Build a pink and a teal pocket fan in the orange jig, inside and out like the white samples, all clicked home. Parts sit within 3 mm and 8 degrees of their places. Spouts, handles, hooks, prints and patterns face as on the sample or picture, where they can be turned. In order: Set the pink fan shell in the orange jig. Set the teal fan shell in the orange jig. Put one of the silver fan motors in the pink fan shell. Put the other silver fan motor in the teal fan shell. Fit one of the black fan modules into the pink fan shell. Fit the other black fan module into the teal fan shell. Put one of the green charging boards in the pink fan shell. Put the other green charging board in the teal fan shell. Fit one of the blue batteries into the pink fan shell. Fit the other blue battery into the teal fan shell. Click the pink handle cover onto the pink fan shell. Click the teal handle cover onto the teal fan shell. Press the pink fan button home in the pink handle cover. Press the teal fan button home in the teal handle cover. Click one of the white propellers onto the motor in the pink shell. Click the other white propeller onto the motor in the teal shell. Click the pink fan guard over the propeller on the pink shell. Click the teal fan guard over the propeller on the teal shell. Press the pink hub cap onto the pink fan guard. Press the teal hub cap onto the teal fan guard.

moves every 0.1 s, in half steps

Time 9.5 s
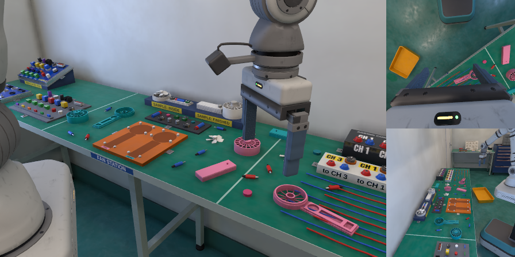C525 R528563359500600500467500594110e450453352

hold
B498500504
B492500515
B484500531
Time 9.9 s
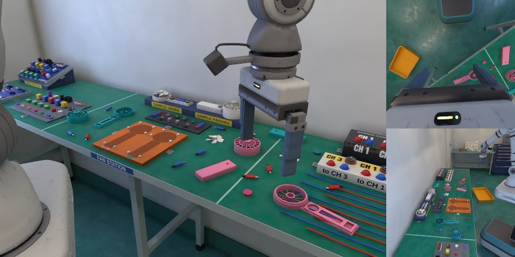C525 R526563360499600500466500594110e449453351

R494498500 B477499550
B470500566
R500500503 B465499582
B461499595
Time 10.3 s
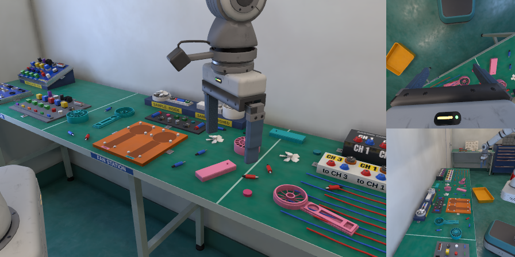C525 R511563369499600500454500589110e437453351

R499498501 B460499606
B460498614
R498500501500498500500 B462498615
B466499609
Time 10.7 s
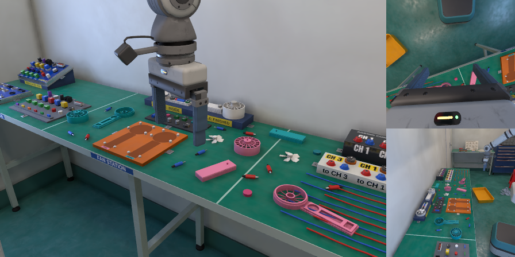C525 R489562382500600500437500578110e420453350

B471499602
B476497589
B483498573
B493499552
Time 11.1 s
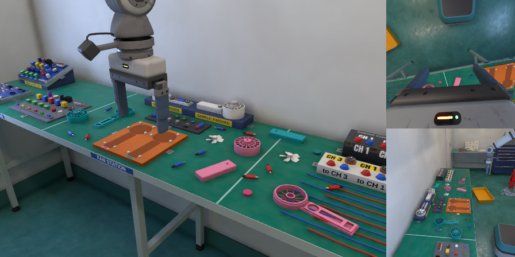C525 R472562394500600500426500567110e408452350

R502504506 B500497530
R506502498500502500500 B506496517
R504500494 B513497513
R503500501 B520497512
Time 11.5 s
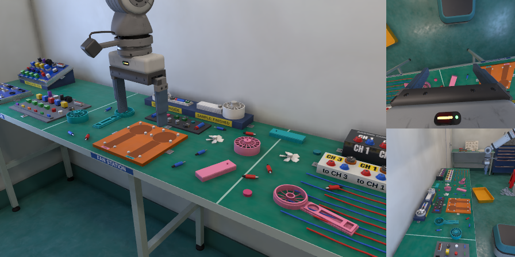C525 R473563400500600500424500565110e408453354

B527497512
B534497514
B539497517
B544498520
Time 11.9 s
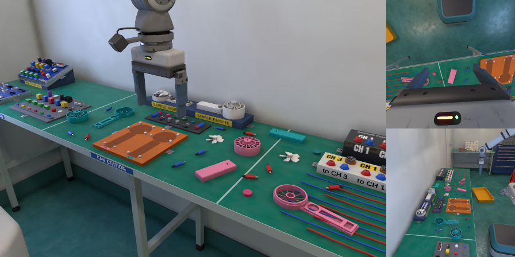C525 R483563411500600500424500565110e417453364

R498500501 B548499523
B551500525
B552500525
B553501525
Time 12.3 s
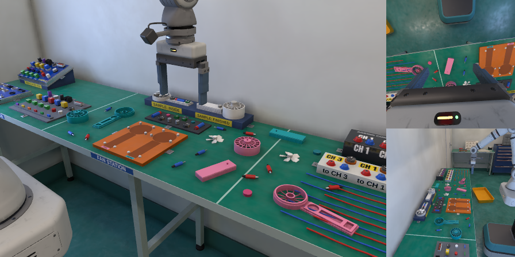C525 R493563427500600500423500564110e429452380

B552502525
B550502524
R500500500 B547503522
R500500500 B543504519
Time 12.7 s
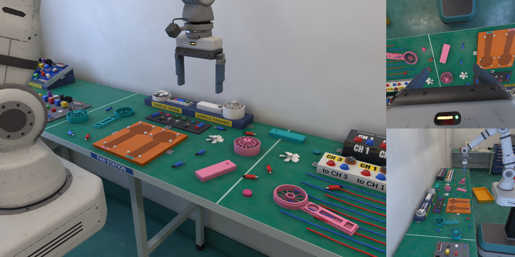C525 R503563446500600500421500561110e442452397

B539504516
R500500500 B533505511
B526505506
B519505500
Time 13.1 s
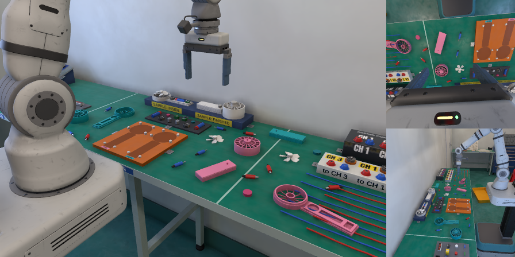C525 R509563463500600500418500557110e449453410

B512506495
hold
hold
hold
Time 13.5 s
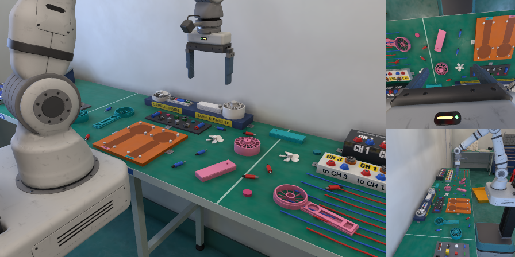C525 R510563464500600500418500558110e451453412

hold
hold
R502502499 B500500500
R510506489500494500500
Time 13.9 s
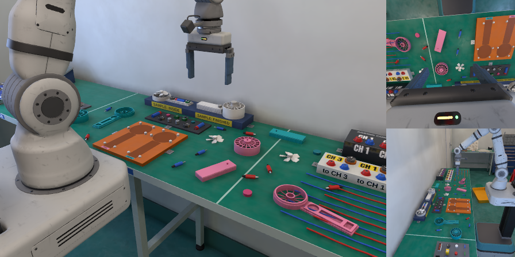C525 R510563464500600500418500557110e451453412

R521516478500486500460
R537530461500476500460
R552542445500468500460
R562546436500462500460
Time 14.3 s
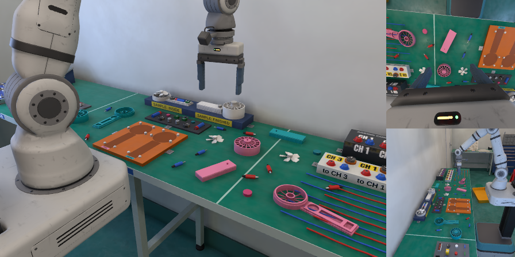C525 R519570455499600500409499541091e456454412

R563548432499460498460
R563550434499460498500
R563550434499460498500
R565550433500460500500
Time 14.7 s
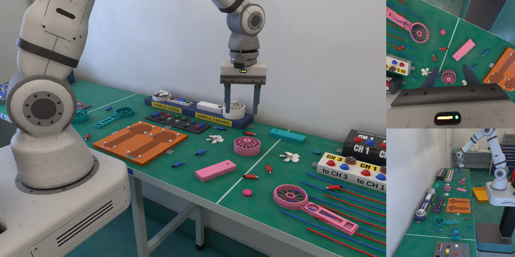C525 R532580441500600500401500513056e467458411

R565550431500460500500
R563550432499460498500
R563548432498460499500
R563548434498460499500
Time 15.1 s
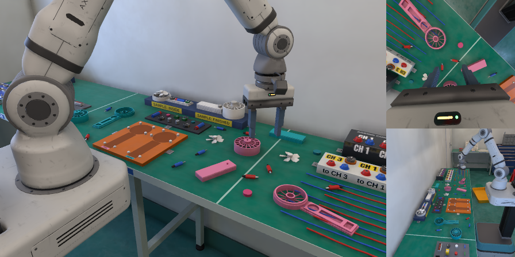C525 R543589429500600500401500488056e480464408

R565548433499460498500
R565550433499460498500
R563550432499460498500
R563552434500460500500
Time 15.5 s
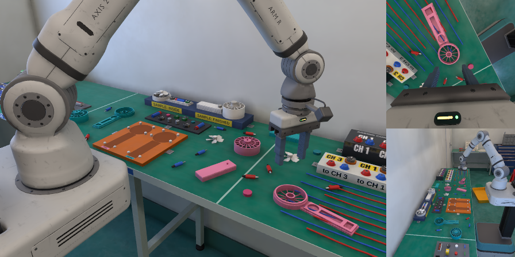C525 R558601413500600500410500457056e493473403

R563556434500460500500
R563560434498462499500
R557562440498464499500
R539554459499476498500
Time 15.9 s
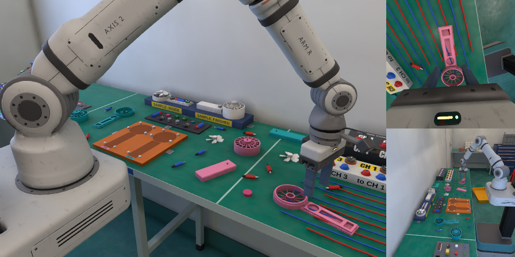C525 R571614400499600500424499435056e505485397

R520542480499488498500
R507522494499496498500
hold
hold
hold
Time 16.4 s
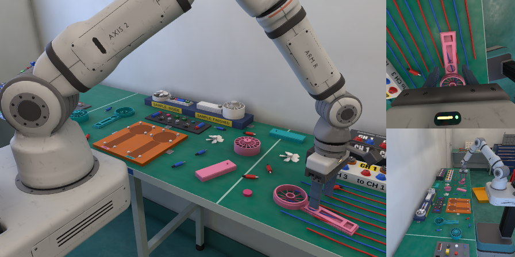C525 R572618399500600500426500433056e509490395

hold
hold
hold
R499522502
R499542502501502502500
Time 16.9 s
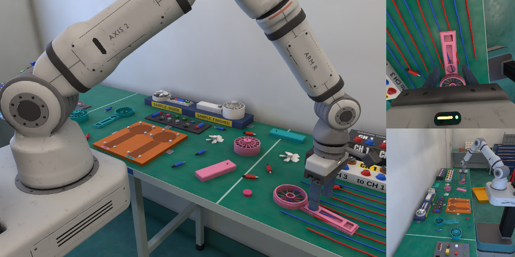C525 R572621399500600500426500433056e509490396

R499548502
R500536500500500500460
R500520500499500498460
R500508500500500500460
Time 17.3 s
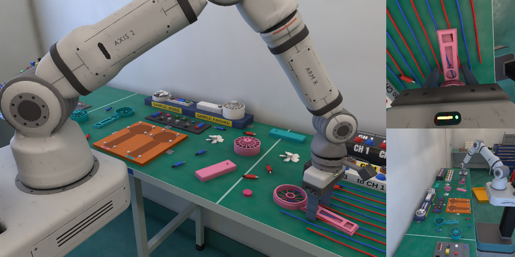C525 R572627399500600500425500433056e513495396

R500502500500500500500
hold
hold
hold
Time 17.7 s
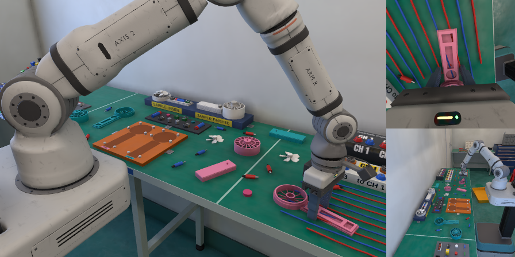C525 R572627399500600500425500433041e513496396

R500500500500500500460
R500500500500500500461
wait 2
R497482503
R490466509500504500500
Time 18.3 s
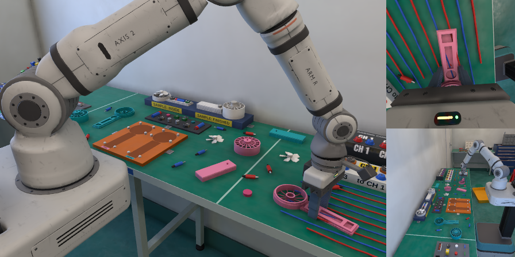C525 R572626399500600500425500433038e512495396

R465452526500510500500
R439452545500518500500
R421462560500522500500
R412476568501526502500
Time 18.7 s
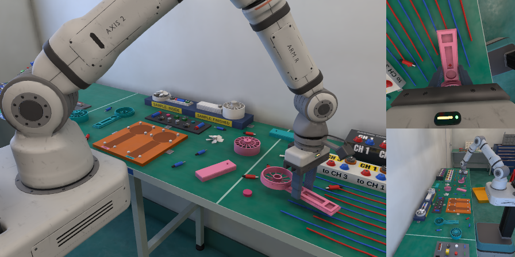C525 R561617407501600500419500442038e504484401

R409488571501526502500
R407492572502526501500
R407496572502526499500
R407500570500528500500
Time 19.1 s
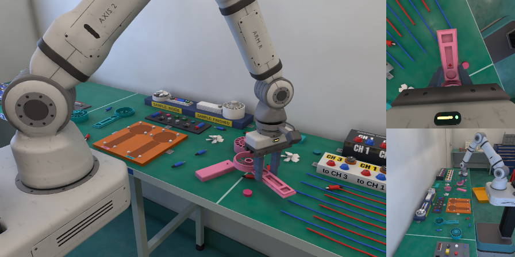C525 R542615422500600500409500459038e495476409

R407502572501528502500
R407500572501528502500
R409500571502526501500
R409500569502526499500
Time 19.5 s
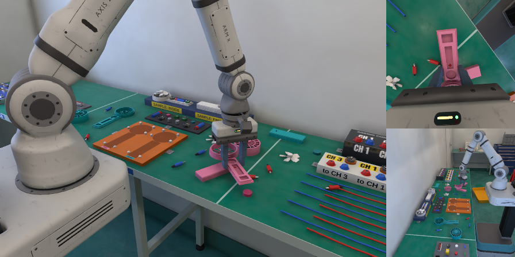C525 R523615437500600500403500477038e486472420

R409500571500528500500
R407500572501528502500
R407500572501528502500
R407500572502528501500
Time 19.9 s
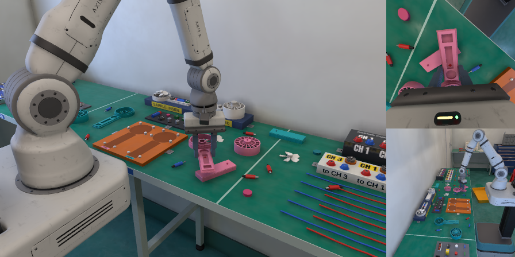C525 R504615451500600500400500497038e476469430

R407500572502526501500
R407500572501526502500
R409500571501528502500
R407498572501528502500
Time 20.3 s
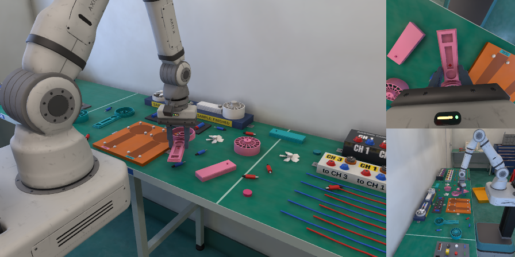C525 R485616466500600500401500516038e465469440

R407498572502528501500
R408498574502528499500
R408500574500528500500
R408500574501526502500
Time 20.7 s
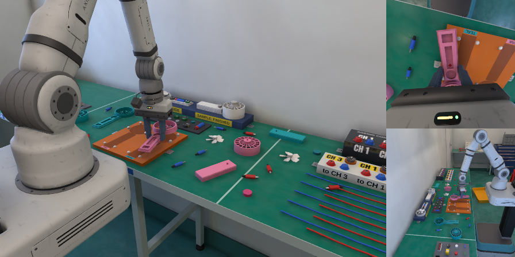C525 R465615481501600500406501535038e452469449

R408502574501526502500
R409504571501526502500
R413506570501526502500
R421510562502524501500
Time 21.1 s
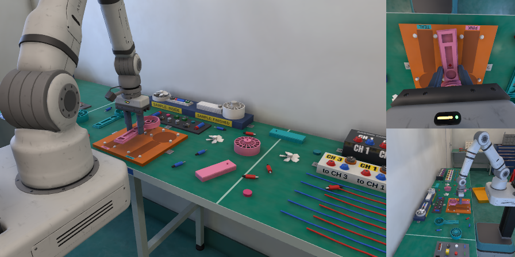C525 R447616495500600499415501552038e439472457

R445514543502516501500
R471516524501510502500
R490510509
hold
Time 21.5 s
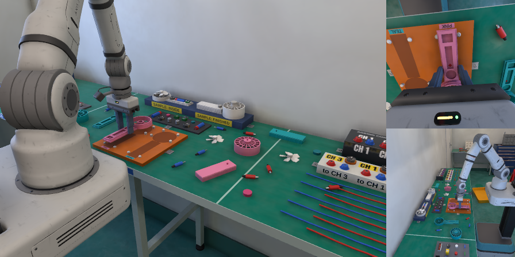C525 R439619501499600500420500559038e435475461

hold
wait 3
R500500500
hold
hold
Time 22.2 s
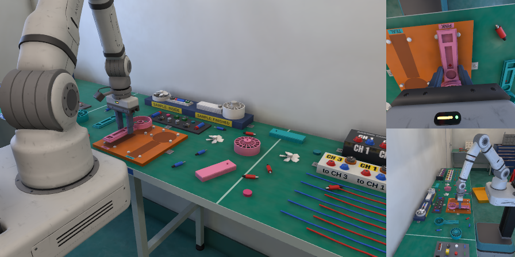C525 R439619501499600500419500559038e435476461

R499506498
R499514496
R499516496
R500514500
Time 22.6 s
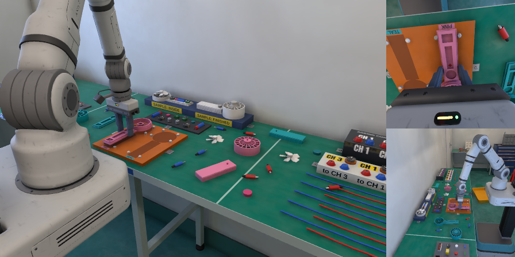C525 R439621500499600500419500559038e435477462

R500514500
R500516500
hold
R500504500
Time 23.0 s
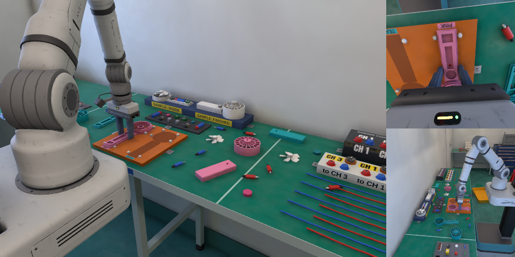C525 R439624501500600500419500559038e435479464

hold
hold
R500500500502500499510
hold
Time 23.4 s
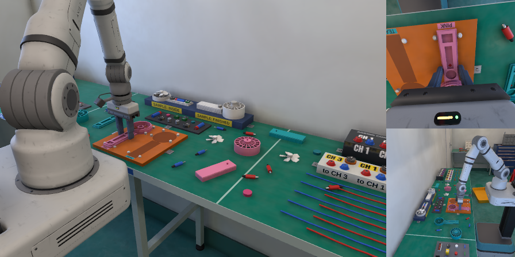C525 R439624501500600500419500559044e435479464

R500498500
R500496500
R501486502
R499476504500500500508
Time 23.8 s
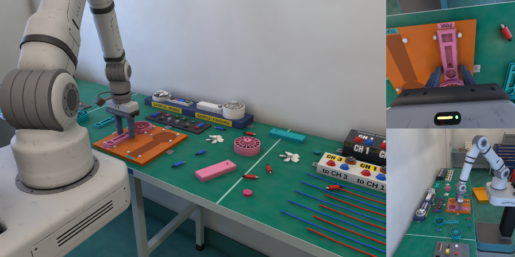C525 R439622501500600501419499559052e435478463

R491470519500498500500
R479470539
R467478564500496500500
R458486585500496500500
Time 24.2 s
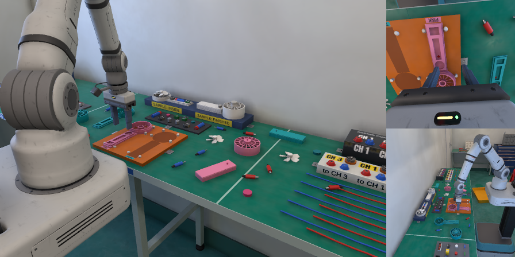C525 R434617510500600500418500557056e432477462

R453494595500494500500
R451498598500494500500
R453498595500494500500
R453500595500496500500
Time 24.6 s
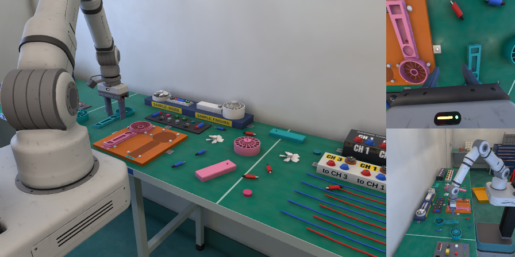C525 R424617530500600500416500554056e426484470

R455502590500496500500
R459504581500496500500
R471506555
R485510531502498501500
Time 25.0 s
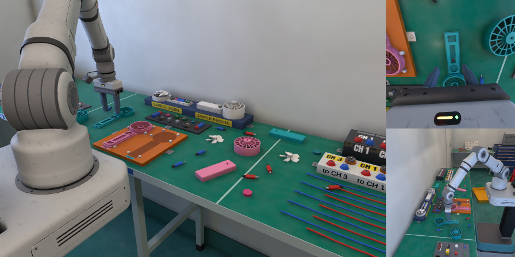C525 R416618545500600499415501552056e421494476

R495508512
hold
hold
hold
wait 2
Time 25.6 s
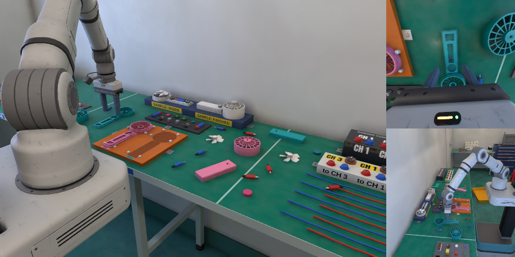C525 R416619546500600500415500552056e421496477

hold
R498516501500502500500
R496534501500504500500
R496542501
R498536501500502500460
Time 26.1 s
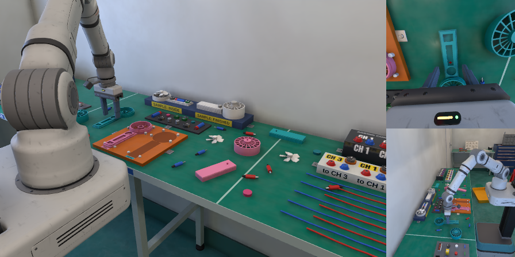C525 R416624546500600500415500553056e421499479

R500522500500500500460
R500508500500500500460
R500500500500500500460
R499500498500500500461
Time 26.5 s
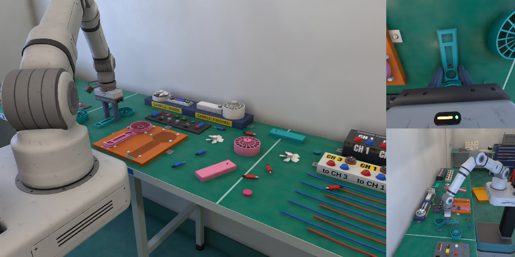C525 R416627546500600500416500554038e421501480

R500500500
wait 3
R501484498
R506468490
R523454469
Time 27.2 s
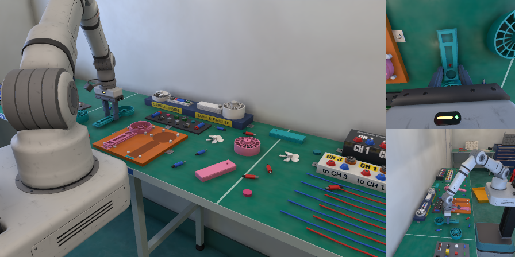C525 R416624545500600500416500554038e421499479

R541452444500502500500
R555460426
R561472416499504498500
R564486413
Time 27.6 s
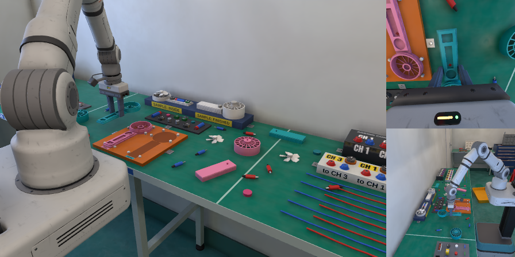C525 R426616532500600501416500555038e427486471

R566492412
R567496410498502501500
R567498410500504500500
R565502411500504500500
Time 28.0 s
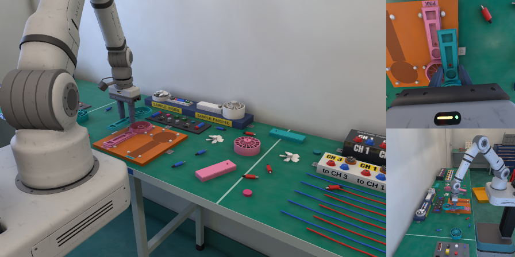C525 R440615513500600501417500556038e435477463

R565502411
R565504411498502499500
R566506412
R563510415500504500500
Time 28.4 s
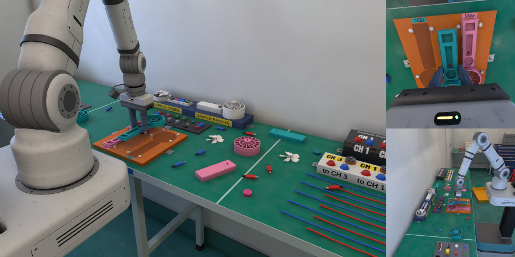C525 R452616497500600500418500558038e444472456

R555514426500504500500
R538518449
R520520474
R506514492
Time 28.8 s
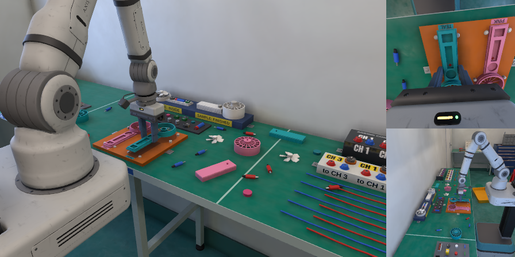C525 R462619484500600500419500559038e451472454

hold
hold
hold
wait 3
R500502500
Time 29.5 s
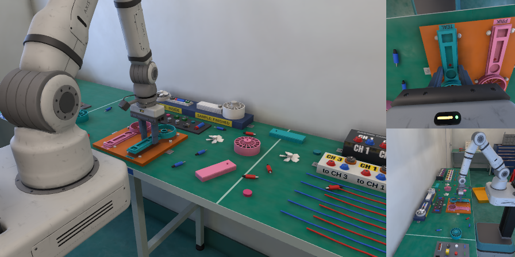C525 R462620483500600500419500559038e451473454

R501506502
R501508502
R500510500
R500514500
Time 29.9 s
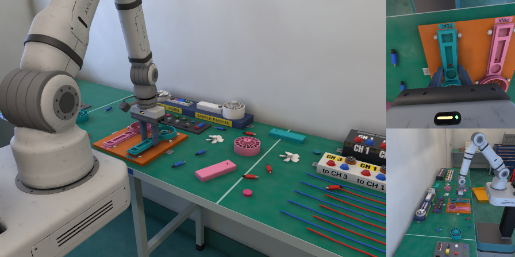C525 R462622484500600500419500559038e451474455

R500516500
R500510500
R500504500
hold
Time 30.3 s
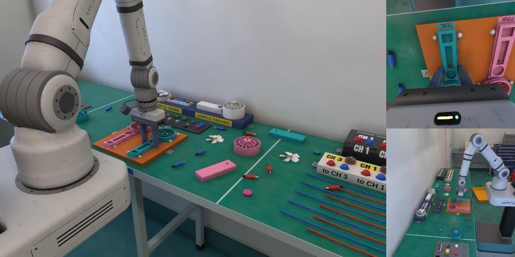C525 R462624484500600500419500559038e452476457

hold
R500500500500500500510
hold
R500498500
R500496500
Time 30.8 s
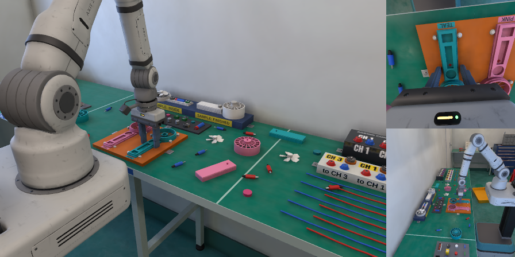C525 R462624484500600500419500559048e452476457

R501486502
R502476508500500500478
R508468531
R515466558
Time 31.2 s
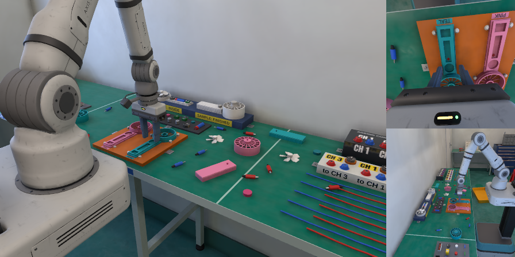C525 R463619488500600500419500559036e451473454

R524474583
R527484596
R529492602
R527496603
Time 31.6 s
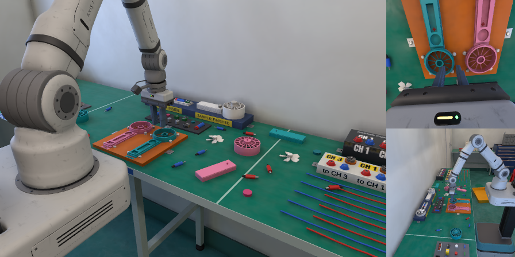C525 R469616508500600500419500559026e451477459

R527498603
R529500602
R527502596
R522504585
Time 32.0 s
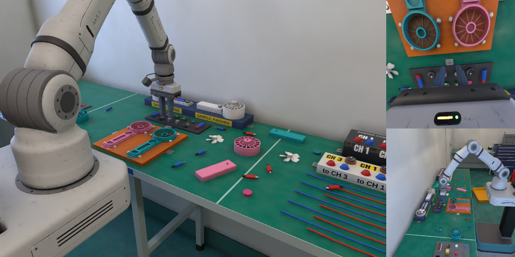C525 R474616528500600499419500559026e453487467

R516506560
R509508533
R503506512
R501502504
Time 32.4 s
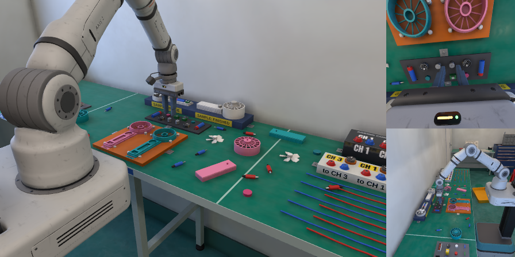C525 R476617535500600500419500559026e454493471

hold
hold
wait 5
R496514501
R494528502
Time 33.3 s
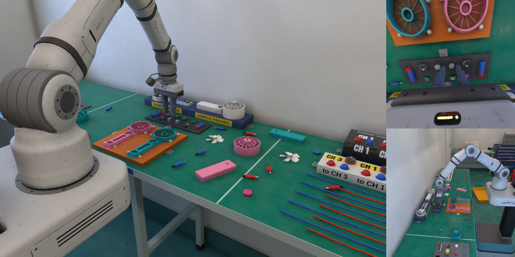C525 R476618535500600500419500559026e454493472

R494532502
R498522501
R500512500
hold
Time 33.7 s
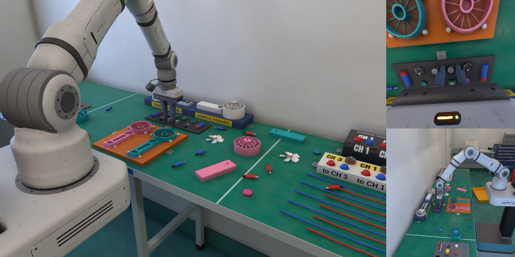C525 R475624535500600500419500559026e455497474

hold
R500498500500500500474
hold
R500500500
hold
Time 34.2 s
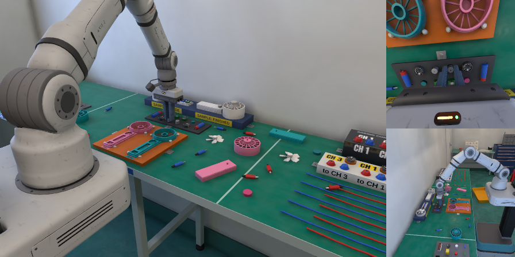C525 R475623535500600500419500559014e455497474

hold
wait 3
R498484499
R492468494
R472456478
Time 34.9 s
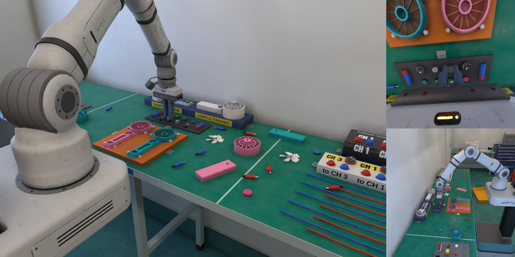C525 R474620535500600500419500559014e454494472

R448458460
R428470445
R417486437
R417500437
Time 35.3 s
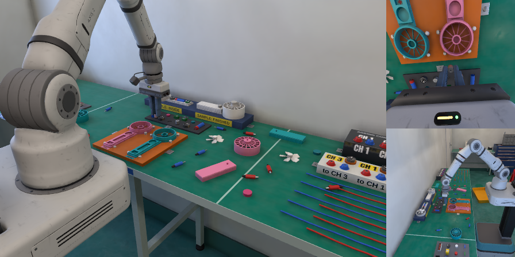C525 R461614525500600500419500559014e446483466

R426506445
R449512462
R472516478
R490512492
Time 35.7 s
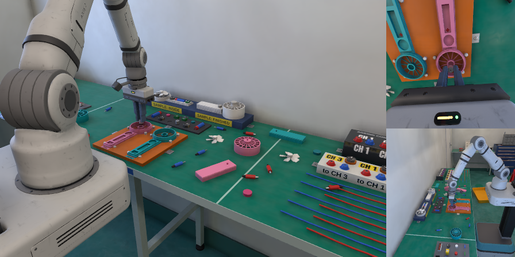C525 R450616516500600500419500559013e440480464

hold
hold
hold
hold
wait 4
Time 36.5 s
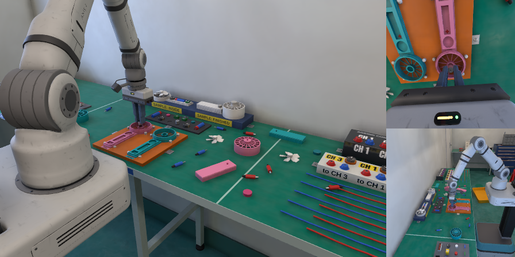C525 R450617516500600500419500559013e440480465

R499504498
R499506498
R499510498
R500510500
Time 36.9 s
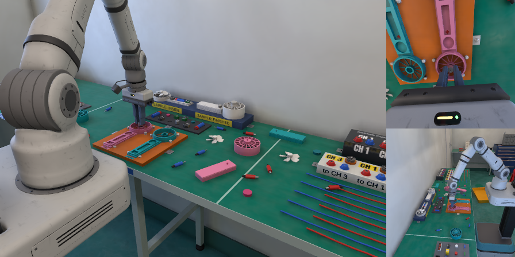C525 R449619516500600500419500559013e440481465

R500514500
R500516500
R500518500
R500518500
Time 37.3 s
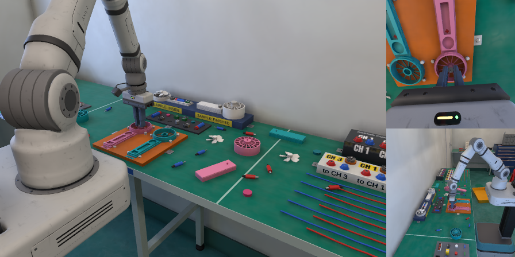C525 R449621516500600500419500559013e441482467

hold
hold
R500508500500500500500
R500504500500500500510
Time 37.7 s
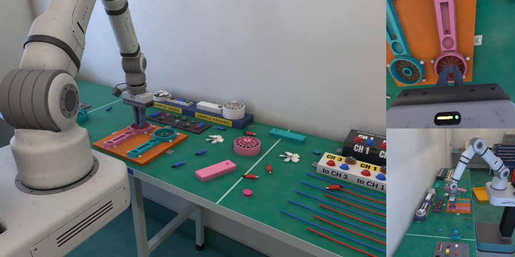C525 R449621516500600500419500559013e441482467

R500502500500500500509
R500500500
hold
R502496499
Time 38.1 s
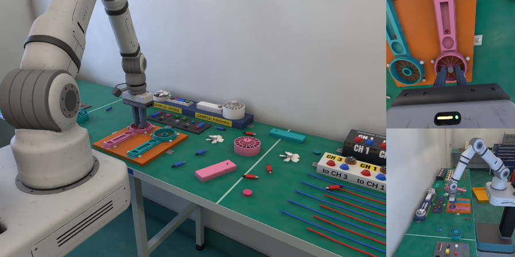C525 R449621516500600500419500559022e441482467

R507488502
R516478506500500500503
R546474517
R576478530
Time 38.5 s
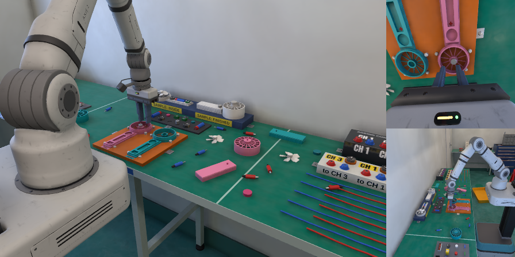C525 R456617518500600500419500559025e443481465

R596488537
R601496540
R599500538
R592502536
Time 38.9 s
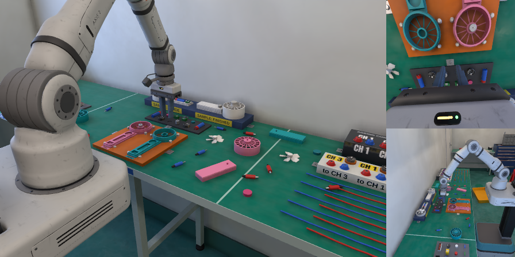C525 R476616526500600500419500559025e454487467

R564508525
R535512514
R512508505
R504502501
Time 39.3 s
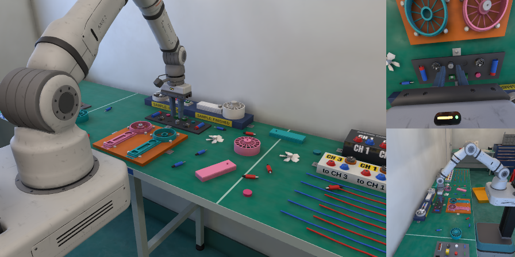C525 R483618529500600500419500559025e459491468

hold
hold
hold
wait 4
R498514501
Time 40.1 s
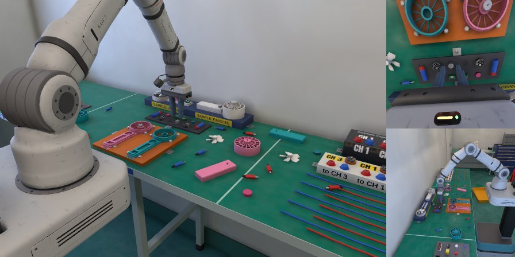C525 R483618529500600500419500559025e459491468

R499526502
R499530502
R500524500
hold
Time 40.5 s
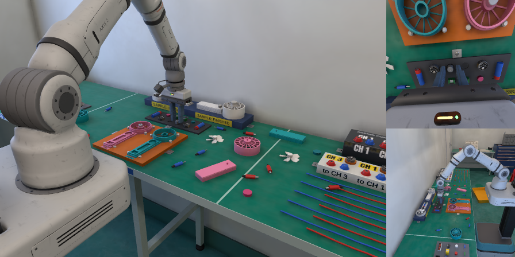C525 R483623529500600500419500559025e459495471

R499504498
hold
R500500500500500500475
hold
hold
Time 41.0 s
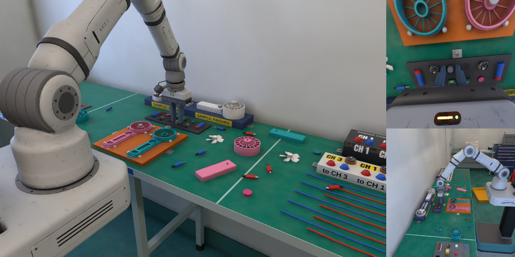C525 R483623529500600500419500559018e459495471

hold
hold
hold
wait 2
R499484496
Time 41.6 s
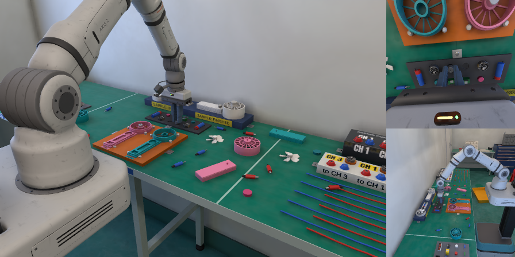C525 R483623529500600500419500559013e459495471

R497468488
R489456466
R480456439
R471468414
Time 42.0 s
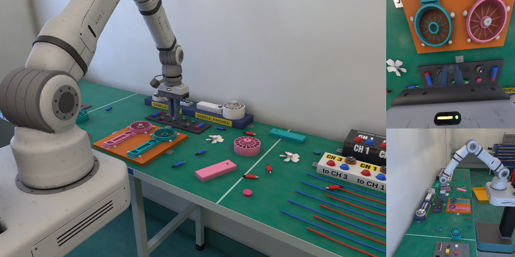C525 R480615521500600500419500559013e457486465

R465486399
R465502399
R470508411
R479514437
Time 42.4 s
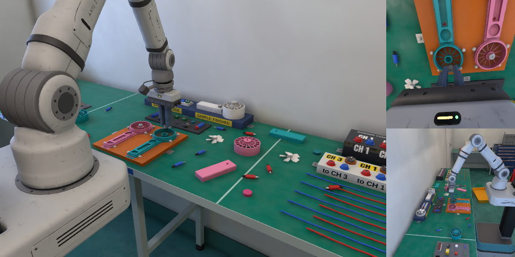C525 R474615501500600500419500559013e455477457

R489516466
R497512488
R499504498
hold
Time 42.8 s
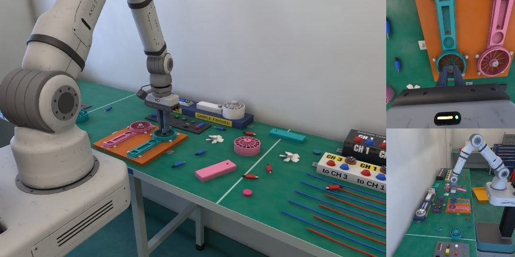C525 R473617499500600500419500559013e455476456

hold
R500500500
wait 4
R500502500
R501504502
R501508502
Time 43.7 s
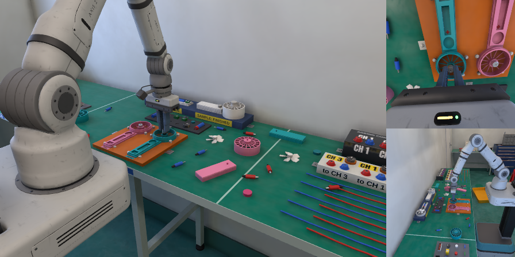C525 R473618499500600500419500559013e455477457

R500510500
R500514500
R500518500
R500518500
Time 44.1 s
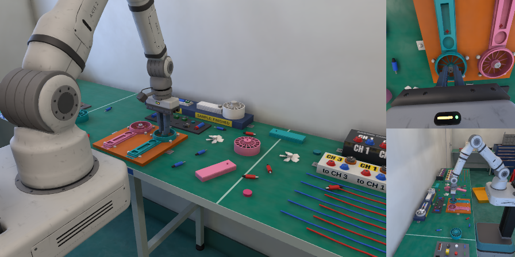C525 R473620499500600500419500559013e456478458

R500518500
hold
hold
R500508500
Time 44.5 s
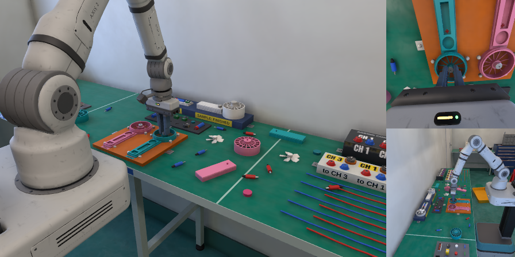C525 R473621499500600500419500559013e456479459

R500504500500500500510
R500502500500500500509
R500500500
hold
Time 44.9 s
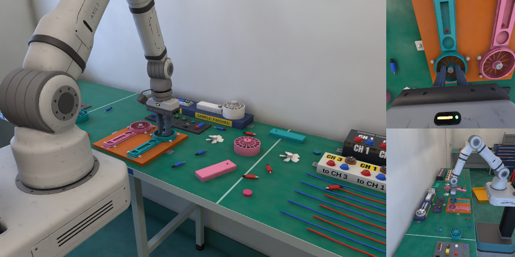C525 R473621499500600500419500559022e456479459

R500496500
R499490502
R498480509
R494478533
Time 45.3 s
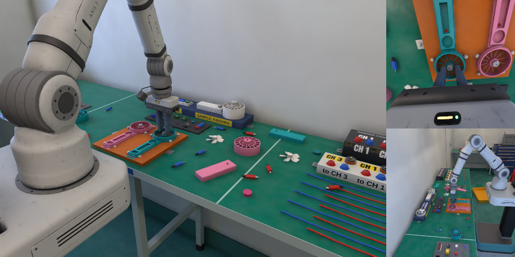C525 R473618500500600500419500559022e455478458

R491482560500500500513
R485490587
R485494601
R483496608
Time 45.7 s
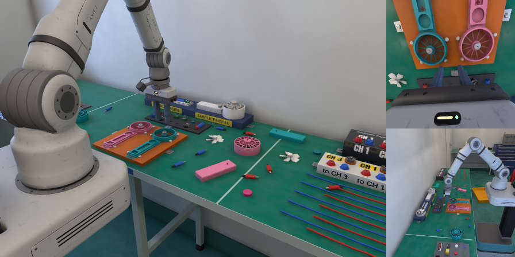C525 R470616518500600500419500559035e452482463

R483500610
R484502603
R487504592
R491508562
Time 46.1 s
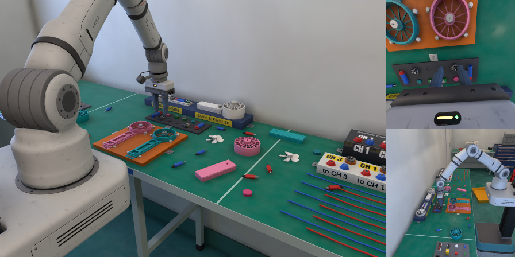C525 R467617539500600500419500559035e449492472

R495512534
R497508513
hold
hold
R499500498
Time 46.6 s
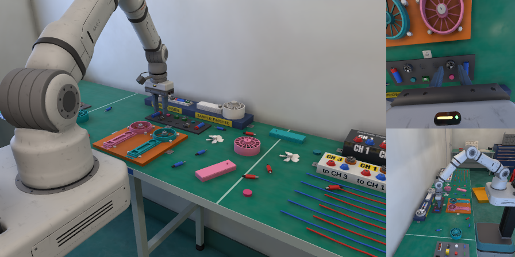C525 R466618541500600500419500559035e449496475

hold
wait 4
R500514500
R499526498
R499532498
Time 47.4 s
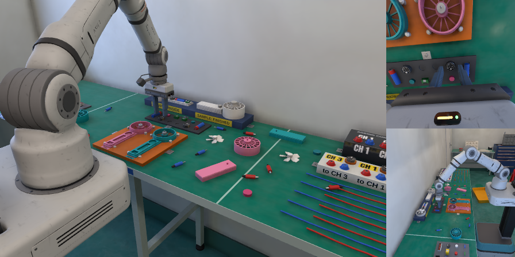C525 R466620541500600500419500559035e449497476

R500524500500498500500
R500514500
hold
hold
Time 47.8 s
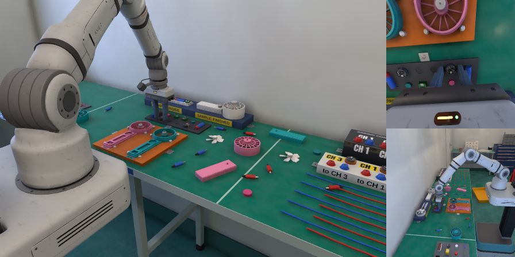C525 R466625541500600500419500558035e449499477

R500498500500500500464
hold
hold
hold
hold
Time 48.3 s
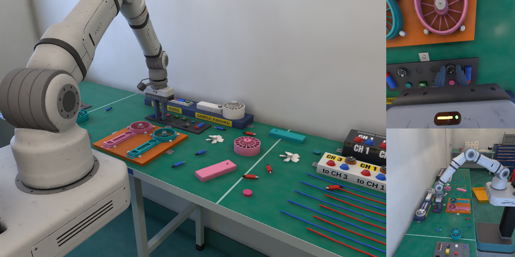C525 R466625541500600500419500558024e449499477

hold
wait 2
R499482496
R496466491
R479450468
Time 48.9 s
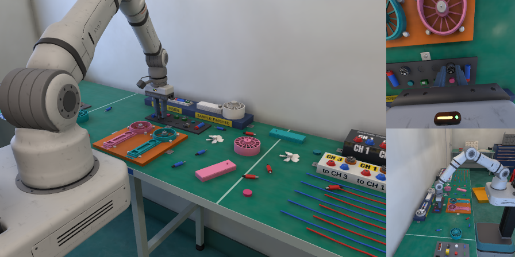C525 R466621541500600500419500558023e449497475

R460450442
R444460422500502500500
R437478409
R434494406
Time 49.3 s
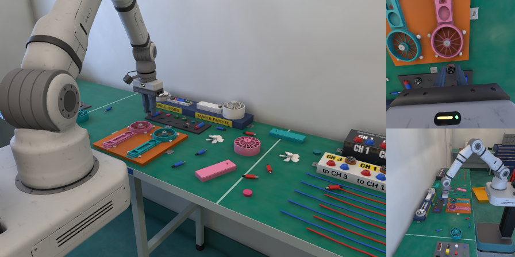C525 R456613526500600501419500559023e443483466

R434502406
R436510407
R443518416
R461526444
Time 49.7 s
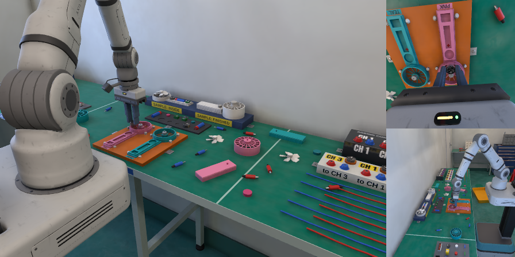C525 R443615507501600501419500559023e437475460

R480528472
R494520491
hold
hold
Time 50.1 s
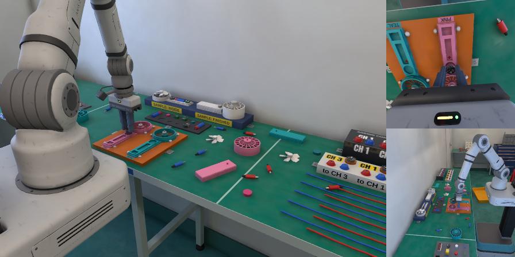C525 R440619503500600500419500559023e435476462

hold
hold
hold
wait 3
R499500496
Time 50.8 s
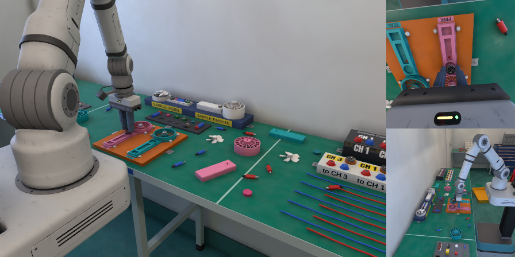C525 R440619504500600500419500559023e435476462

R501502496500502500500
R501506496
R499510498
R500512500
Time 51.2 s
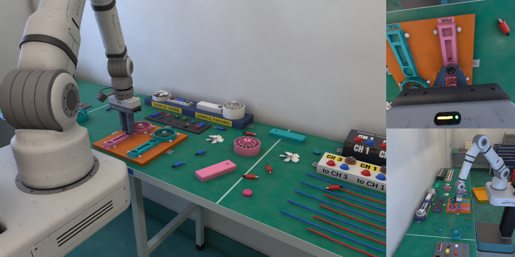C525 R440620503500600500420500560023e436477462

R500512500
R500514500
R500516500
hold
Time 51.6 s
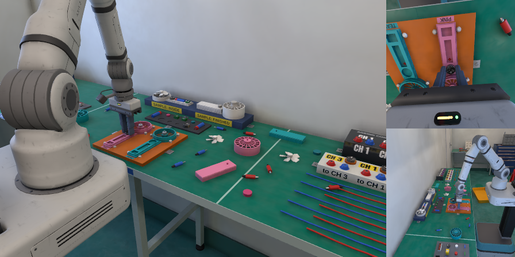C525 R440622503500600500420500560023e436478463

hold
R500508500
R500504500500500500510
R500502500500500500509
hold
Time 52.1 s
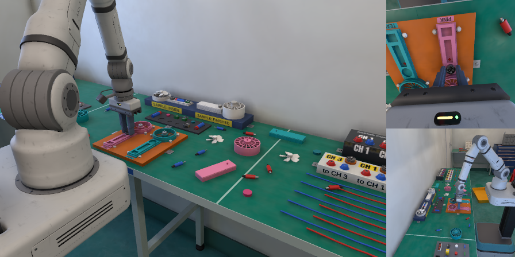C525 R440622503500600500420500560029e436478463

R500500500
R500496500
R500486500
R504476501500500500504
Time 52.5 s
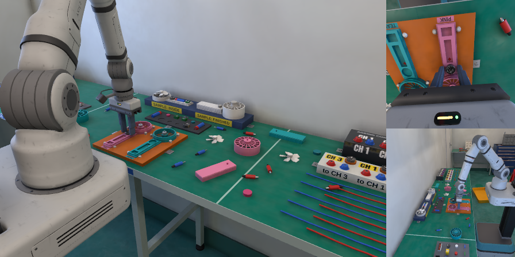C525 R440621503500600500420500560032e435477463

R523474508
R548480518
R577488527
R596494535
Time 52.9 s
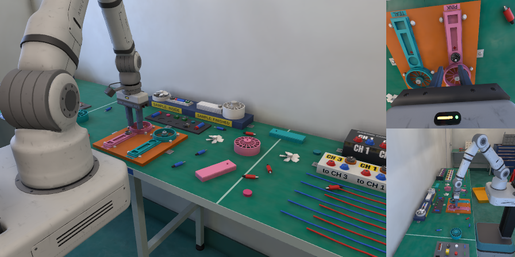C525 R447617506500600500420500560036e441476461

R605498539
R608498542
R608500540
R608500540500498500500
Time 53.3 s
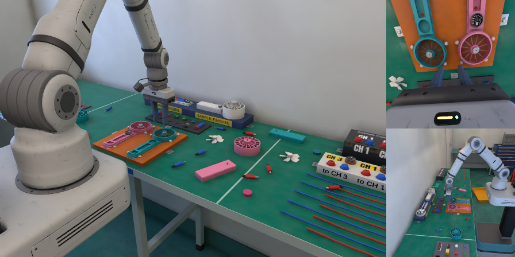C525 R471616515500600500420500560036e453482463

R603502539
R594504535
R566508524
R537510513
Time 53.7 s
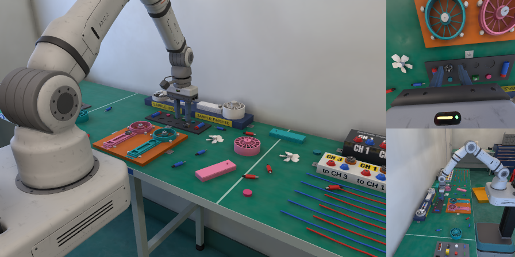C525 R490618522499600500419499559036e463489465

R514506507
hold
hold
hold
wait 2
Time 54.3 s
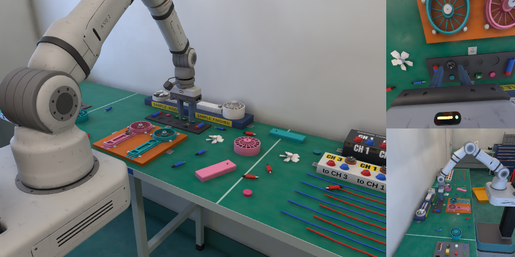C525 R492618523500600500419500559036e464490465

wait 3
R500514500499502498500
R501526502
R501532502500502500500
R501524502
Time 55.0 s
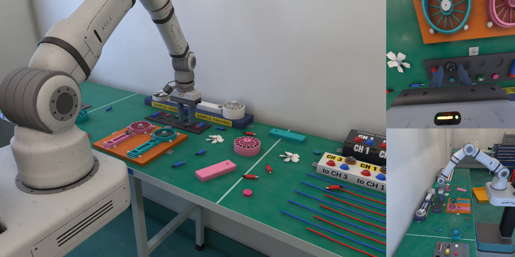C525 R492623523500600500420500560036e464493467

R499514498
hold
hold
R500498500500500500464
hold
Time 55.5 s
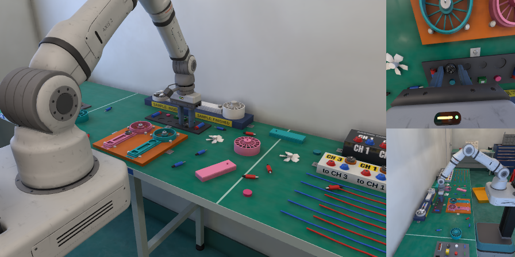C525 R492624523500600500420500560036e465494468

hold
hold
hold
hold
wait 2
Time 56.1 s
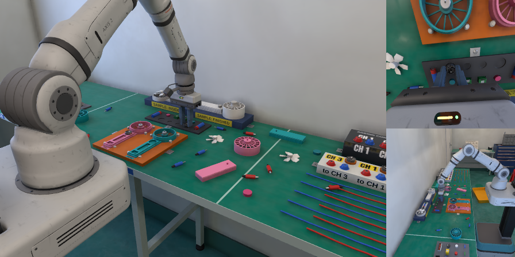C525 R492624523500600500420500560023e465494468

R497484497
R493466489
R477450469
R459448445
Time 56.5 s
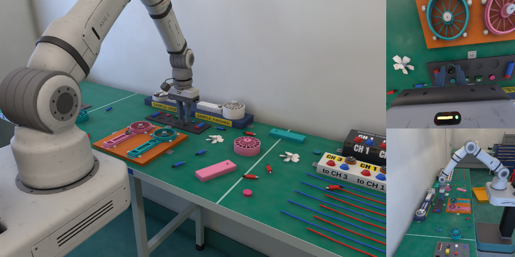C525 R489617519500600500420500560023e463489465

R441460424
R434478414
R431494409
R431502409498498501500
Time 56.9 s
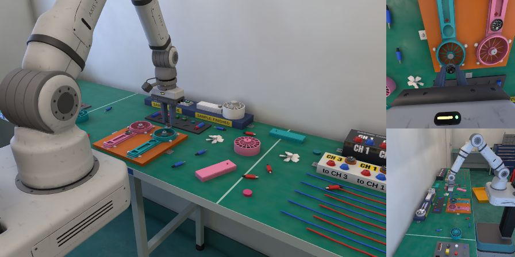C525 R475613501500600500420500560023e456476456

R431510411
R439518419
R459526445
R478528471
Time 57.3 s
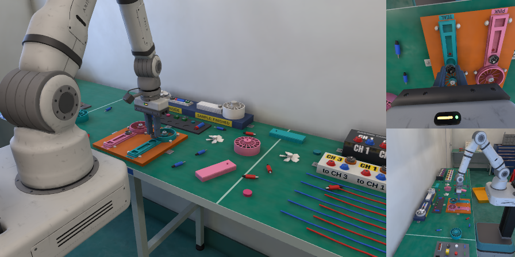C525 R465616488501600500419501559023e451471452

R491518490
R498506499
hold
hold
hold
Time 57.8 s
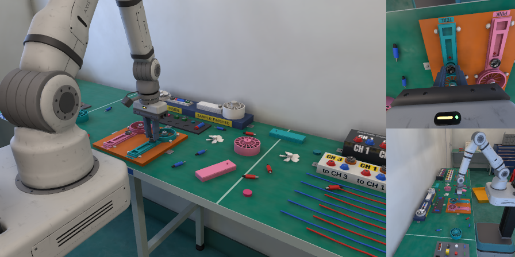C525 R464618486500600500419501559023e451473454

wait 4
R500502500500502500500
R500504500500504500500
R500508500
R500510500
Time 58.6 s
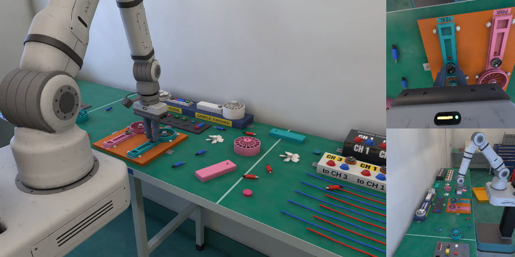C525 R464620486500600500421501561023e451473454

R499512498
R500512500
R500514500
R500516500
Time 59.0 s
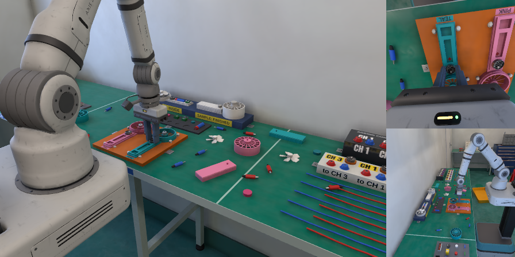C525 R464621486500600500421500561023e452475456

R500514500
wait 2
R500508500500500500500
R500504500500500500510
R500502500500500500509
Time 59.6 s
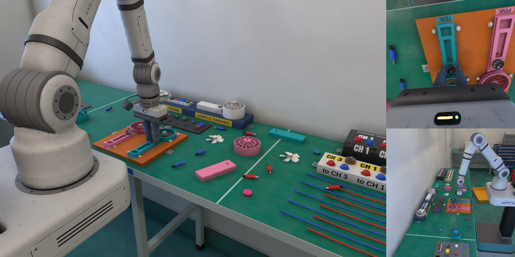C525 R464621486500600500421500561023e452475456

R500500500
hold
R500498500
R500486500
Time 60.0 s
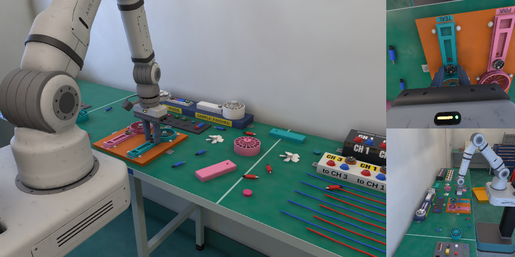C525 R464621486500600500421500561032e452475456

R501476504500502500493
R505476517500514500500
R511484534500528500500
R521490565500548500500
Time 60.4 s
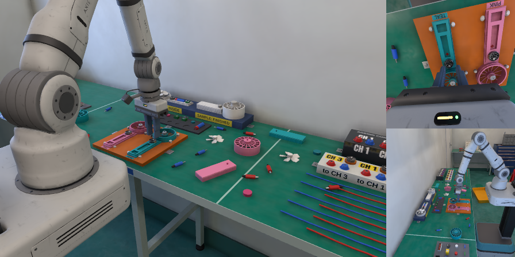C525 R465617490500600500427500568025e451473454

R527494586501566502500
R530498600501576502500
R531498603500580500500
R531498603502580499500
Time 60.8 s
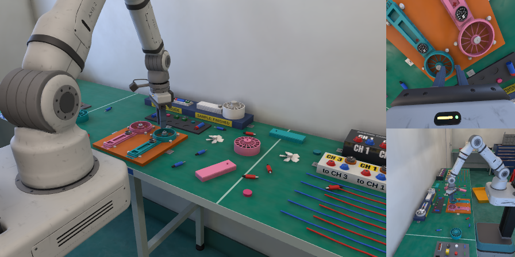C525 R471617509500600499469501595025e453480461

R531500603502580499500
R531500602502580499500
R531500602500580500500
R529502596500576500500
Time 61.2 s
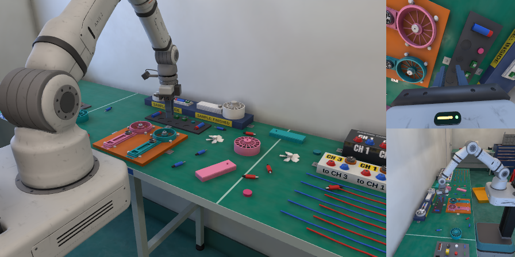C525 R477617530500600499526501597025e455490469

R527504586502566499500
R518508561502546499500
R509508535502526499500
R503506512502512499500
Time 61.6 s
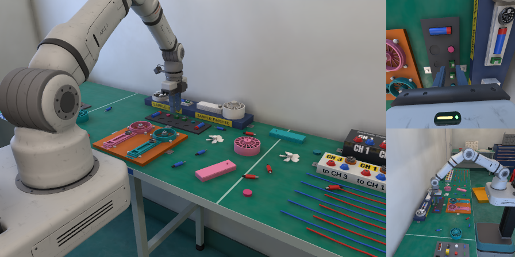C525 R481618544500600499558501582025e457500475

hold
hold
R500500500
hold
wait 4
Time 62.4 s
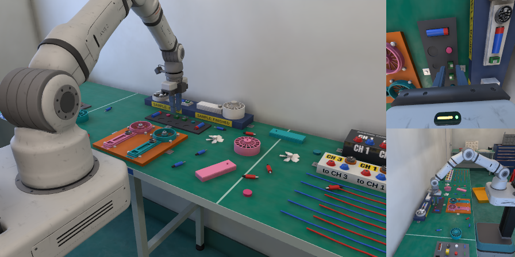C525 R481619544500600500559500581025e457501475

R500514500
R501526498
R501532498
R500524500
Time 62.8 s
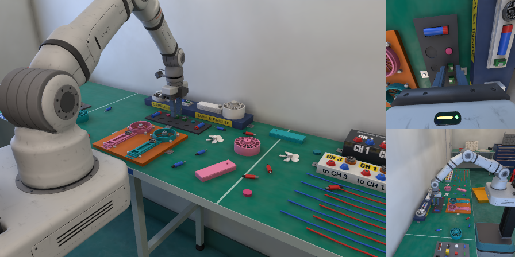C525 R481624544500600500559500581025e457503476

hold
R500504500
hold
R500500500500500500475
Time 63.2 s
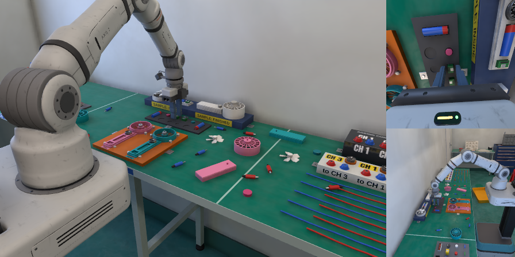C525 R481625544500600500559500581025e458504477

hold
hold
hold
hold
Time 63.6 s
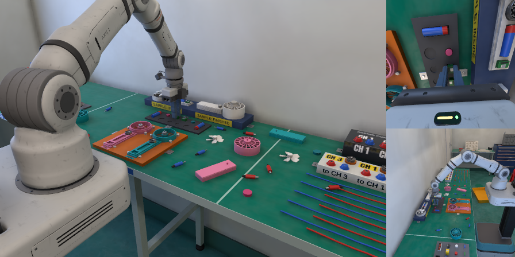C525 R481625544500600500559500581013e458505477

R500498500
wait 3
R497484497500496500500
R494470491500488500500
R479460475500464500500
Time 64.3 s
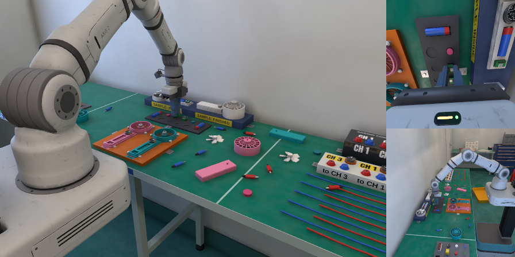C525 R481622543500600500556500583013e457502476

R463462460500440500500
R451468449500424500500
R448478445498416501500
R448486443498412499500
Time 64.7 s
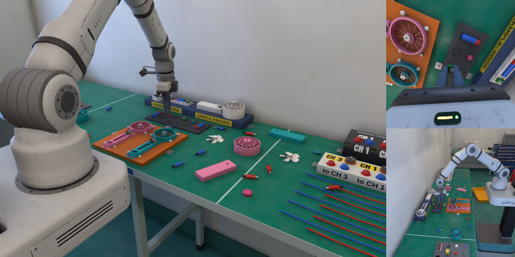C525 R473616535500600501517499598013e452490470

R448490443498412499500
R446494444500412500500
R448496443498412501500
R448500443498412501500
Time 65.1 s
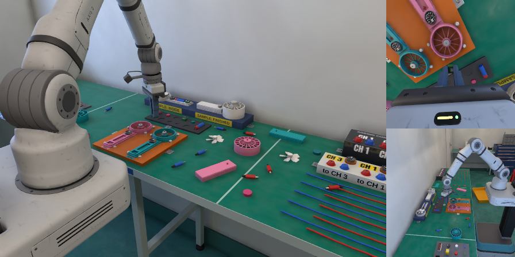C525 R461614522500600500449500586013e446482465

R448500445498412501500
R448500443500414500500
R448500443500414500500
R448500443500412500500
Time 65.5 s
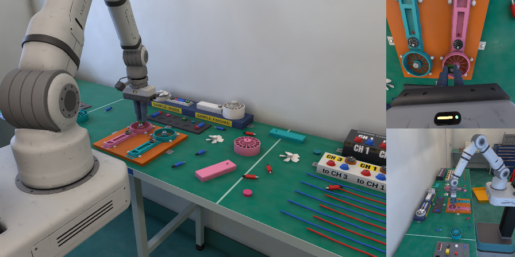C525 R451614511500600500408500540013e441476460

R448500445498412501500
R448502445498412501500
R448504445500412500500
R448504443500412500500
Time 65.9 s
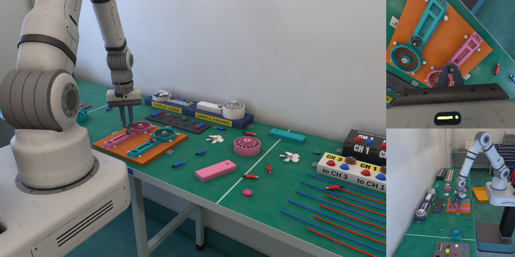C525 R440614499500600500402500478013e435472457

R450506443500414500500
R451510447498418501500
R457514453500426500500
R469518469500448500500
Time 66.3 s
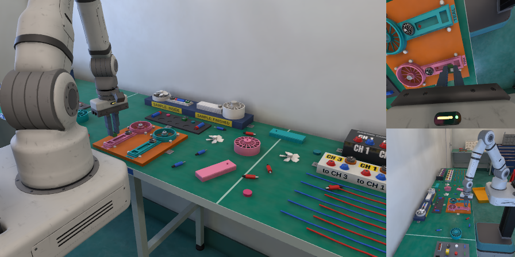C525 R430616488500600500431500428013e429470455

R483518484500472500500
R494512493
R499504498500496500500
hold
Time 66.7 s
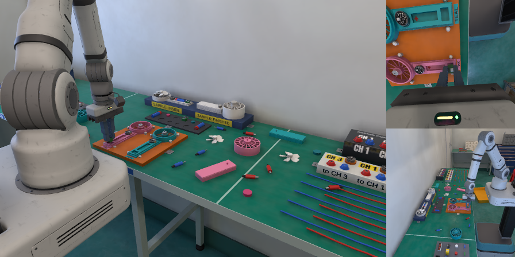C525 R428619486500600500441500419013e428471456

hold
hold
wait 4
R500502500500502500500
R500506500
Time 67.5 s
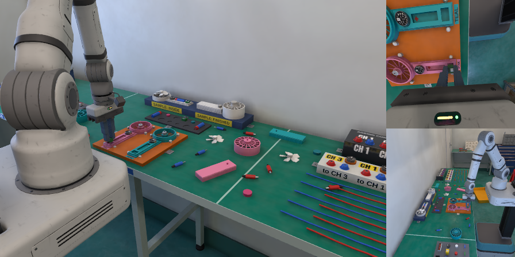C525 R428619486500600500440500420013e428471456

R502508499
R502510499
R500512500
R500514500
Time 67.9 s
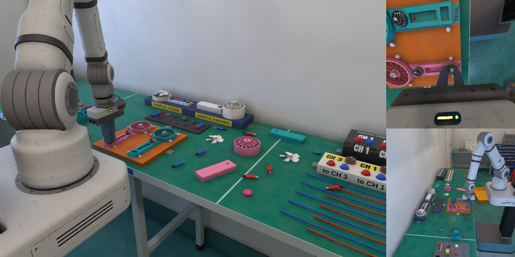C525 R428621486500600500440500420013e428472458

R500514500
R500514500
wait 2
R500508500
R500504500500500500510
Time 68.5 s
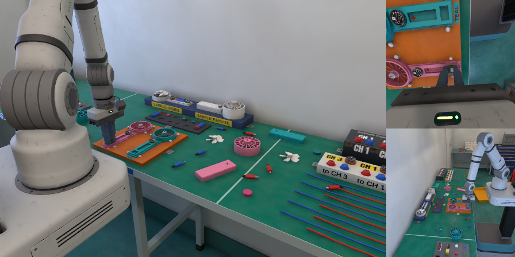C525 R428622486500600500440500420013e428473459

R500502500500500500508
hold
R500500500
R500498500
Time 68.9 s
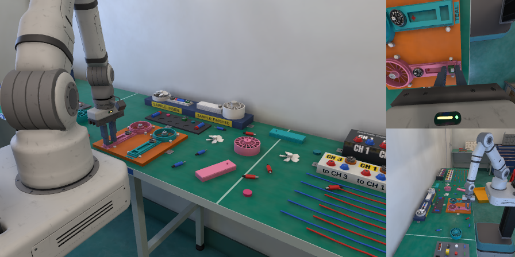C525 R428622486500600500440500420021e428473459

R505488503500504500500
R513476511500510500510
R537472532500526500500
R561474550500544500500
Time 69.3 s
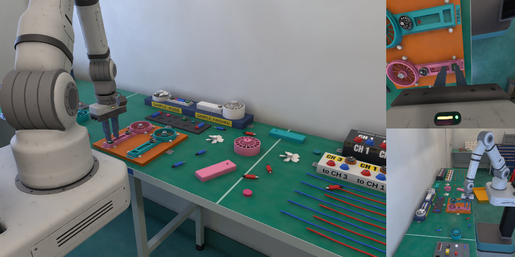C525 R431618489500600500434500425025e430471456

R579482564500556500500
R584488569500560500500
R585494571500562500500
R585496573502562499500
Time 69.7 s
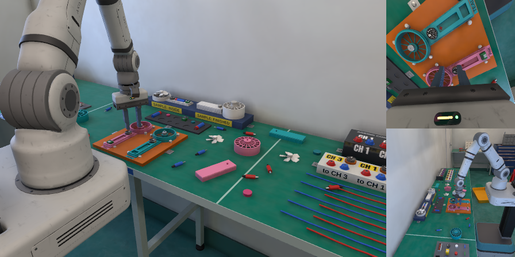C525 R448615503500600500409500459031e440474459

R585498571502562499500
R585498571500562500500
R585498571500562500500
R585500571499560498500
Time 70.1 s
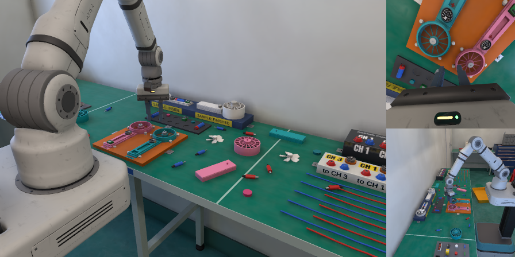C525 R466615518499600500400499502031e449481463

R585502571499560498500
R585504571502562499500
R579506566502558499500
R571508558502552499500
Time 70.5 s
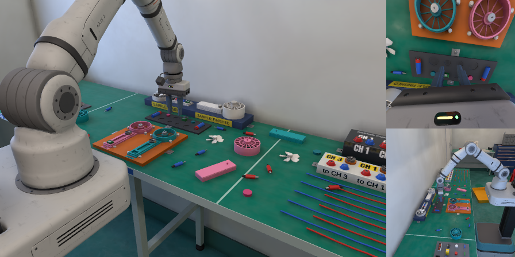C525 R483616532500600500410500544031e458492469

R548512541500536500500
R524514523500518500500
R508510508501506498500
hold
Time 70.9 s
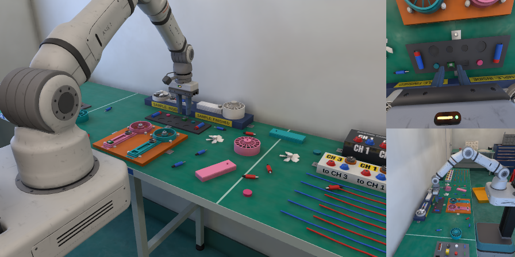C525 R490618538500600499419500559031e462499472

hold
hold
hold
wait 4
R500514500
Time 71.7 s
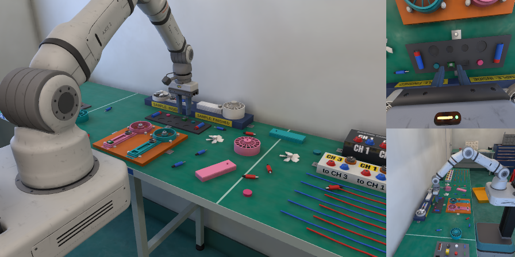C525 R490619538501600500419500559031e462499472

R499526502500498500500
R499532502
R501524502
R499514498
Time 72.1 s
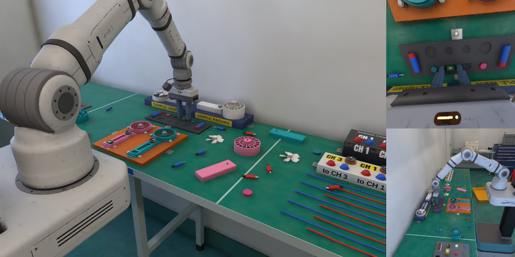C525 R490624538500600500419500558031e462502474

hold
hold
R500498500500500500469
hold
hold
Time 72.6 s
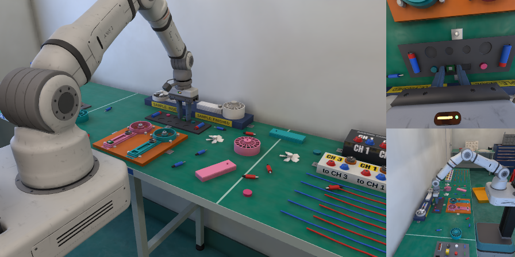C525 R490625538500600500419500558025e462503474

hold
hold
hold
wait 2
R497486497
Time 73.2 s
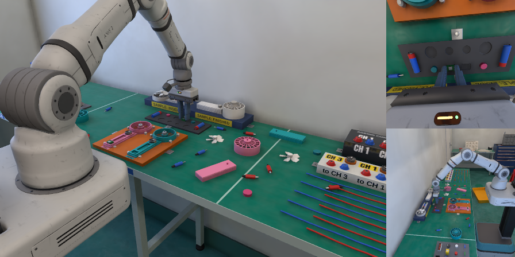C525 R490624538500600500419500558019e462503474

R493470489
R480456464
R465456437
R454464417
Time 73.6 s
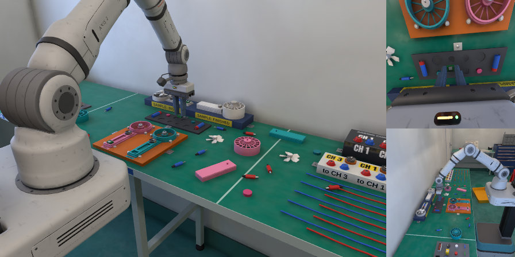C525 R485616529501600501419500558019e460493469

R449476408
R446488403
R446494403
R446498403499502502500
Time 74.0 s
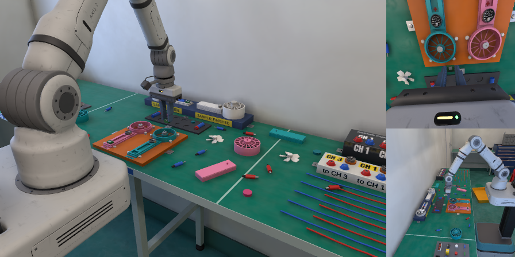C525 R474614509501600500419500558019e454479460

R448500402
R448502402
R446502403
R446504403
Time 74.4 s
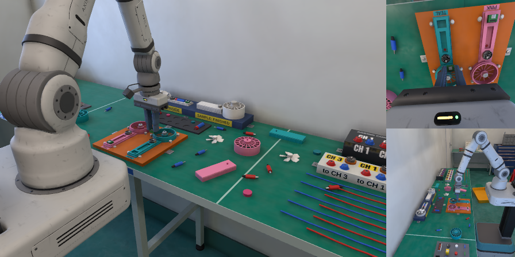C525 R463614489500600500419500559019e450471452

R446506403
R449510408
R454514419
R469520444
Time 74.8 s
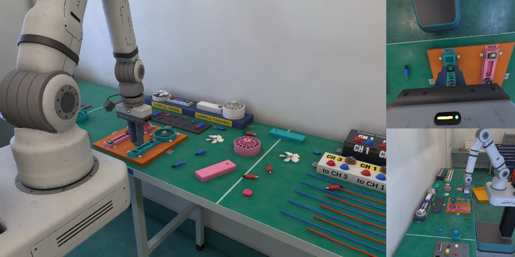C525 R453616471500600500419500559019e446467448

R484520471
R496514491
hold
R500500500
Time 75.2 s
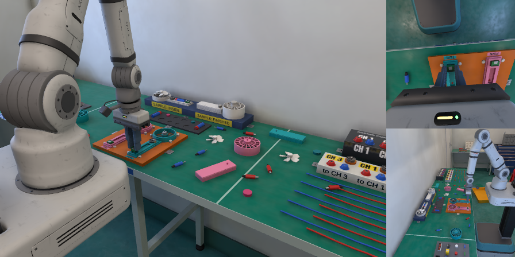C525 R452618469500600500419500559019e446468450

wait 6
R500502500
R500504500
R500506500
R500508500
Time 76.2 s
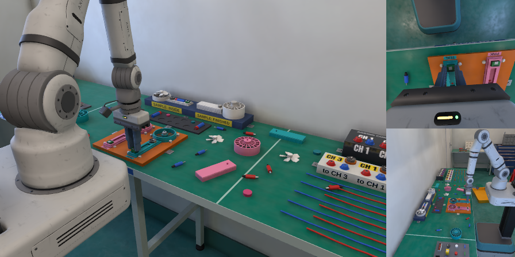C525 R452619469500600500419500559019e446469451

R500512500
R500514500
R500514500
R500514500
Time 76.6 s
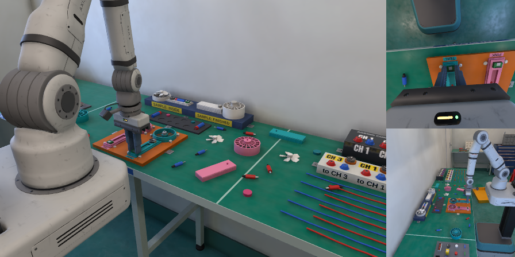C525 R451621469500600500419500559019e446470453

hold
hold
R500508500
R500504500500500500510
R500502500500500500508
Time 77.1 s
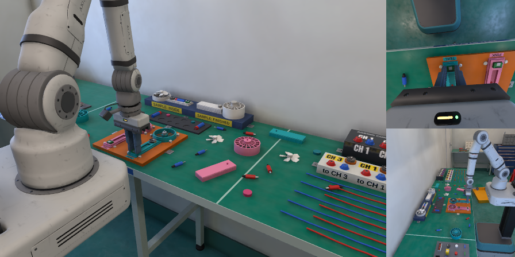C525 R451621469500600500419500559019e446470453

hold
R500500500
R501496502
R502486508
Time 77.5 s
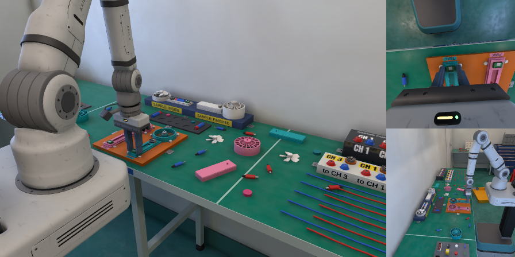C525 R452621469500600500419500559029e446470452

R503478520
R505472550
R509474580
R511482605
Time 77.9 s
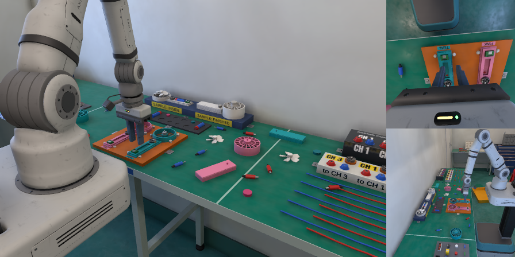C525 R453616479500600500419500559027e445468451

R512490610
R513494614500500500503
R511496615
R511498615
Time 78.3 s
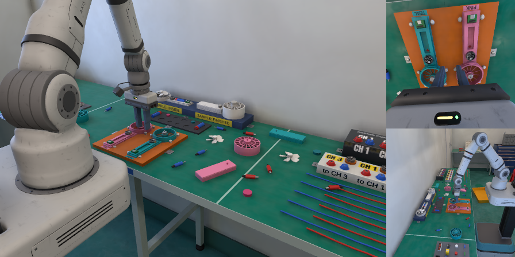C525 R455615502500600500419500559030e444474458

R513498612
R513498612
R513500612
R511502615
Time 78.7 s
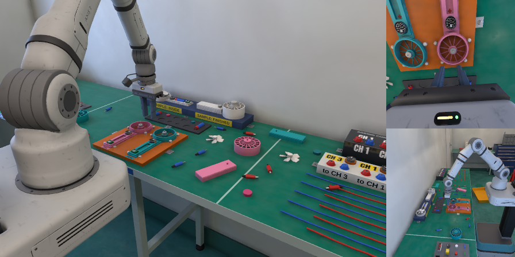C525 R457615523500600499419500559030e444484467

R513504612
R511508607
R511512596
R507516566
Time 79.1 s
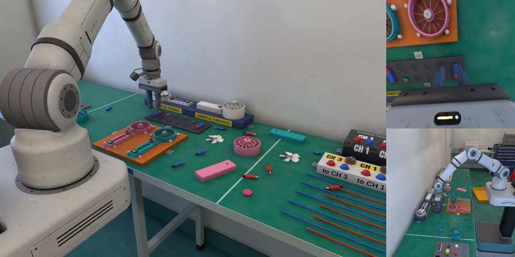C525 R460617548500600499419500559030e445498477

R505516536
R501510512
hold
hold
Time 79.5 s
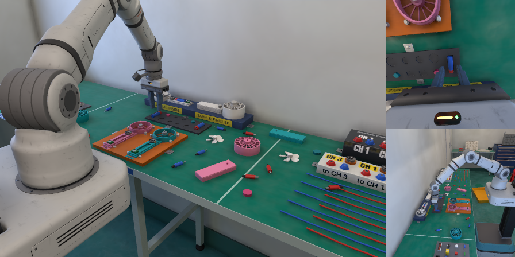C525 R461619553500600500419500559030e446503480

hold
hold
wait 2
R500514500500502500500
R500528500
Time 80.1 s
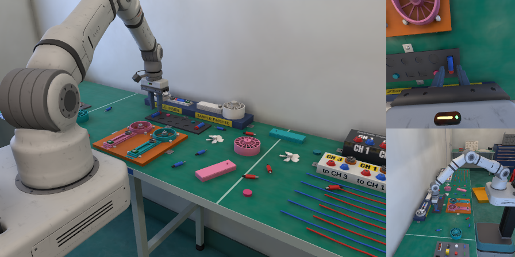C525 R461621552500600500419500559030e446503480

R500532500
R500524500500500500470
R500514500
hold
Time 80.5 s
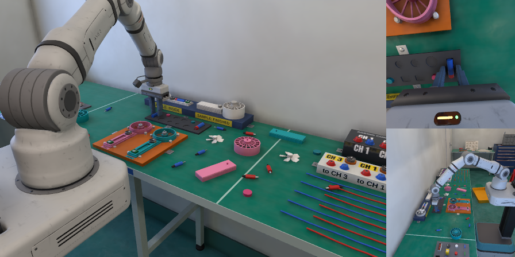C525 R461625553500600500420500559022e446507481

R500502500
hold
hold
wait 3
R499486496
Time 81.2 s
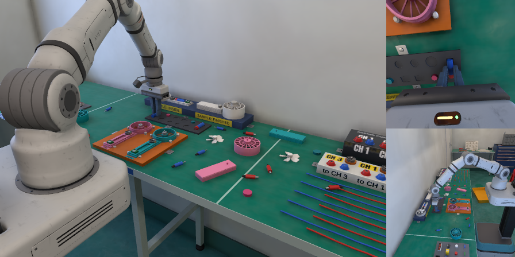C525 R461625553500600500420500559013e446507482

R496470491
R486456469
R475452443
R465460420
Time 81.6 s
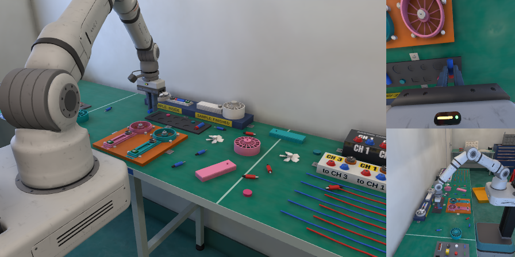C525 R457617544500600500420500559013e444497477

R458472410
R456486404
R456494402
R455498400
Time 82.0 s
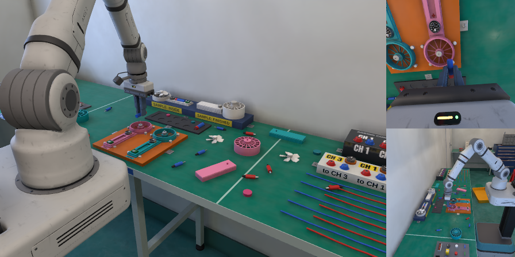C525 R448614525500600500420500559013e440483467

R456500402
R456504402
R454508404
R458512410
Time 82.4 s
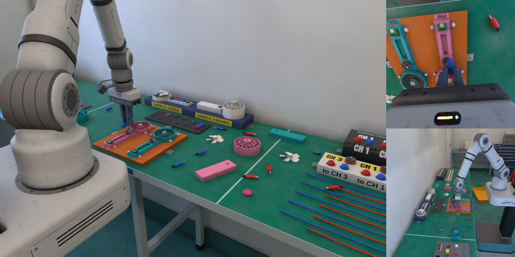C525 R440615507500600500420500559013e435475460

R462516419
R476522446
R489522472
R496514491
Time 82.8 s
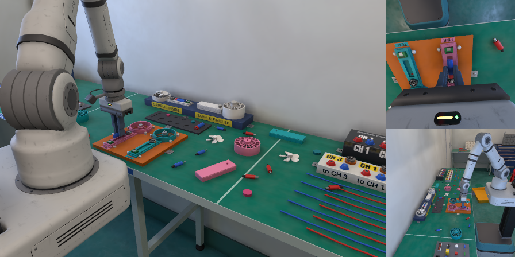C525 R435619495500600500420500559013e432473459

hold
R500500500
hold
hold
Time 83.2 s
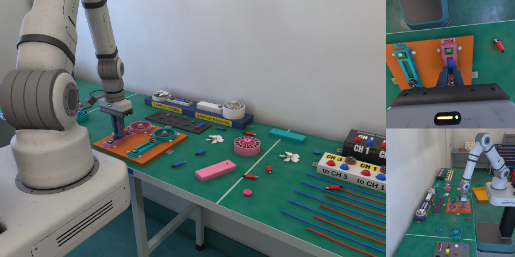C525 R434619495500600500420500559013e432474459

hold
hold
R500502500
R499506498
R499508498
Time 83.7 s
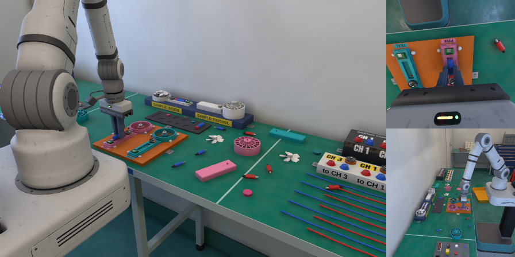C525 R434620494500600500420500559013e432474460

R500510500
R500508500
R500506500
hold
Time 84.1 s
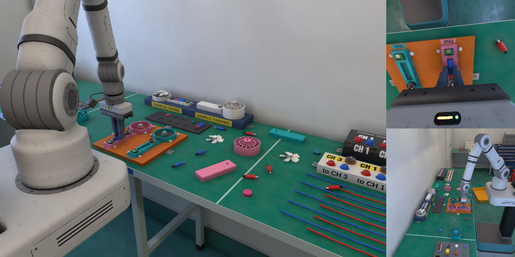C525 R434622494500600500420500559013e432475461

hold
hold
R500500500500500500510
R500500500500500500508
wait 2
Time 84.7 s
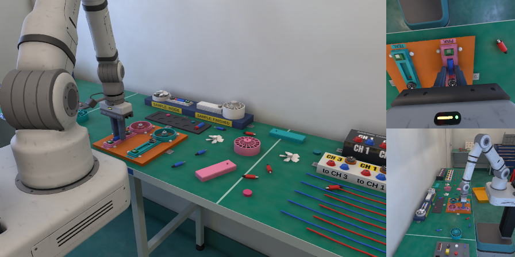C525 R434622494500600500420500559022e432475461

hold
hold
R500492500
R500478500
R500476500500500500486
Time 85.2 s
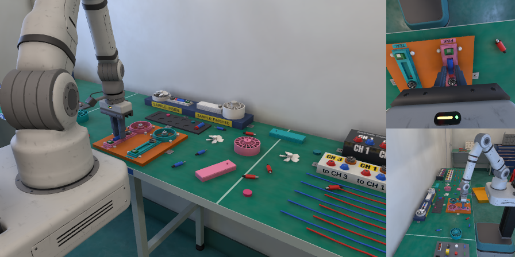C525 R434620495500600500420500559021e432474460

hold
hold
hold
hold
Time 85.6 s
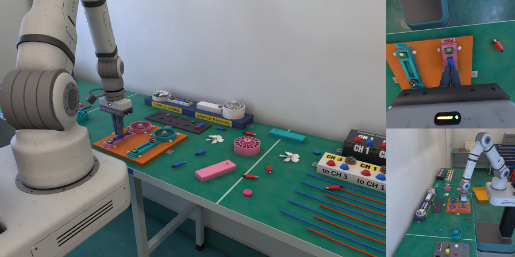C525 R434618495500600500420500559003e432473458

hold
R500504500
R500512500
R500518500
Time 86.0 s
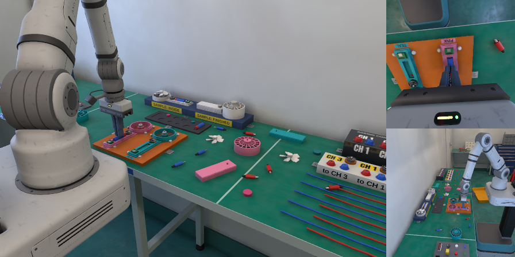C525 R434620495500600500420500559003e432474459

R500520500
R500518500
hold
hold
hold
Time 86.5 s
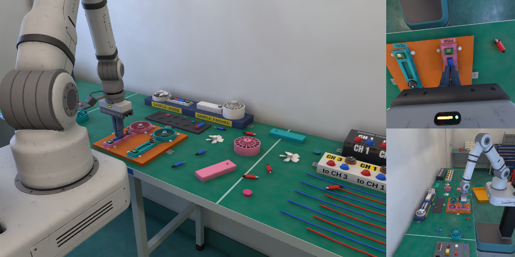C525 R434620495500600500420500559003e432474460

R500506500
R502496499
R509486502
R520478505500500500526
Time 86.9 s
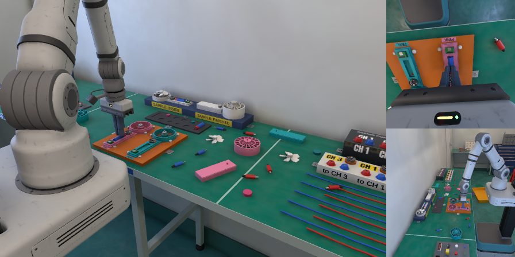C525 R435619495500600500420500559003e432474459

R550478518
R580484529
R601488538
R608492540
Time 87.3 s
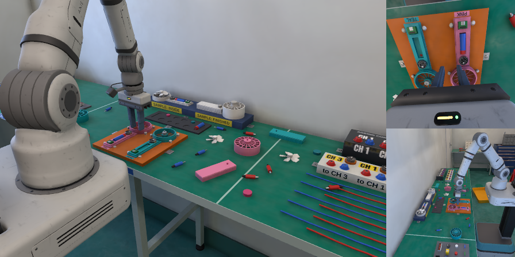C525 R452615501500600500420500559029e441473458

R612496541
R612498541
R612500539
R610500540
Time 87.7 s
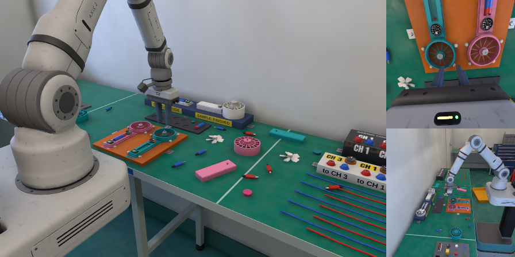C525 R475615510499600500419500559029e454479459

R610502540
R610502542
R605506539
R594510535
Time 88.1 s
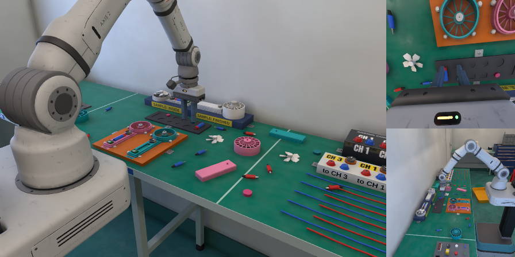C525 R495616517499600500420500559029e465487462

R564514525
R535516514
R511510503
R504504501
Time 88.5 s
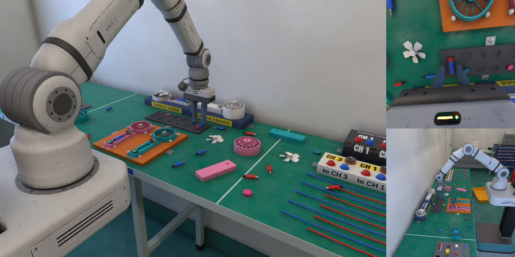C525 R504619520500600500419500559029e470493464

hold
hold
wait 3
R498514501
R499528502
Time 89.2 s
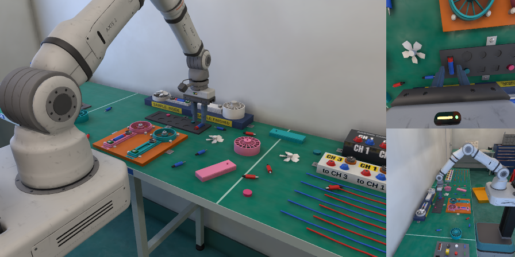C525 R504620521500600500420500559029e471494464

R499532502
R500524500500500500471
R499514498
hold
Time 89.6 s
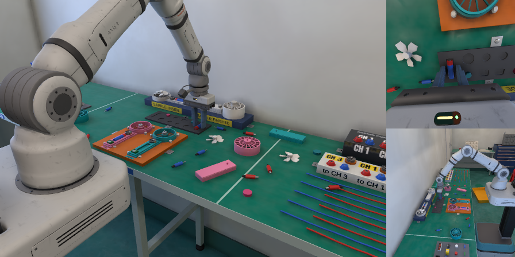C525 R504625521500600500420500559021e472497466

R500502500
R500500500
hold
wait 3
R498486499502496499500
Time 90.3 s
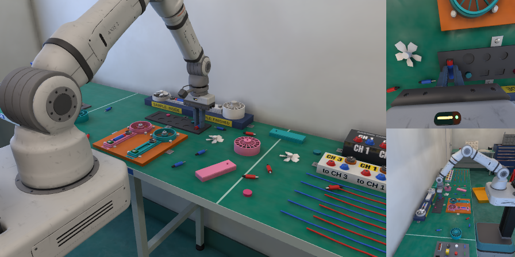C525 R504625521500600500419500559013e472497466

R494470493502486499500
R483458482500464500500
R470460471498442499500
R459468463499426498500
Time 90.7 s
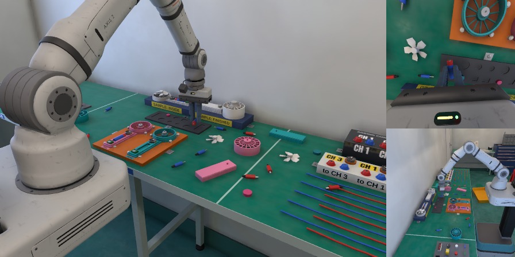C525 R500618517500600500405500532013e469490463

R456476460500416500500
R454484458498412501500
R454490458498412501500
R454494458500412500500
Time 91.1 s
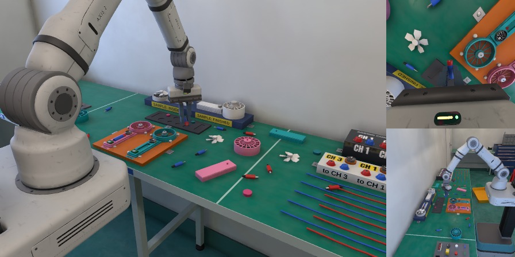C525 R491615509500600500402500479013e464482458

R456494458500412500500
R456496458500412500500
R454498458498412501500
R453500456498412501500
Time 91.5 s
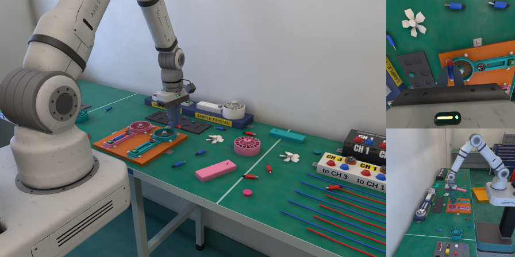C525 R481614499500600500440500420013e459476454

R456500458500412500500
R456502458500412500500
R454502458500412500500
R454502458500412500500
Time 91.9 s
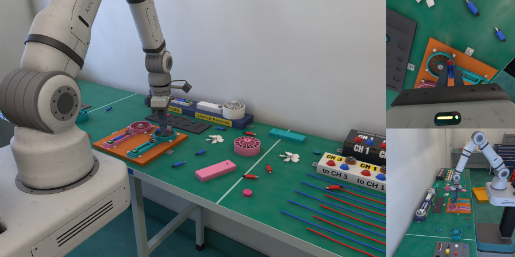C525 R472614491500600500498500400013e455472452

R456502458500412500500
R456506458500412500500
R456508458500412500500
R457512462500416500500
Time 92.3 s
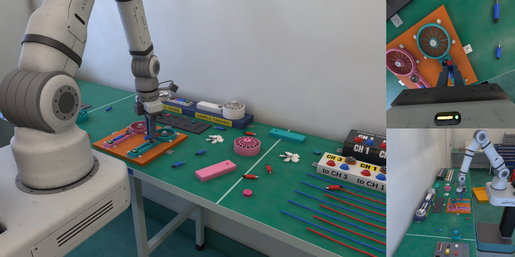C525 R464615483500600500551500414013e451469450

R462516465500426500500
R473520476498448501500
R486520487500472500500
R495514495500488500500
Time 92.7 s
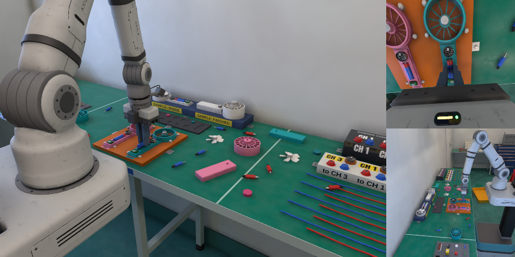C525 R458619477500600500581500441013e449470452

hold
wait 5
R500500500
R498502501500502500500
R498506501
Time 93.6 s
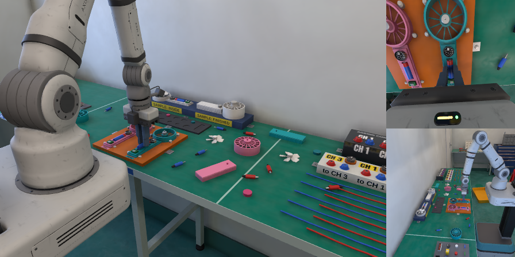C525 R458620477500600500581500441013e449471452

R498508501
R500508500
R500506500
hold
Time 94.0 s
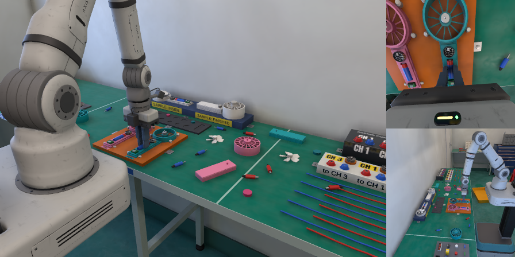C525 R457621477500600500580500441013e449472454

hold
R500502500500500500510
R500502500500500500508
hold
hold
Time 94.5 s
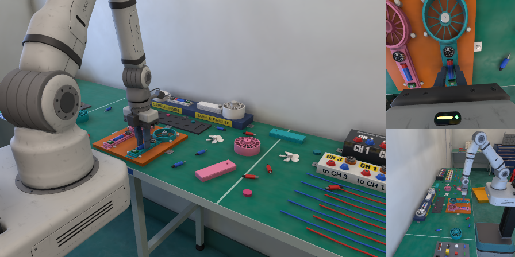C525 R457621477500600500580500441021e449472454

hold
R500500500
R500492500
R500476500
R502472499500500500486
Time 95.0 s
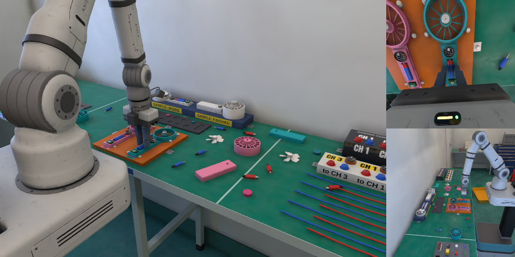C525 R457619478500600500580500441021e449471452

R499486498
hold
R500502500
hold
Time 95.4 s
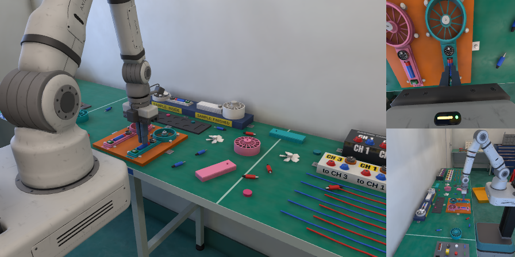C525 R457618478500600500580500441003e448470451

hold
R500506500
R500514500
R500520500
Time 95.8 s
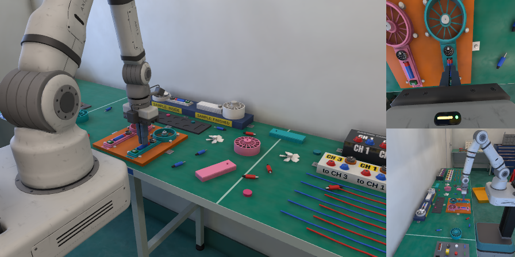C525 R458619477500600500580500441003e449471452

R500520500
R500516500
R500516500
hold
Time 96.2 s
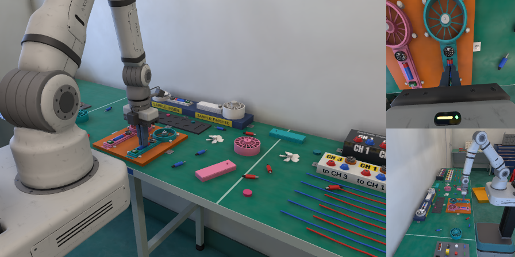C525 R458620477500600500580500441003e449471453

hold
R500506500
R500496500
R503488497500506500500
R509482494500516500500
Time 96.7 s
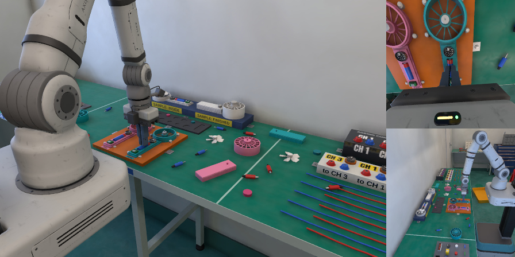C525 R458619477500600500580500440003e449471452

R523482486500540500500
R536486480500562500540
R545488474500578500540
R548492471500586500540
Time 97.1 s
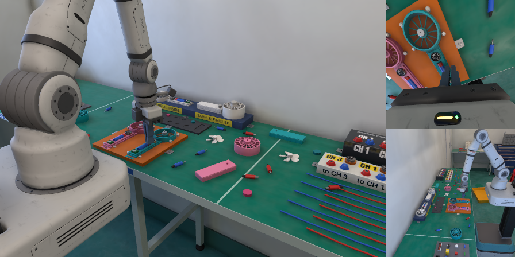C525 R464616474500600500550500414007e452468447

R548494471500588500540
R551496472500588500540
R551498472500590500500
R551498472500590500500
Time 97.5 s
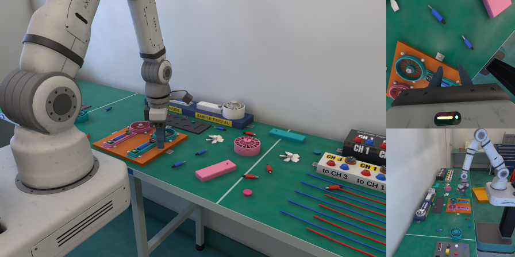C525 R475615468500600500489500401043e459467442

R550500470500588500500
R550500470500588500500
R548500471498590501500
R549498473498590501500
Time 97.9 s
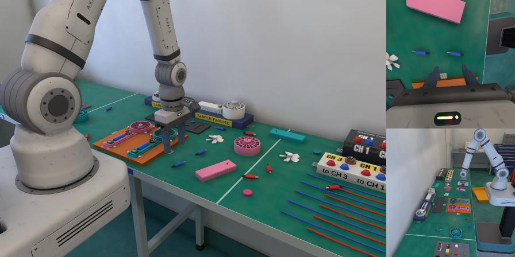C525 R485615462499600500432500427056e466468438

R551500472499590498500
R550500470499588498500
R550500470500588500500
R551500472500590500500
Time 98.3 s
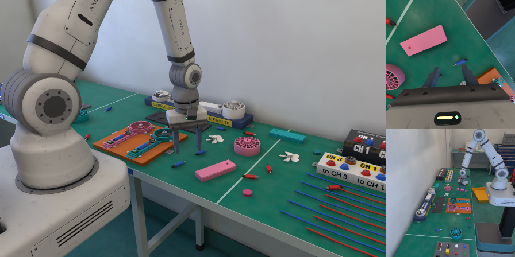C525 R495615456500600500402500482056e472468434

R550502470500590500500
R551502472500588500500
R548502471500588500500
R549504473500588500500
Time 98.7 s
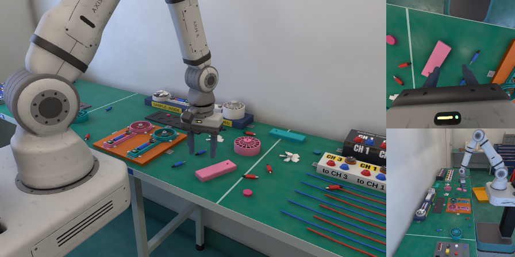C525 R506615450500600500410500545056e478470429

R547506473500584500500
R543510476500576500500
R530512482500554500500
R516514490500530500500
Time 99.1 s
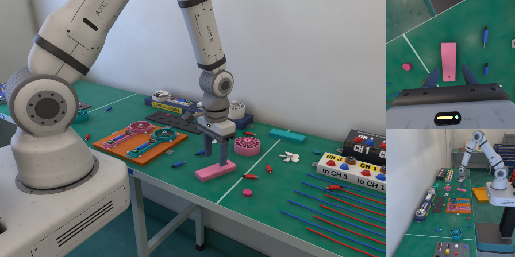C525 R514618445500600500445500583056e483472426

R505510497499512498500
hold
hold
R500498500500500500500
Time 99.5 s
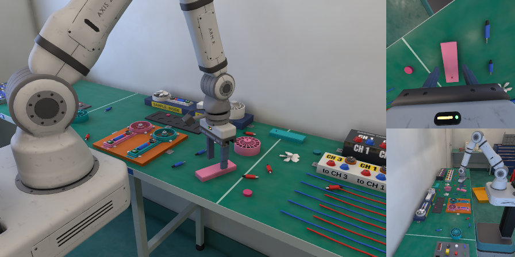C525 R515619445500600500450500586056e484473426

hold
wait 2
R498518499
R496534499
R496538499
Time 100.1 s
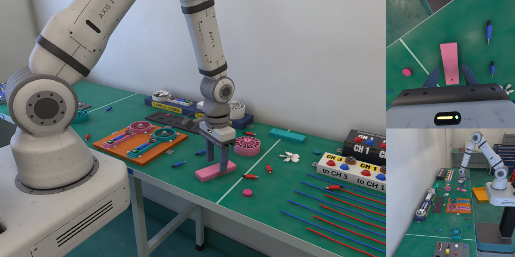C525 R514622445500600500450500586056e486475428

R500528500500498500460
R500516500500498500460
R500506500500500500460
R500502500500500500460
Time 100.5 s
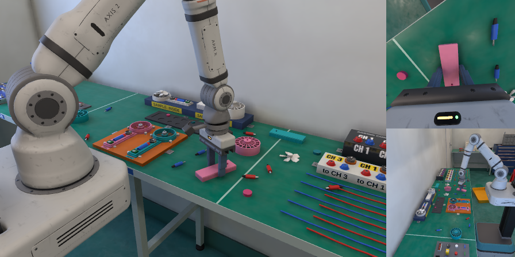C525 R514626445500600500449500586041e489478429

R499500498500500500461
hold
R500500500
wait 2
R496484501
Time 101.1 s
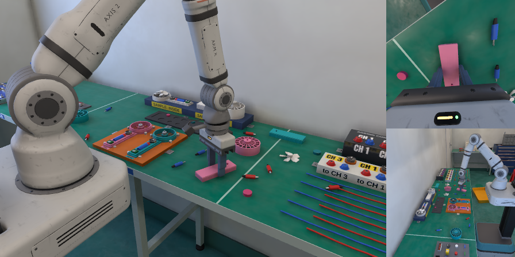C525 R514626445500600500449500586038e489478429

R489468507500498500500
R464454522500494500500
R438452539500490500500
R416462551500486500500
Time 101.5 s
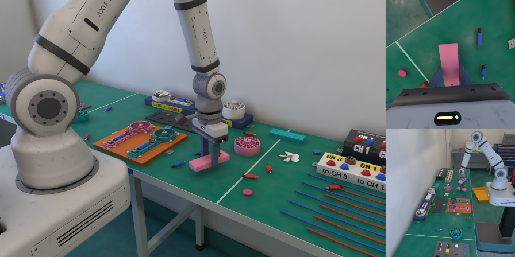C525 R508618449500600500446500584038e480472430

R407474557500484500500
R404486560501484502500
R402492561501484502500
R400498561501484502500
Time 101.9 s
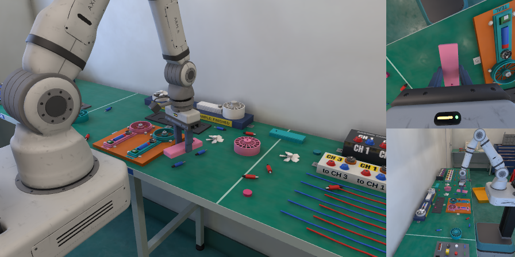C525 R488614461501600500437501577038e467467437

R400500561501484502500
R400500561502484501500
R400500561502484501500
R400502561501484502500
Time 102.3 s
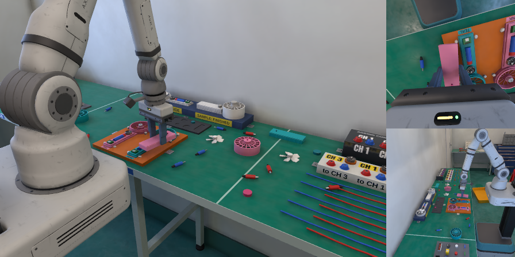C525 R468614473500600500428500570038e454467445

R402504561500484500500
R408506559500484500500
R417510553501486502500
R441514536501490502500
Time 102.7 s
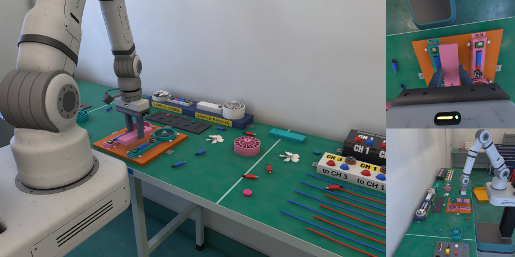C525 R451615484501600500422501562038e441469452

R468516521
R488510509501498502500
hold
R500500500
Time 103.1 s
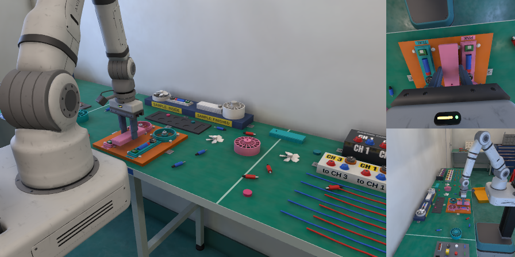C525 R444618488500600500419500559038e439471455

hold
hold
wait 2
R488500509
R476502519
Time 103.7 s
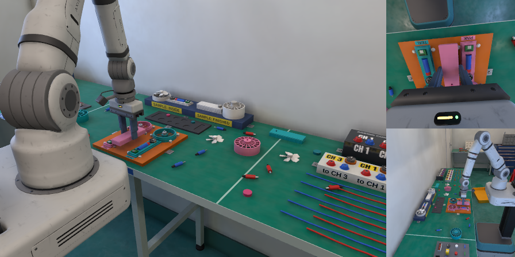C525 R444618488500600500419500559038e438471455

R460504529
R455506532
R463510526
R479516516
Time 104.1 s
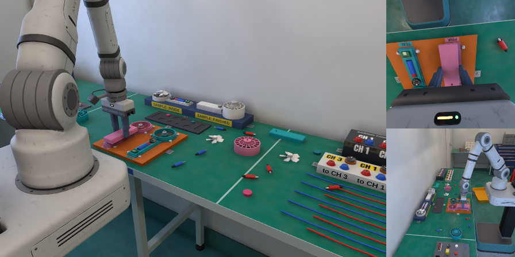C525 R436619494500600500419500559038e433473459

R491518506
R497514503
R500506500
hold
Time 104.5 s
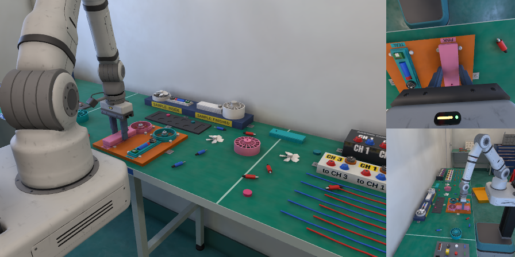C525 R435622495500600500419500559038e432475461

hold
R500518500
R500530500
R500532500
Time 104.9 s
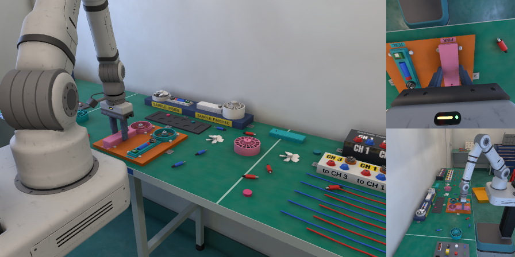C525 R435622495500600500419500559038e432476462

R500530500500500500500
hold
hold
hold
R500518500
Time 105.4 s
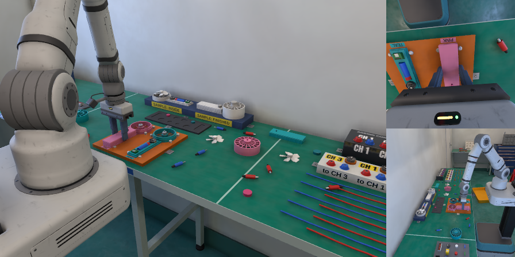C525 R435622495500600500419500559038e432476462

R500506500
R500504500
R500504500500500500510
R500502500
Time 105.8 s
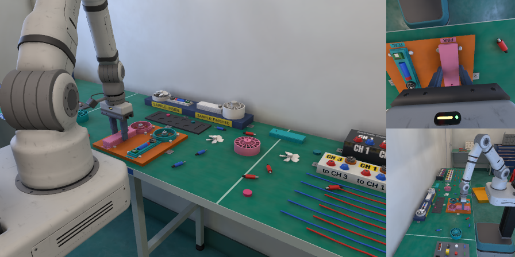C525 R435622495500600500419500559039e432476461

hold
R500500500
R500496500
R502486499
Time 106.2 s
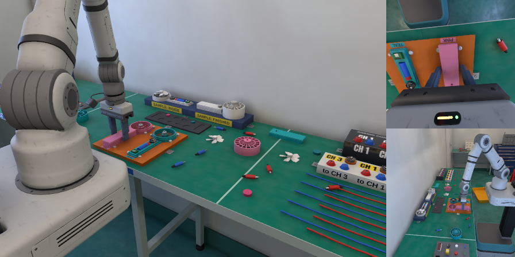C525 R435622495500600500419500559048e432476461

R506476498500498500508
R524470498500492500500
R547472498500484500500
R578480498500476500500
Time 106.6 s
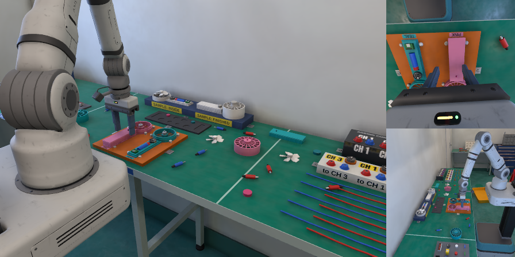C525 R441616495500600500415500552056e435472457

R601488498500470500500
R611496498500466500500
R613500497499464498500
R611500496499464498500
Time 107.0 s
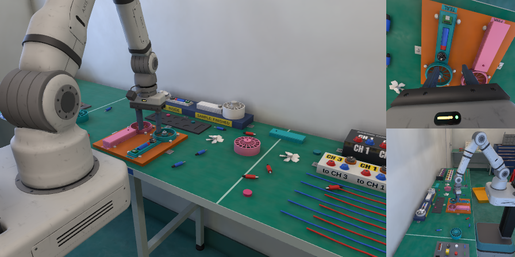C525 R464615494500600500405500531056e448472454

R611500498499464498500
R611500498499464498500
R613500497499464498500
R611500498499464498500
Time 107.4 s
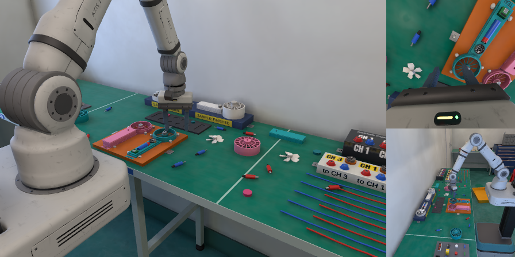C525 R484615494500600500400500509056e461475452

R611500496499466498500
R611500498499466498500
R611498498500464500500
R611498498500464500500
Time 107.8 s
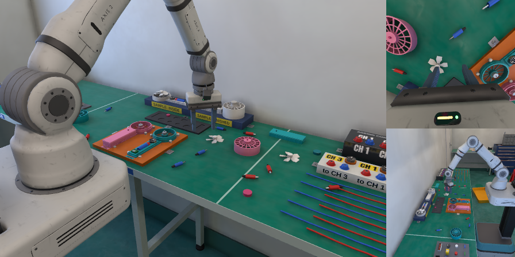C525 R510615494499600500402499480056e473480450

R611500496499466498500
R611500496499466498500
R611500498499464498500
R611498498499464498500
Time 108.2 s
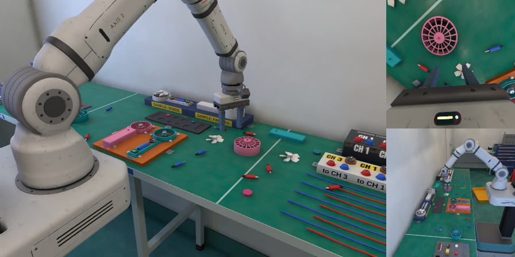C525 R533615493500600500410500456056e485488448

R611498498499464498500
R611500498500466500500
R611502498500466500500
R611502498501466498500
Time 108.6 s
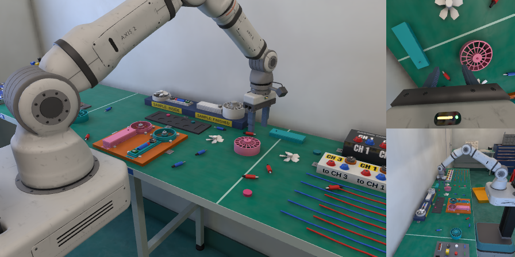C525 R553615493499600500422499438056e496499446

R609504498501466498500
R605508497499466498500
R593512499500470500500
R564516498500480500500
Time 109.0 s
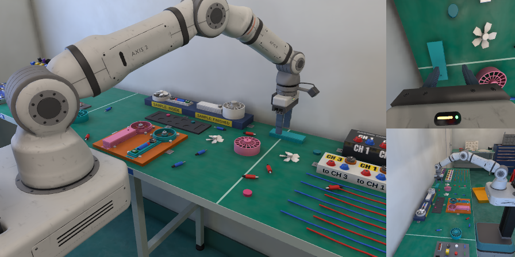C525 R576618492499600500440499420056e506516445

R533516500501490498500
R512510499
R502504501
R500500500500500500500
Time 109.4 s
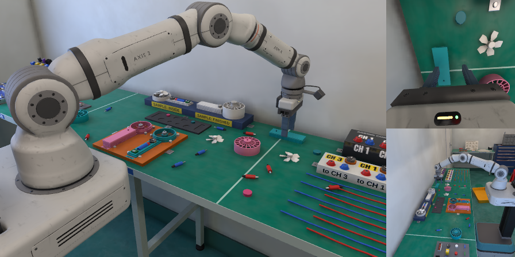C525 R579620492500600500442500418056e508522445

hold
hold
hold
B506500500
B514500500
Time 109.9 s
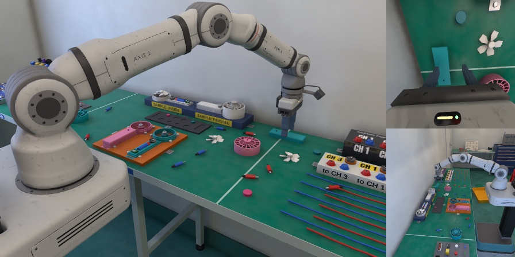C525 R579619493500600500443500418056e508522446

B517500500
B513500500
hold
hold
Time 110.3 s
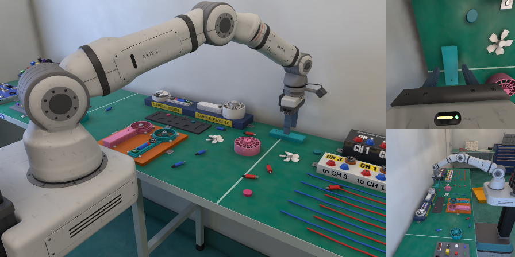C525 R582620497500600500443500418056e511522450

hold
hold
R495512503500502500500
R489526507500504500500
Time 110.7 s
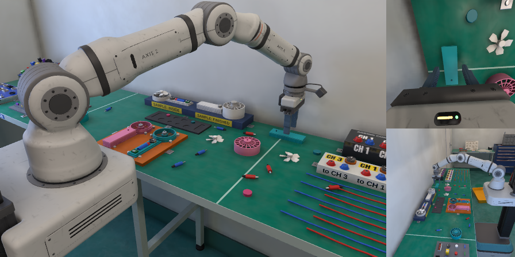C525 R582620497500600500442500418056e511522450

R491536506
R497534503500502500460
R500522500500502500460
R500510500500500500460
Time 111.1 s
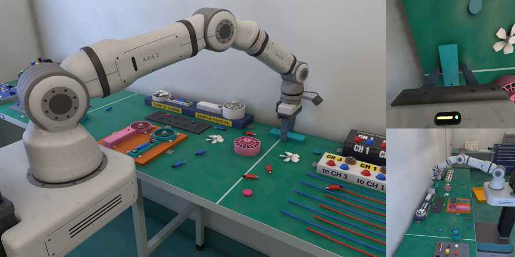C525 R581627498500600500441500420056e512526451

hold
R502500499500500500460
R502498499500500500461
hold
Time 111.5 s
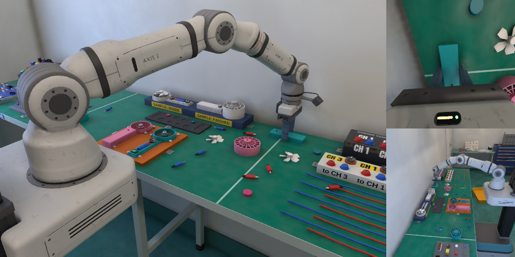C525 R581627498500600500441500419038e512527451

hold
hold
R496484499500502500500
R489466497500504500500
R464446491500514500500
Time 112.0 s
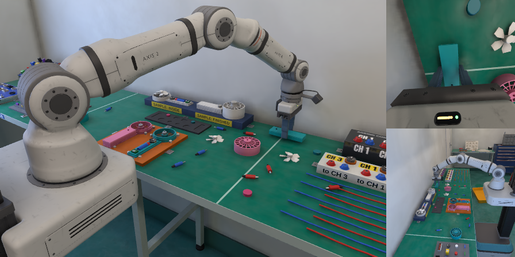C525 R581625498500600500440500420038e511523451

R436442484500526500500
R412450480500534500500
R401468476500538500500
R398484475501540502500
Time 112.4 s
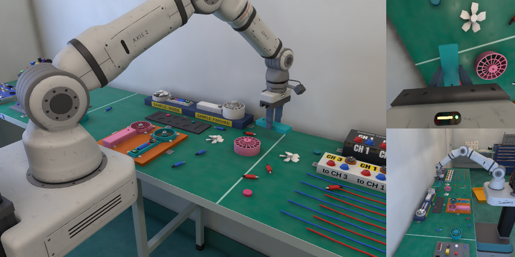C525 R564614494501600500424501435038e502501449

R400490474501540502500
R398496475499538502500
R398498475499538502500
R400500474501540502500
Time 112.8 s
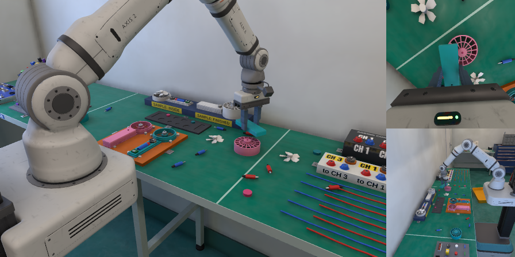C525 R544613489500600500409500459038e492487447

R401500476500540500500
R401500476500540500500
R399500477501540502500
R400500474501540502500
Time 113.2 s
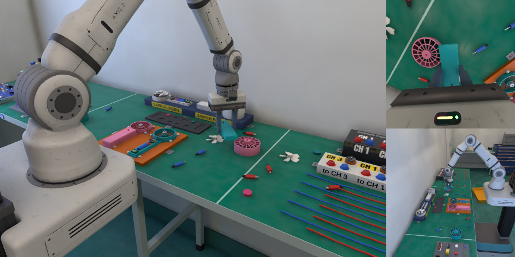C525 R523613484501600500401501487038e483478446

R400500474499540502500
R399500477498540501500
R399500477500540500500
R400502474501540502500
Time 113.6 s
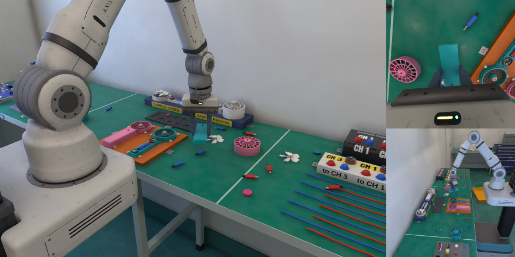C525 R502613479501600500401501516038e473471446

R400502474501540502500
R401502476501540502500
R401504476500538500500
R405506477500538500500
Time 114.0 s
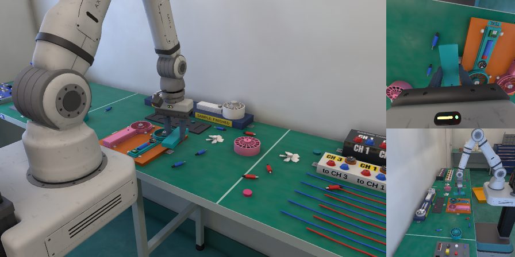C525 R482613474501600500410501543038e463467446

R414510479501534502500
R440514485501524502500
R467516492501514502500
R489510497
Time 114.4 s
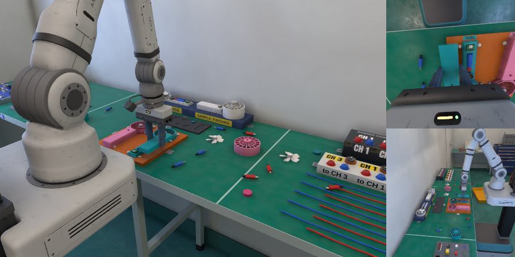C525 R468616470500600500419500558038e458467449

R498504499
hold
R500500500
hold
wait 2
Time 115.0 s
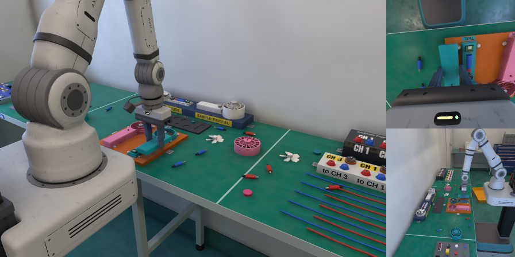C525 R468617470500600500419500559038e458467449

R486500510
R473502522
R457506534
R454510537
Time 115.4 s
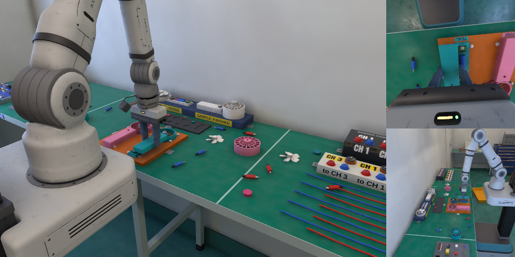C525 R464617473500600500419500559038e454468452

R464516528
R479520516
R493518506
R499514502
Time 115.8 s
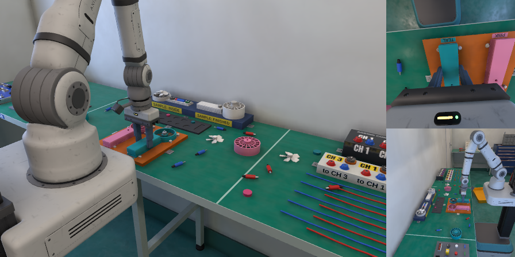C525 R458621478500600500419500559038e451471458

R500508500
hold
hold
hold
R500516500
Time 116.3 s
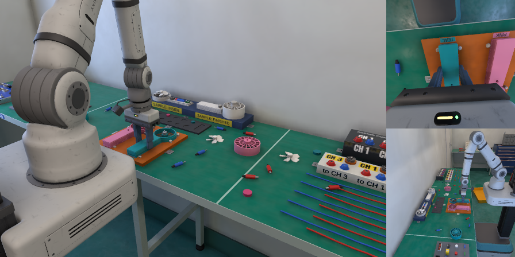C525 R458622478500600500419500559038e451471458

R500528500
R500530500
hold
hold
hold
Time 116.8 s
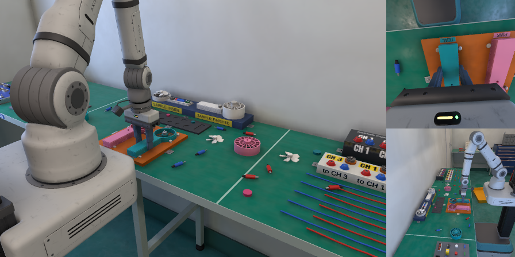C525 R458622478500600500419500559038e452472459

hold
R500516500
R500506500
R500502500
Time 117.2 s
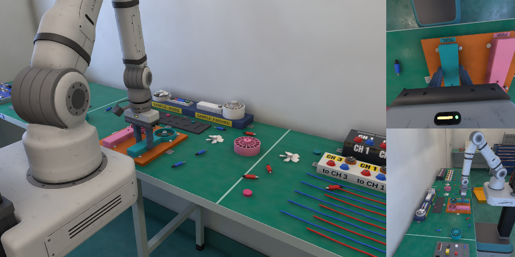C525 R458622478500600500419500559038e452472458

R500502500500500500510
hold
R500500500
hold
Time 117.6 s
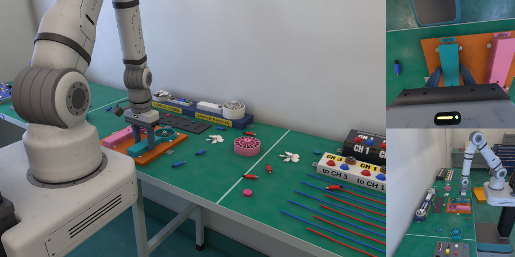C525 R458622478500600500419500559048e452472459

R500496500
R500486500
R501476502500500500483
R504470522
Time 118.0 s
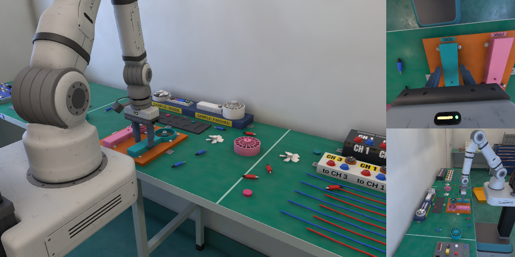C525 R458619479500600500419500559047e451470456

R510470547
R515478575
R520488594
R521494606
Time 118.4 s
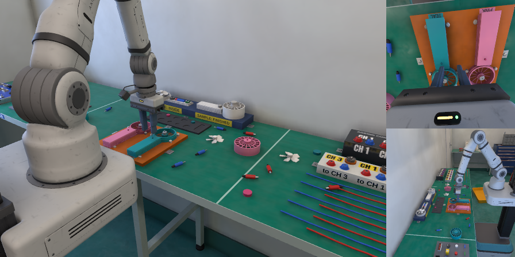C525 R462615495500600500419500559031e450470457

R522498608
R522498608
R522500608
R522500608
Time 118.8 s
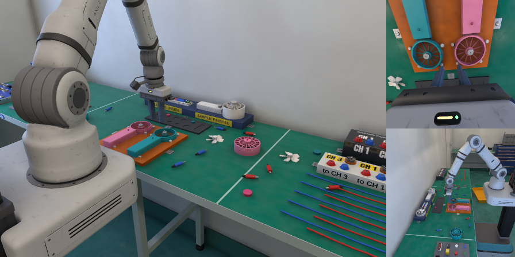C525 R466615518500600500419500559031e451477465

R522502606
R522502606
R523504606
R522508600
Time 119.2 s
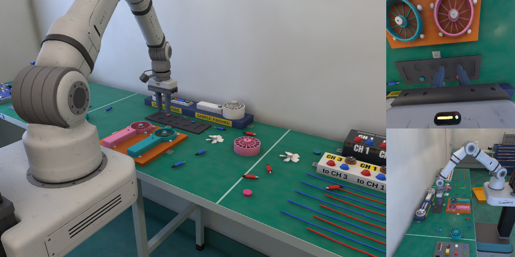C525 R471616539500600500419500559031e453489475

R519512588
R512514561
R506516531
R501510510
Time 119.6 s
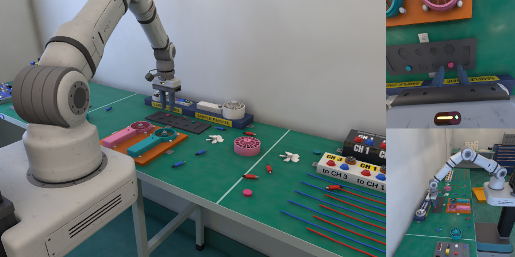C525 R473619550500600500419500559031e454499481

hold
R500500500
hold
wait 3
R499514498
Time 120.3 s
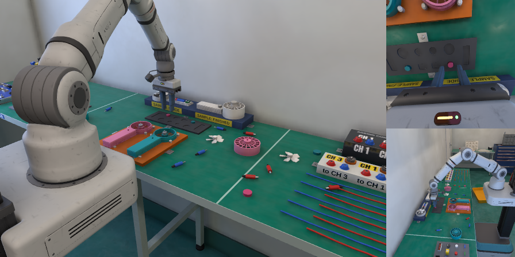C525 R473619550500600500419500559031e454499481

R499528498
R499534498
R500526500498500501469
R500514500
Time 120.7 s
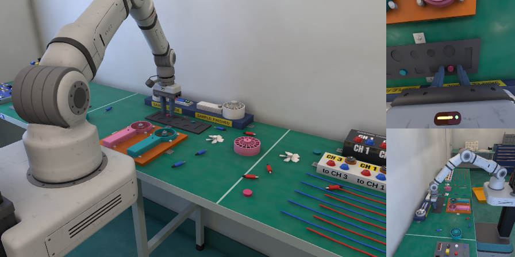C525 R473625550500600500419500559031e454503483

R500506500
hold
hold
hold
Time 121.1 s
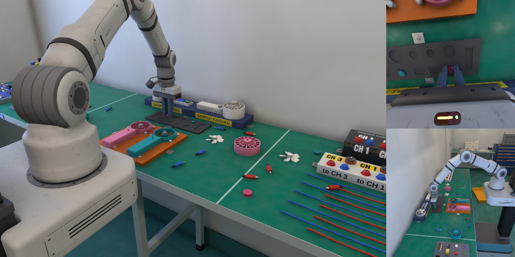C525 R473626550500600499419500559015e455504483

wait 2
R499484498
R496468493
R483446475
R467438453
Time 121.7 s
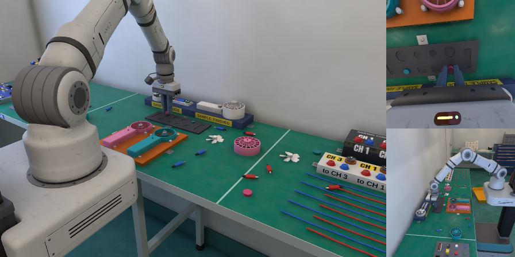C525 R472620548500600500419500559015e453498481

R451446432
R443464418
R437482411
R434492408
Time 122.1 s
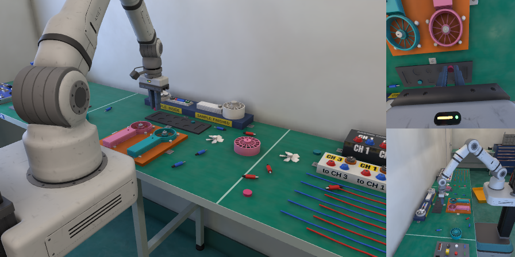C525 R461612533500600500419500559015e447483471

R436498407
R436500407
R437500409
R441500416
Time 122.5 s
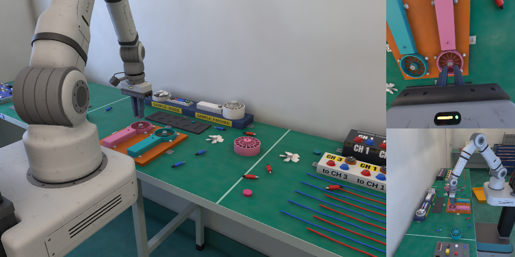C525 R447611513500600500419500559015e440473463

R454500435
R470500456
R486500479
R496500493
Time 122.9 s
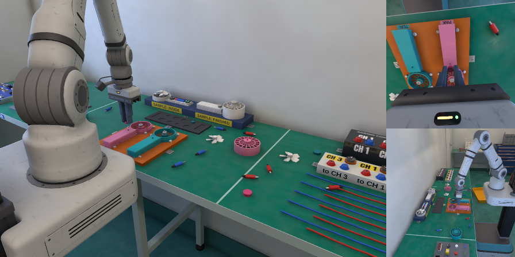C525 R440611503500600500419500559015e436470459

hold
hold
hold
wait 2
R499510498
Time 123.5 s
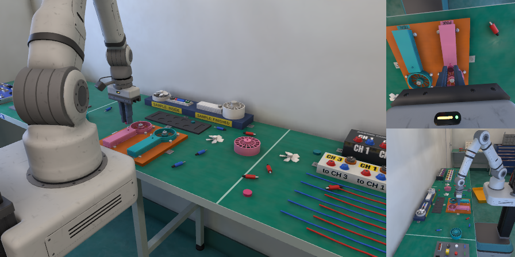C525 R440611503500600499419500559015e436470459

R501520498502502499500
R502526499
R500524500500500500500
R500520500
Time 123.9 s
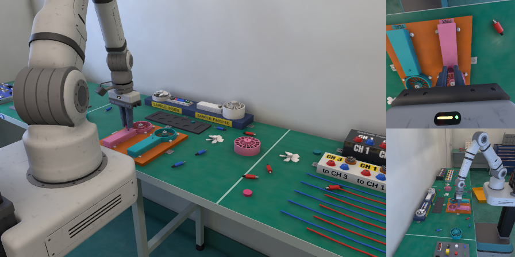C525 R441616503500600500420500560015e437472463

R500516500
hold
R500504500
hold
hold
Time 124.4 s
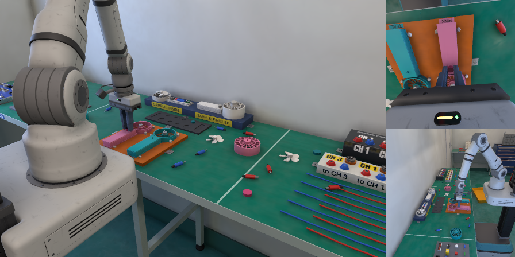C525 R441618503500600500419500559015e437474464

R500502500500500500510
R500500500500500500509
hold
R499496498
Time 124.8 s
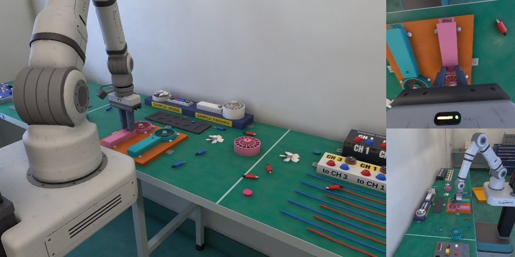C525 R441618503500600500420500559024e437474464

R499488498
R500482500500500500484
R500486500
hold
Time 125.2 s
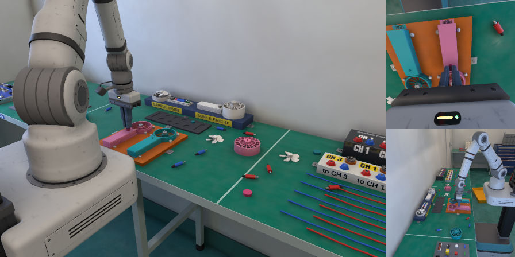C525 R441615503500600500419500559006e437472462

hold
R500502500
R500508500
R500514500
R500524500
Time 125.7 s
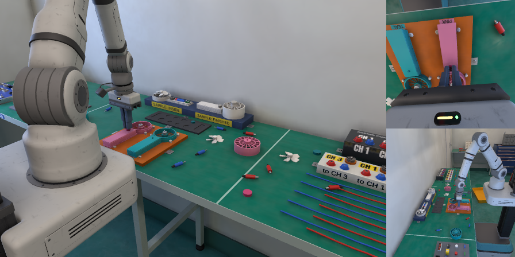C525 R441616503500600500419500559006e437473463

R500532500
R500532500
hold
hold
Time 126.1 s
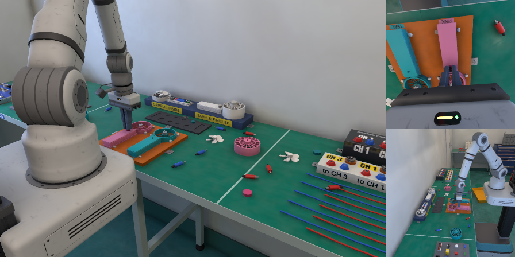C525 R440617503500600501419500559006e437473464

R500514500
R502498499
R507490502
R517486508
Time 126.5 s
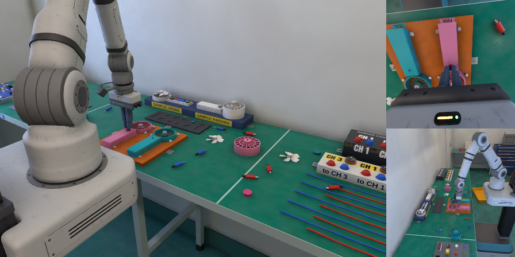C525 R441616503500600500419500559006e437473462

R540486520
R564490533500500500525
R583494540
R590496545
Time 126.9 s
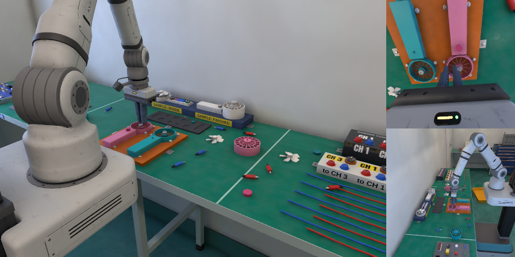C525 R455614510500600500419500559013e444474463

R595498546
R595498546
R595500546
R595500546
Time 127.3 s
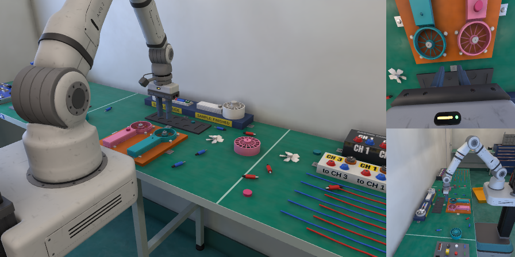C525 R475614520499600500419500559031e454479466

R595502546
R593506546
R588512543
R576516538
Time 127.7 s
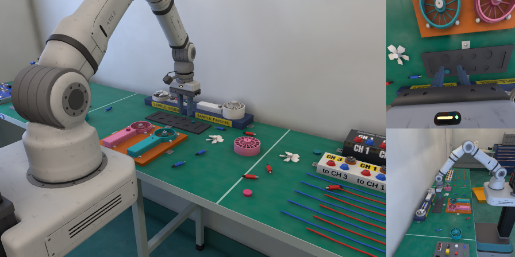C525 R493615529499600499419500559031e464488470

R552520526
R526522512
R507514504501500498500
hold
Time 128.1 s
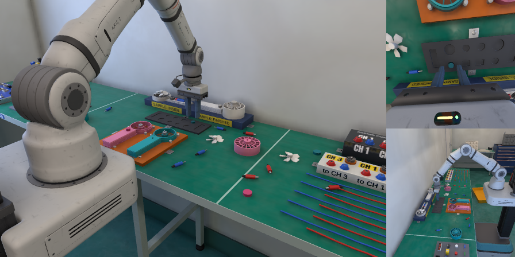C525 R498619532500600500419500559031e469494472

hold
hold
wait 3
R500516500
R499530502
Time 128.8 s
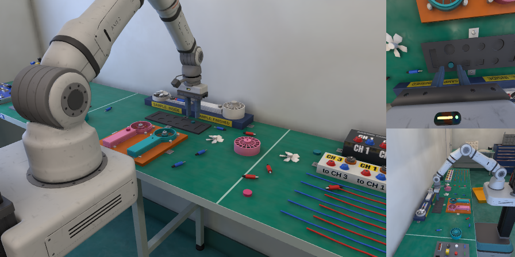C525 R498620532500600500419500559031e469494472

R499534502
R500526500500500500469
R500514500
R500506500
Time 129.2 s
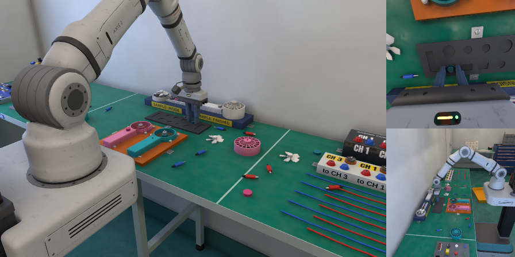C525 R498625532500600500419500559020e470498474

hold
hold
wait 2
R499486496
R496468493
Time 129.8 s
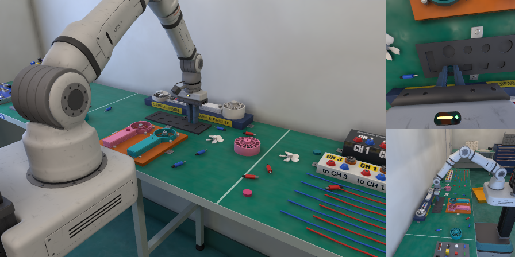C525 R498625532500600500419500559015e469497474

R481446476
R466438455
R450446435
R439464419
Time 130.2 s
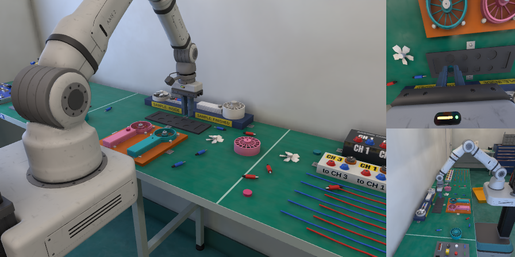C525 R493615525501600500420500559015e465485467

R434482412
R433492410
R433498410
R432500412
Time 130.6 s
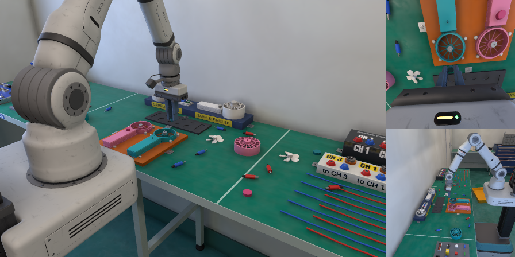C525 R478611505501600500420500559015e458473458

R434500414
R437500417
R452500436
R468500457
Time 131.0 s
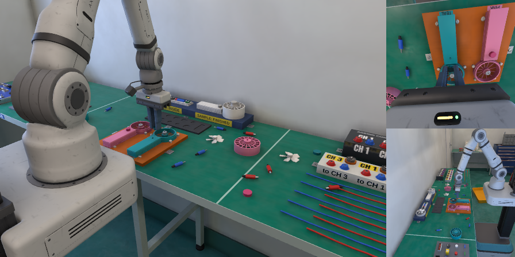C525 R466611489501600500420500559015e452467452

R484502479
hold
R500500500
hold
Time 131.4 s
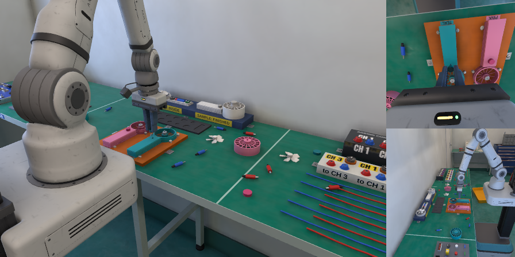C525 R464611486500600500420500559015e451466451

hold
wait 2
R501510502
R501520502
R501524502
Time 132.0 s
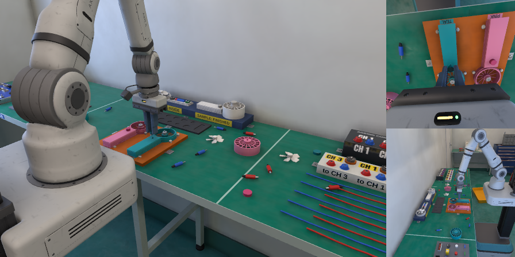C525 R464613486500600500420500559015e451468453

R500522500
R500520500
R500516500
R500510500
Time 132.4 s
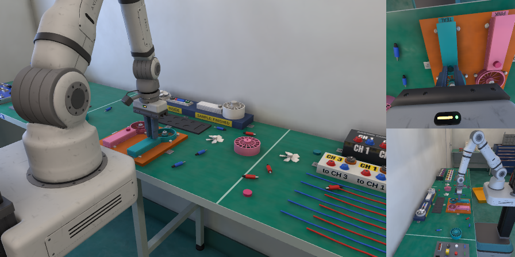C525 R464617487500600500419500559015e453470457

hold
hold
R500502500500500500510
R500500500500500500509
hold
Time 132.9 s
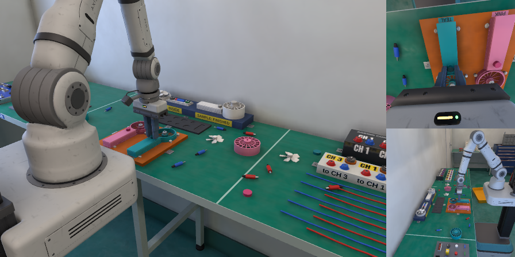C525 R464617487500600500419500559023e453470456

R500498500
R500490500
R499482498500500500484
R499486498
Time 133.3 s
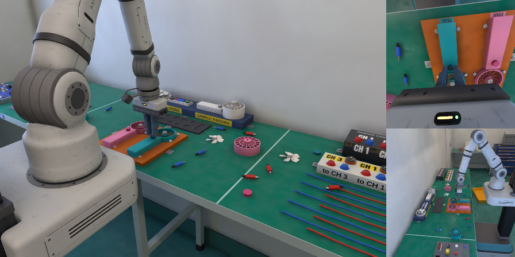C525 R464615486500600500419500559010e452469455

hold
hold
R501502502
R500506500
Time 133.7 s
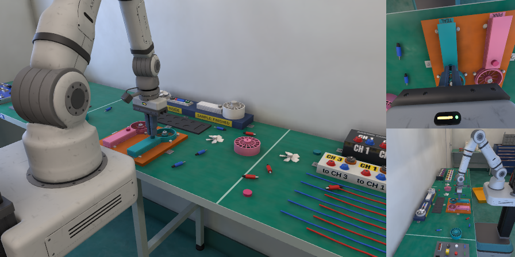C525 R464615487500600500419500559006e452469455

R500514500
R500524500
R500532500
R500534500
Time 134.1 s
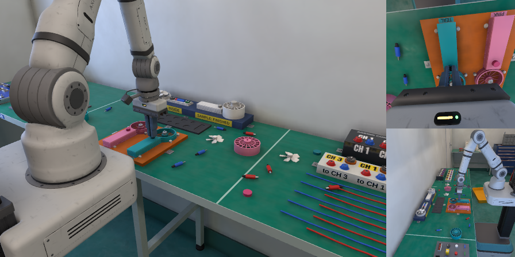C525 R464616486501600501419500559006e453470456

hold
hold
R500536500
R500538500
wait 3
R500516500
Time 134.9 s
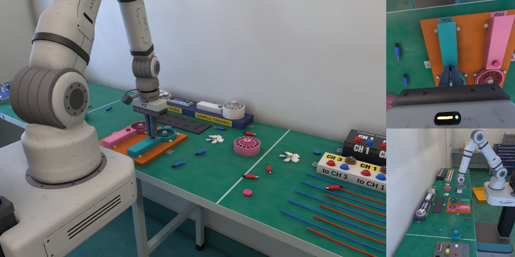C525 R464616487501600501419500559006e453470456

R500500500499500502519
R500496500
R500496500
hold
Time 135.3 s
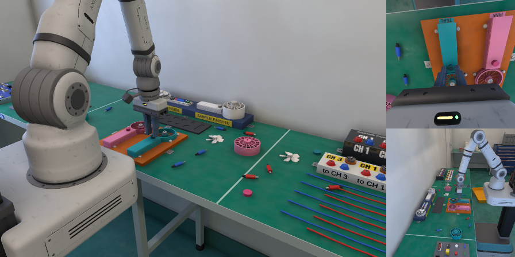C525 R464616487500600500419500559024e453469455

R500498500
hold
hold
hold
R500502500
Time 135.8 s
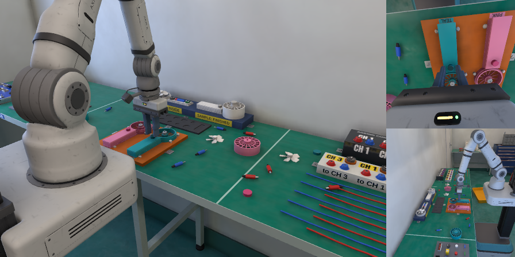C525 R464615487500600500419500559025e452469455

R500506500
R500512500500500500475
R500510500
R500506500
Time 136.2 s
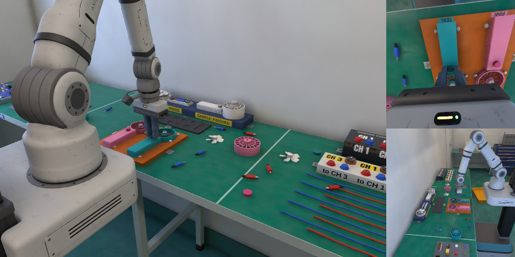C525 R464617487500600500419500559016e453470456

hold
hold
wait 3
R500498500
R500494500
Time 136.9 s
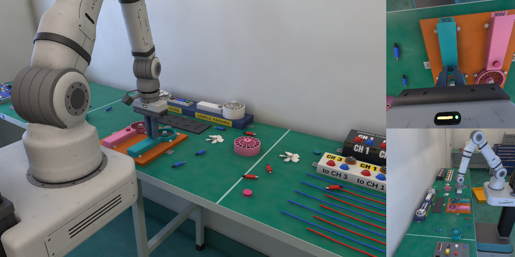C525 R464617487500600500419500559014e453470456

hold
hold
hold
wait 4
R500502500
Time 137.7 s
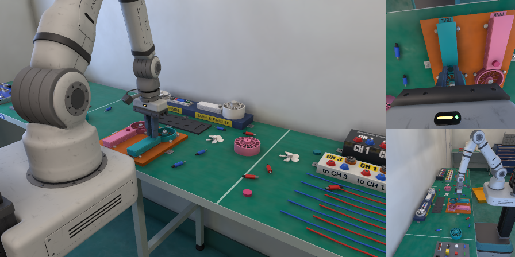C525 R464617487500600500419500559014e453470456

R500504500500500500510
R500504500500500500508
hold
hold
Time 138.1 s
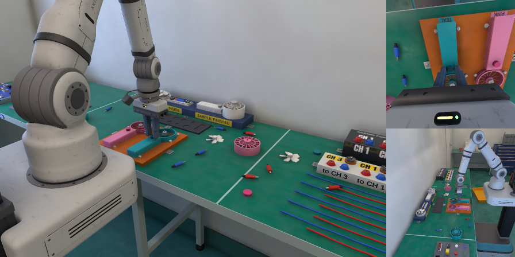C525 R464617487500600500419500559022e453470456

hold
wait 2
R499492498
R499484498500500500486
hold
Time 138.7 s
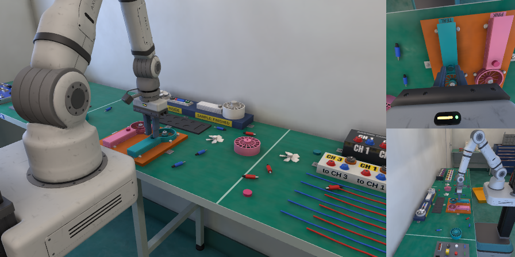C525 R464616486500600500419500559022e452469455

hold
hold
R500502500
R500506500
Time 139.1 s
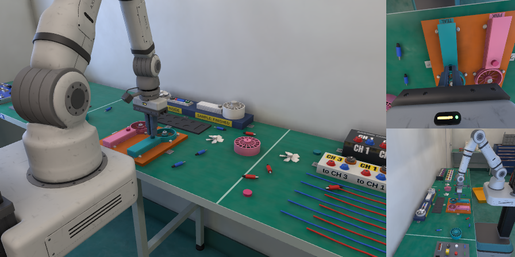C525 R464615486500600500419500559007e452469455

R500514500
R500528500
R500540500
R500544500
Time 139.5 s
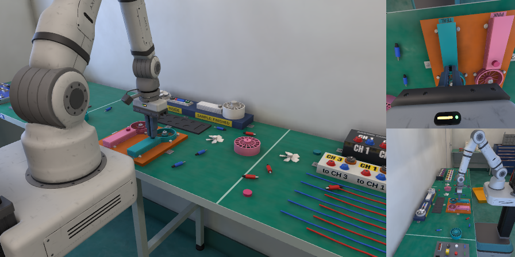C525 R464616486500600501419499559007e453470456

hold
hold
hold
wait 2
R498542499498488501500
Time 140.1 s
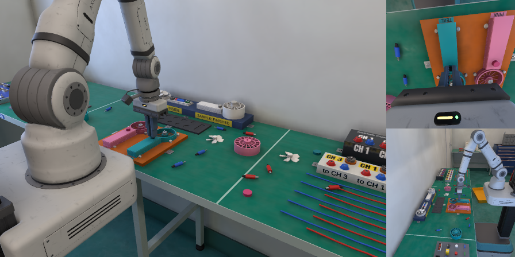C525 R464616486500600501419499559007e453470456

R498542499498480501500
R496542501498494501500
R497542503498514501500
R499542502498526501500
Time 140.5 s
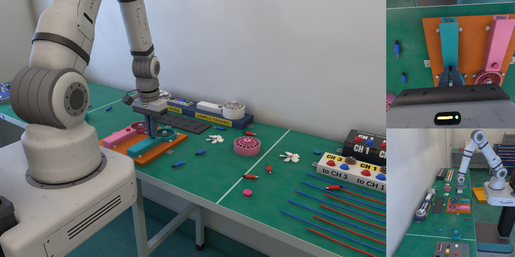C525 R464616486501600501418500557007e453470456

R501542504499526502500
R502542501499508502500
R502542499498488501500
R502542499498484501500
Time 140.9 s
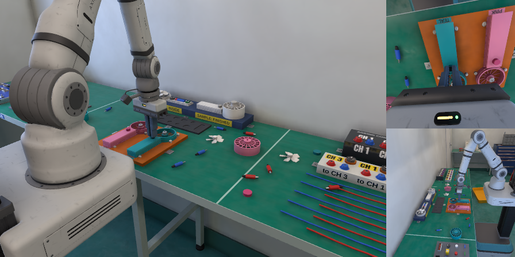C525 R464616486501600501421500562007e453470456

R500542500
hold
hold
hold
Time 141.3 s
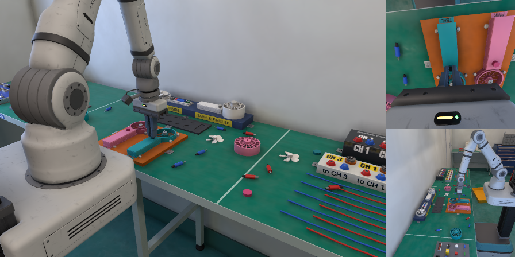C525 R464616486500600501419500559007e453470456

R500518500
R500500500498500501518
R500496500
R500496500
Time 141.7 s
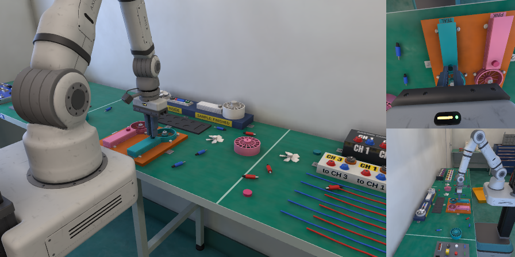C525 R464616486500600500419500559016e452469455

hold
hold
hold
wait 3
R499510498
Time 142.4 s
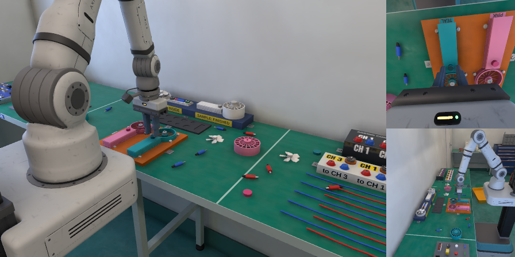C525 R464616486500600500419500559025e452469455

R499516498500500500475
R500514500
hold
hold
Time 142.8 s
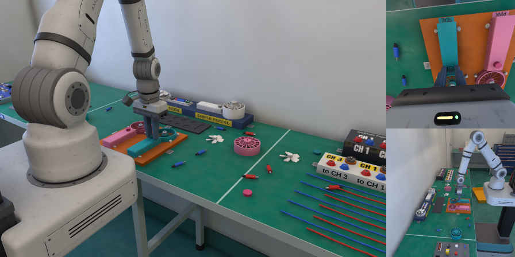C525 R464618486500600500419500559020e453471457

hold
hold
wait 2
R496500501
R495500503
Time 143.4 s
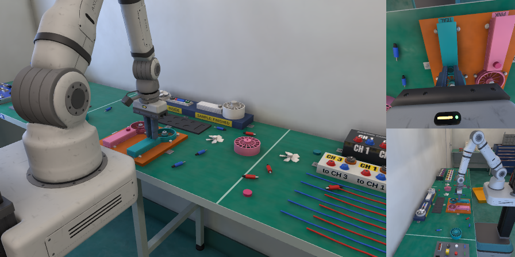C525 R464618486500600500419500559015e453471457

R497496503
R497492503
R499492502
hold
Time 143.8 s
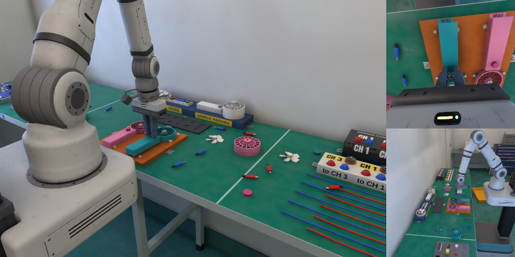C525 R463617487500600500419500559015e452470456

hold
R500500500
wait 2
R501500498
R505500497
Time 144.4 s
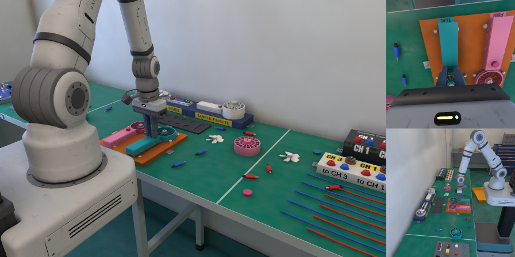C525 R464617487500600500419500559015e452470456

R503504497
R502508499500500500510
R501508502500500500505
hold
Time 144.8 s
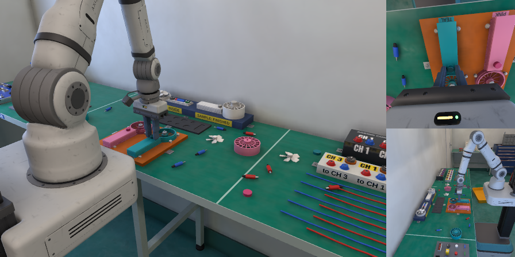C525 R464618487500600500419500559021e453471457

hold
R499500498
R499504498
R499508498500500500480
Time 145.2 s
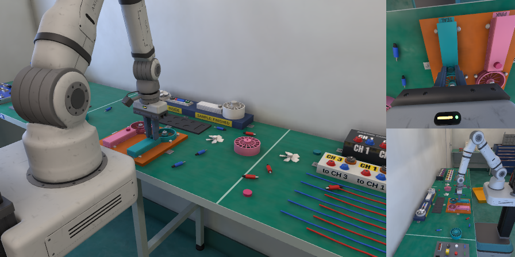C525 R464618486500600500419500559016e453471457

R500508500
hold
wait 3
R500506500500500500510
R500506500500500500504
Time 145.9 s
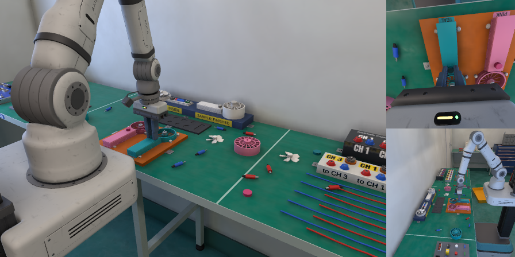C525 R464618486500600500419500559015e453471457

hold
hold
R500504500500500500480
hold
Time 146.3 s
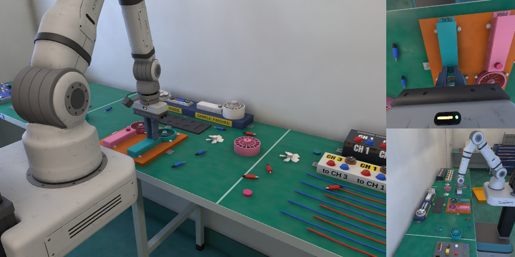C525 R464619486500600500419500559015e453471457

hold
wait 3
R502504499507502494500
R502504499512502491500
R502504499512500491500
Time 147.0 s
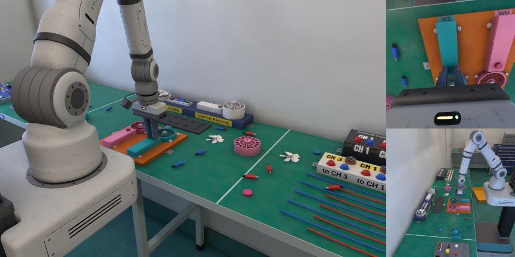C525 R464619486503600504419500559015e452471457

R502504499511500493500
hold
R500504500
R500500500
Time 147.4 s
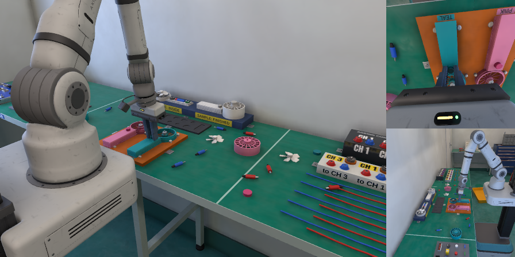C525 R464618486506599509419500559015e452470456

R500494500
hold
R500496500
hold
hold
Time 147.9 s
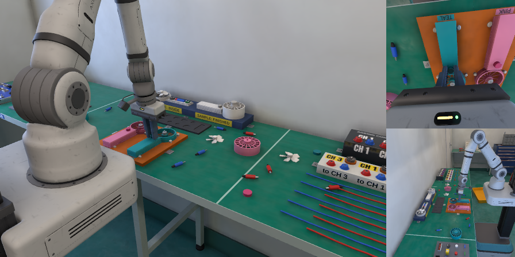C525 R464618486506599508419500559015e451469456

hold
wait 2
R504490499492500502500
R502480499487500507500
R501474502485500512500
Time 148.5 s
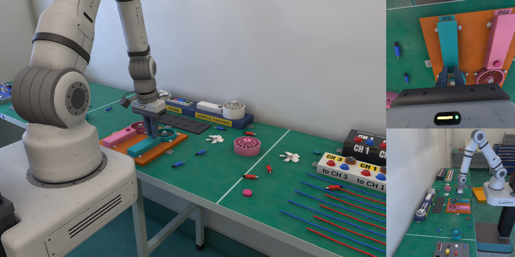C525 R464616486504600504419501559015e451469455

R499476502487500514500
R498484501490500509500
hold
R500500500
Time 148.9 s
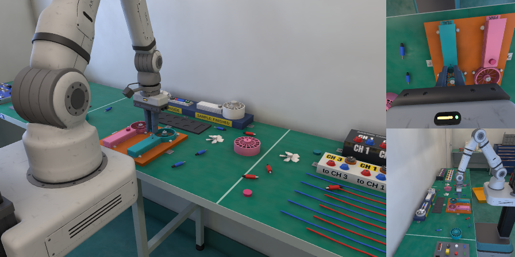C525 R464612486498600497419500559015e452468453

hold
hold
hold
hold
R499510498502500499500
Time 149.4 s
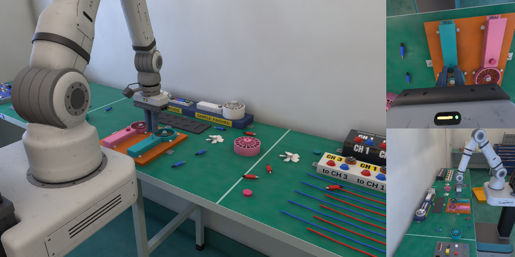C525 R464613487498600497419500559015e452468453

R499520498
R498524499
R498522501
R499520498
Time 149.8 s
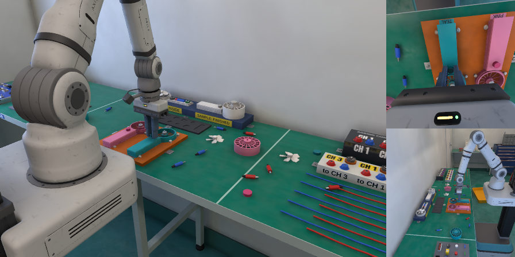C525 R464617486498600498419500559015e453470456

R500516500
R500510500
hold
hold
R499502498500500500510
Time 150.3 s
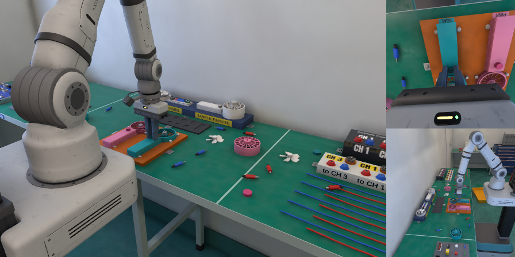C525 R464619486498600498419500559015e454472458

R498500499500500500508
hold
R499498498
R499486498
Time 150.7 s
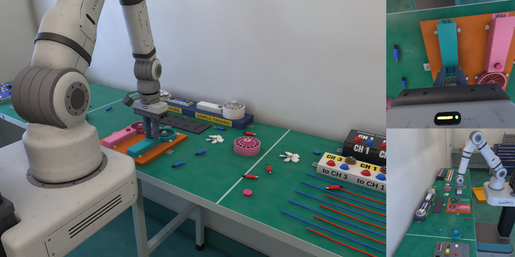C525 R464618486498600498419500559023e454471457

R500474500500500500485
R500478500
hold
hold
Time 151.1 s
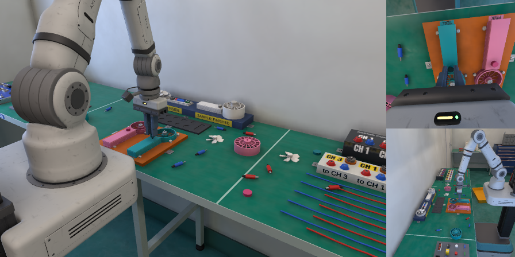C525 R464615486498600498419500559014e453469455

R500502500
R500508500
R500516500
R500524500
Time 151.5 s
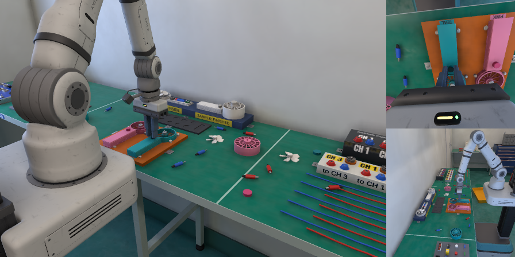C525 R464617486498600498419500559014e453470456

R499528498
R500528500
hold
hold
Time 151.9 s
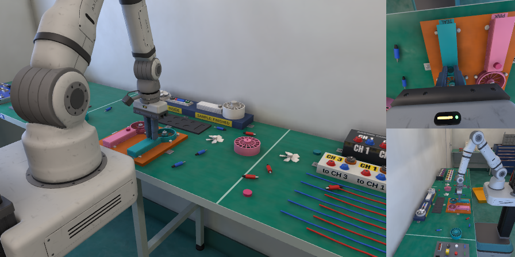C525 R464618486499600498419500559015e453471457

hold
R499520498498500501510
R499520498498500501506
R500518500
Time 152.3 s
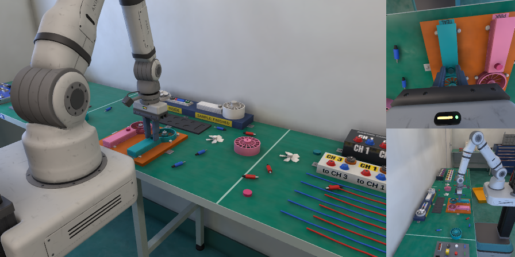C525 R464619486499600498419500559024e454472458

hold
R500512500
R500494500
R500474500500500500486
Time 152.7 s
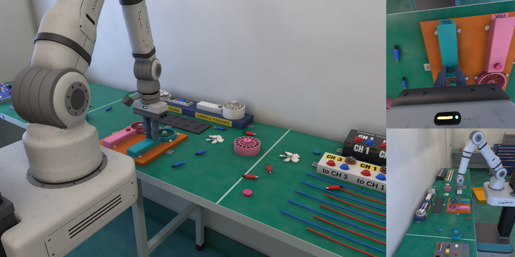C525 R464618486499600498419500559016e453471457

R499474498500500500500
hold
R500496500
R501500502
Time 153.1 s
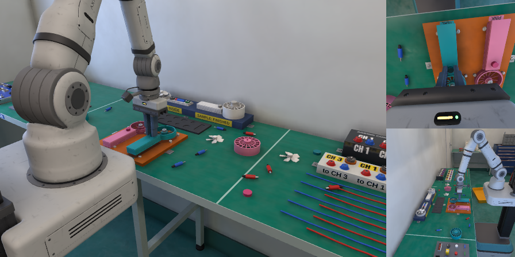C525 R464615486499600498419500559014e452469455

R500506500
R500516500
R500524500
R499528498
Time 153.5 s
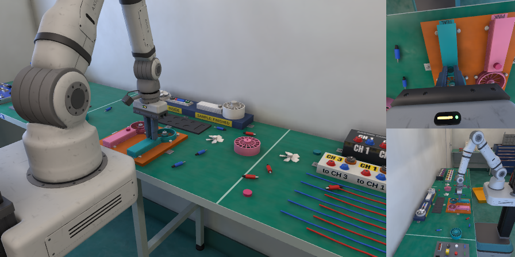C525 R464618486499600498419500559015e453471457

R499520498
hold
R499520498
hold
hold
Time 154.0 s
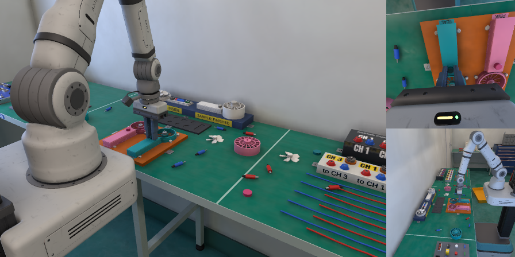C525 R464618486499600498419500559015e453471457

R499506498
R499496498
R499494498
hold
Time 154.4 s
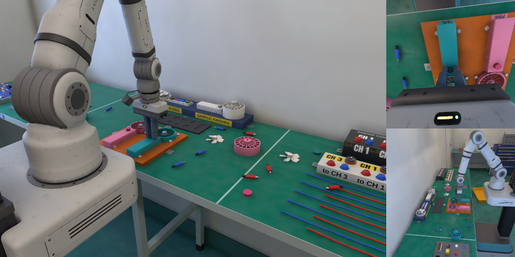C525 R464618485499600498419500559015e453471457

R500496500
hold
hold
hold
R501502502
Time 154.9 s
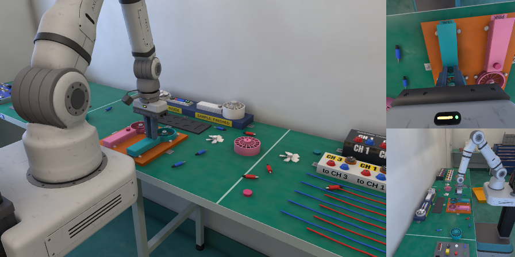C525 R464617485499600498419500559015e453471456

R501502504499500502500
R501504504
R501504502500500500510
hold
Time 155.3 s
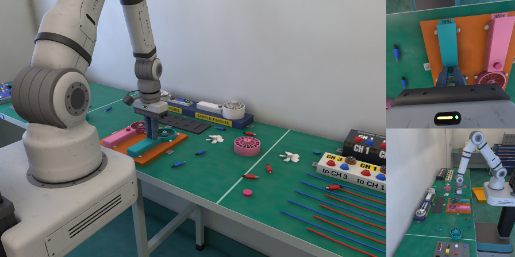C525 R464618486498600497419500559019e454471457

hold
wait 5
R500498500
R500488500502500499500
R504478501505500497503
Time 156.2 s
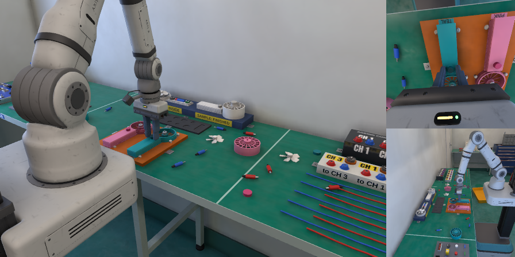C525 R464618486498600498419500559025e453471457

R524478504505498497500
R548484510501496498500
R579492517500494500500
R601496521500492500500
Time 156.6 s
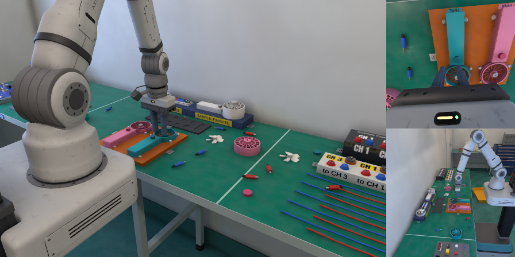C525 R473614488500600500418500557028e457470453

R609498521500492500500
R611500523500492500500
R609502523499492498500
R609504523499490498500
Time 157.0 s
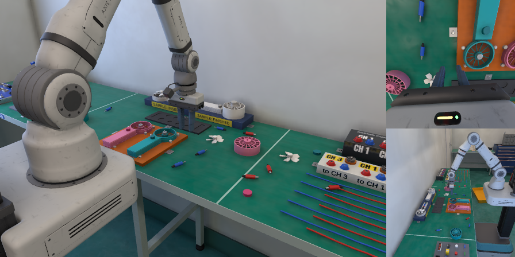C525 R496614493499600500415499552028e469475453

R605510522499490498500
R594518519500492500500
R563524512
R533524506
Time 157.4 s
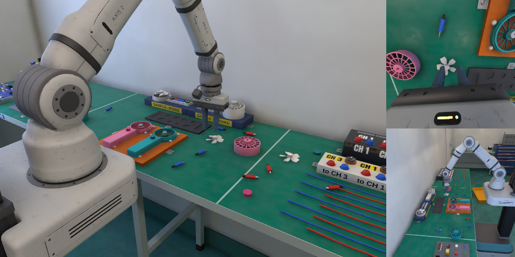C525 R514618497499600500412499547028e479483455

R511516503
hold
hold
hold
hold
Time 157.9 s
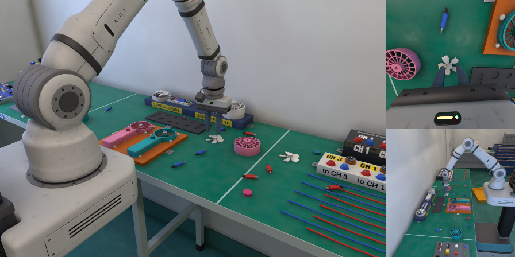C525 R516620497499600500412500547028e481484456

hold
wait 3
R506510498
R510520499
R508528500
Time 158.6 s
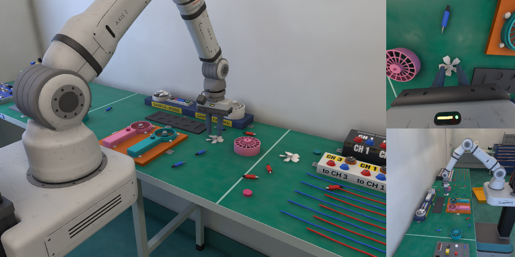C525 R517622497499600500412499547028e482486456

R504526501501498498500
R500516500
R499506498500500500500
R500500500
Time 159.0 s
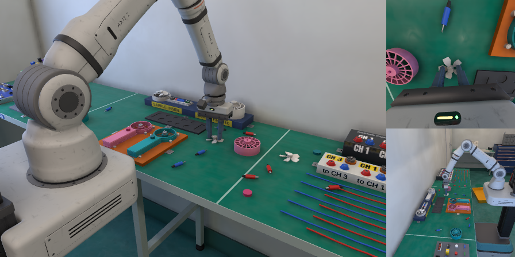C525 R517625497500600500412500547028e483488458

R500500500500500500472
hold
hold
hold
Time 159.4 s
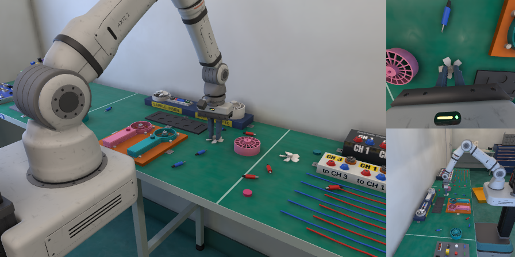C525 R517626497500600500412500547014e483488458

hold
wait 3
R498484501
R490468503500502500500
R463454510
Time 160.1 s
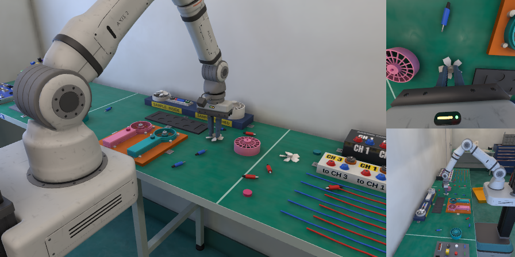C525 R516622497500600500412500547014e482486457

R432452518500504500500
R409460524500506500500
R397474527500506500500
R394486530501506502500
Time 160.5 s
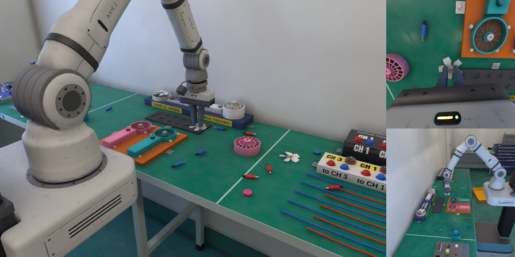C525 R500614502501600500414501550014e470478457

R394492530501506502500
R394496530501506502500
R392500528500506500500
R390500531500506500500
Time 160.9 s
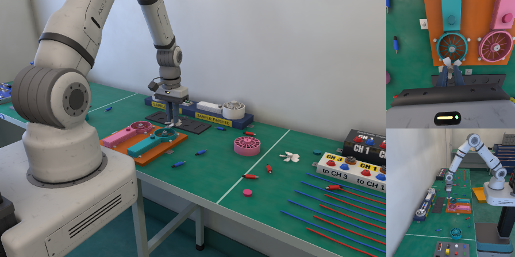C525 R478613508501600500416500554014e458476461

R392500528501506502500
R396500527501508502500
R403500525
R425500522501504502500
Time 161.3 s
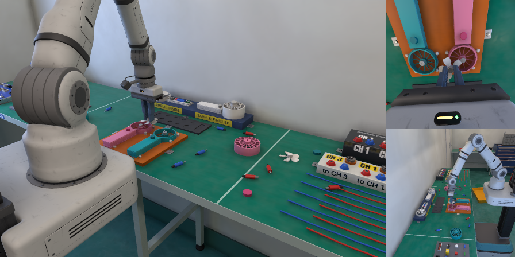C525 R456614514501600500418501558014e445475464

R452502515
R479502506
hold
hold
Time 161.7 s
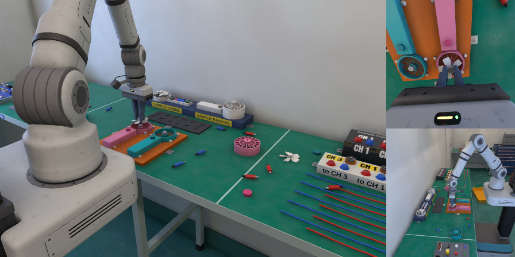C525 R449614516500600500419500559014e442476466

hold
hold
hold
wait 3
R500504500500502500500
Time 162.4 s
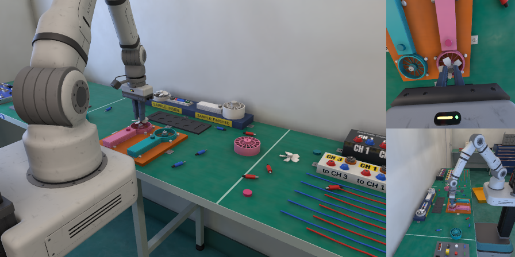C525 R450614516500600500419500559014e442476466

R500508500
R500512500
R500510500
R500510500
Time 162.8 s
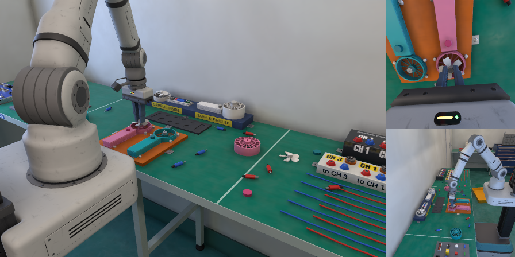C525 R450616516500600500420500559014e442477467

R500510500
hold
hold
hold
R500500500499500498510
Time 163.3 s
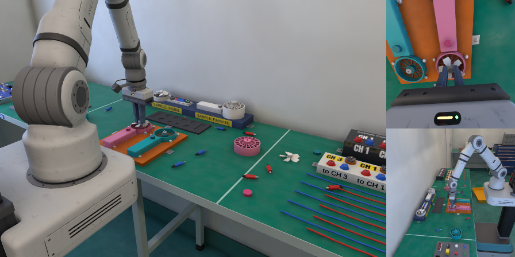C525 R450617516500600500420500559014e442478468

R500500500499500498509
hold
R502498499
R499488498
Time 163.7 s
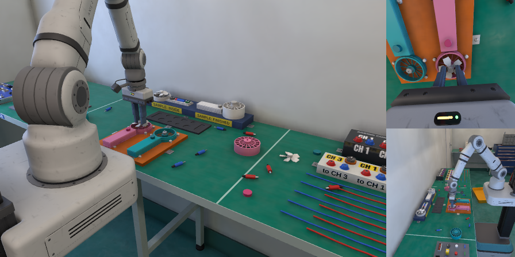C525 R450617516501600500420500559023e442478468

R499480498500500500485
R500484500
hold
hold
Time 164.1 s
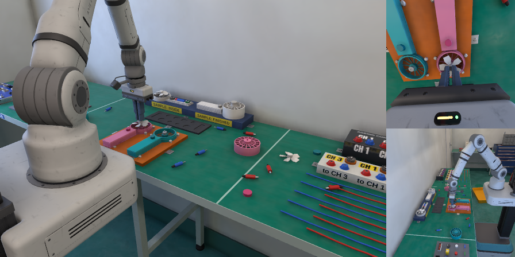C525 R450614516501600500420500559006e442476466

R500502500
R499506498
R500514500
R500522500
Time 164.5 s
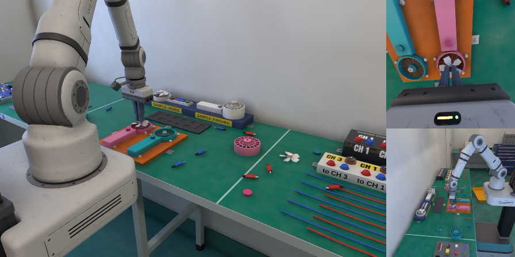C525 R450615515501600500420500559006e442477466

R500532500
R500534500
hold
hold
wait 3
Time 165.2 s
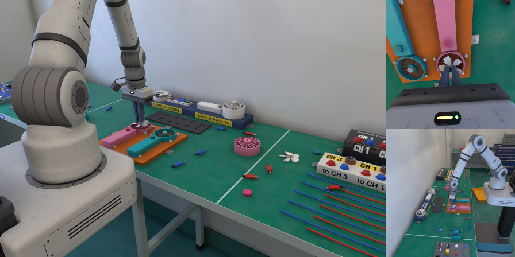C525 R450616516501600501420500559006e442477467

R500514500
R502498499
R509490496498500501500
R522484490500502500500
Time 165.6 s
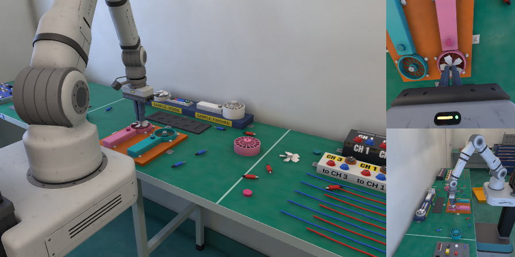C525 R451614515500600500420500559006e442476466

R552484476500504500500
R578490467500506500522
R599494458500508500500
R604498454500508500500
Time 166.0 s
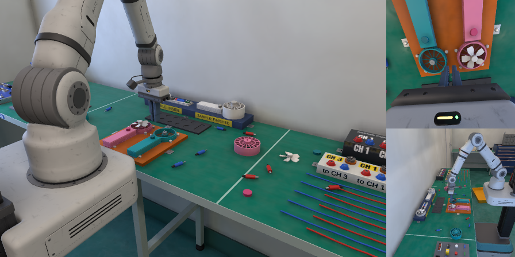C525 R467612508500600500422500563011e450474462

R606498454500508500500
R608500455500508500500
R608500455499510498500
R608500453499510498500
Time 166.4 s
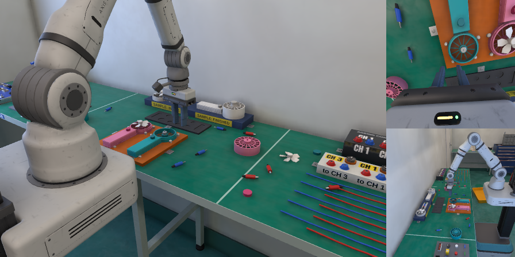C525 R490612499500600500427500568028e463474456

R606500454499508498500
R606500454499508498500
R606500456499508498500
R608500455500508500500
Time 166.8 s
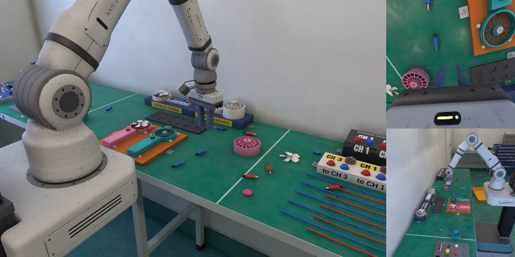C525 R512612489500600500431500572028e475476450

R608500453498510501500
R606500454498510499500
R606498456499508498500
R606500456500508500500
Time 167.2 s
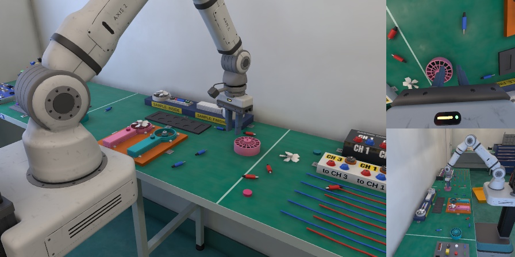C525 R534612480500600500435500576028e487480444

R606500454500508500500
R606502454499508498500
R606504454499510498500
R606508456499510498500
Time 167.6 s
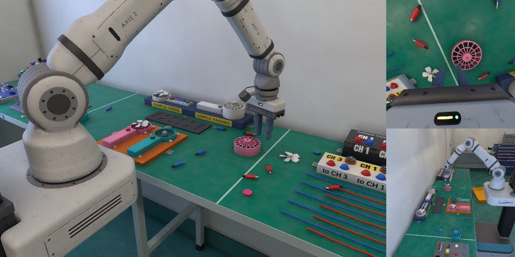C525 R556613471500600500441500580028e498486438

R602516457500508500500
R591522462500506500500
R563530473499506498500
R531530486
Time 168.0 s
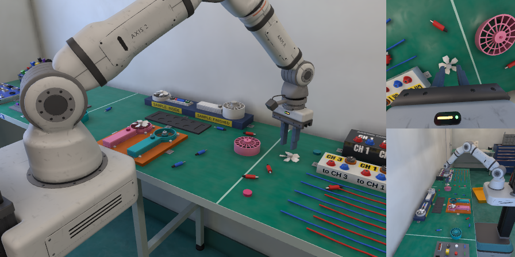C525 R571617464499600500444500583028e508496434

R509518496
hold
R500500500
hold
hold
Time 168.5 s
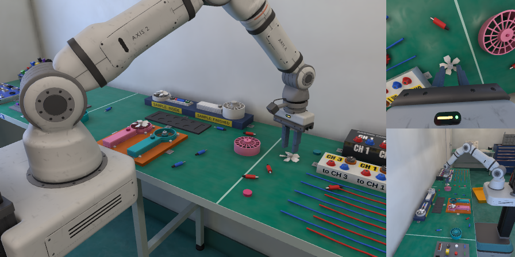C525 R573620464500600500444500583028e509498434

hold
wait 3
R504514499500502500500
R506526500500504500500
R506530500
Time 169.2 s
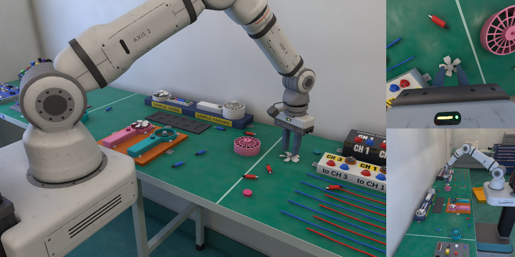C525 R573623464500600500446500584028e510500434

R502524501
R500514500
hold
hold
R499498498500500500472
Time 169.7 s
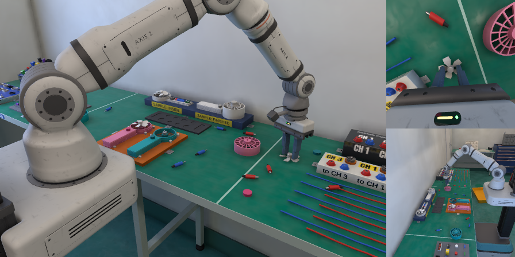C525 R574626464500600500446500584028e512503435

hold
hold
hold
hold
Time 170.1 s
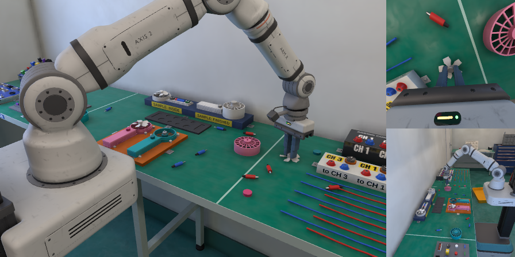C525 R574626464500600500446500584014e512503434

hold
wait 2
R496484501
R489468505
R462454514500496500500
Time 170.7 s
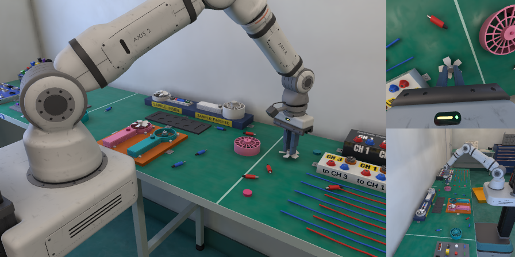C525 R572621464500600500446500584014e510500434

R431454522501492502500
R409460532501490502500
R399474535500490500500
R394486538500490500500
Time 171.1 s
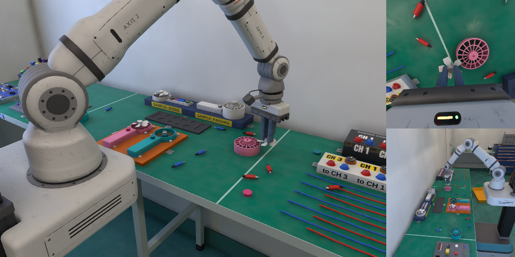C525 R556615470500600500441500580014e500488437

R394492538501488502500
R394496536501488502500
R394500536500488500500
R392500538500490500500
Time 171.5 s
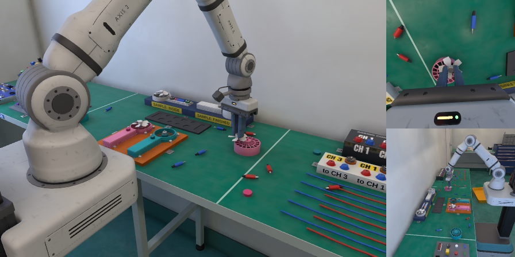C525 R531614478501600500433501575014e489480442

R392500539501488502500
R394500536501488502500
R394500536501488502500
R392498538500490500500
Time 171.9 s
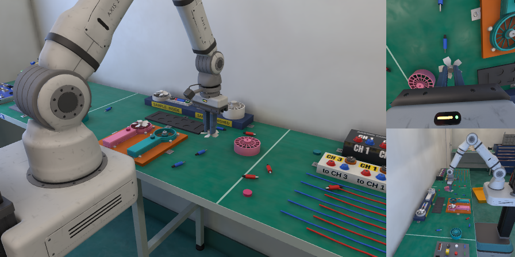C525 R509614486500600500428500569014e478476448

R392500539500490500500
R392500538501488502500
R394500536501488502500
R396500536501490502500
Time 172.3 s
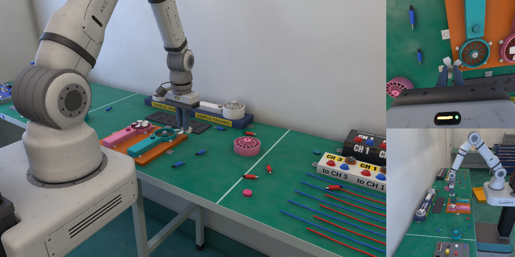C525 R487614494500600500422500563014e466473454

R403500534500490500500
R426500526500492500500
R453500517501494502500
R477500508
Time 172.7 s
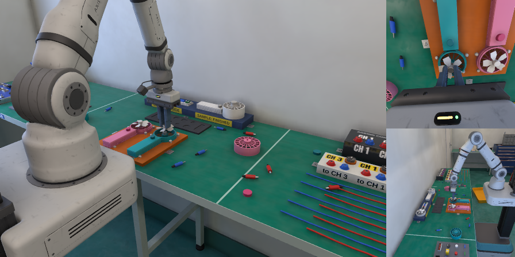C525 R473614499500600500419500559014e456472457

hold
hold
hold
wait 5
R500504500500496500500
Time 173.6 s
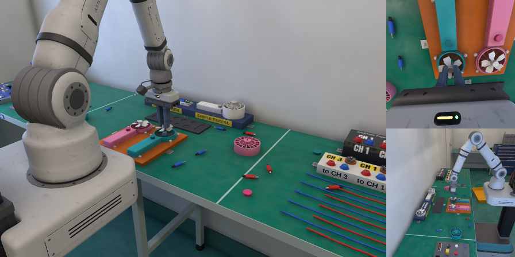C525 R473614499500600500419500559014e456472457

R501508502500490500500
R501510502
R500510500
R499510498
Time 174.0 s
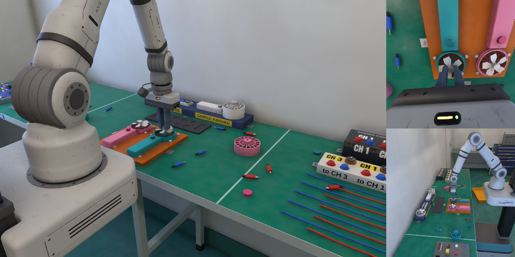C525 R473616499500600500417500555014e457474459

R500510500
R500506500
hold
hold
R500500500500500500510
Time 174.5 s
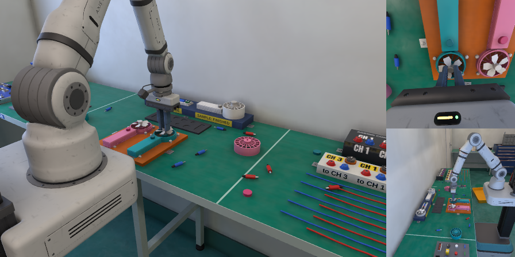C525 R473617499500600500417500555014e457474460

R500500500500500500508
hold
R500498500
R500488500
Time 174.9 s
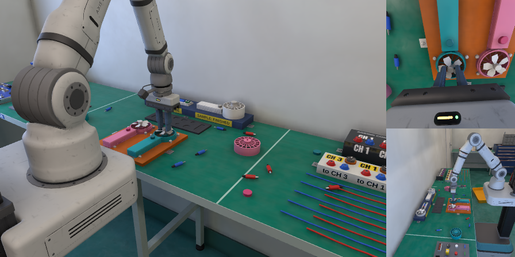C525 R473617499500600500417500555022e457474460

R500480500500500500486
R499484498
hold
hold
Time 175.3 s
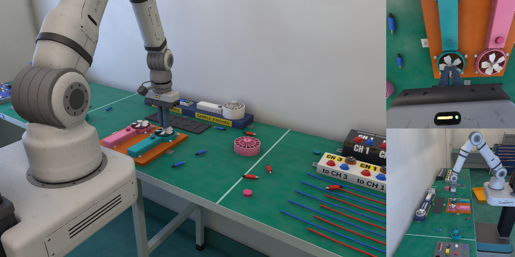C525 R473614499500600500417500555007e456473458

R501502502
R500506500
R500514500
R500524500
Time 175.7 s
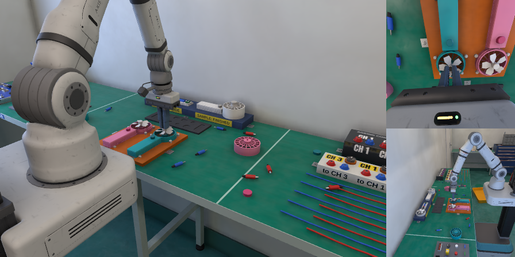C525 R473615499500600500417500555007e457473458

R500532500
R500534500
hold
hold
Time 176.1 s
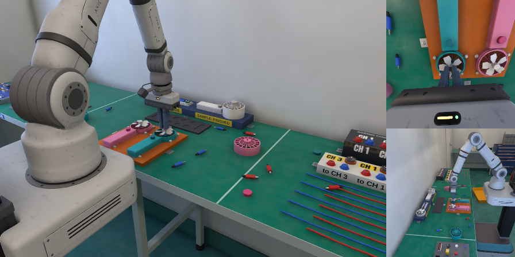C525 R473616499500600501417500555007e457474459

R500512500
R502498499
R509490496
R523484492
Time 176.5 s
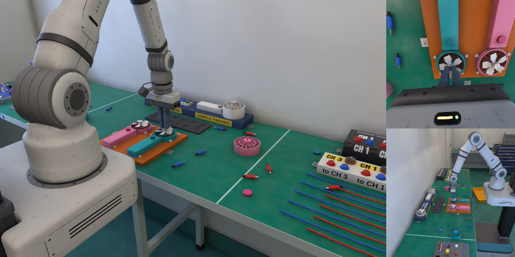C525 R474615499500600500417500555007e457473458

R549486483
R579490477500502500532
R600494470
R607496468499502498500
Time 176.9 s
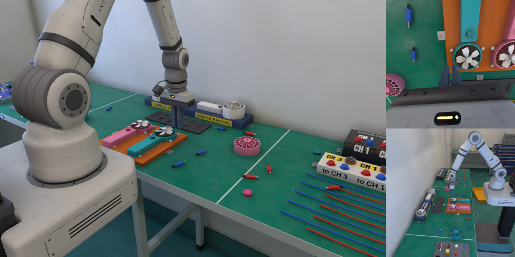C525 R488613495499600500417499556008e464473454

R609498465499502498500
R609500467
R609500465500502500500
R609500465
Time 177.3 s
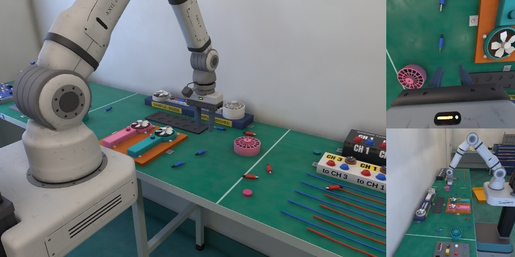C525 R511613488499600500418500557039e477475449

R607500468499502498500
R607500468499504498500
R603500469
R596502471
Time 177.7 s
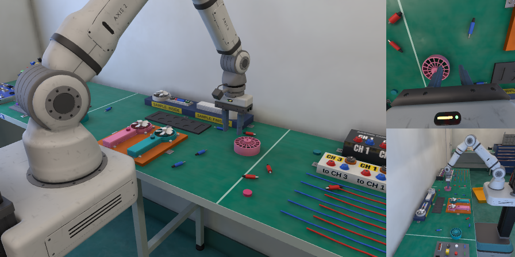C525 R533613481500600500419500559039e488480444

R567506478
R538510488
hold
R506502498
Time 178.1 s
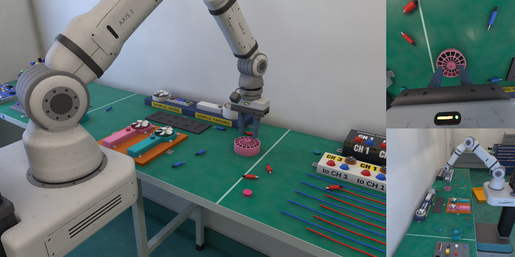C525 R543614478500600500419500559039e493484442

hold
hold
hold
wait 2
R497514503500482500500
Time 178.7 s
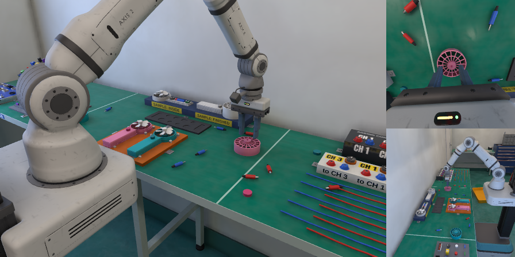C525 R543614478500600500419500559039e493484442

R495528503500466500500
R497532503500472500500
R498524501500488500461
R500512500
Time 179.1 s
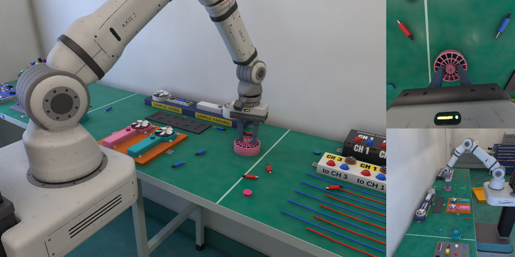C525 R542620478500600500410500544035e495487444

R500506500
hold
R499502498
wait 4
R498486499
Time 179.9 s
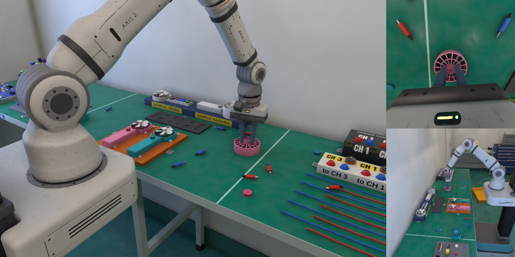C525 R542620478500600500410500544022e495488444

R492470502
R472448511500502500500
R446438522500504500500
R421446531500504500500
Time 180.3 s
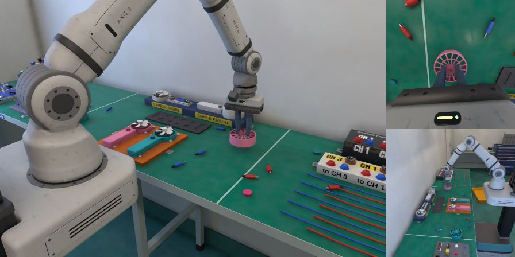C525 R537611481500600500411500545023e489481443

R408462536500504500500
R401478540500506500500
R397486541501506502500
R397494541501506502500
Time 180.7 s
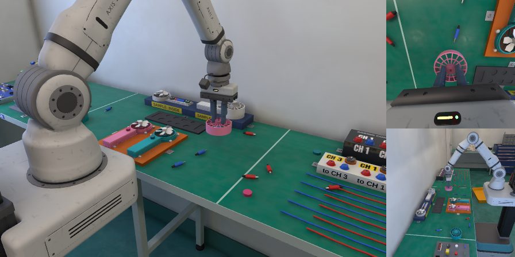C525 R517605489501600500413501549022e476473446

R397498541
R398500543500506500500
R398498543501506502500
R397500541501506502500
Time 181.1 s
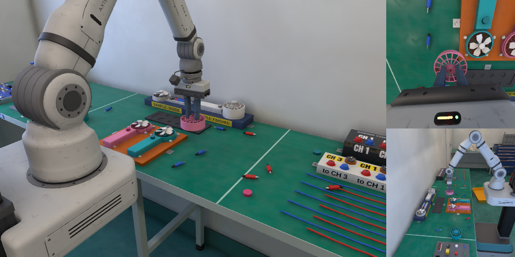C525 R496605497501600500415501552022e465471451

R397500541501504502500
R397500541500506500500
R397498541500506500500
R397500541501506502500
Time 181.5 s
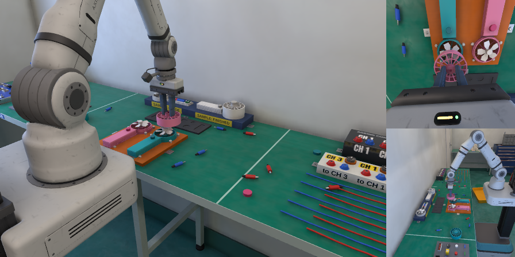C525 R474605506501600500417501556022e454470455

R399500541501506502500
R403502540
R413504537501504502500
R438508524
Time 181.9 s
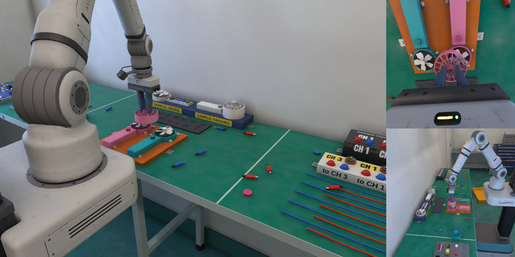C525 R454606514500600499419501558022e443471460

R467510515
R487506505
hold
hold
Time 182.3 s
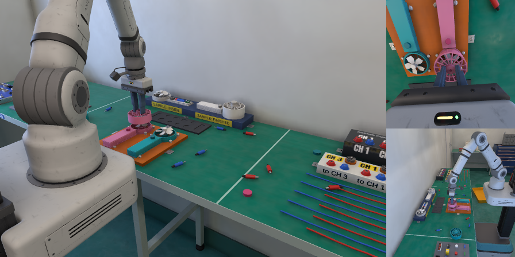C525 R450607516500600500419500559022e441472462

hold
R500500500
hold
hold
R502510499502502499500
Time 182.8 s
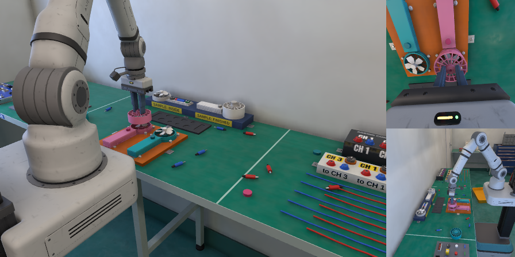C525 R450607516500600500419500559022e441472462

R502522499
R502526499
R500524500
R500520500
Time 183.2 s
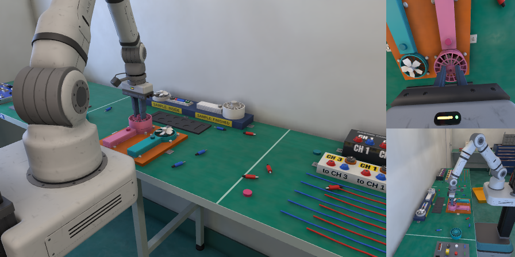C525 R450612516500600500420500560022e442475464

R500516500
R500510500
R500504500
hold
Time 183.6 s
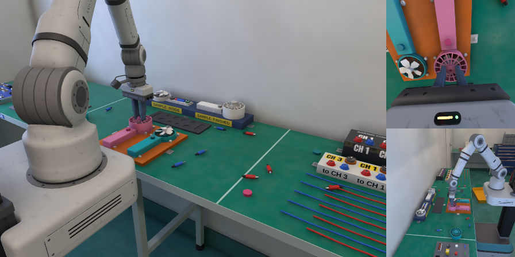C525 R450614516500600501420500560022e442476466

R500504500498500501500
hold
hold
R500518500
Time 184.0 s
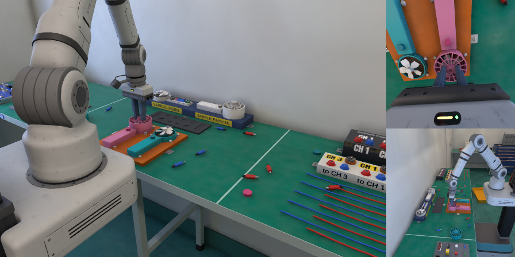C525 R450614516500600500420500560022e442476466

R500530500
R500532500
hold
hold
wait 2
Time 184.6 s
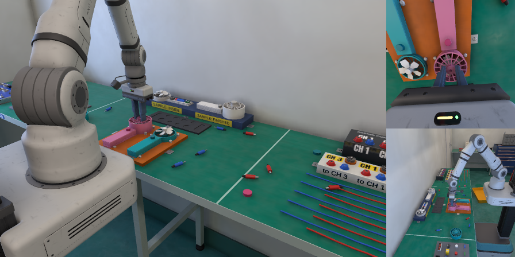C525 R450614516500600500420500560022e442477466

R500516500
R500506500
R500504500
R500502500500500500510
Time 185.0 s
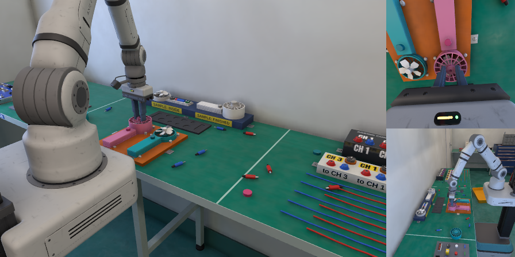C525 R450614516500600500420500560022e442476466

R500502500500500500509
R500500500
hold
R500498500
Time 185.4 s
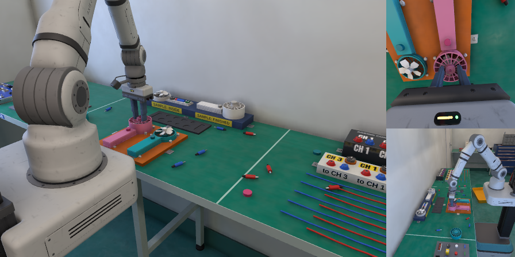C525 R450614516500600500420500560031e442476466

R500488500
R496478501500500500507
R478478510
R454484522
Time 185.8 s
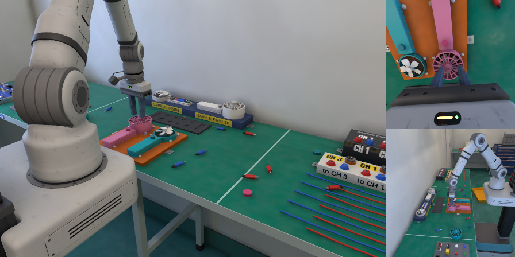C525 R448611517500600500420500560033e440474464

R427492536
R409496547
R400498551
R396500552
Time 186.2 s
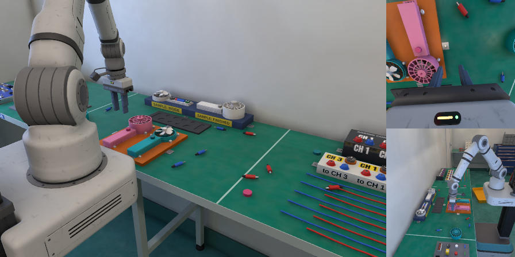C525 R428610527501600500420501560038e431477468

R397500550
R397500550
R398500552
R398500552
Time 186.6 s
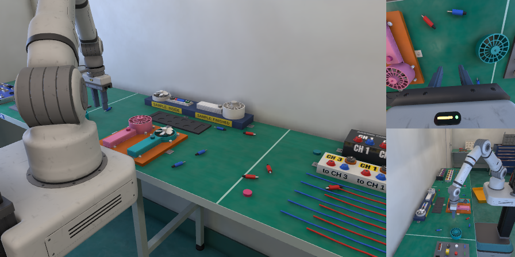C525 R407610537501600500420501560038e419483472

R398502552501498502500
R398504552
R403508548
R412512544
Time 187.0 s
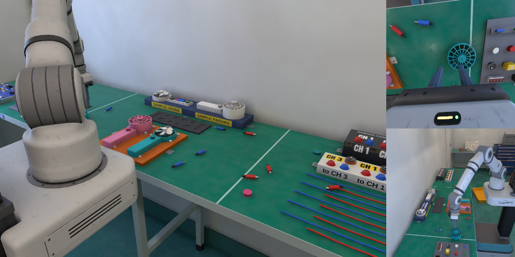C525 R386611547500600500419500559038e408492477

R440518530
R469520516
R491512506
R498504501
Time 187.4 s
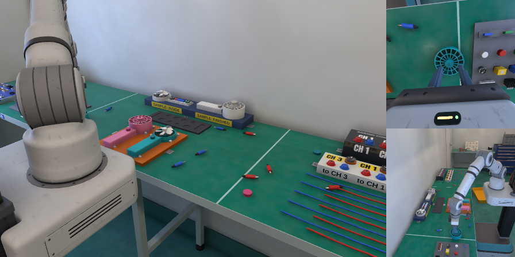C525 R380614551500600500419500559038e403499480

hold
hold
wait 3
R500510494500504500500
R499520488500508500500
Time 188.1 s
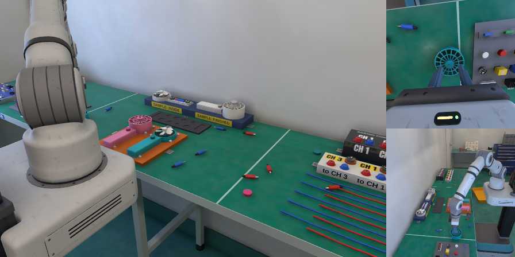C525 R380616550500600500420500561038e403498480

R499528488500508500500
R499528496500504500462
R500520500
R500510500
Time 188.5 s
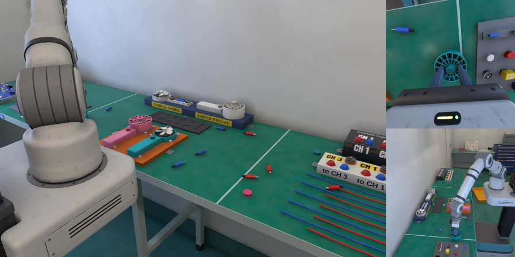C525 R380620549500600500422500563030e403501481

hold
hold
hold
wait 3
R500486500
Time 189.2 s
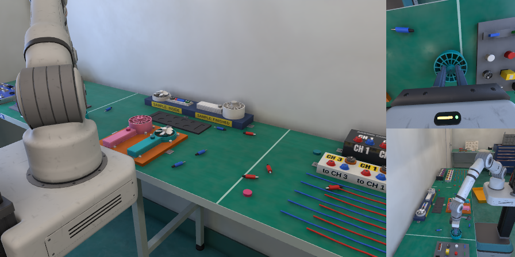C525 R380620549500600500422500563022e403501481

R503468497
R520442489
R540426479
R562430467
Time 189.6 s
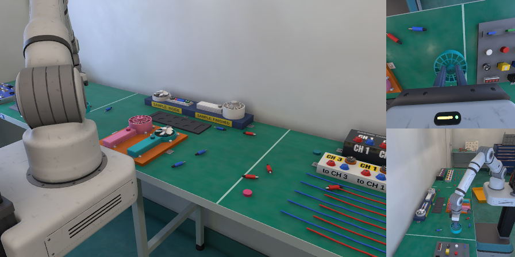C525 R385608546500600500422500563022e406493477

R578446457499498498500
R589466452
R594478449
R596490448
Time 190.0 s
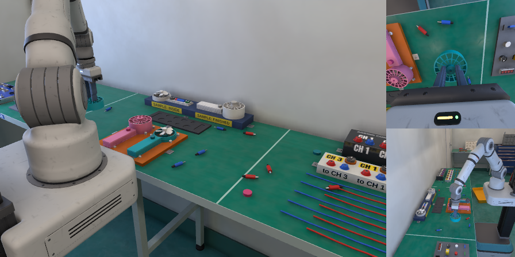C525 R404602536500600500421500562022e415480469

R596494448500498500500
R596498448
R596500448
R596500448
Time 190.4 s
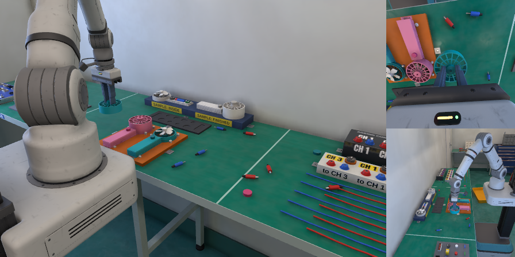C525 R421601527500600501421499561022e426473463

R596500448499498498500
R596500448
R596500448
R596500450
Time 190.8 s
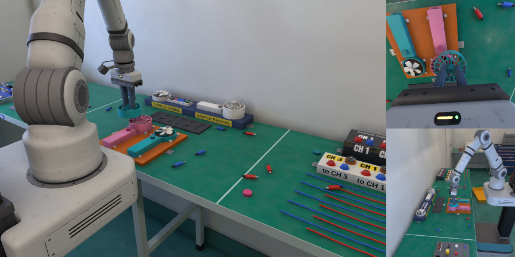C525 R441601516500600501420500561022e436469458

R596502448498498501500
R596504448
R594508449499498498500
R591512451
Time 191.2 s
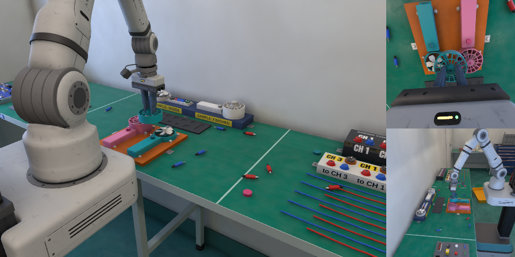C525 R463603504500600500420500559022e447467453

R580518456
R555524471
R528524487
R509516496
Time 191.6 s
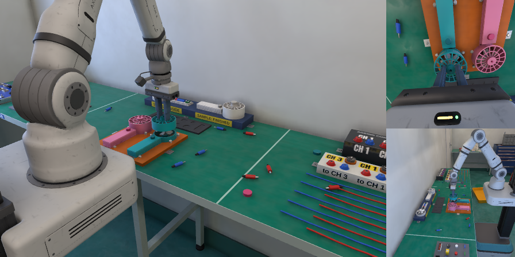C525 R473607499500600500420500559022e454468453

hold
hold
hold
hold
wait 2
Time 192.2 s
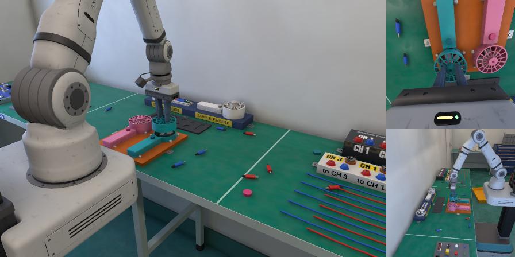C525 R473607499500600500420500559022e454469453

R498508501500498500500
R498518501
R498524501
R500524500
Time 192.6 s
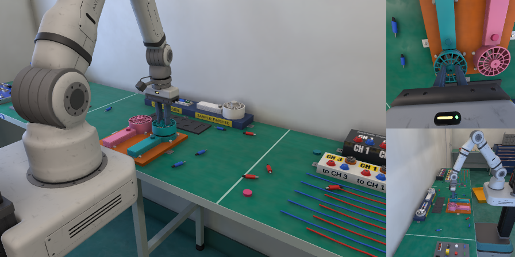C525 R473611499500600500419500559022e455470456

R500520500
R500516500
R500510500
hold
hold
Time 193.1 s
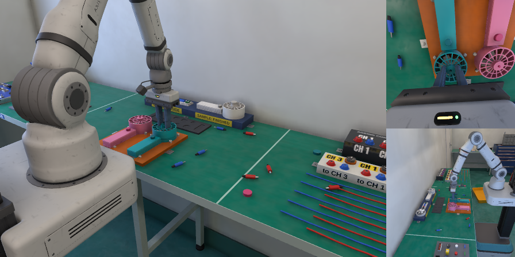C525 R473614499500600500419500559022e456472458

hold
R500516500
R500530500
R500530500
R500530500
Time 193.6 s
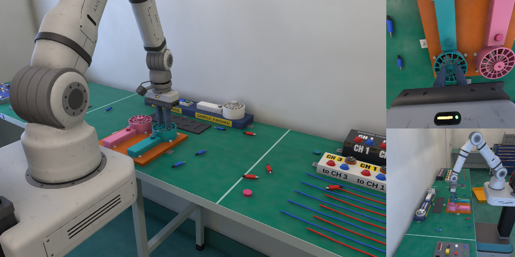C525 R473614499501600501419500559022e456473458

hold
hold
hold
R500516500
R500506500
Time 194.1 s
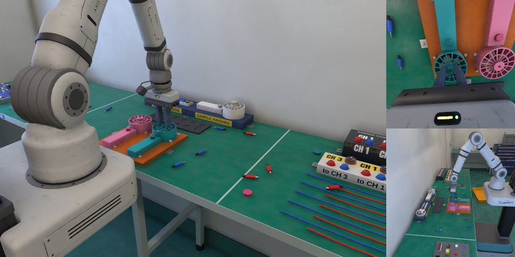C525 R473614499500600500419500559022e456473458

R500504500
R500502500500500500510
R500502500500500500509
R500500500
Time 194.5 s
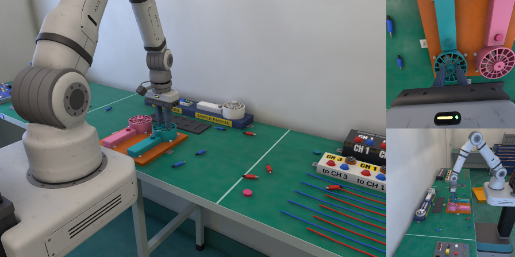C525 R473614499500600500419500559029e456473458

hold
R500498500
R500488500
R501478498500500500507
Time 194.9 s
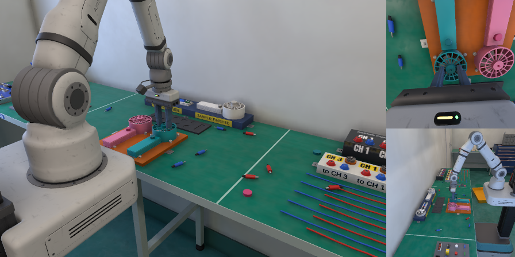C525 R473613499500600500419500559031e456472457

R513476480
R530484457
R549492434
R561498416
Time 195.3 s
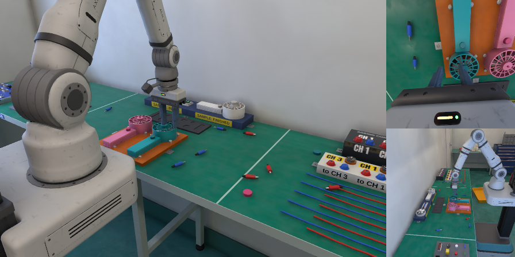C525 R480610489500600500419500559038e458468451

R567500410
R569500408
R569500408
R568500406
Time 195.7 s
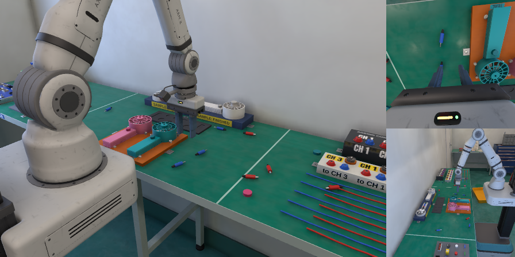C525 R494609470500600501419499559038e467466441

R568502406
R569500408
R568500406
R570500405498502499500
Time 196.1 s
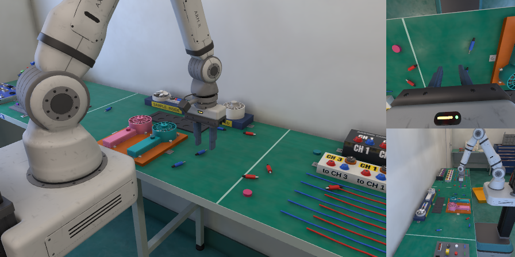C525 R508610451500600501419499559038e476465430

R571502407
R569504408
R569508408
R569514408
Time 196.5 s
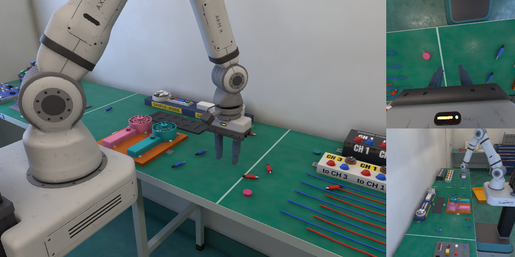C525 R523611432500600501420500559038e485466419

R567526414
R556538423
R539542451
R521538476
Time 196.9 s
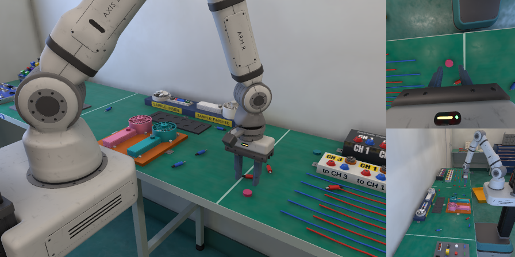C525 R532618419500600501420500559038e495472411

R505522495
R502508499
R500500500
hold
hold
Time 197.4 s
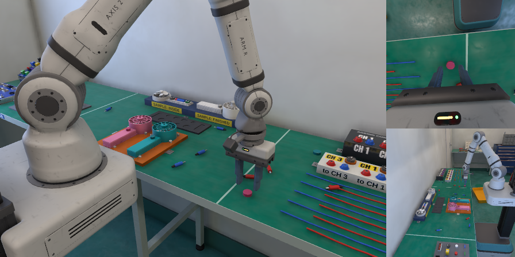C525 R533620418500600500420500559038e498475411

hold
hold
R502514499
R502528499
R502534499
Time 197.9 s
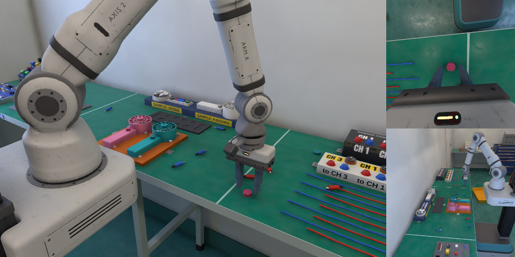C525 R533623418500600500420500559038e500477411

R500526500500500500462
R498514501
R500506500
R500502500
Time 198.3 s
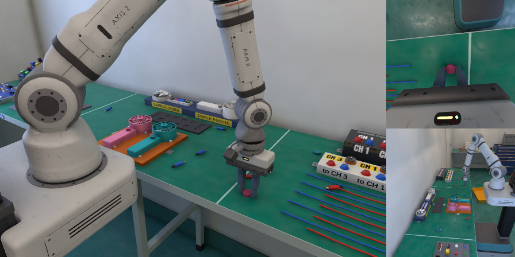C525 R533626418500600500419500559023e502479412

hold
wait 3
R498484501
R495466505
R481442522
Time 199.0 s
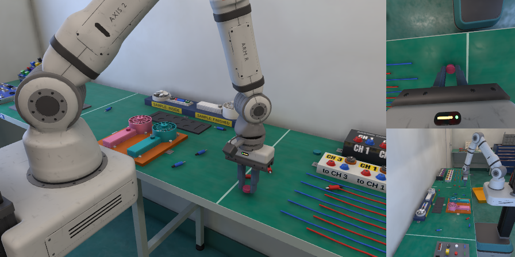C525 R533623419500600500420500559023e500477411

R465430540
R448436561
R437452574
R429472583
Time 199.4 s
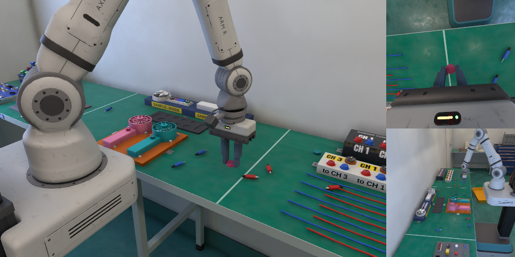C525 R521610432501600500420501559023e486467417

R427484585
R426492588
R426496588
R426500588
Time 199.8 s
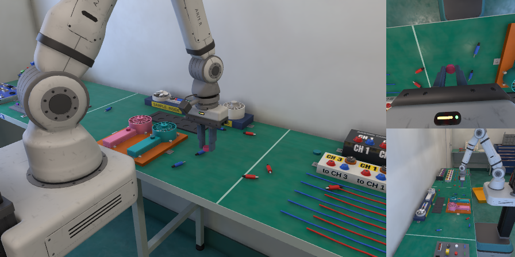C525 R506608450501600499420501559023e476464427

R426502588
R426502590
R424500590
R424500590
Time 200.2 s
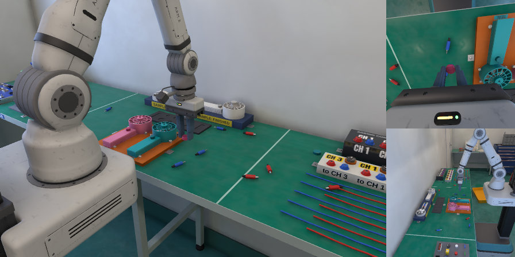C525 R491608468501600499420501559023e467464438

R426500588
R426502588
R426500590
R426500590
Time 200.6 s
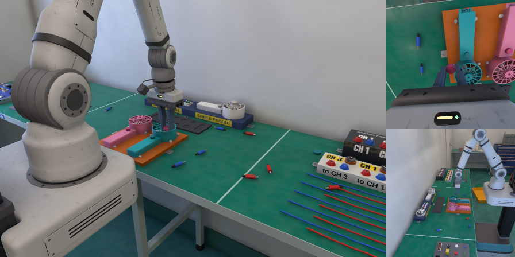C525 R475608486501600499420501559023e457465447

R426500590
R426502588
R426500590
R428500587
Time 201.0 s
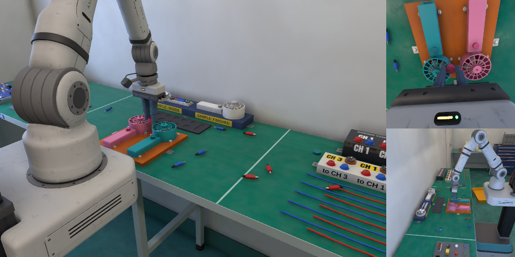C525 R460608504501600499420501559023e448469456

R431498582
R446500562
R464500543502500501500
R485500521
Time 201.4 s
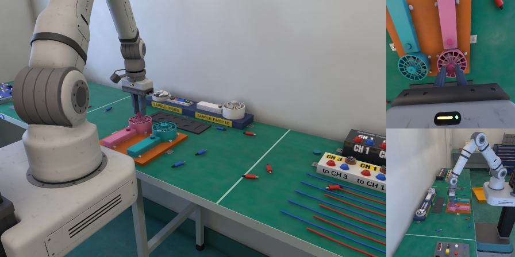C525 R450609516501600500420500559023e441473462

R496498507
hold
hold
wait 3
R499506498
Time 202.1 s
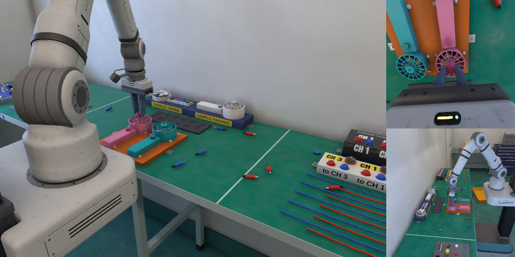C525 R450609516500600500420500559023e441473462

R501510498
R502512499
R500510500
R500510500
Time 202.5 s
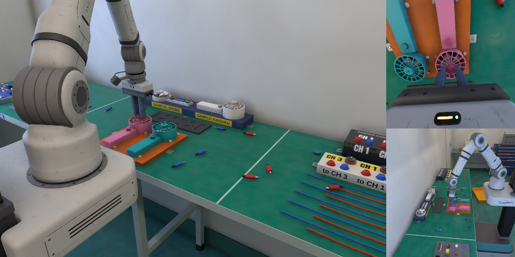C525 R450611516500600500420500559023e441474464

R500510500
hold
hold
R500502500500500500510
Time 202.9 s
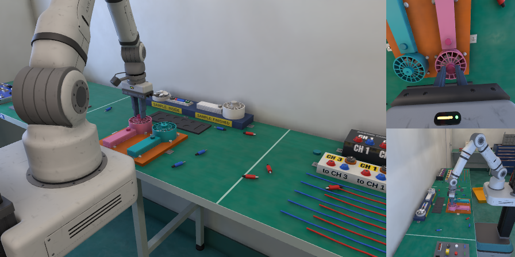C525 R450611516500600500420500559023e442475464

R500502500500500500508
R500500500
R500496500
R500486500
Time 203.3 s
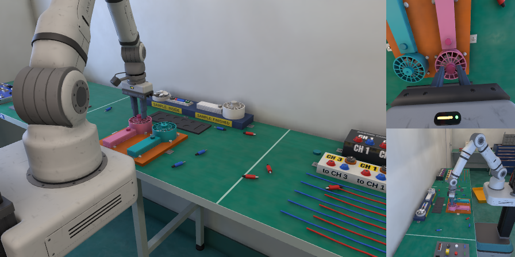C525 R450611516500600500420500559031e441474464

R500478500500500500481
hold
hold
hold
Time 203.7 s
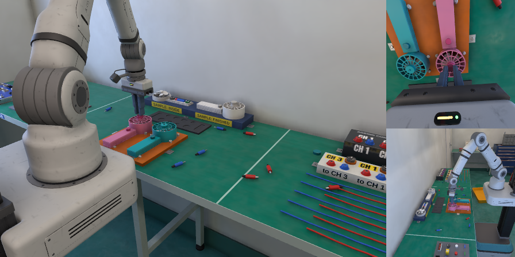C525 R450609516500600500420500559012e441473462

hold
R500506500
R500516500
R500526500
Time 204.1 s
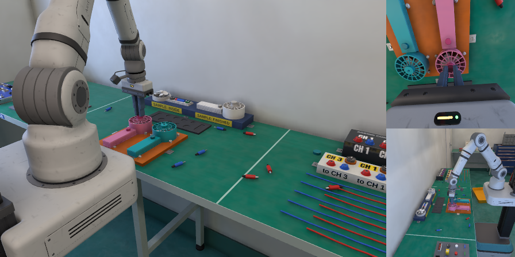C525 R450610516500600500420500559012e441474463

R500532500
R502534499
hold
hold
R502514499
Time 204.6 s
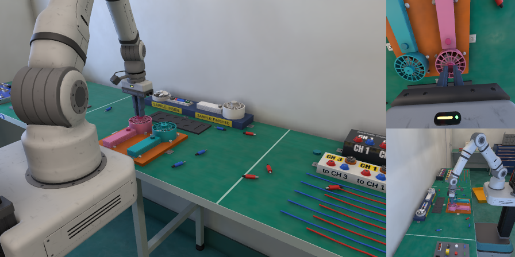C525 R450610516500600501420500559012e441474464

R501498498
R509490496
R525484491
R553486482
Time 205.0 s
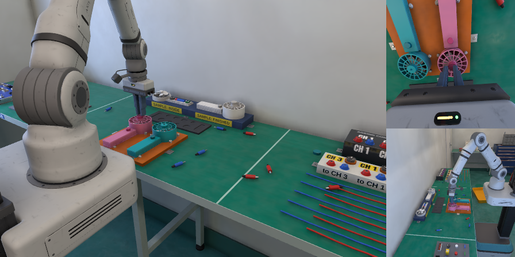C525 R452608515500600500420500559012e442473462

R582490474500500500527
R603494467
R609496465
R611498465
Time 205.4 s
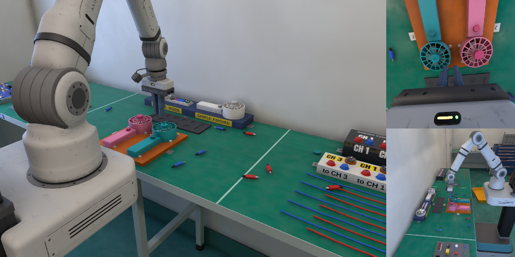C525 R468607510500600500420500559012e453472458

R611500465
R611500465
R610500463
R610498463
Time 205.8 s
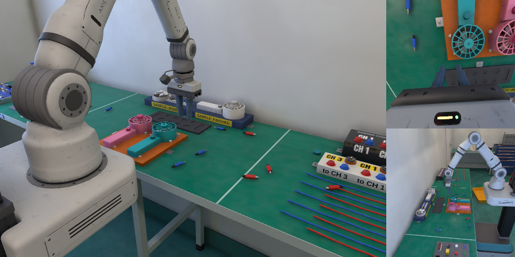C525 R494607502499600500420499559032e465473454

R611498465
R611500465
R611500465
R611500465
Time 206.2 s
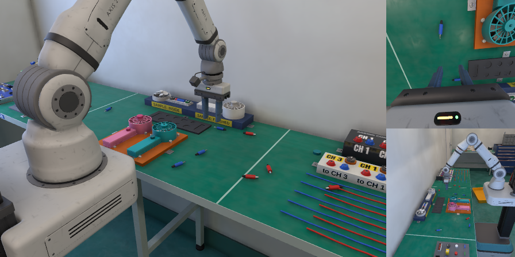C525 R517607495499600500420499559039e477476449

R610500463
R610500463
R611500465
R611500465
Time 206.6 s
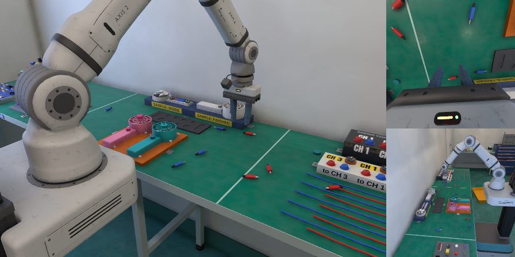C525 R540607487499600500420499559039e489482445

R611498465
R611498465
R611500465
R610504463
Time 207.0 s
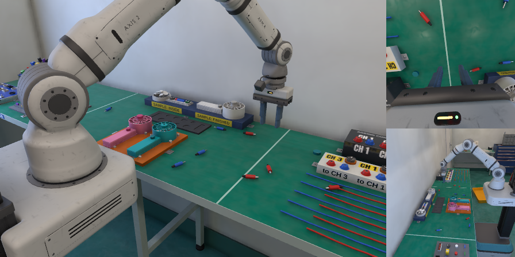C525 R563607480499600500419499559039e500491440

R610506463
R609512465
R605522466
R595540469
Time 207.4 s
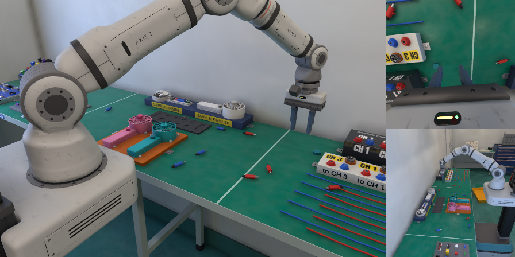C525 R586610473499600500419499559039e512506436

R580554475499500498500
R550554485
R523544494
R506524498
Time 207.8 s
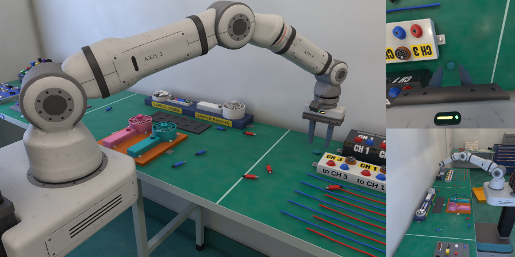C525 R597619469499600500419500559039e519522435

hold
hold
hold
hold
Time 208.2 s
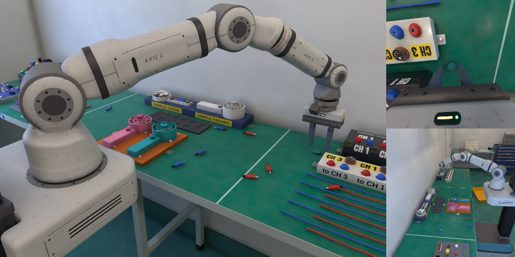C525 R597621469500600500419500559039e520522435

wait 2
R499514502
R499528504
R499532504
R501524502500498500461
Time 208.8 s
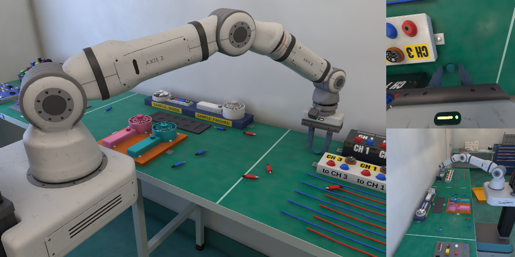C525 R597625470500600500419500559039e520525436

R500514500
R500506500500500500500
hold
hold
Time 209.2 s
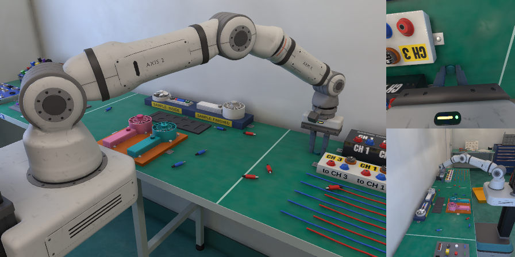C525 R597627470500600500419500559024e520527436

hold
hold
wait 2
R498484501
R494464502
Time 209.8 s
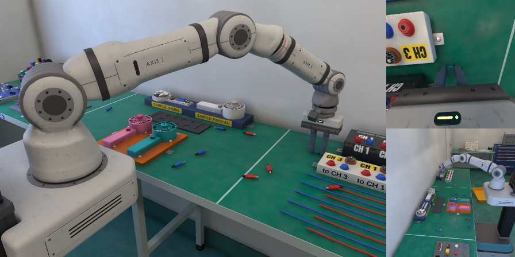C525 R597626470500600500419500559022e520526436

R474438505
R449426511
R422432518
R405450523
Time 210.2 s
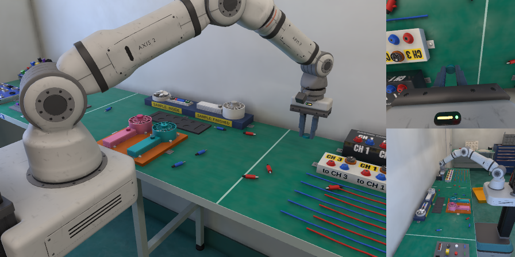C525 R585612473501600500419500559022e514509436

R394470523
R391482524
R389492525
R389496527
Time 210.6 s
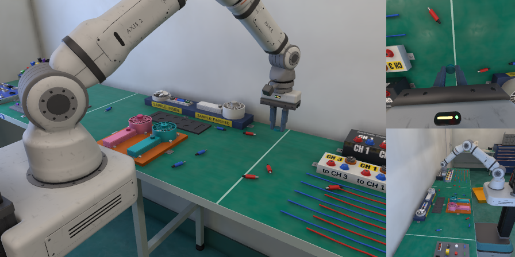C525 R563609478501600500419500559022e502492439

R389498527
R389500527
R389500527
R389500527
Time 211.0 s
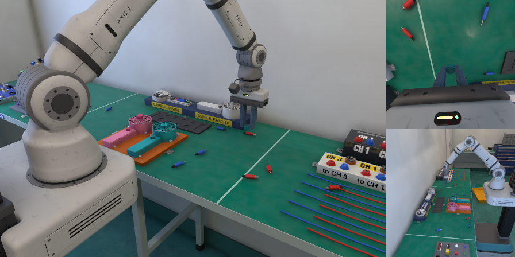C525 R540609483501600500419501559022e491482443

R389500527
R389500525
R389500525
R389500527
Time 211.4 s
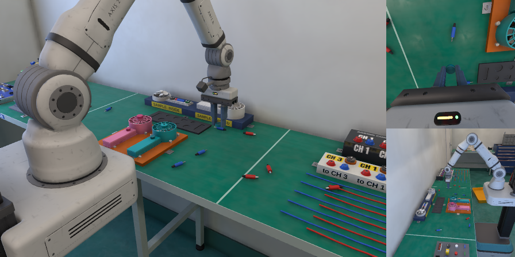C525 R517609489501600500419501559022e479476447

R389500527
R389500527
R389500525
R389500527
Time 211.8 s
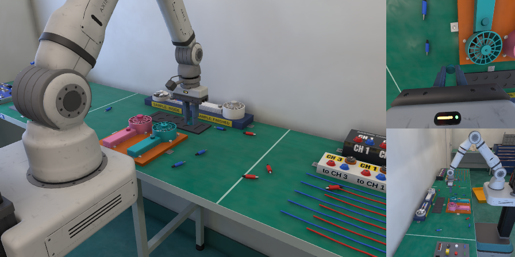C525 R494609494501600500419501559022e467472451

R391500526
R399500524
R422500518
R448500514
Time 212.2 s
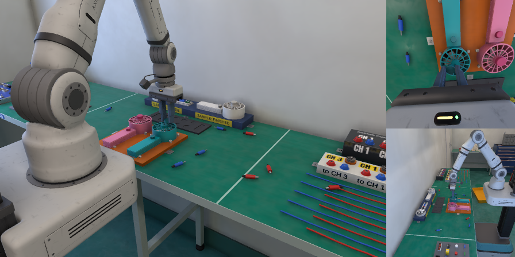C525 R475609499501600500419501559022e456470454

R474500505
hold
R500500500
hold
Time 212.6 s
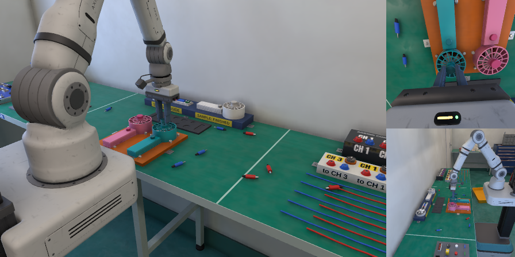C525 R473609499500600500419500559022e455469454

hold
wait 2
R500502500
R499506502
R499510502
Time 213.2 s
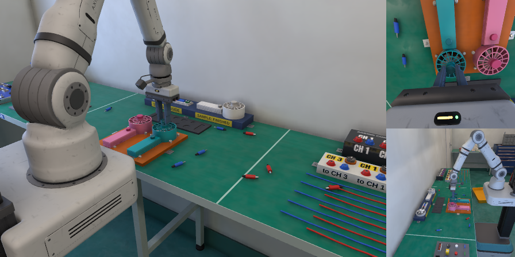C525 R473609499500600500419500559022e455470455

R500512500
R499510498
R500508500
R500504500
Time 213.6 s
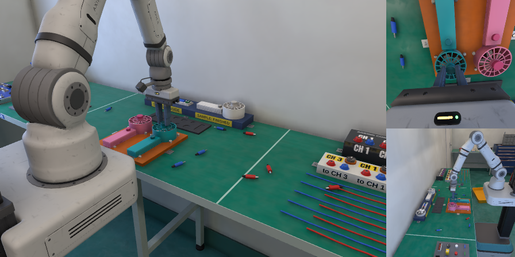C525 R473611499500600500419500559022e455471456

hold
hold
R500502500500500500510
R500500500500500500509
hold
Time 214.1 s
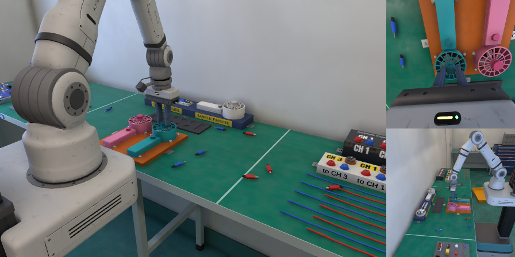C525 R473611499500600500419500559024e455471456

R500498500
R500486500
R500476500500500500481
hold
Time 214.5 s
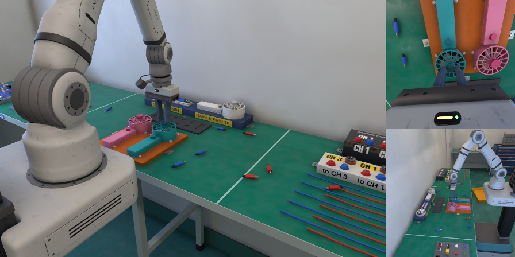C525 R473608499500600500419500559018e455470455

hold
hold
R500502500
R500506500
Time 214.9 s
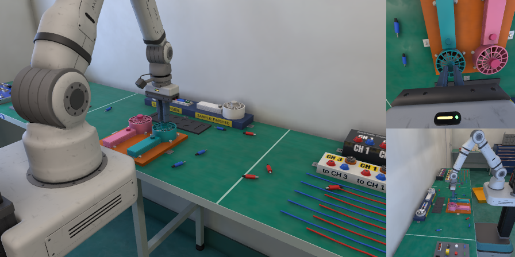C525 R473609499500600500419500559012e454469454

R500514500
R500524500
R500530500
R500532500
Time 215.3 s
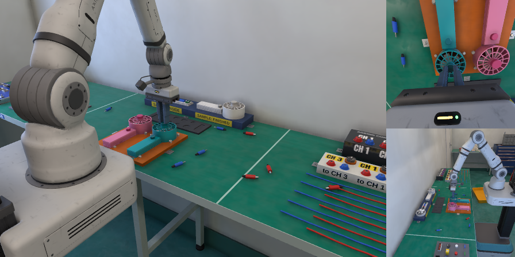C525 R473610499500600500419500559012e455470456

hold
hold
R498514501
R498496501
R500478500
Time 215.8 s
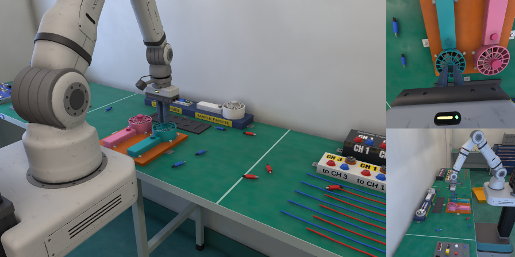C525 R473610499500600499419500559012e455470455

R499460498502500499540
R499434498502500499540
R499416498500500500540
R500422500500500500540
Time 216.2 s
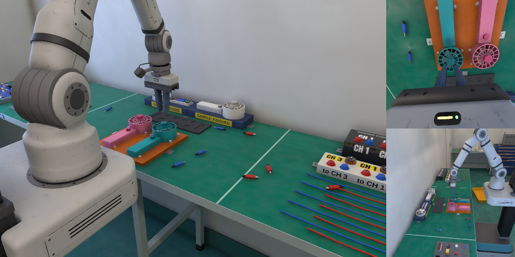C525 R473598499500600500419500559023e451464447

R499448498500500500540
R500476500500500500538
hold
hold
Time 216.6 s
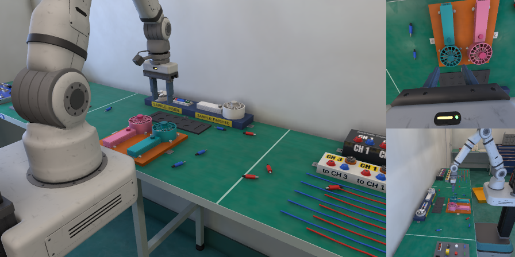C525 R473590499500600500419500559059e449461442

R500500500
hold
hold
hold
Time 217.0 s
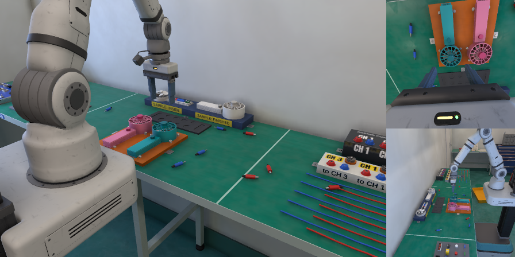C525 R473590499500600500419500559070e449461442

hold
hold
hold
hold
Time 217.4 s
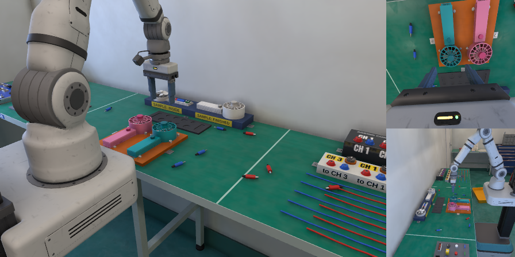C525 R473590499500600500419500559070e449461442

hold
hold
hold
hold
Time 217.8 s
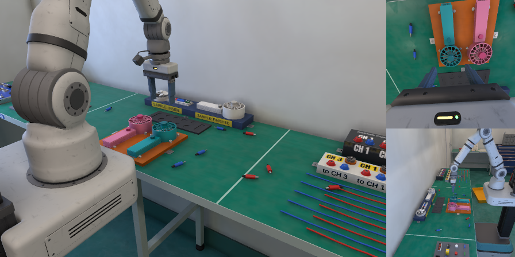C525 R473590499500600500419500559070e449461442

done
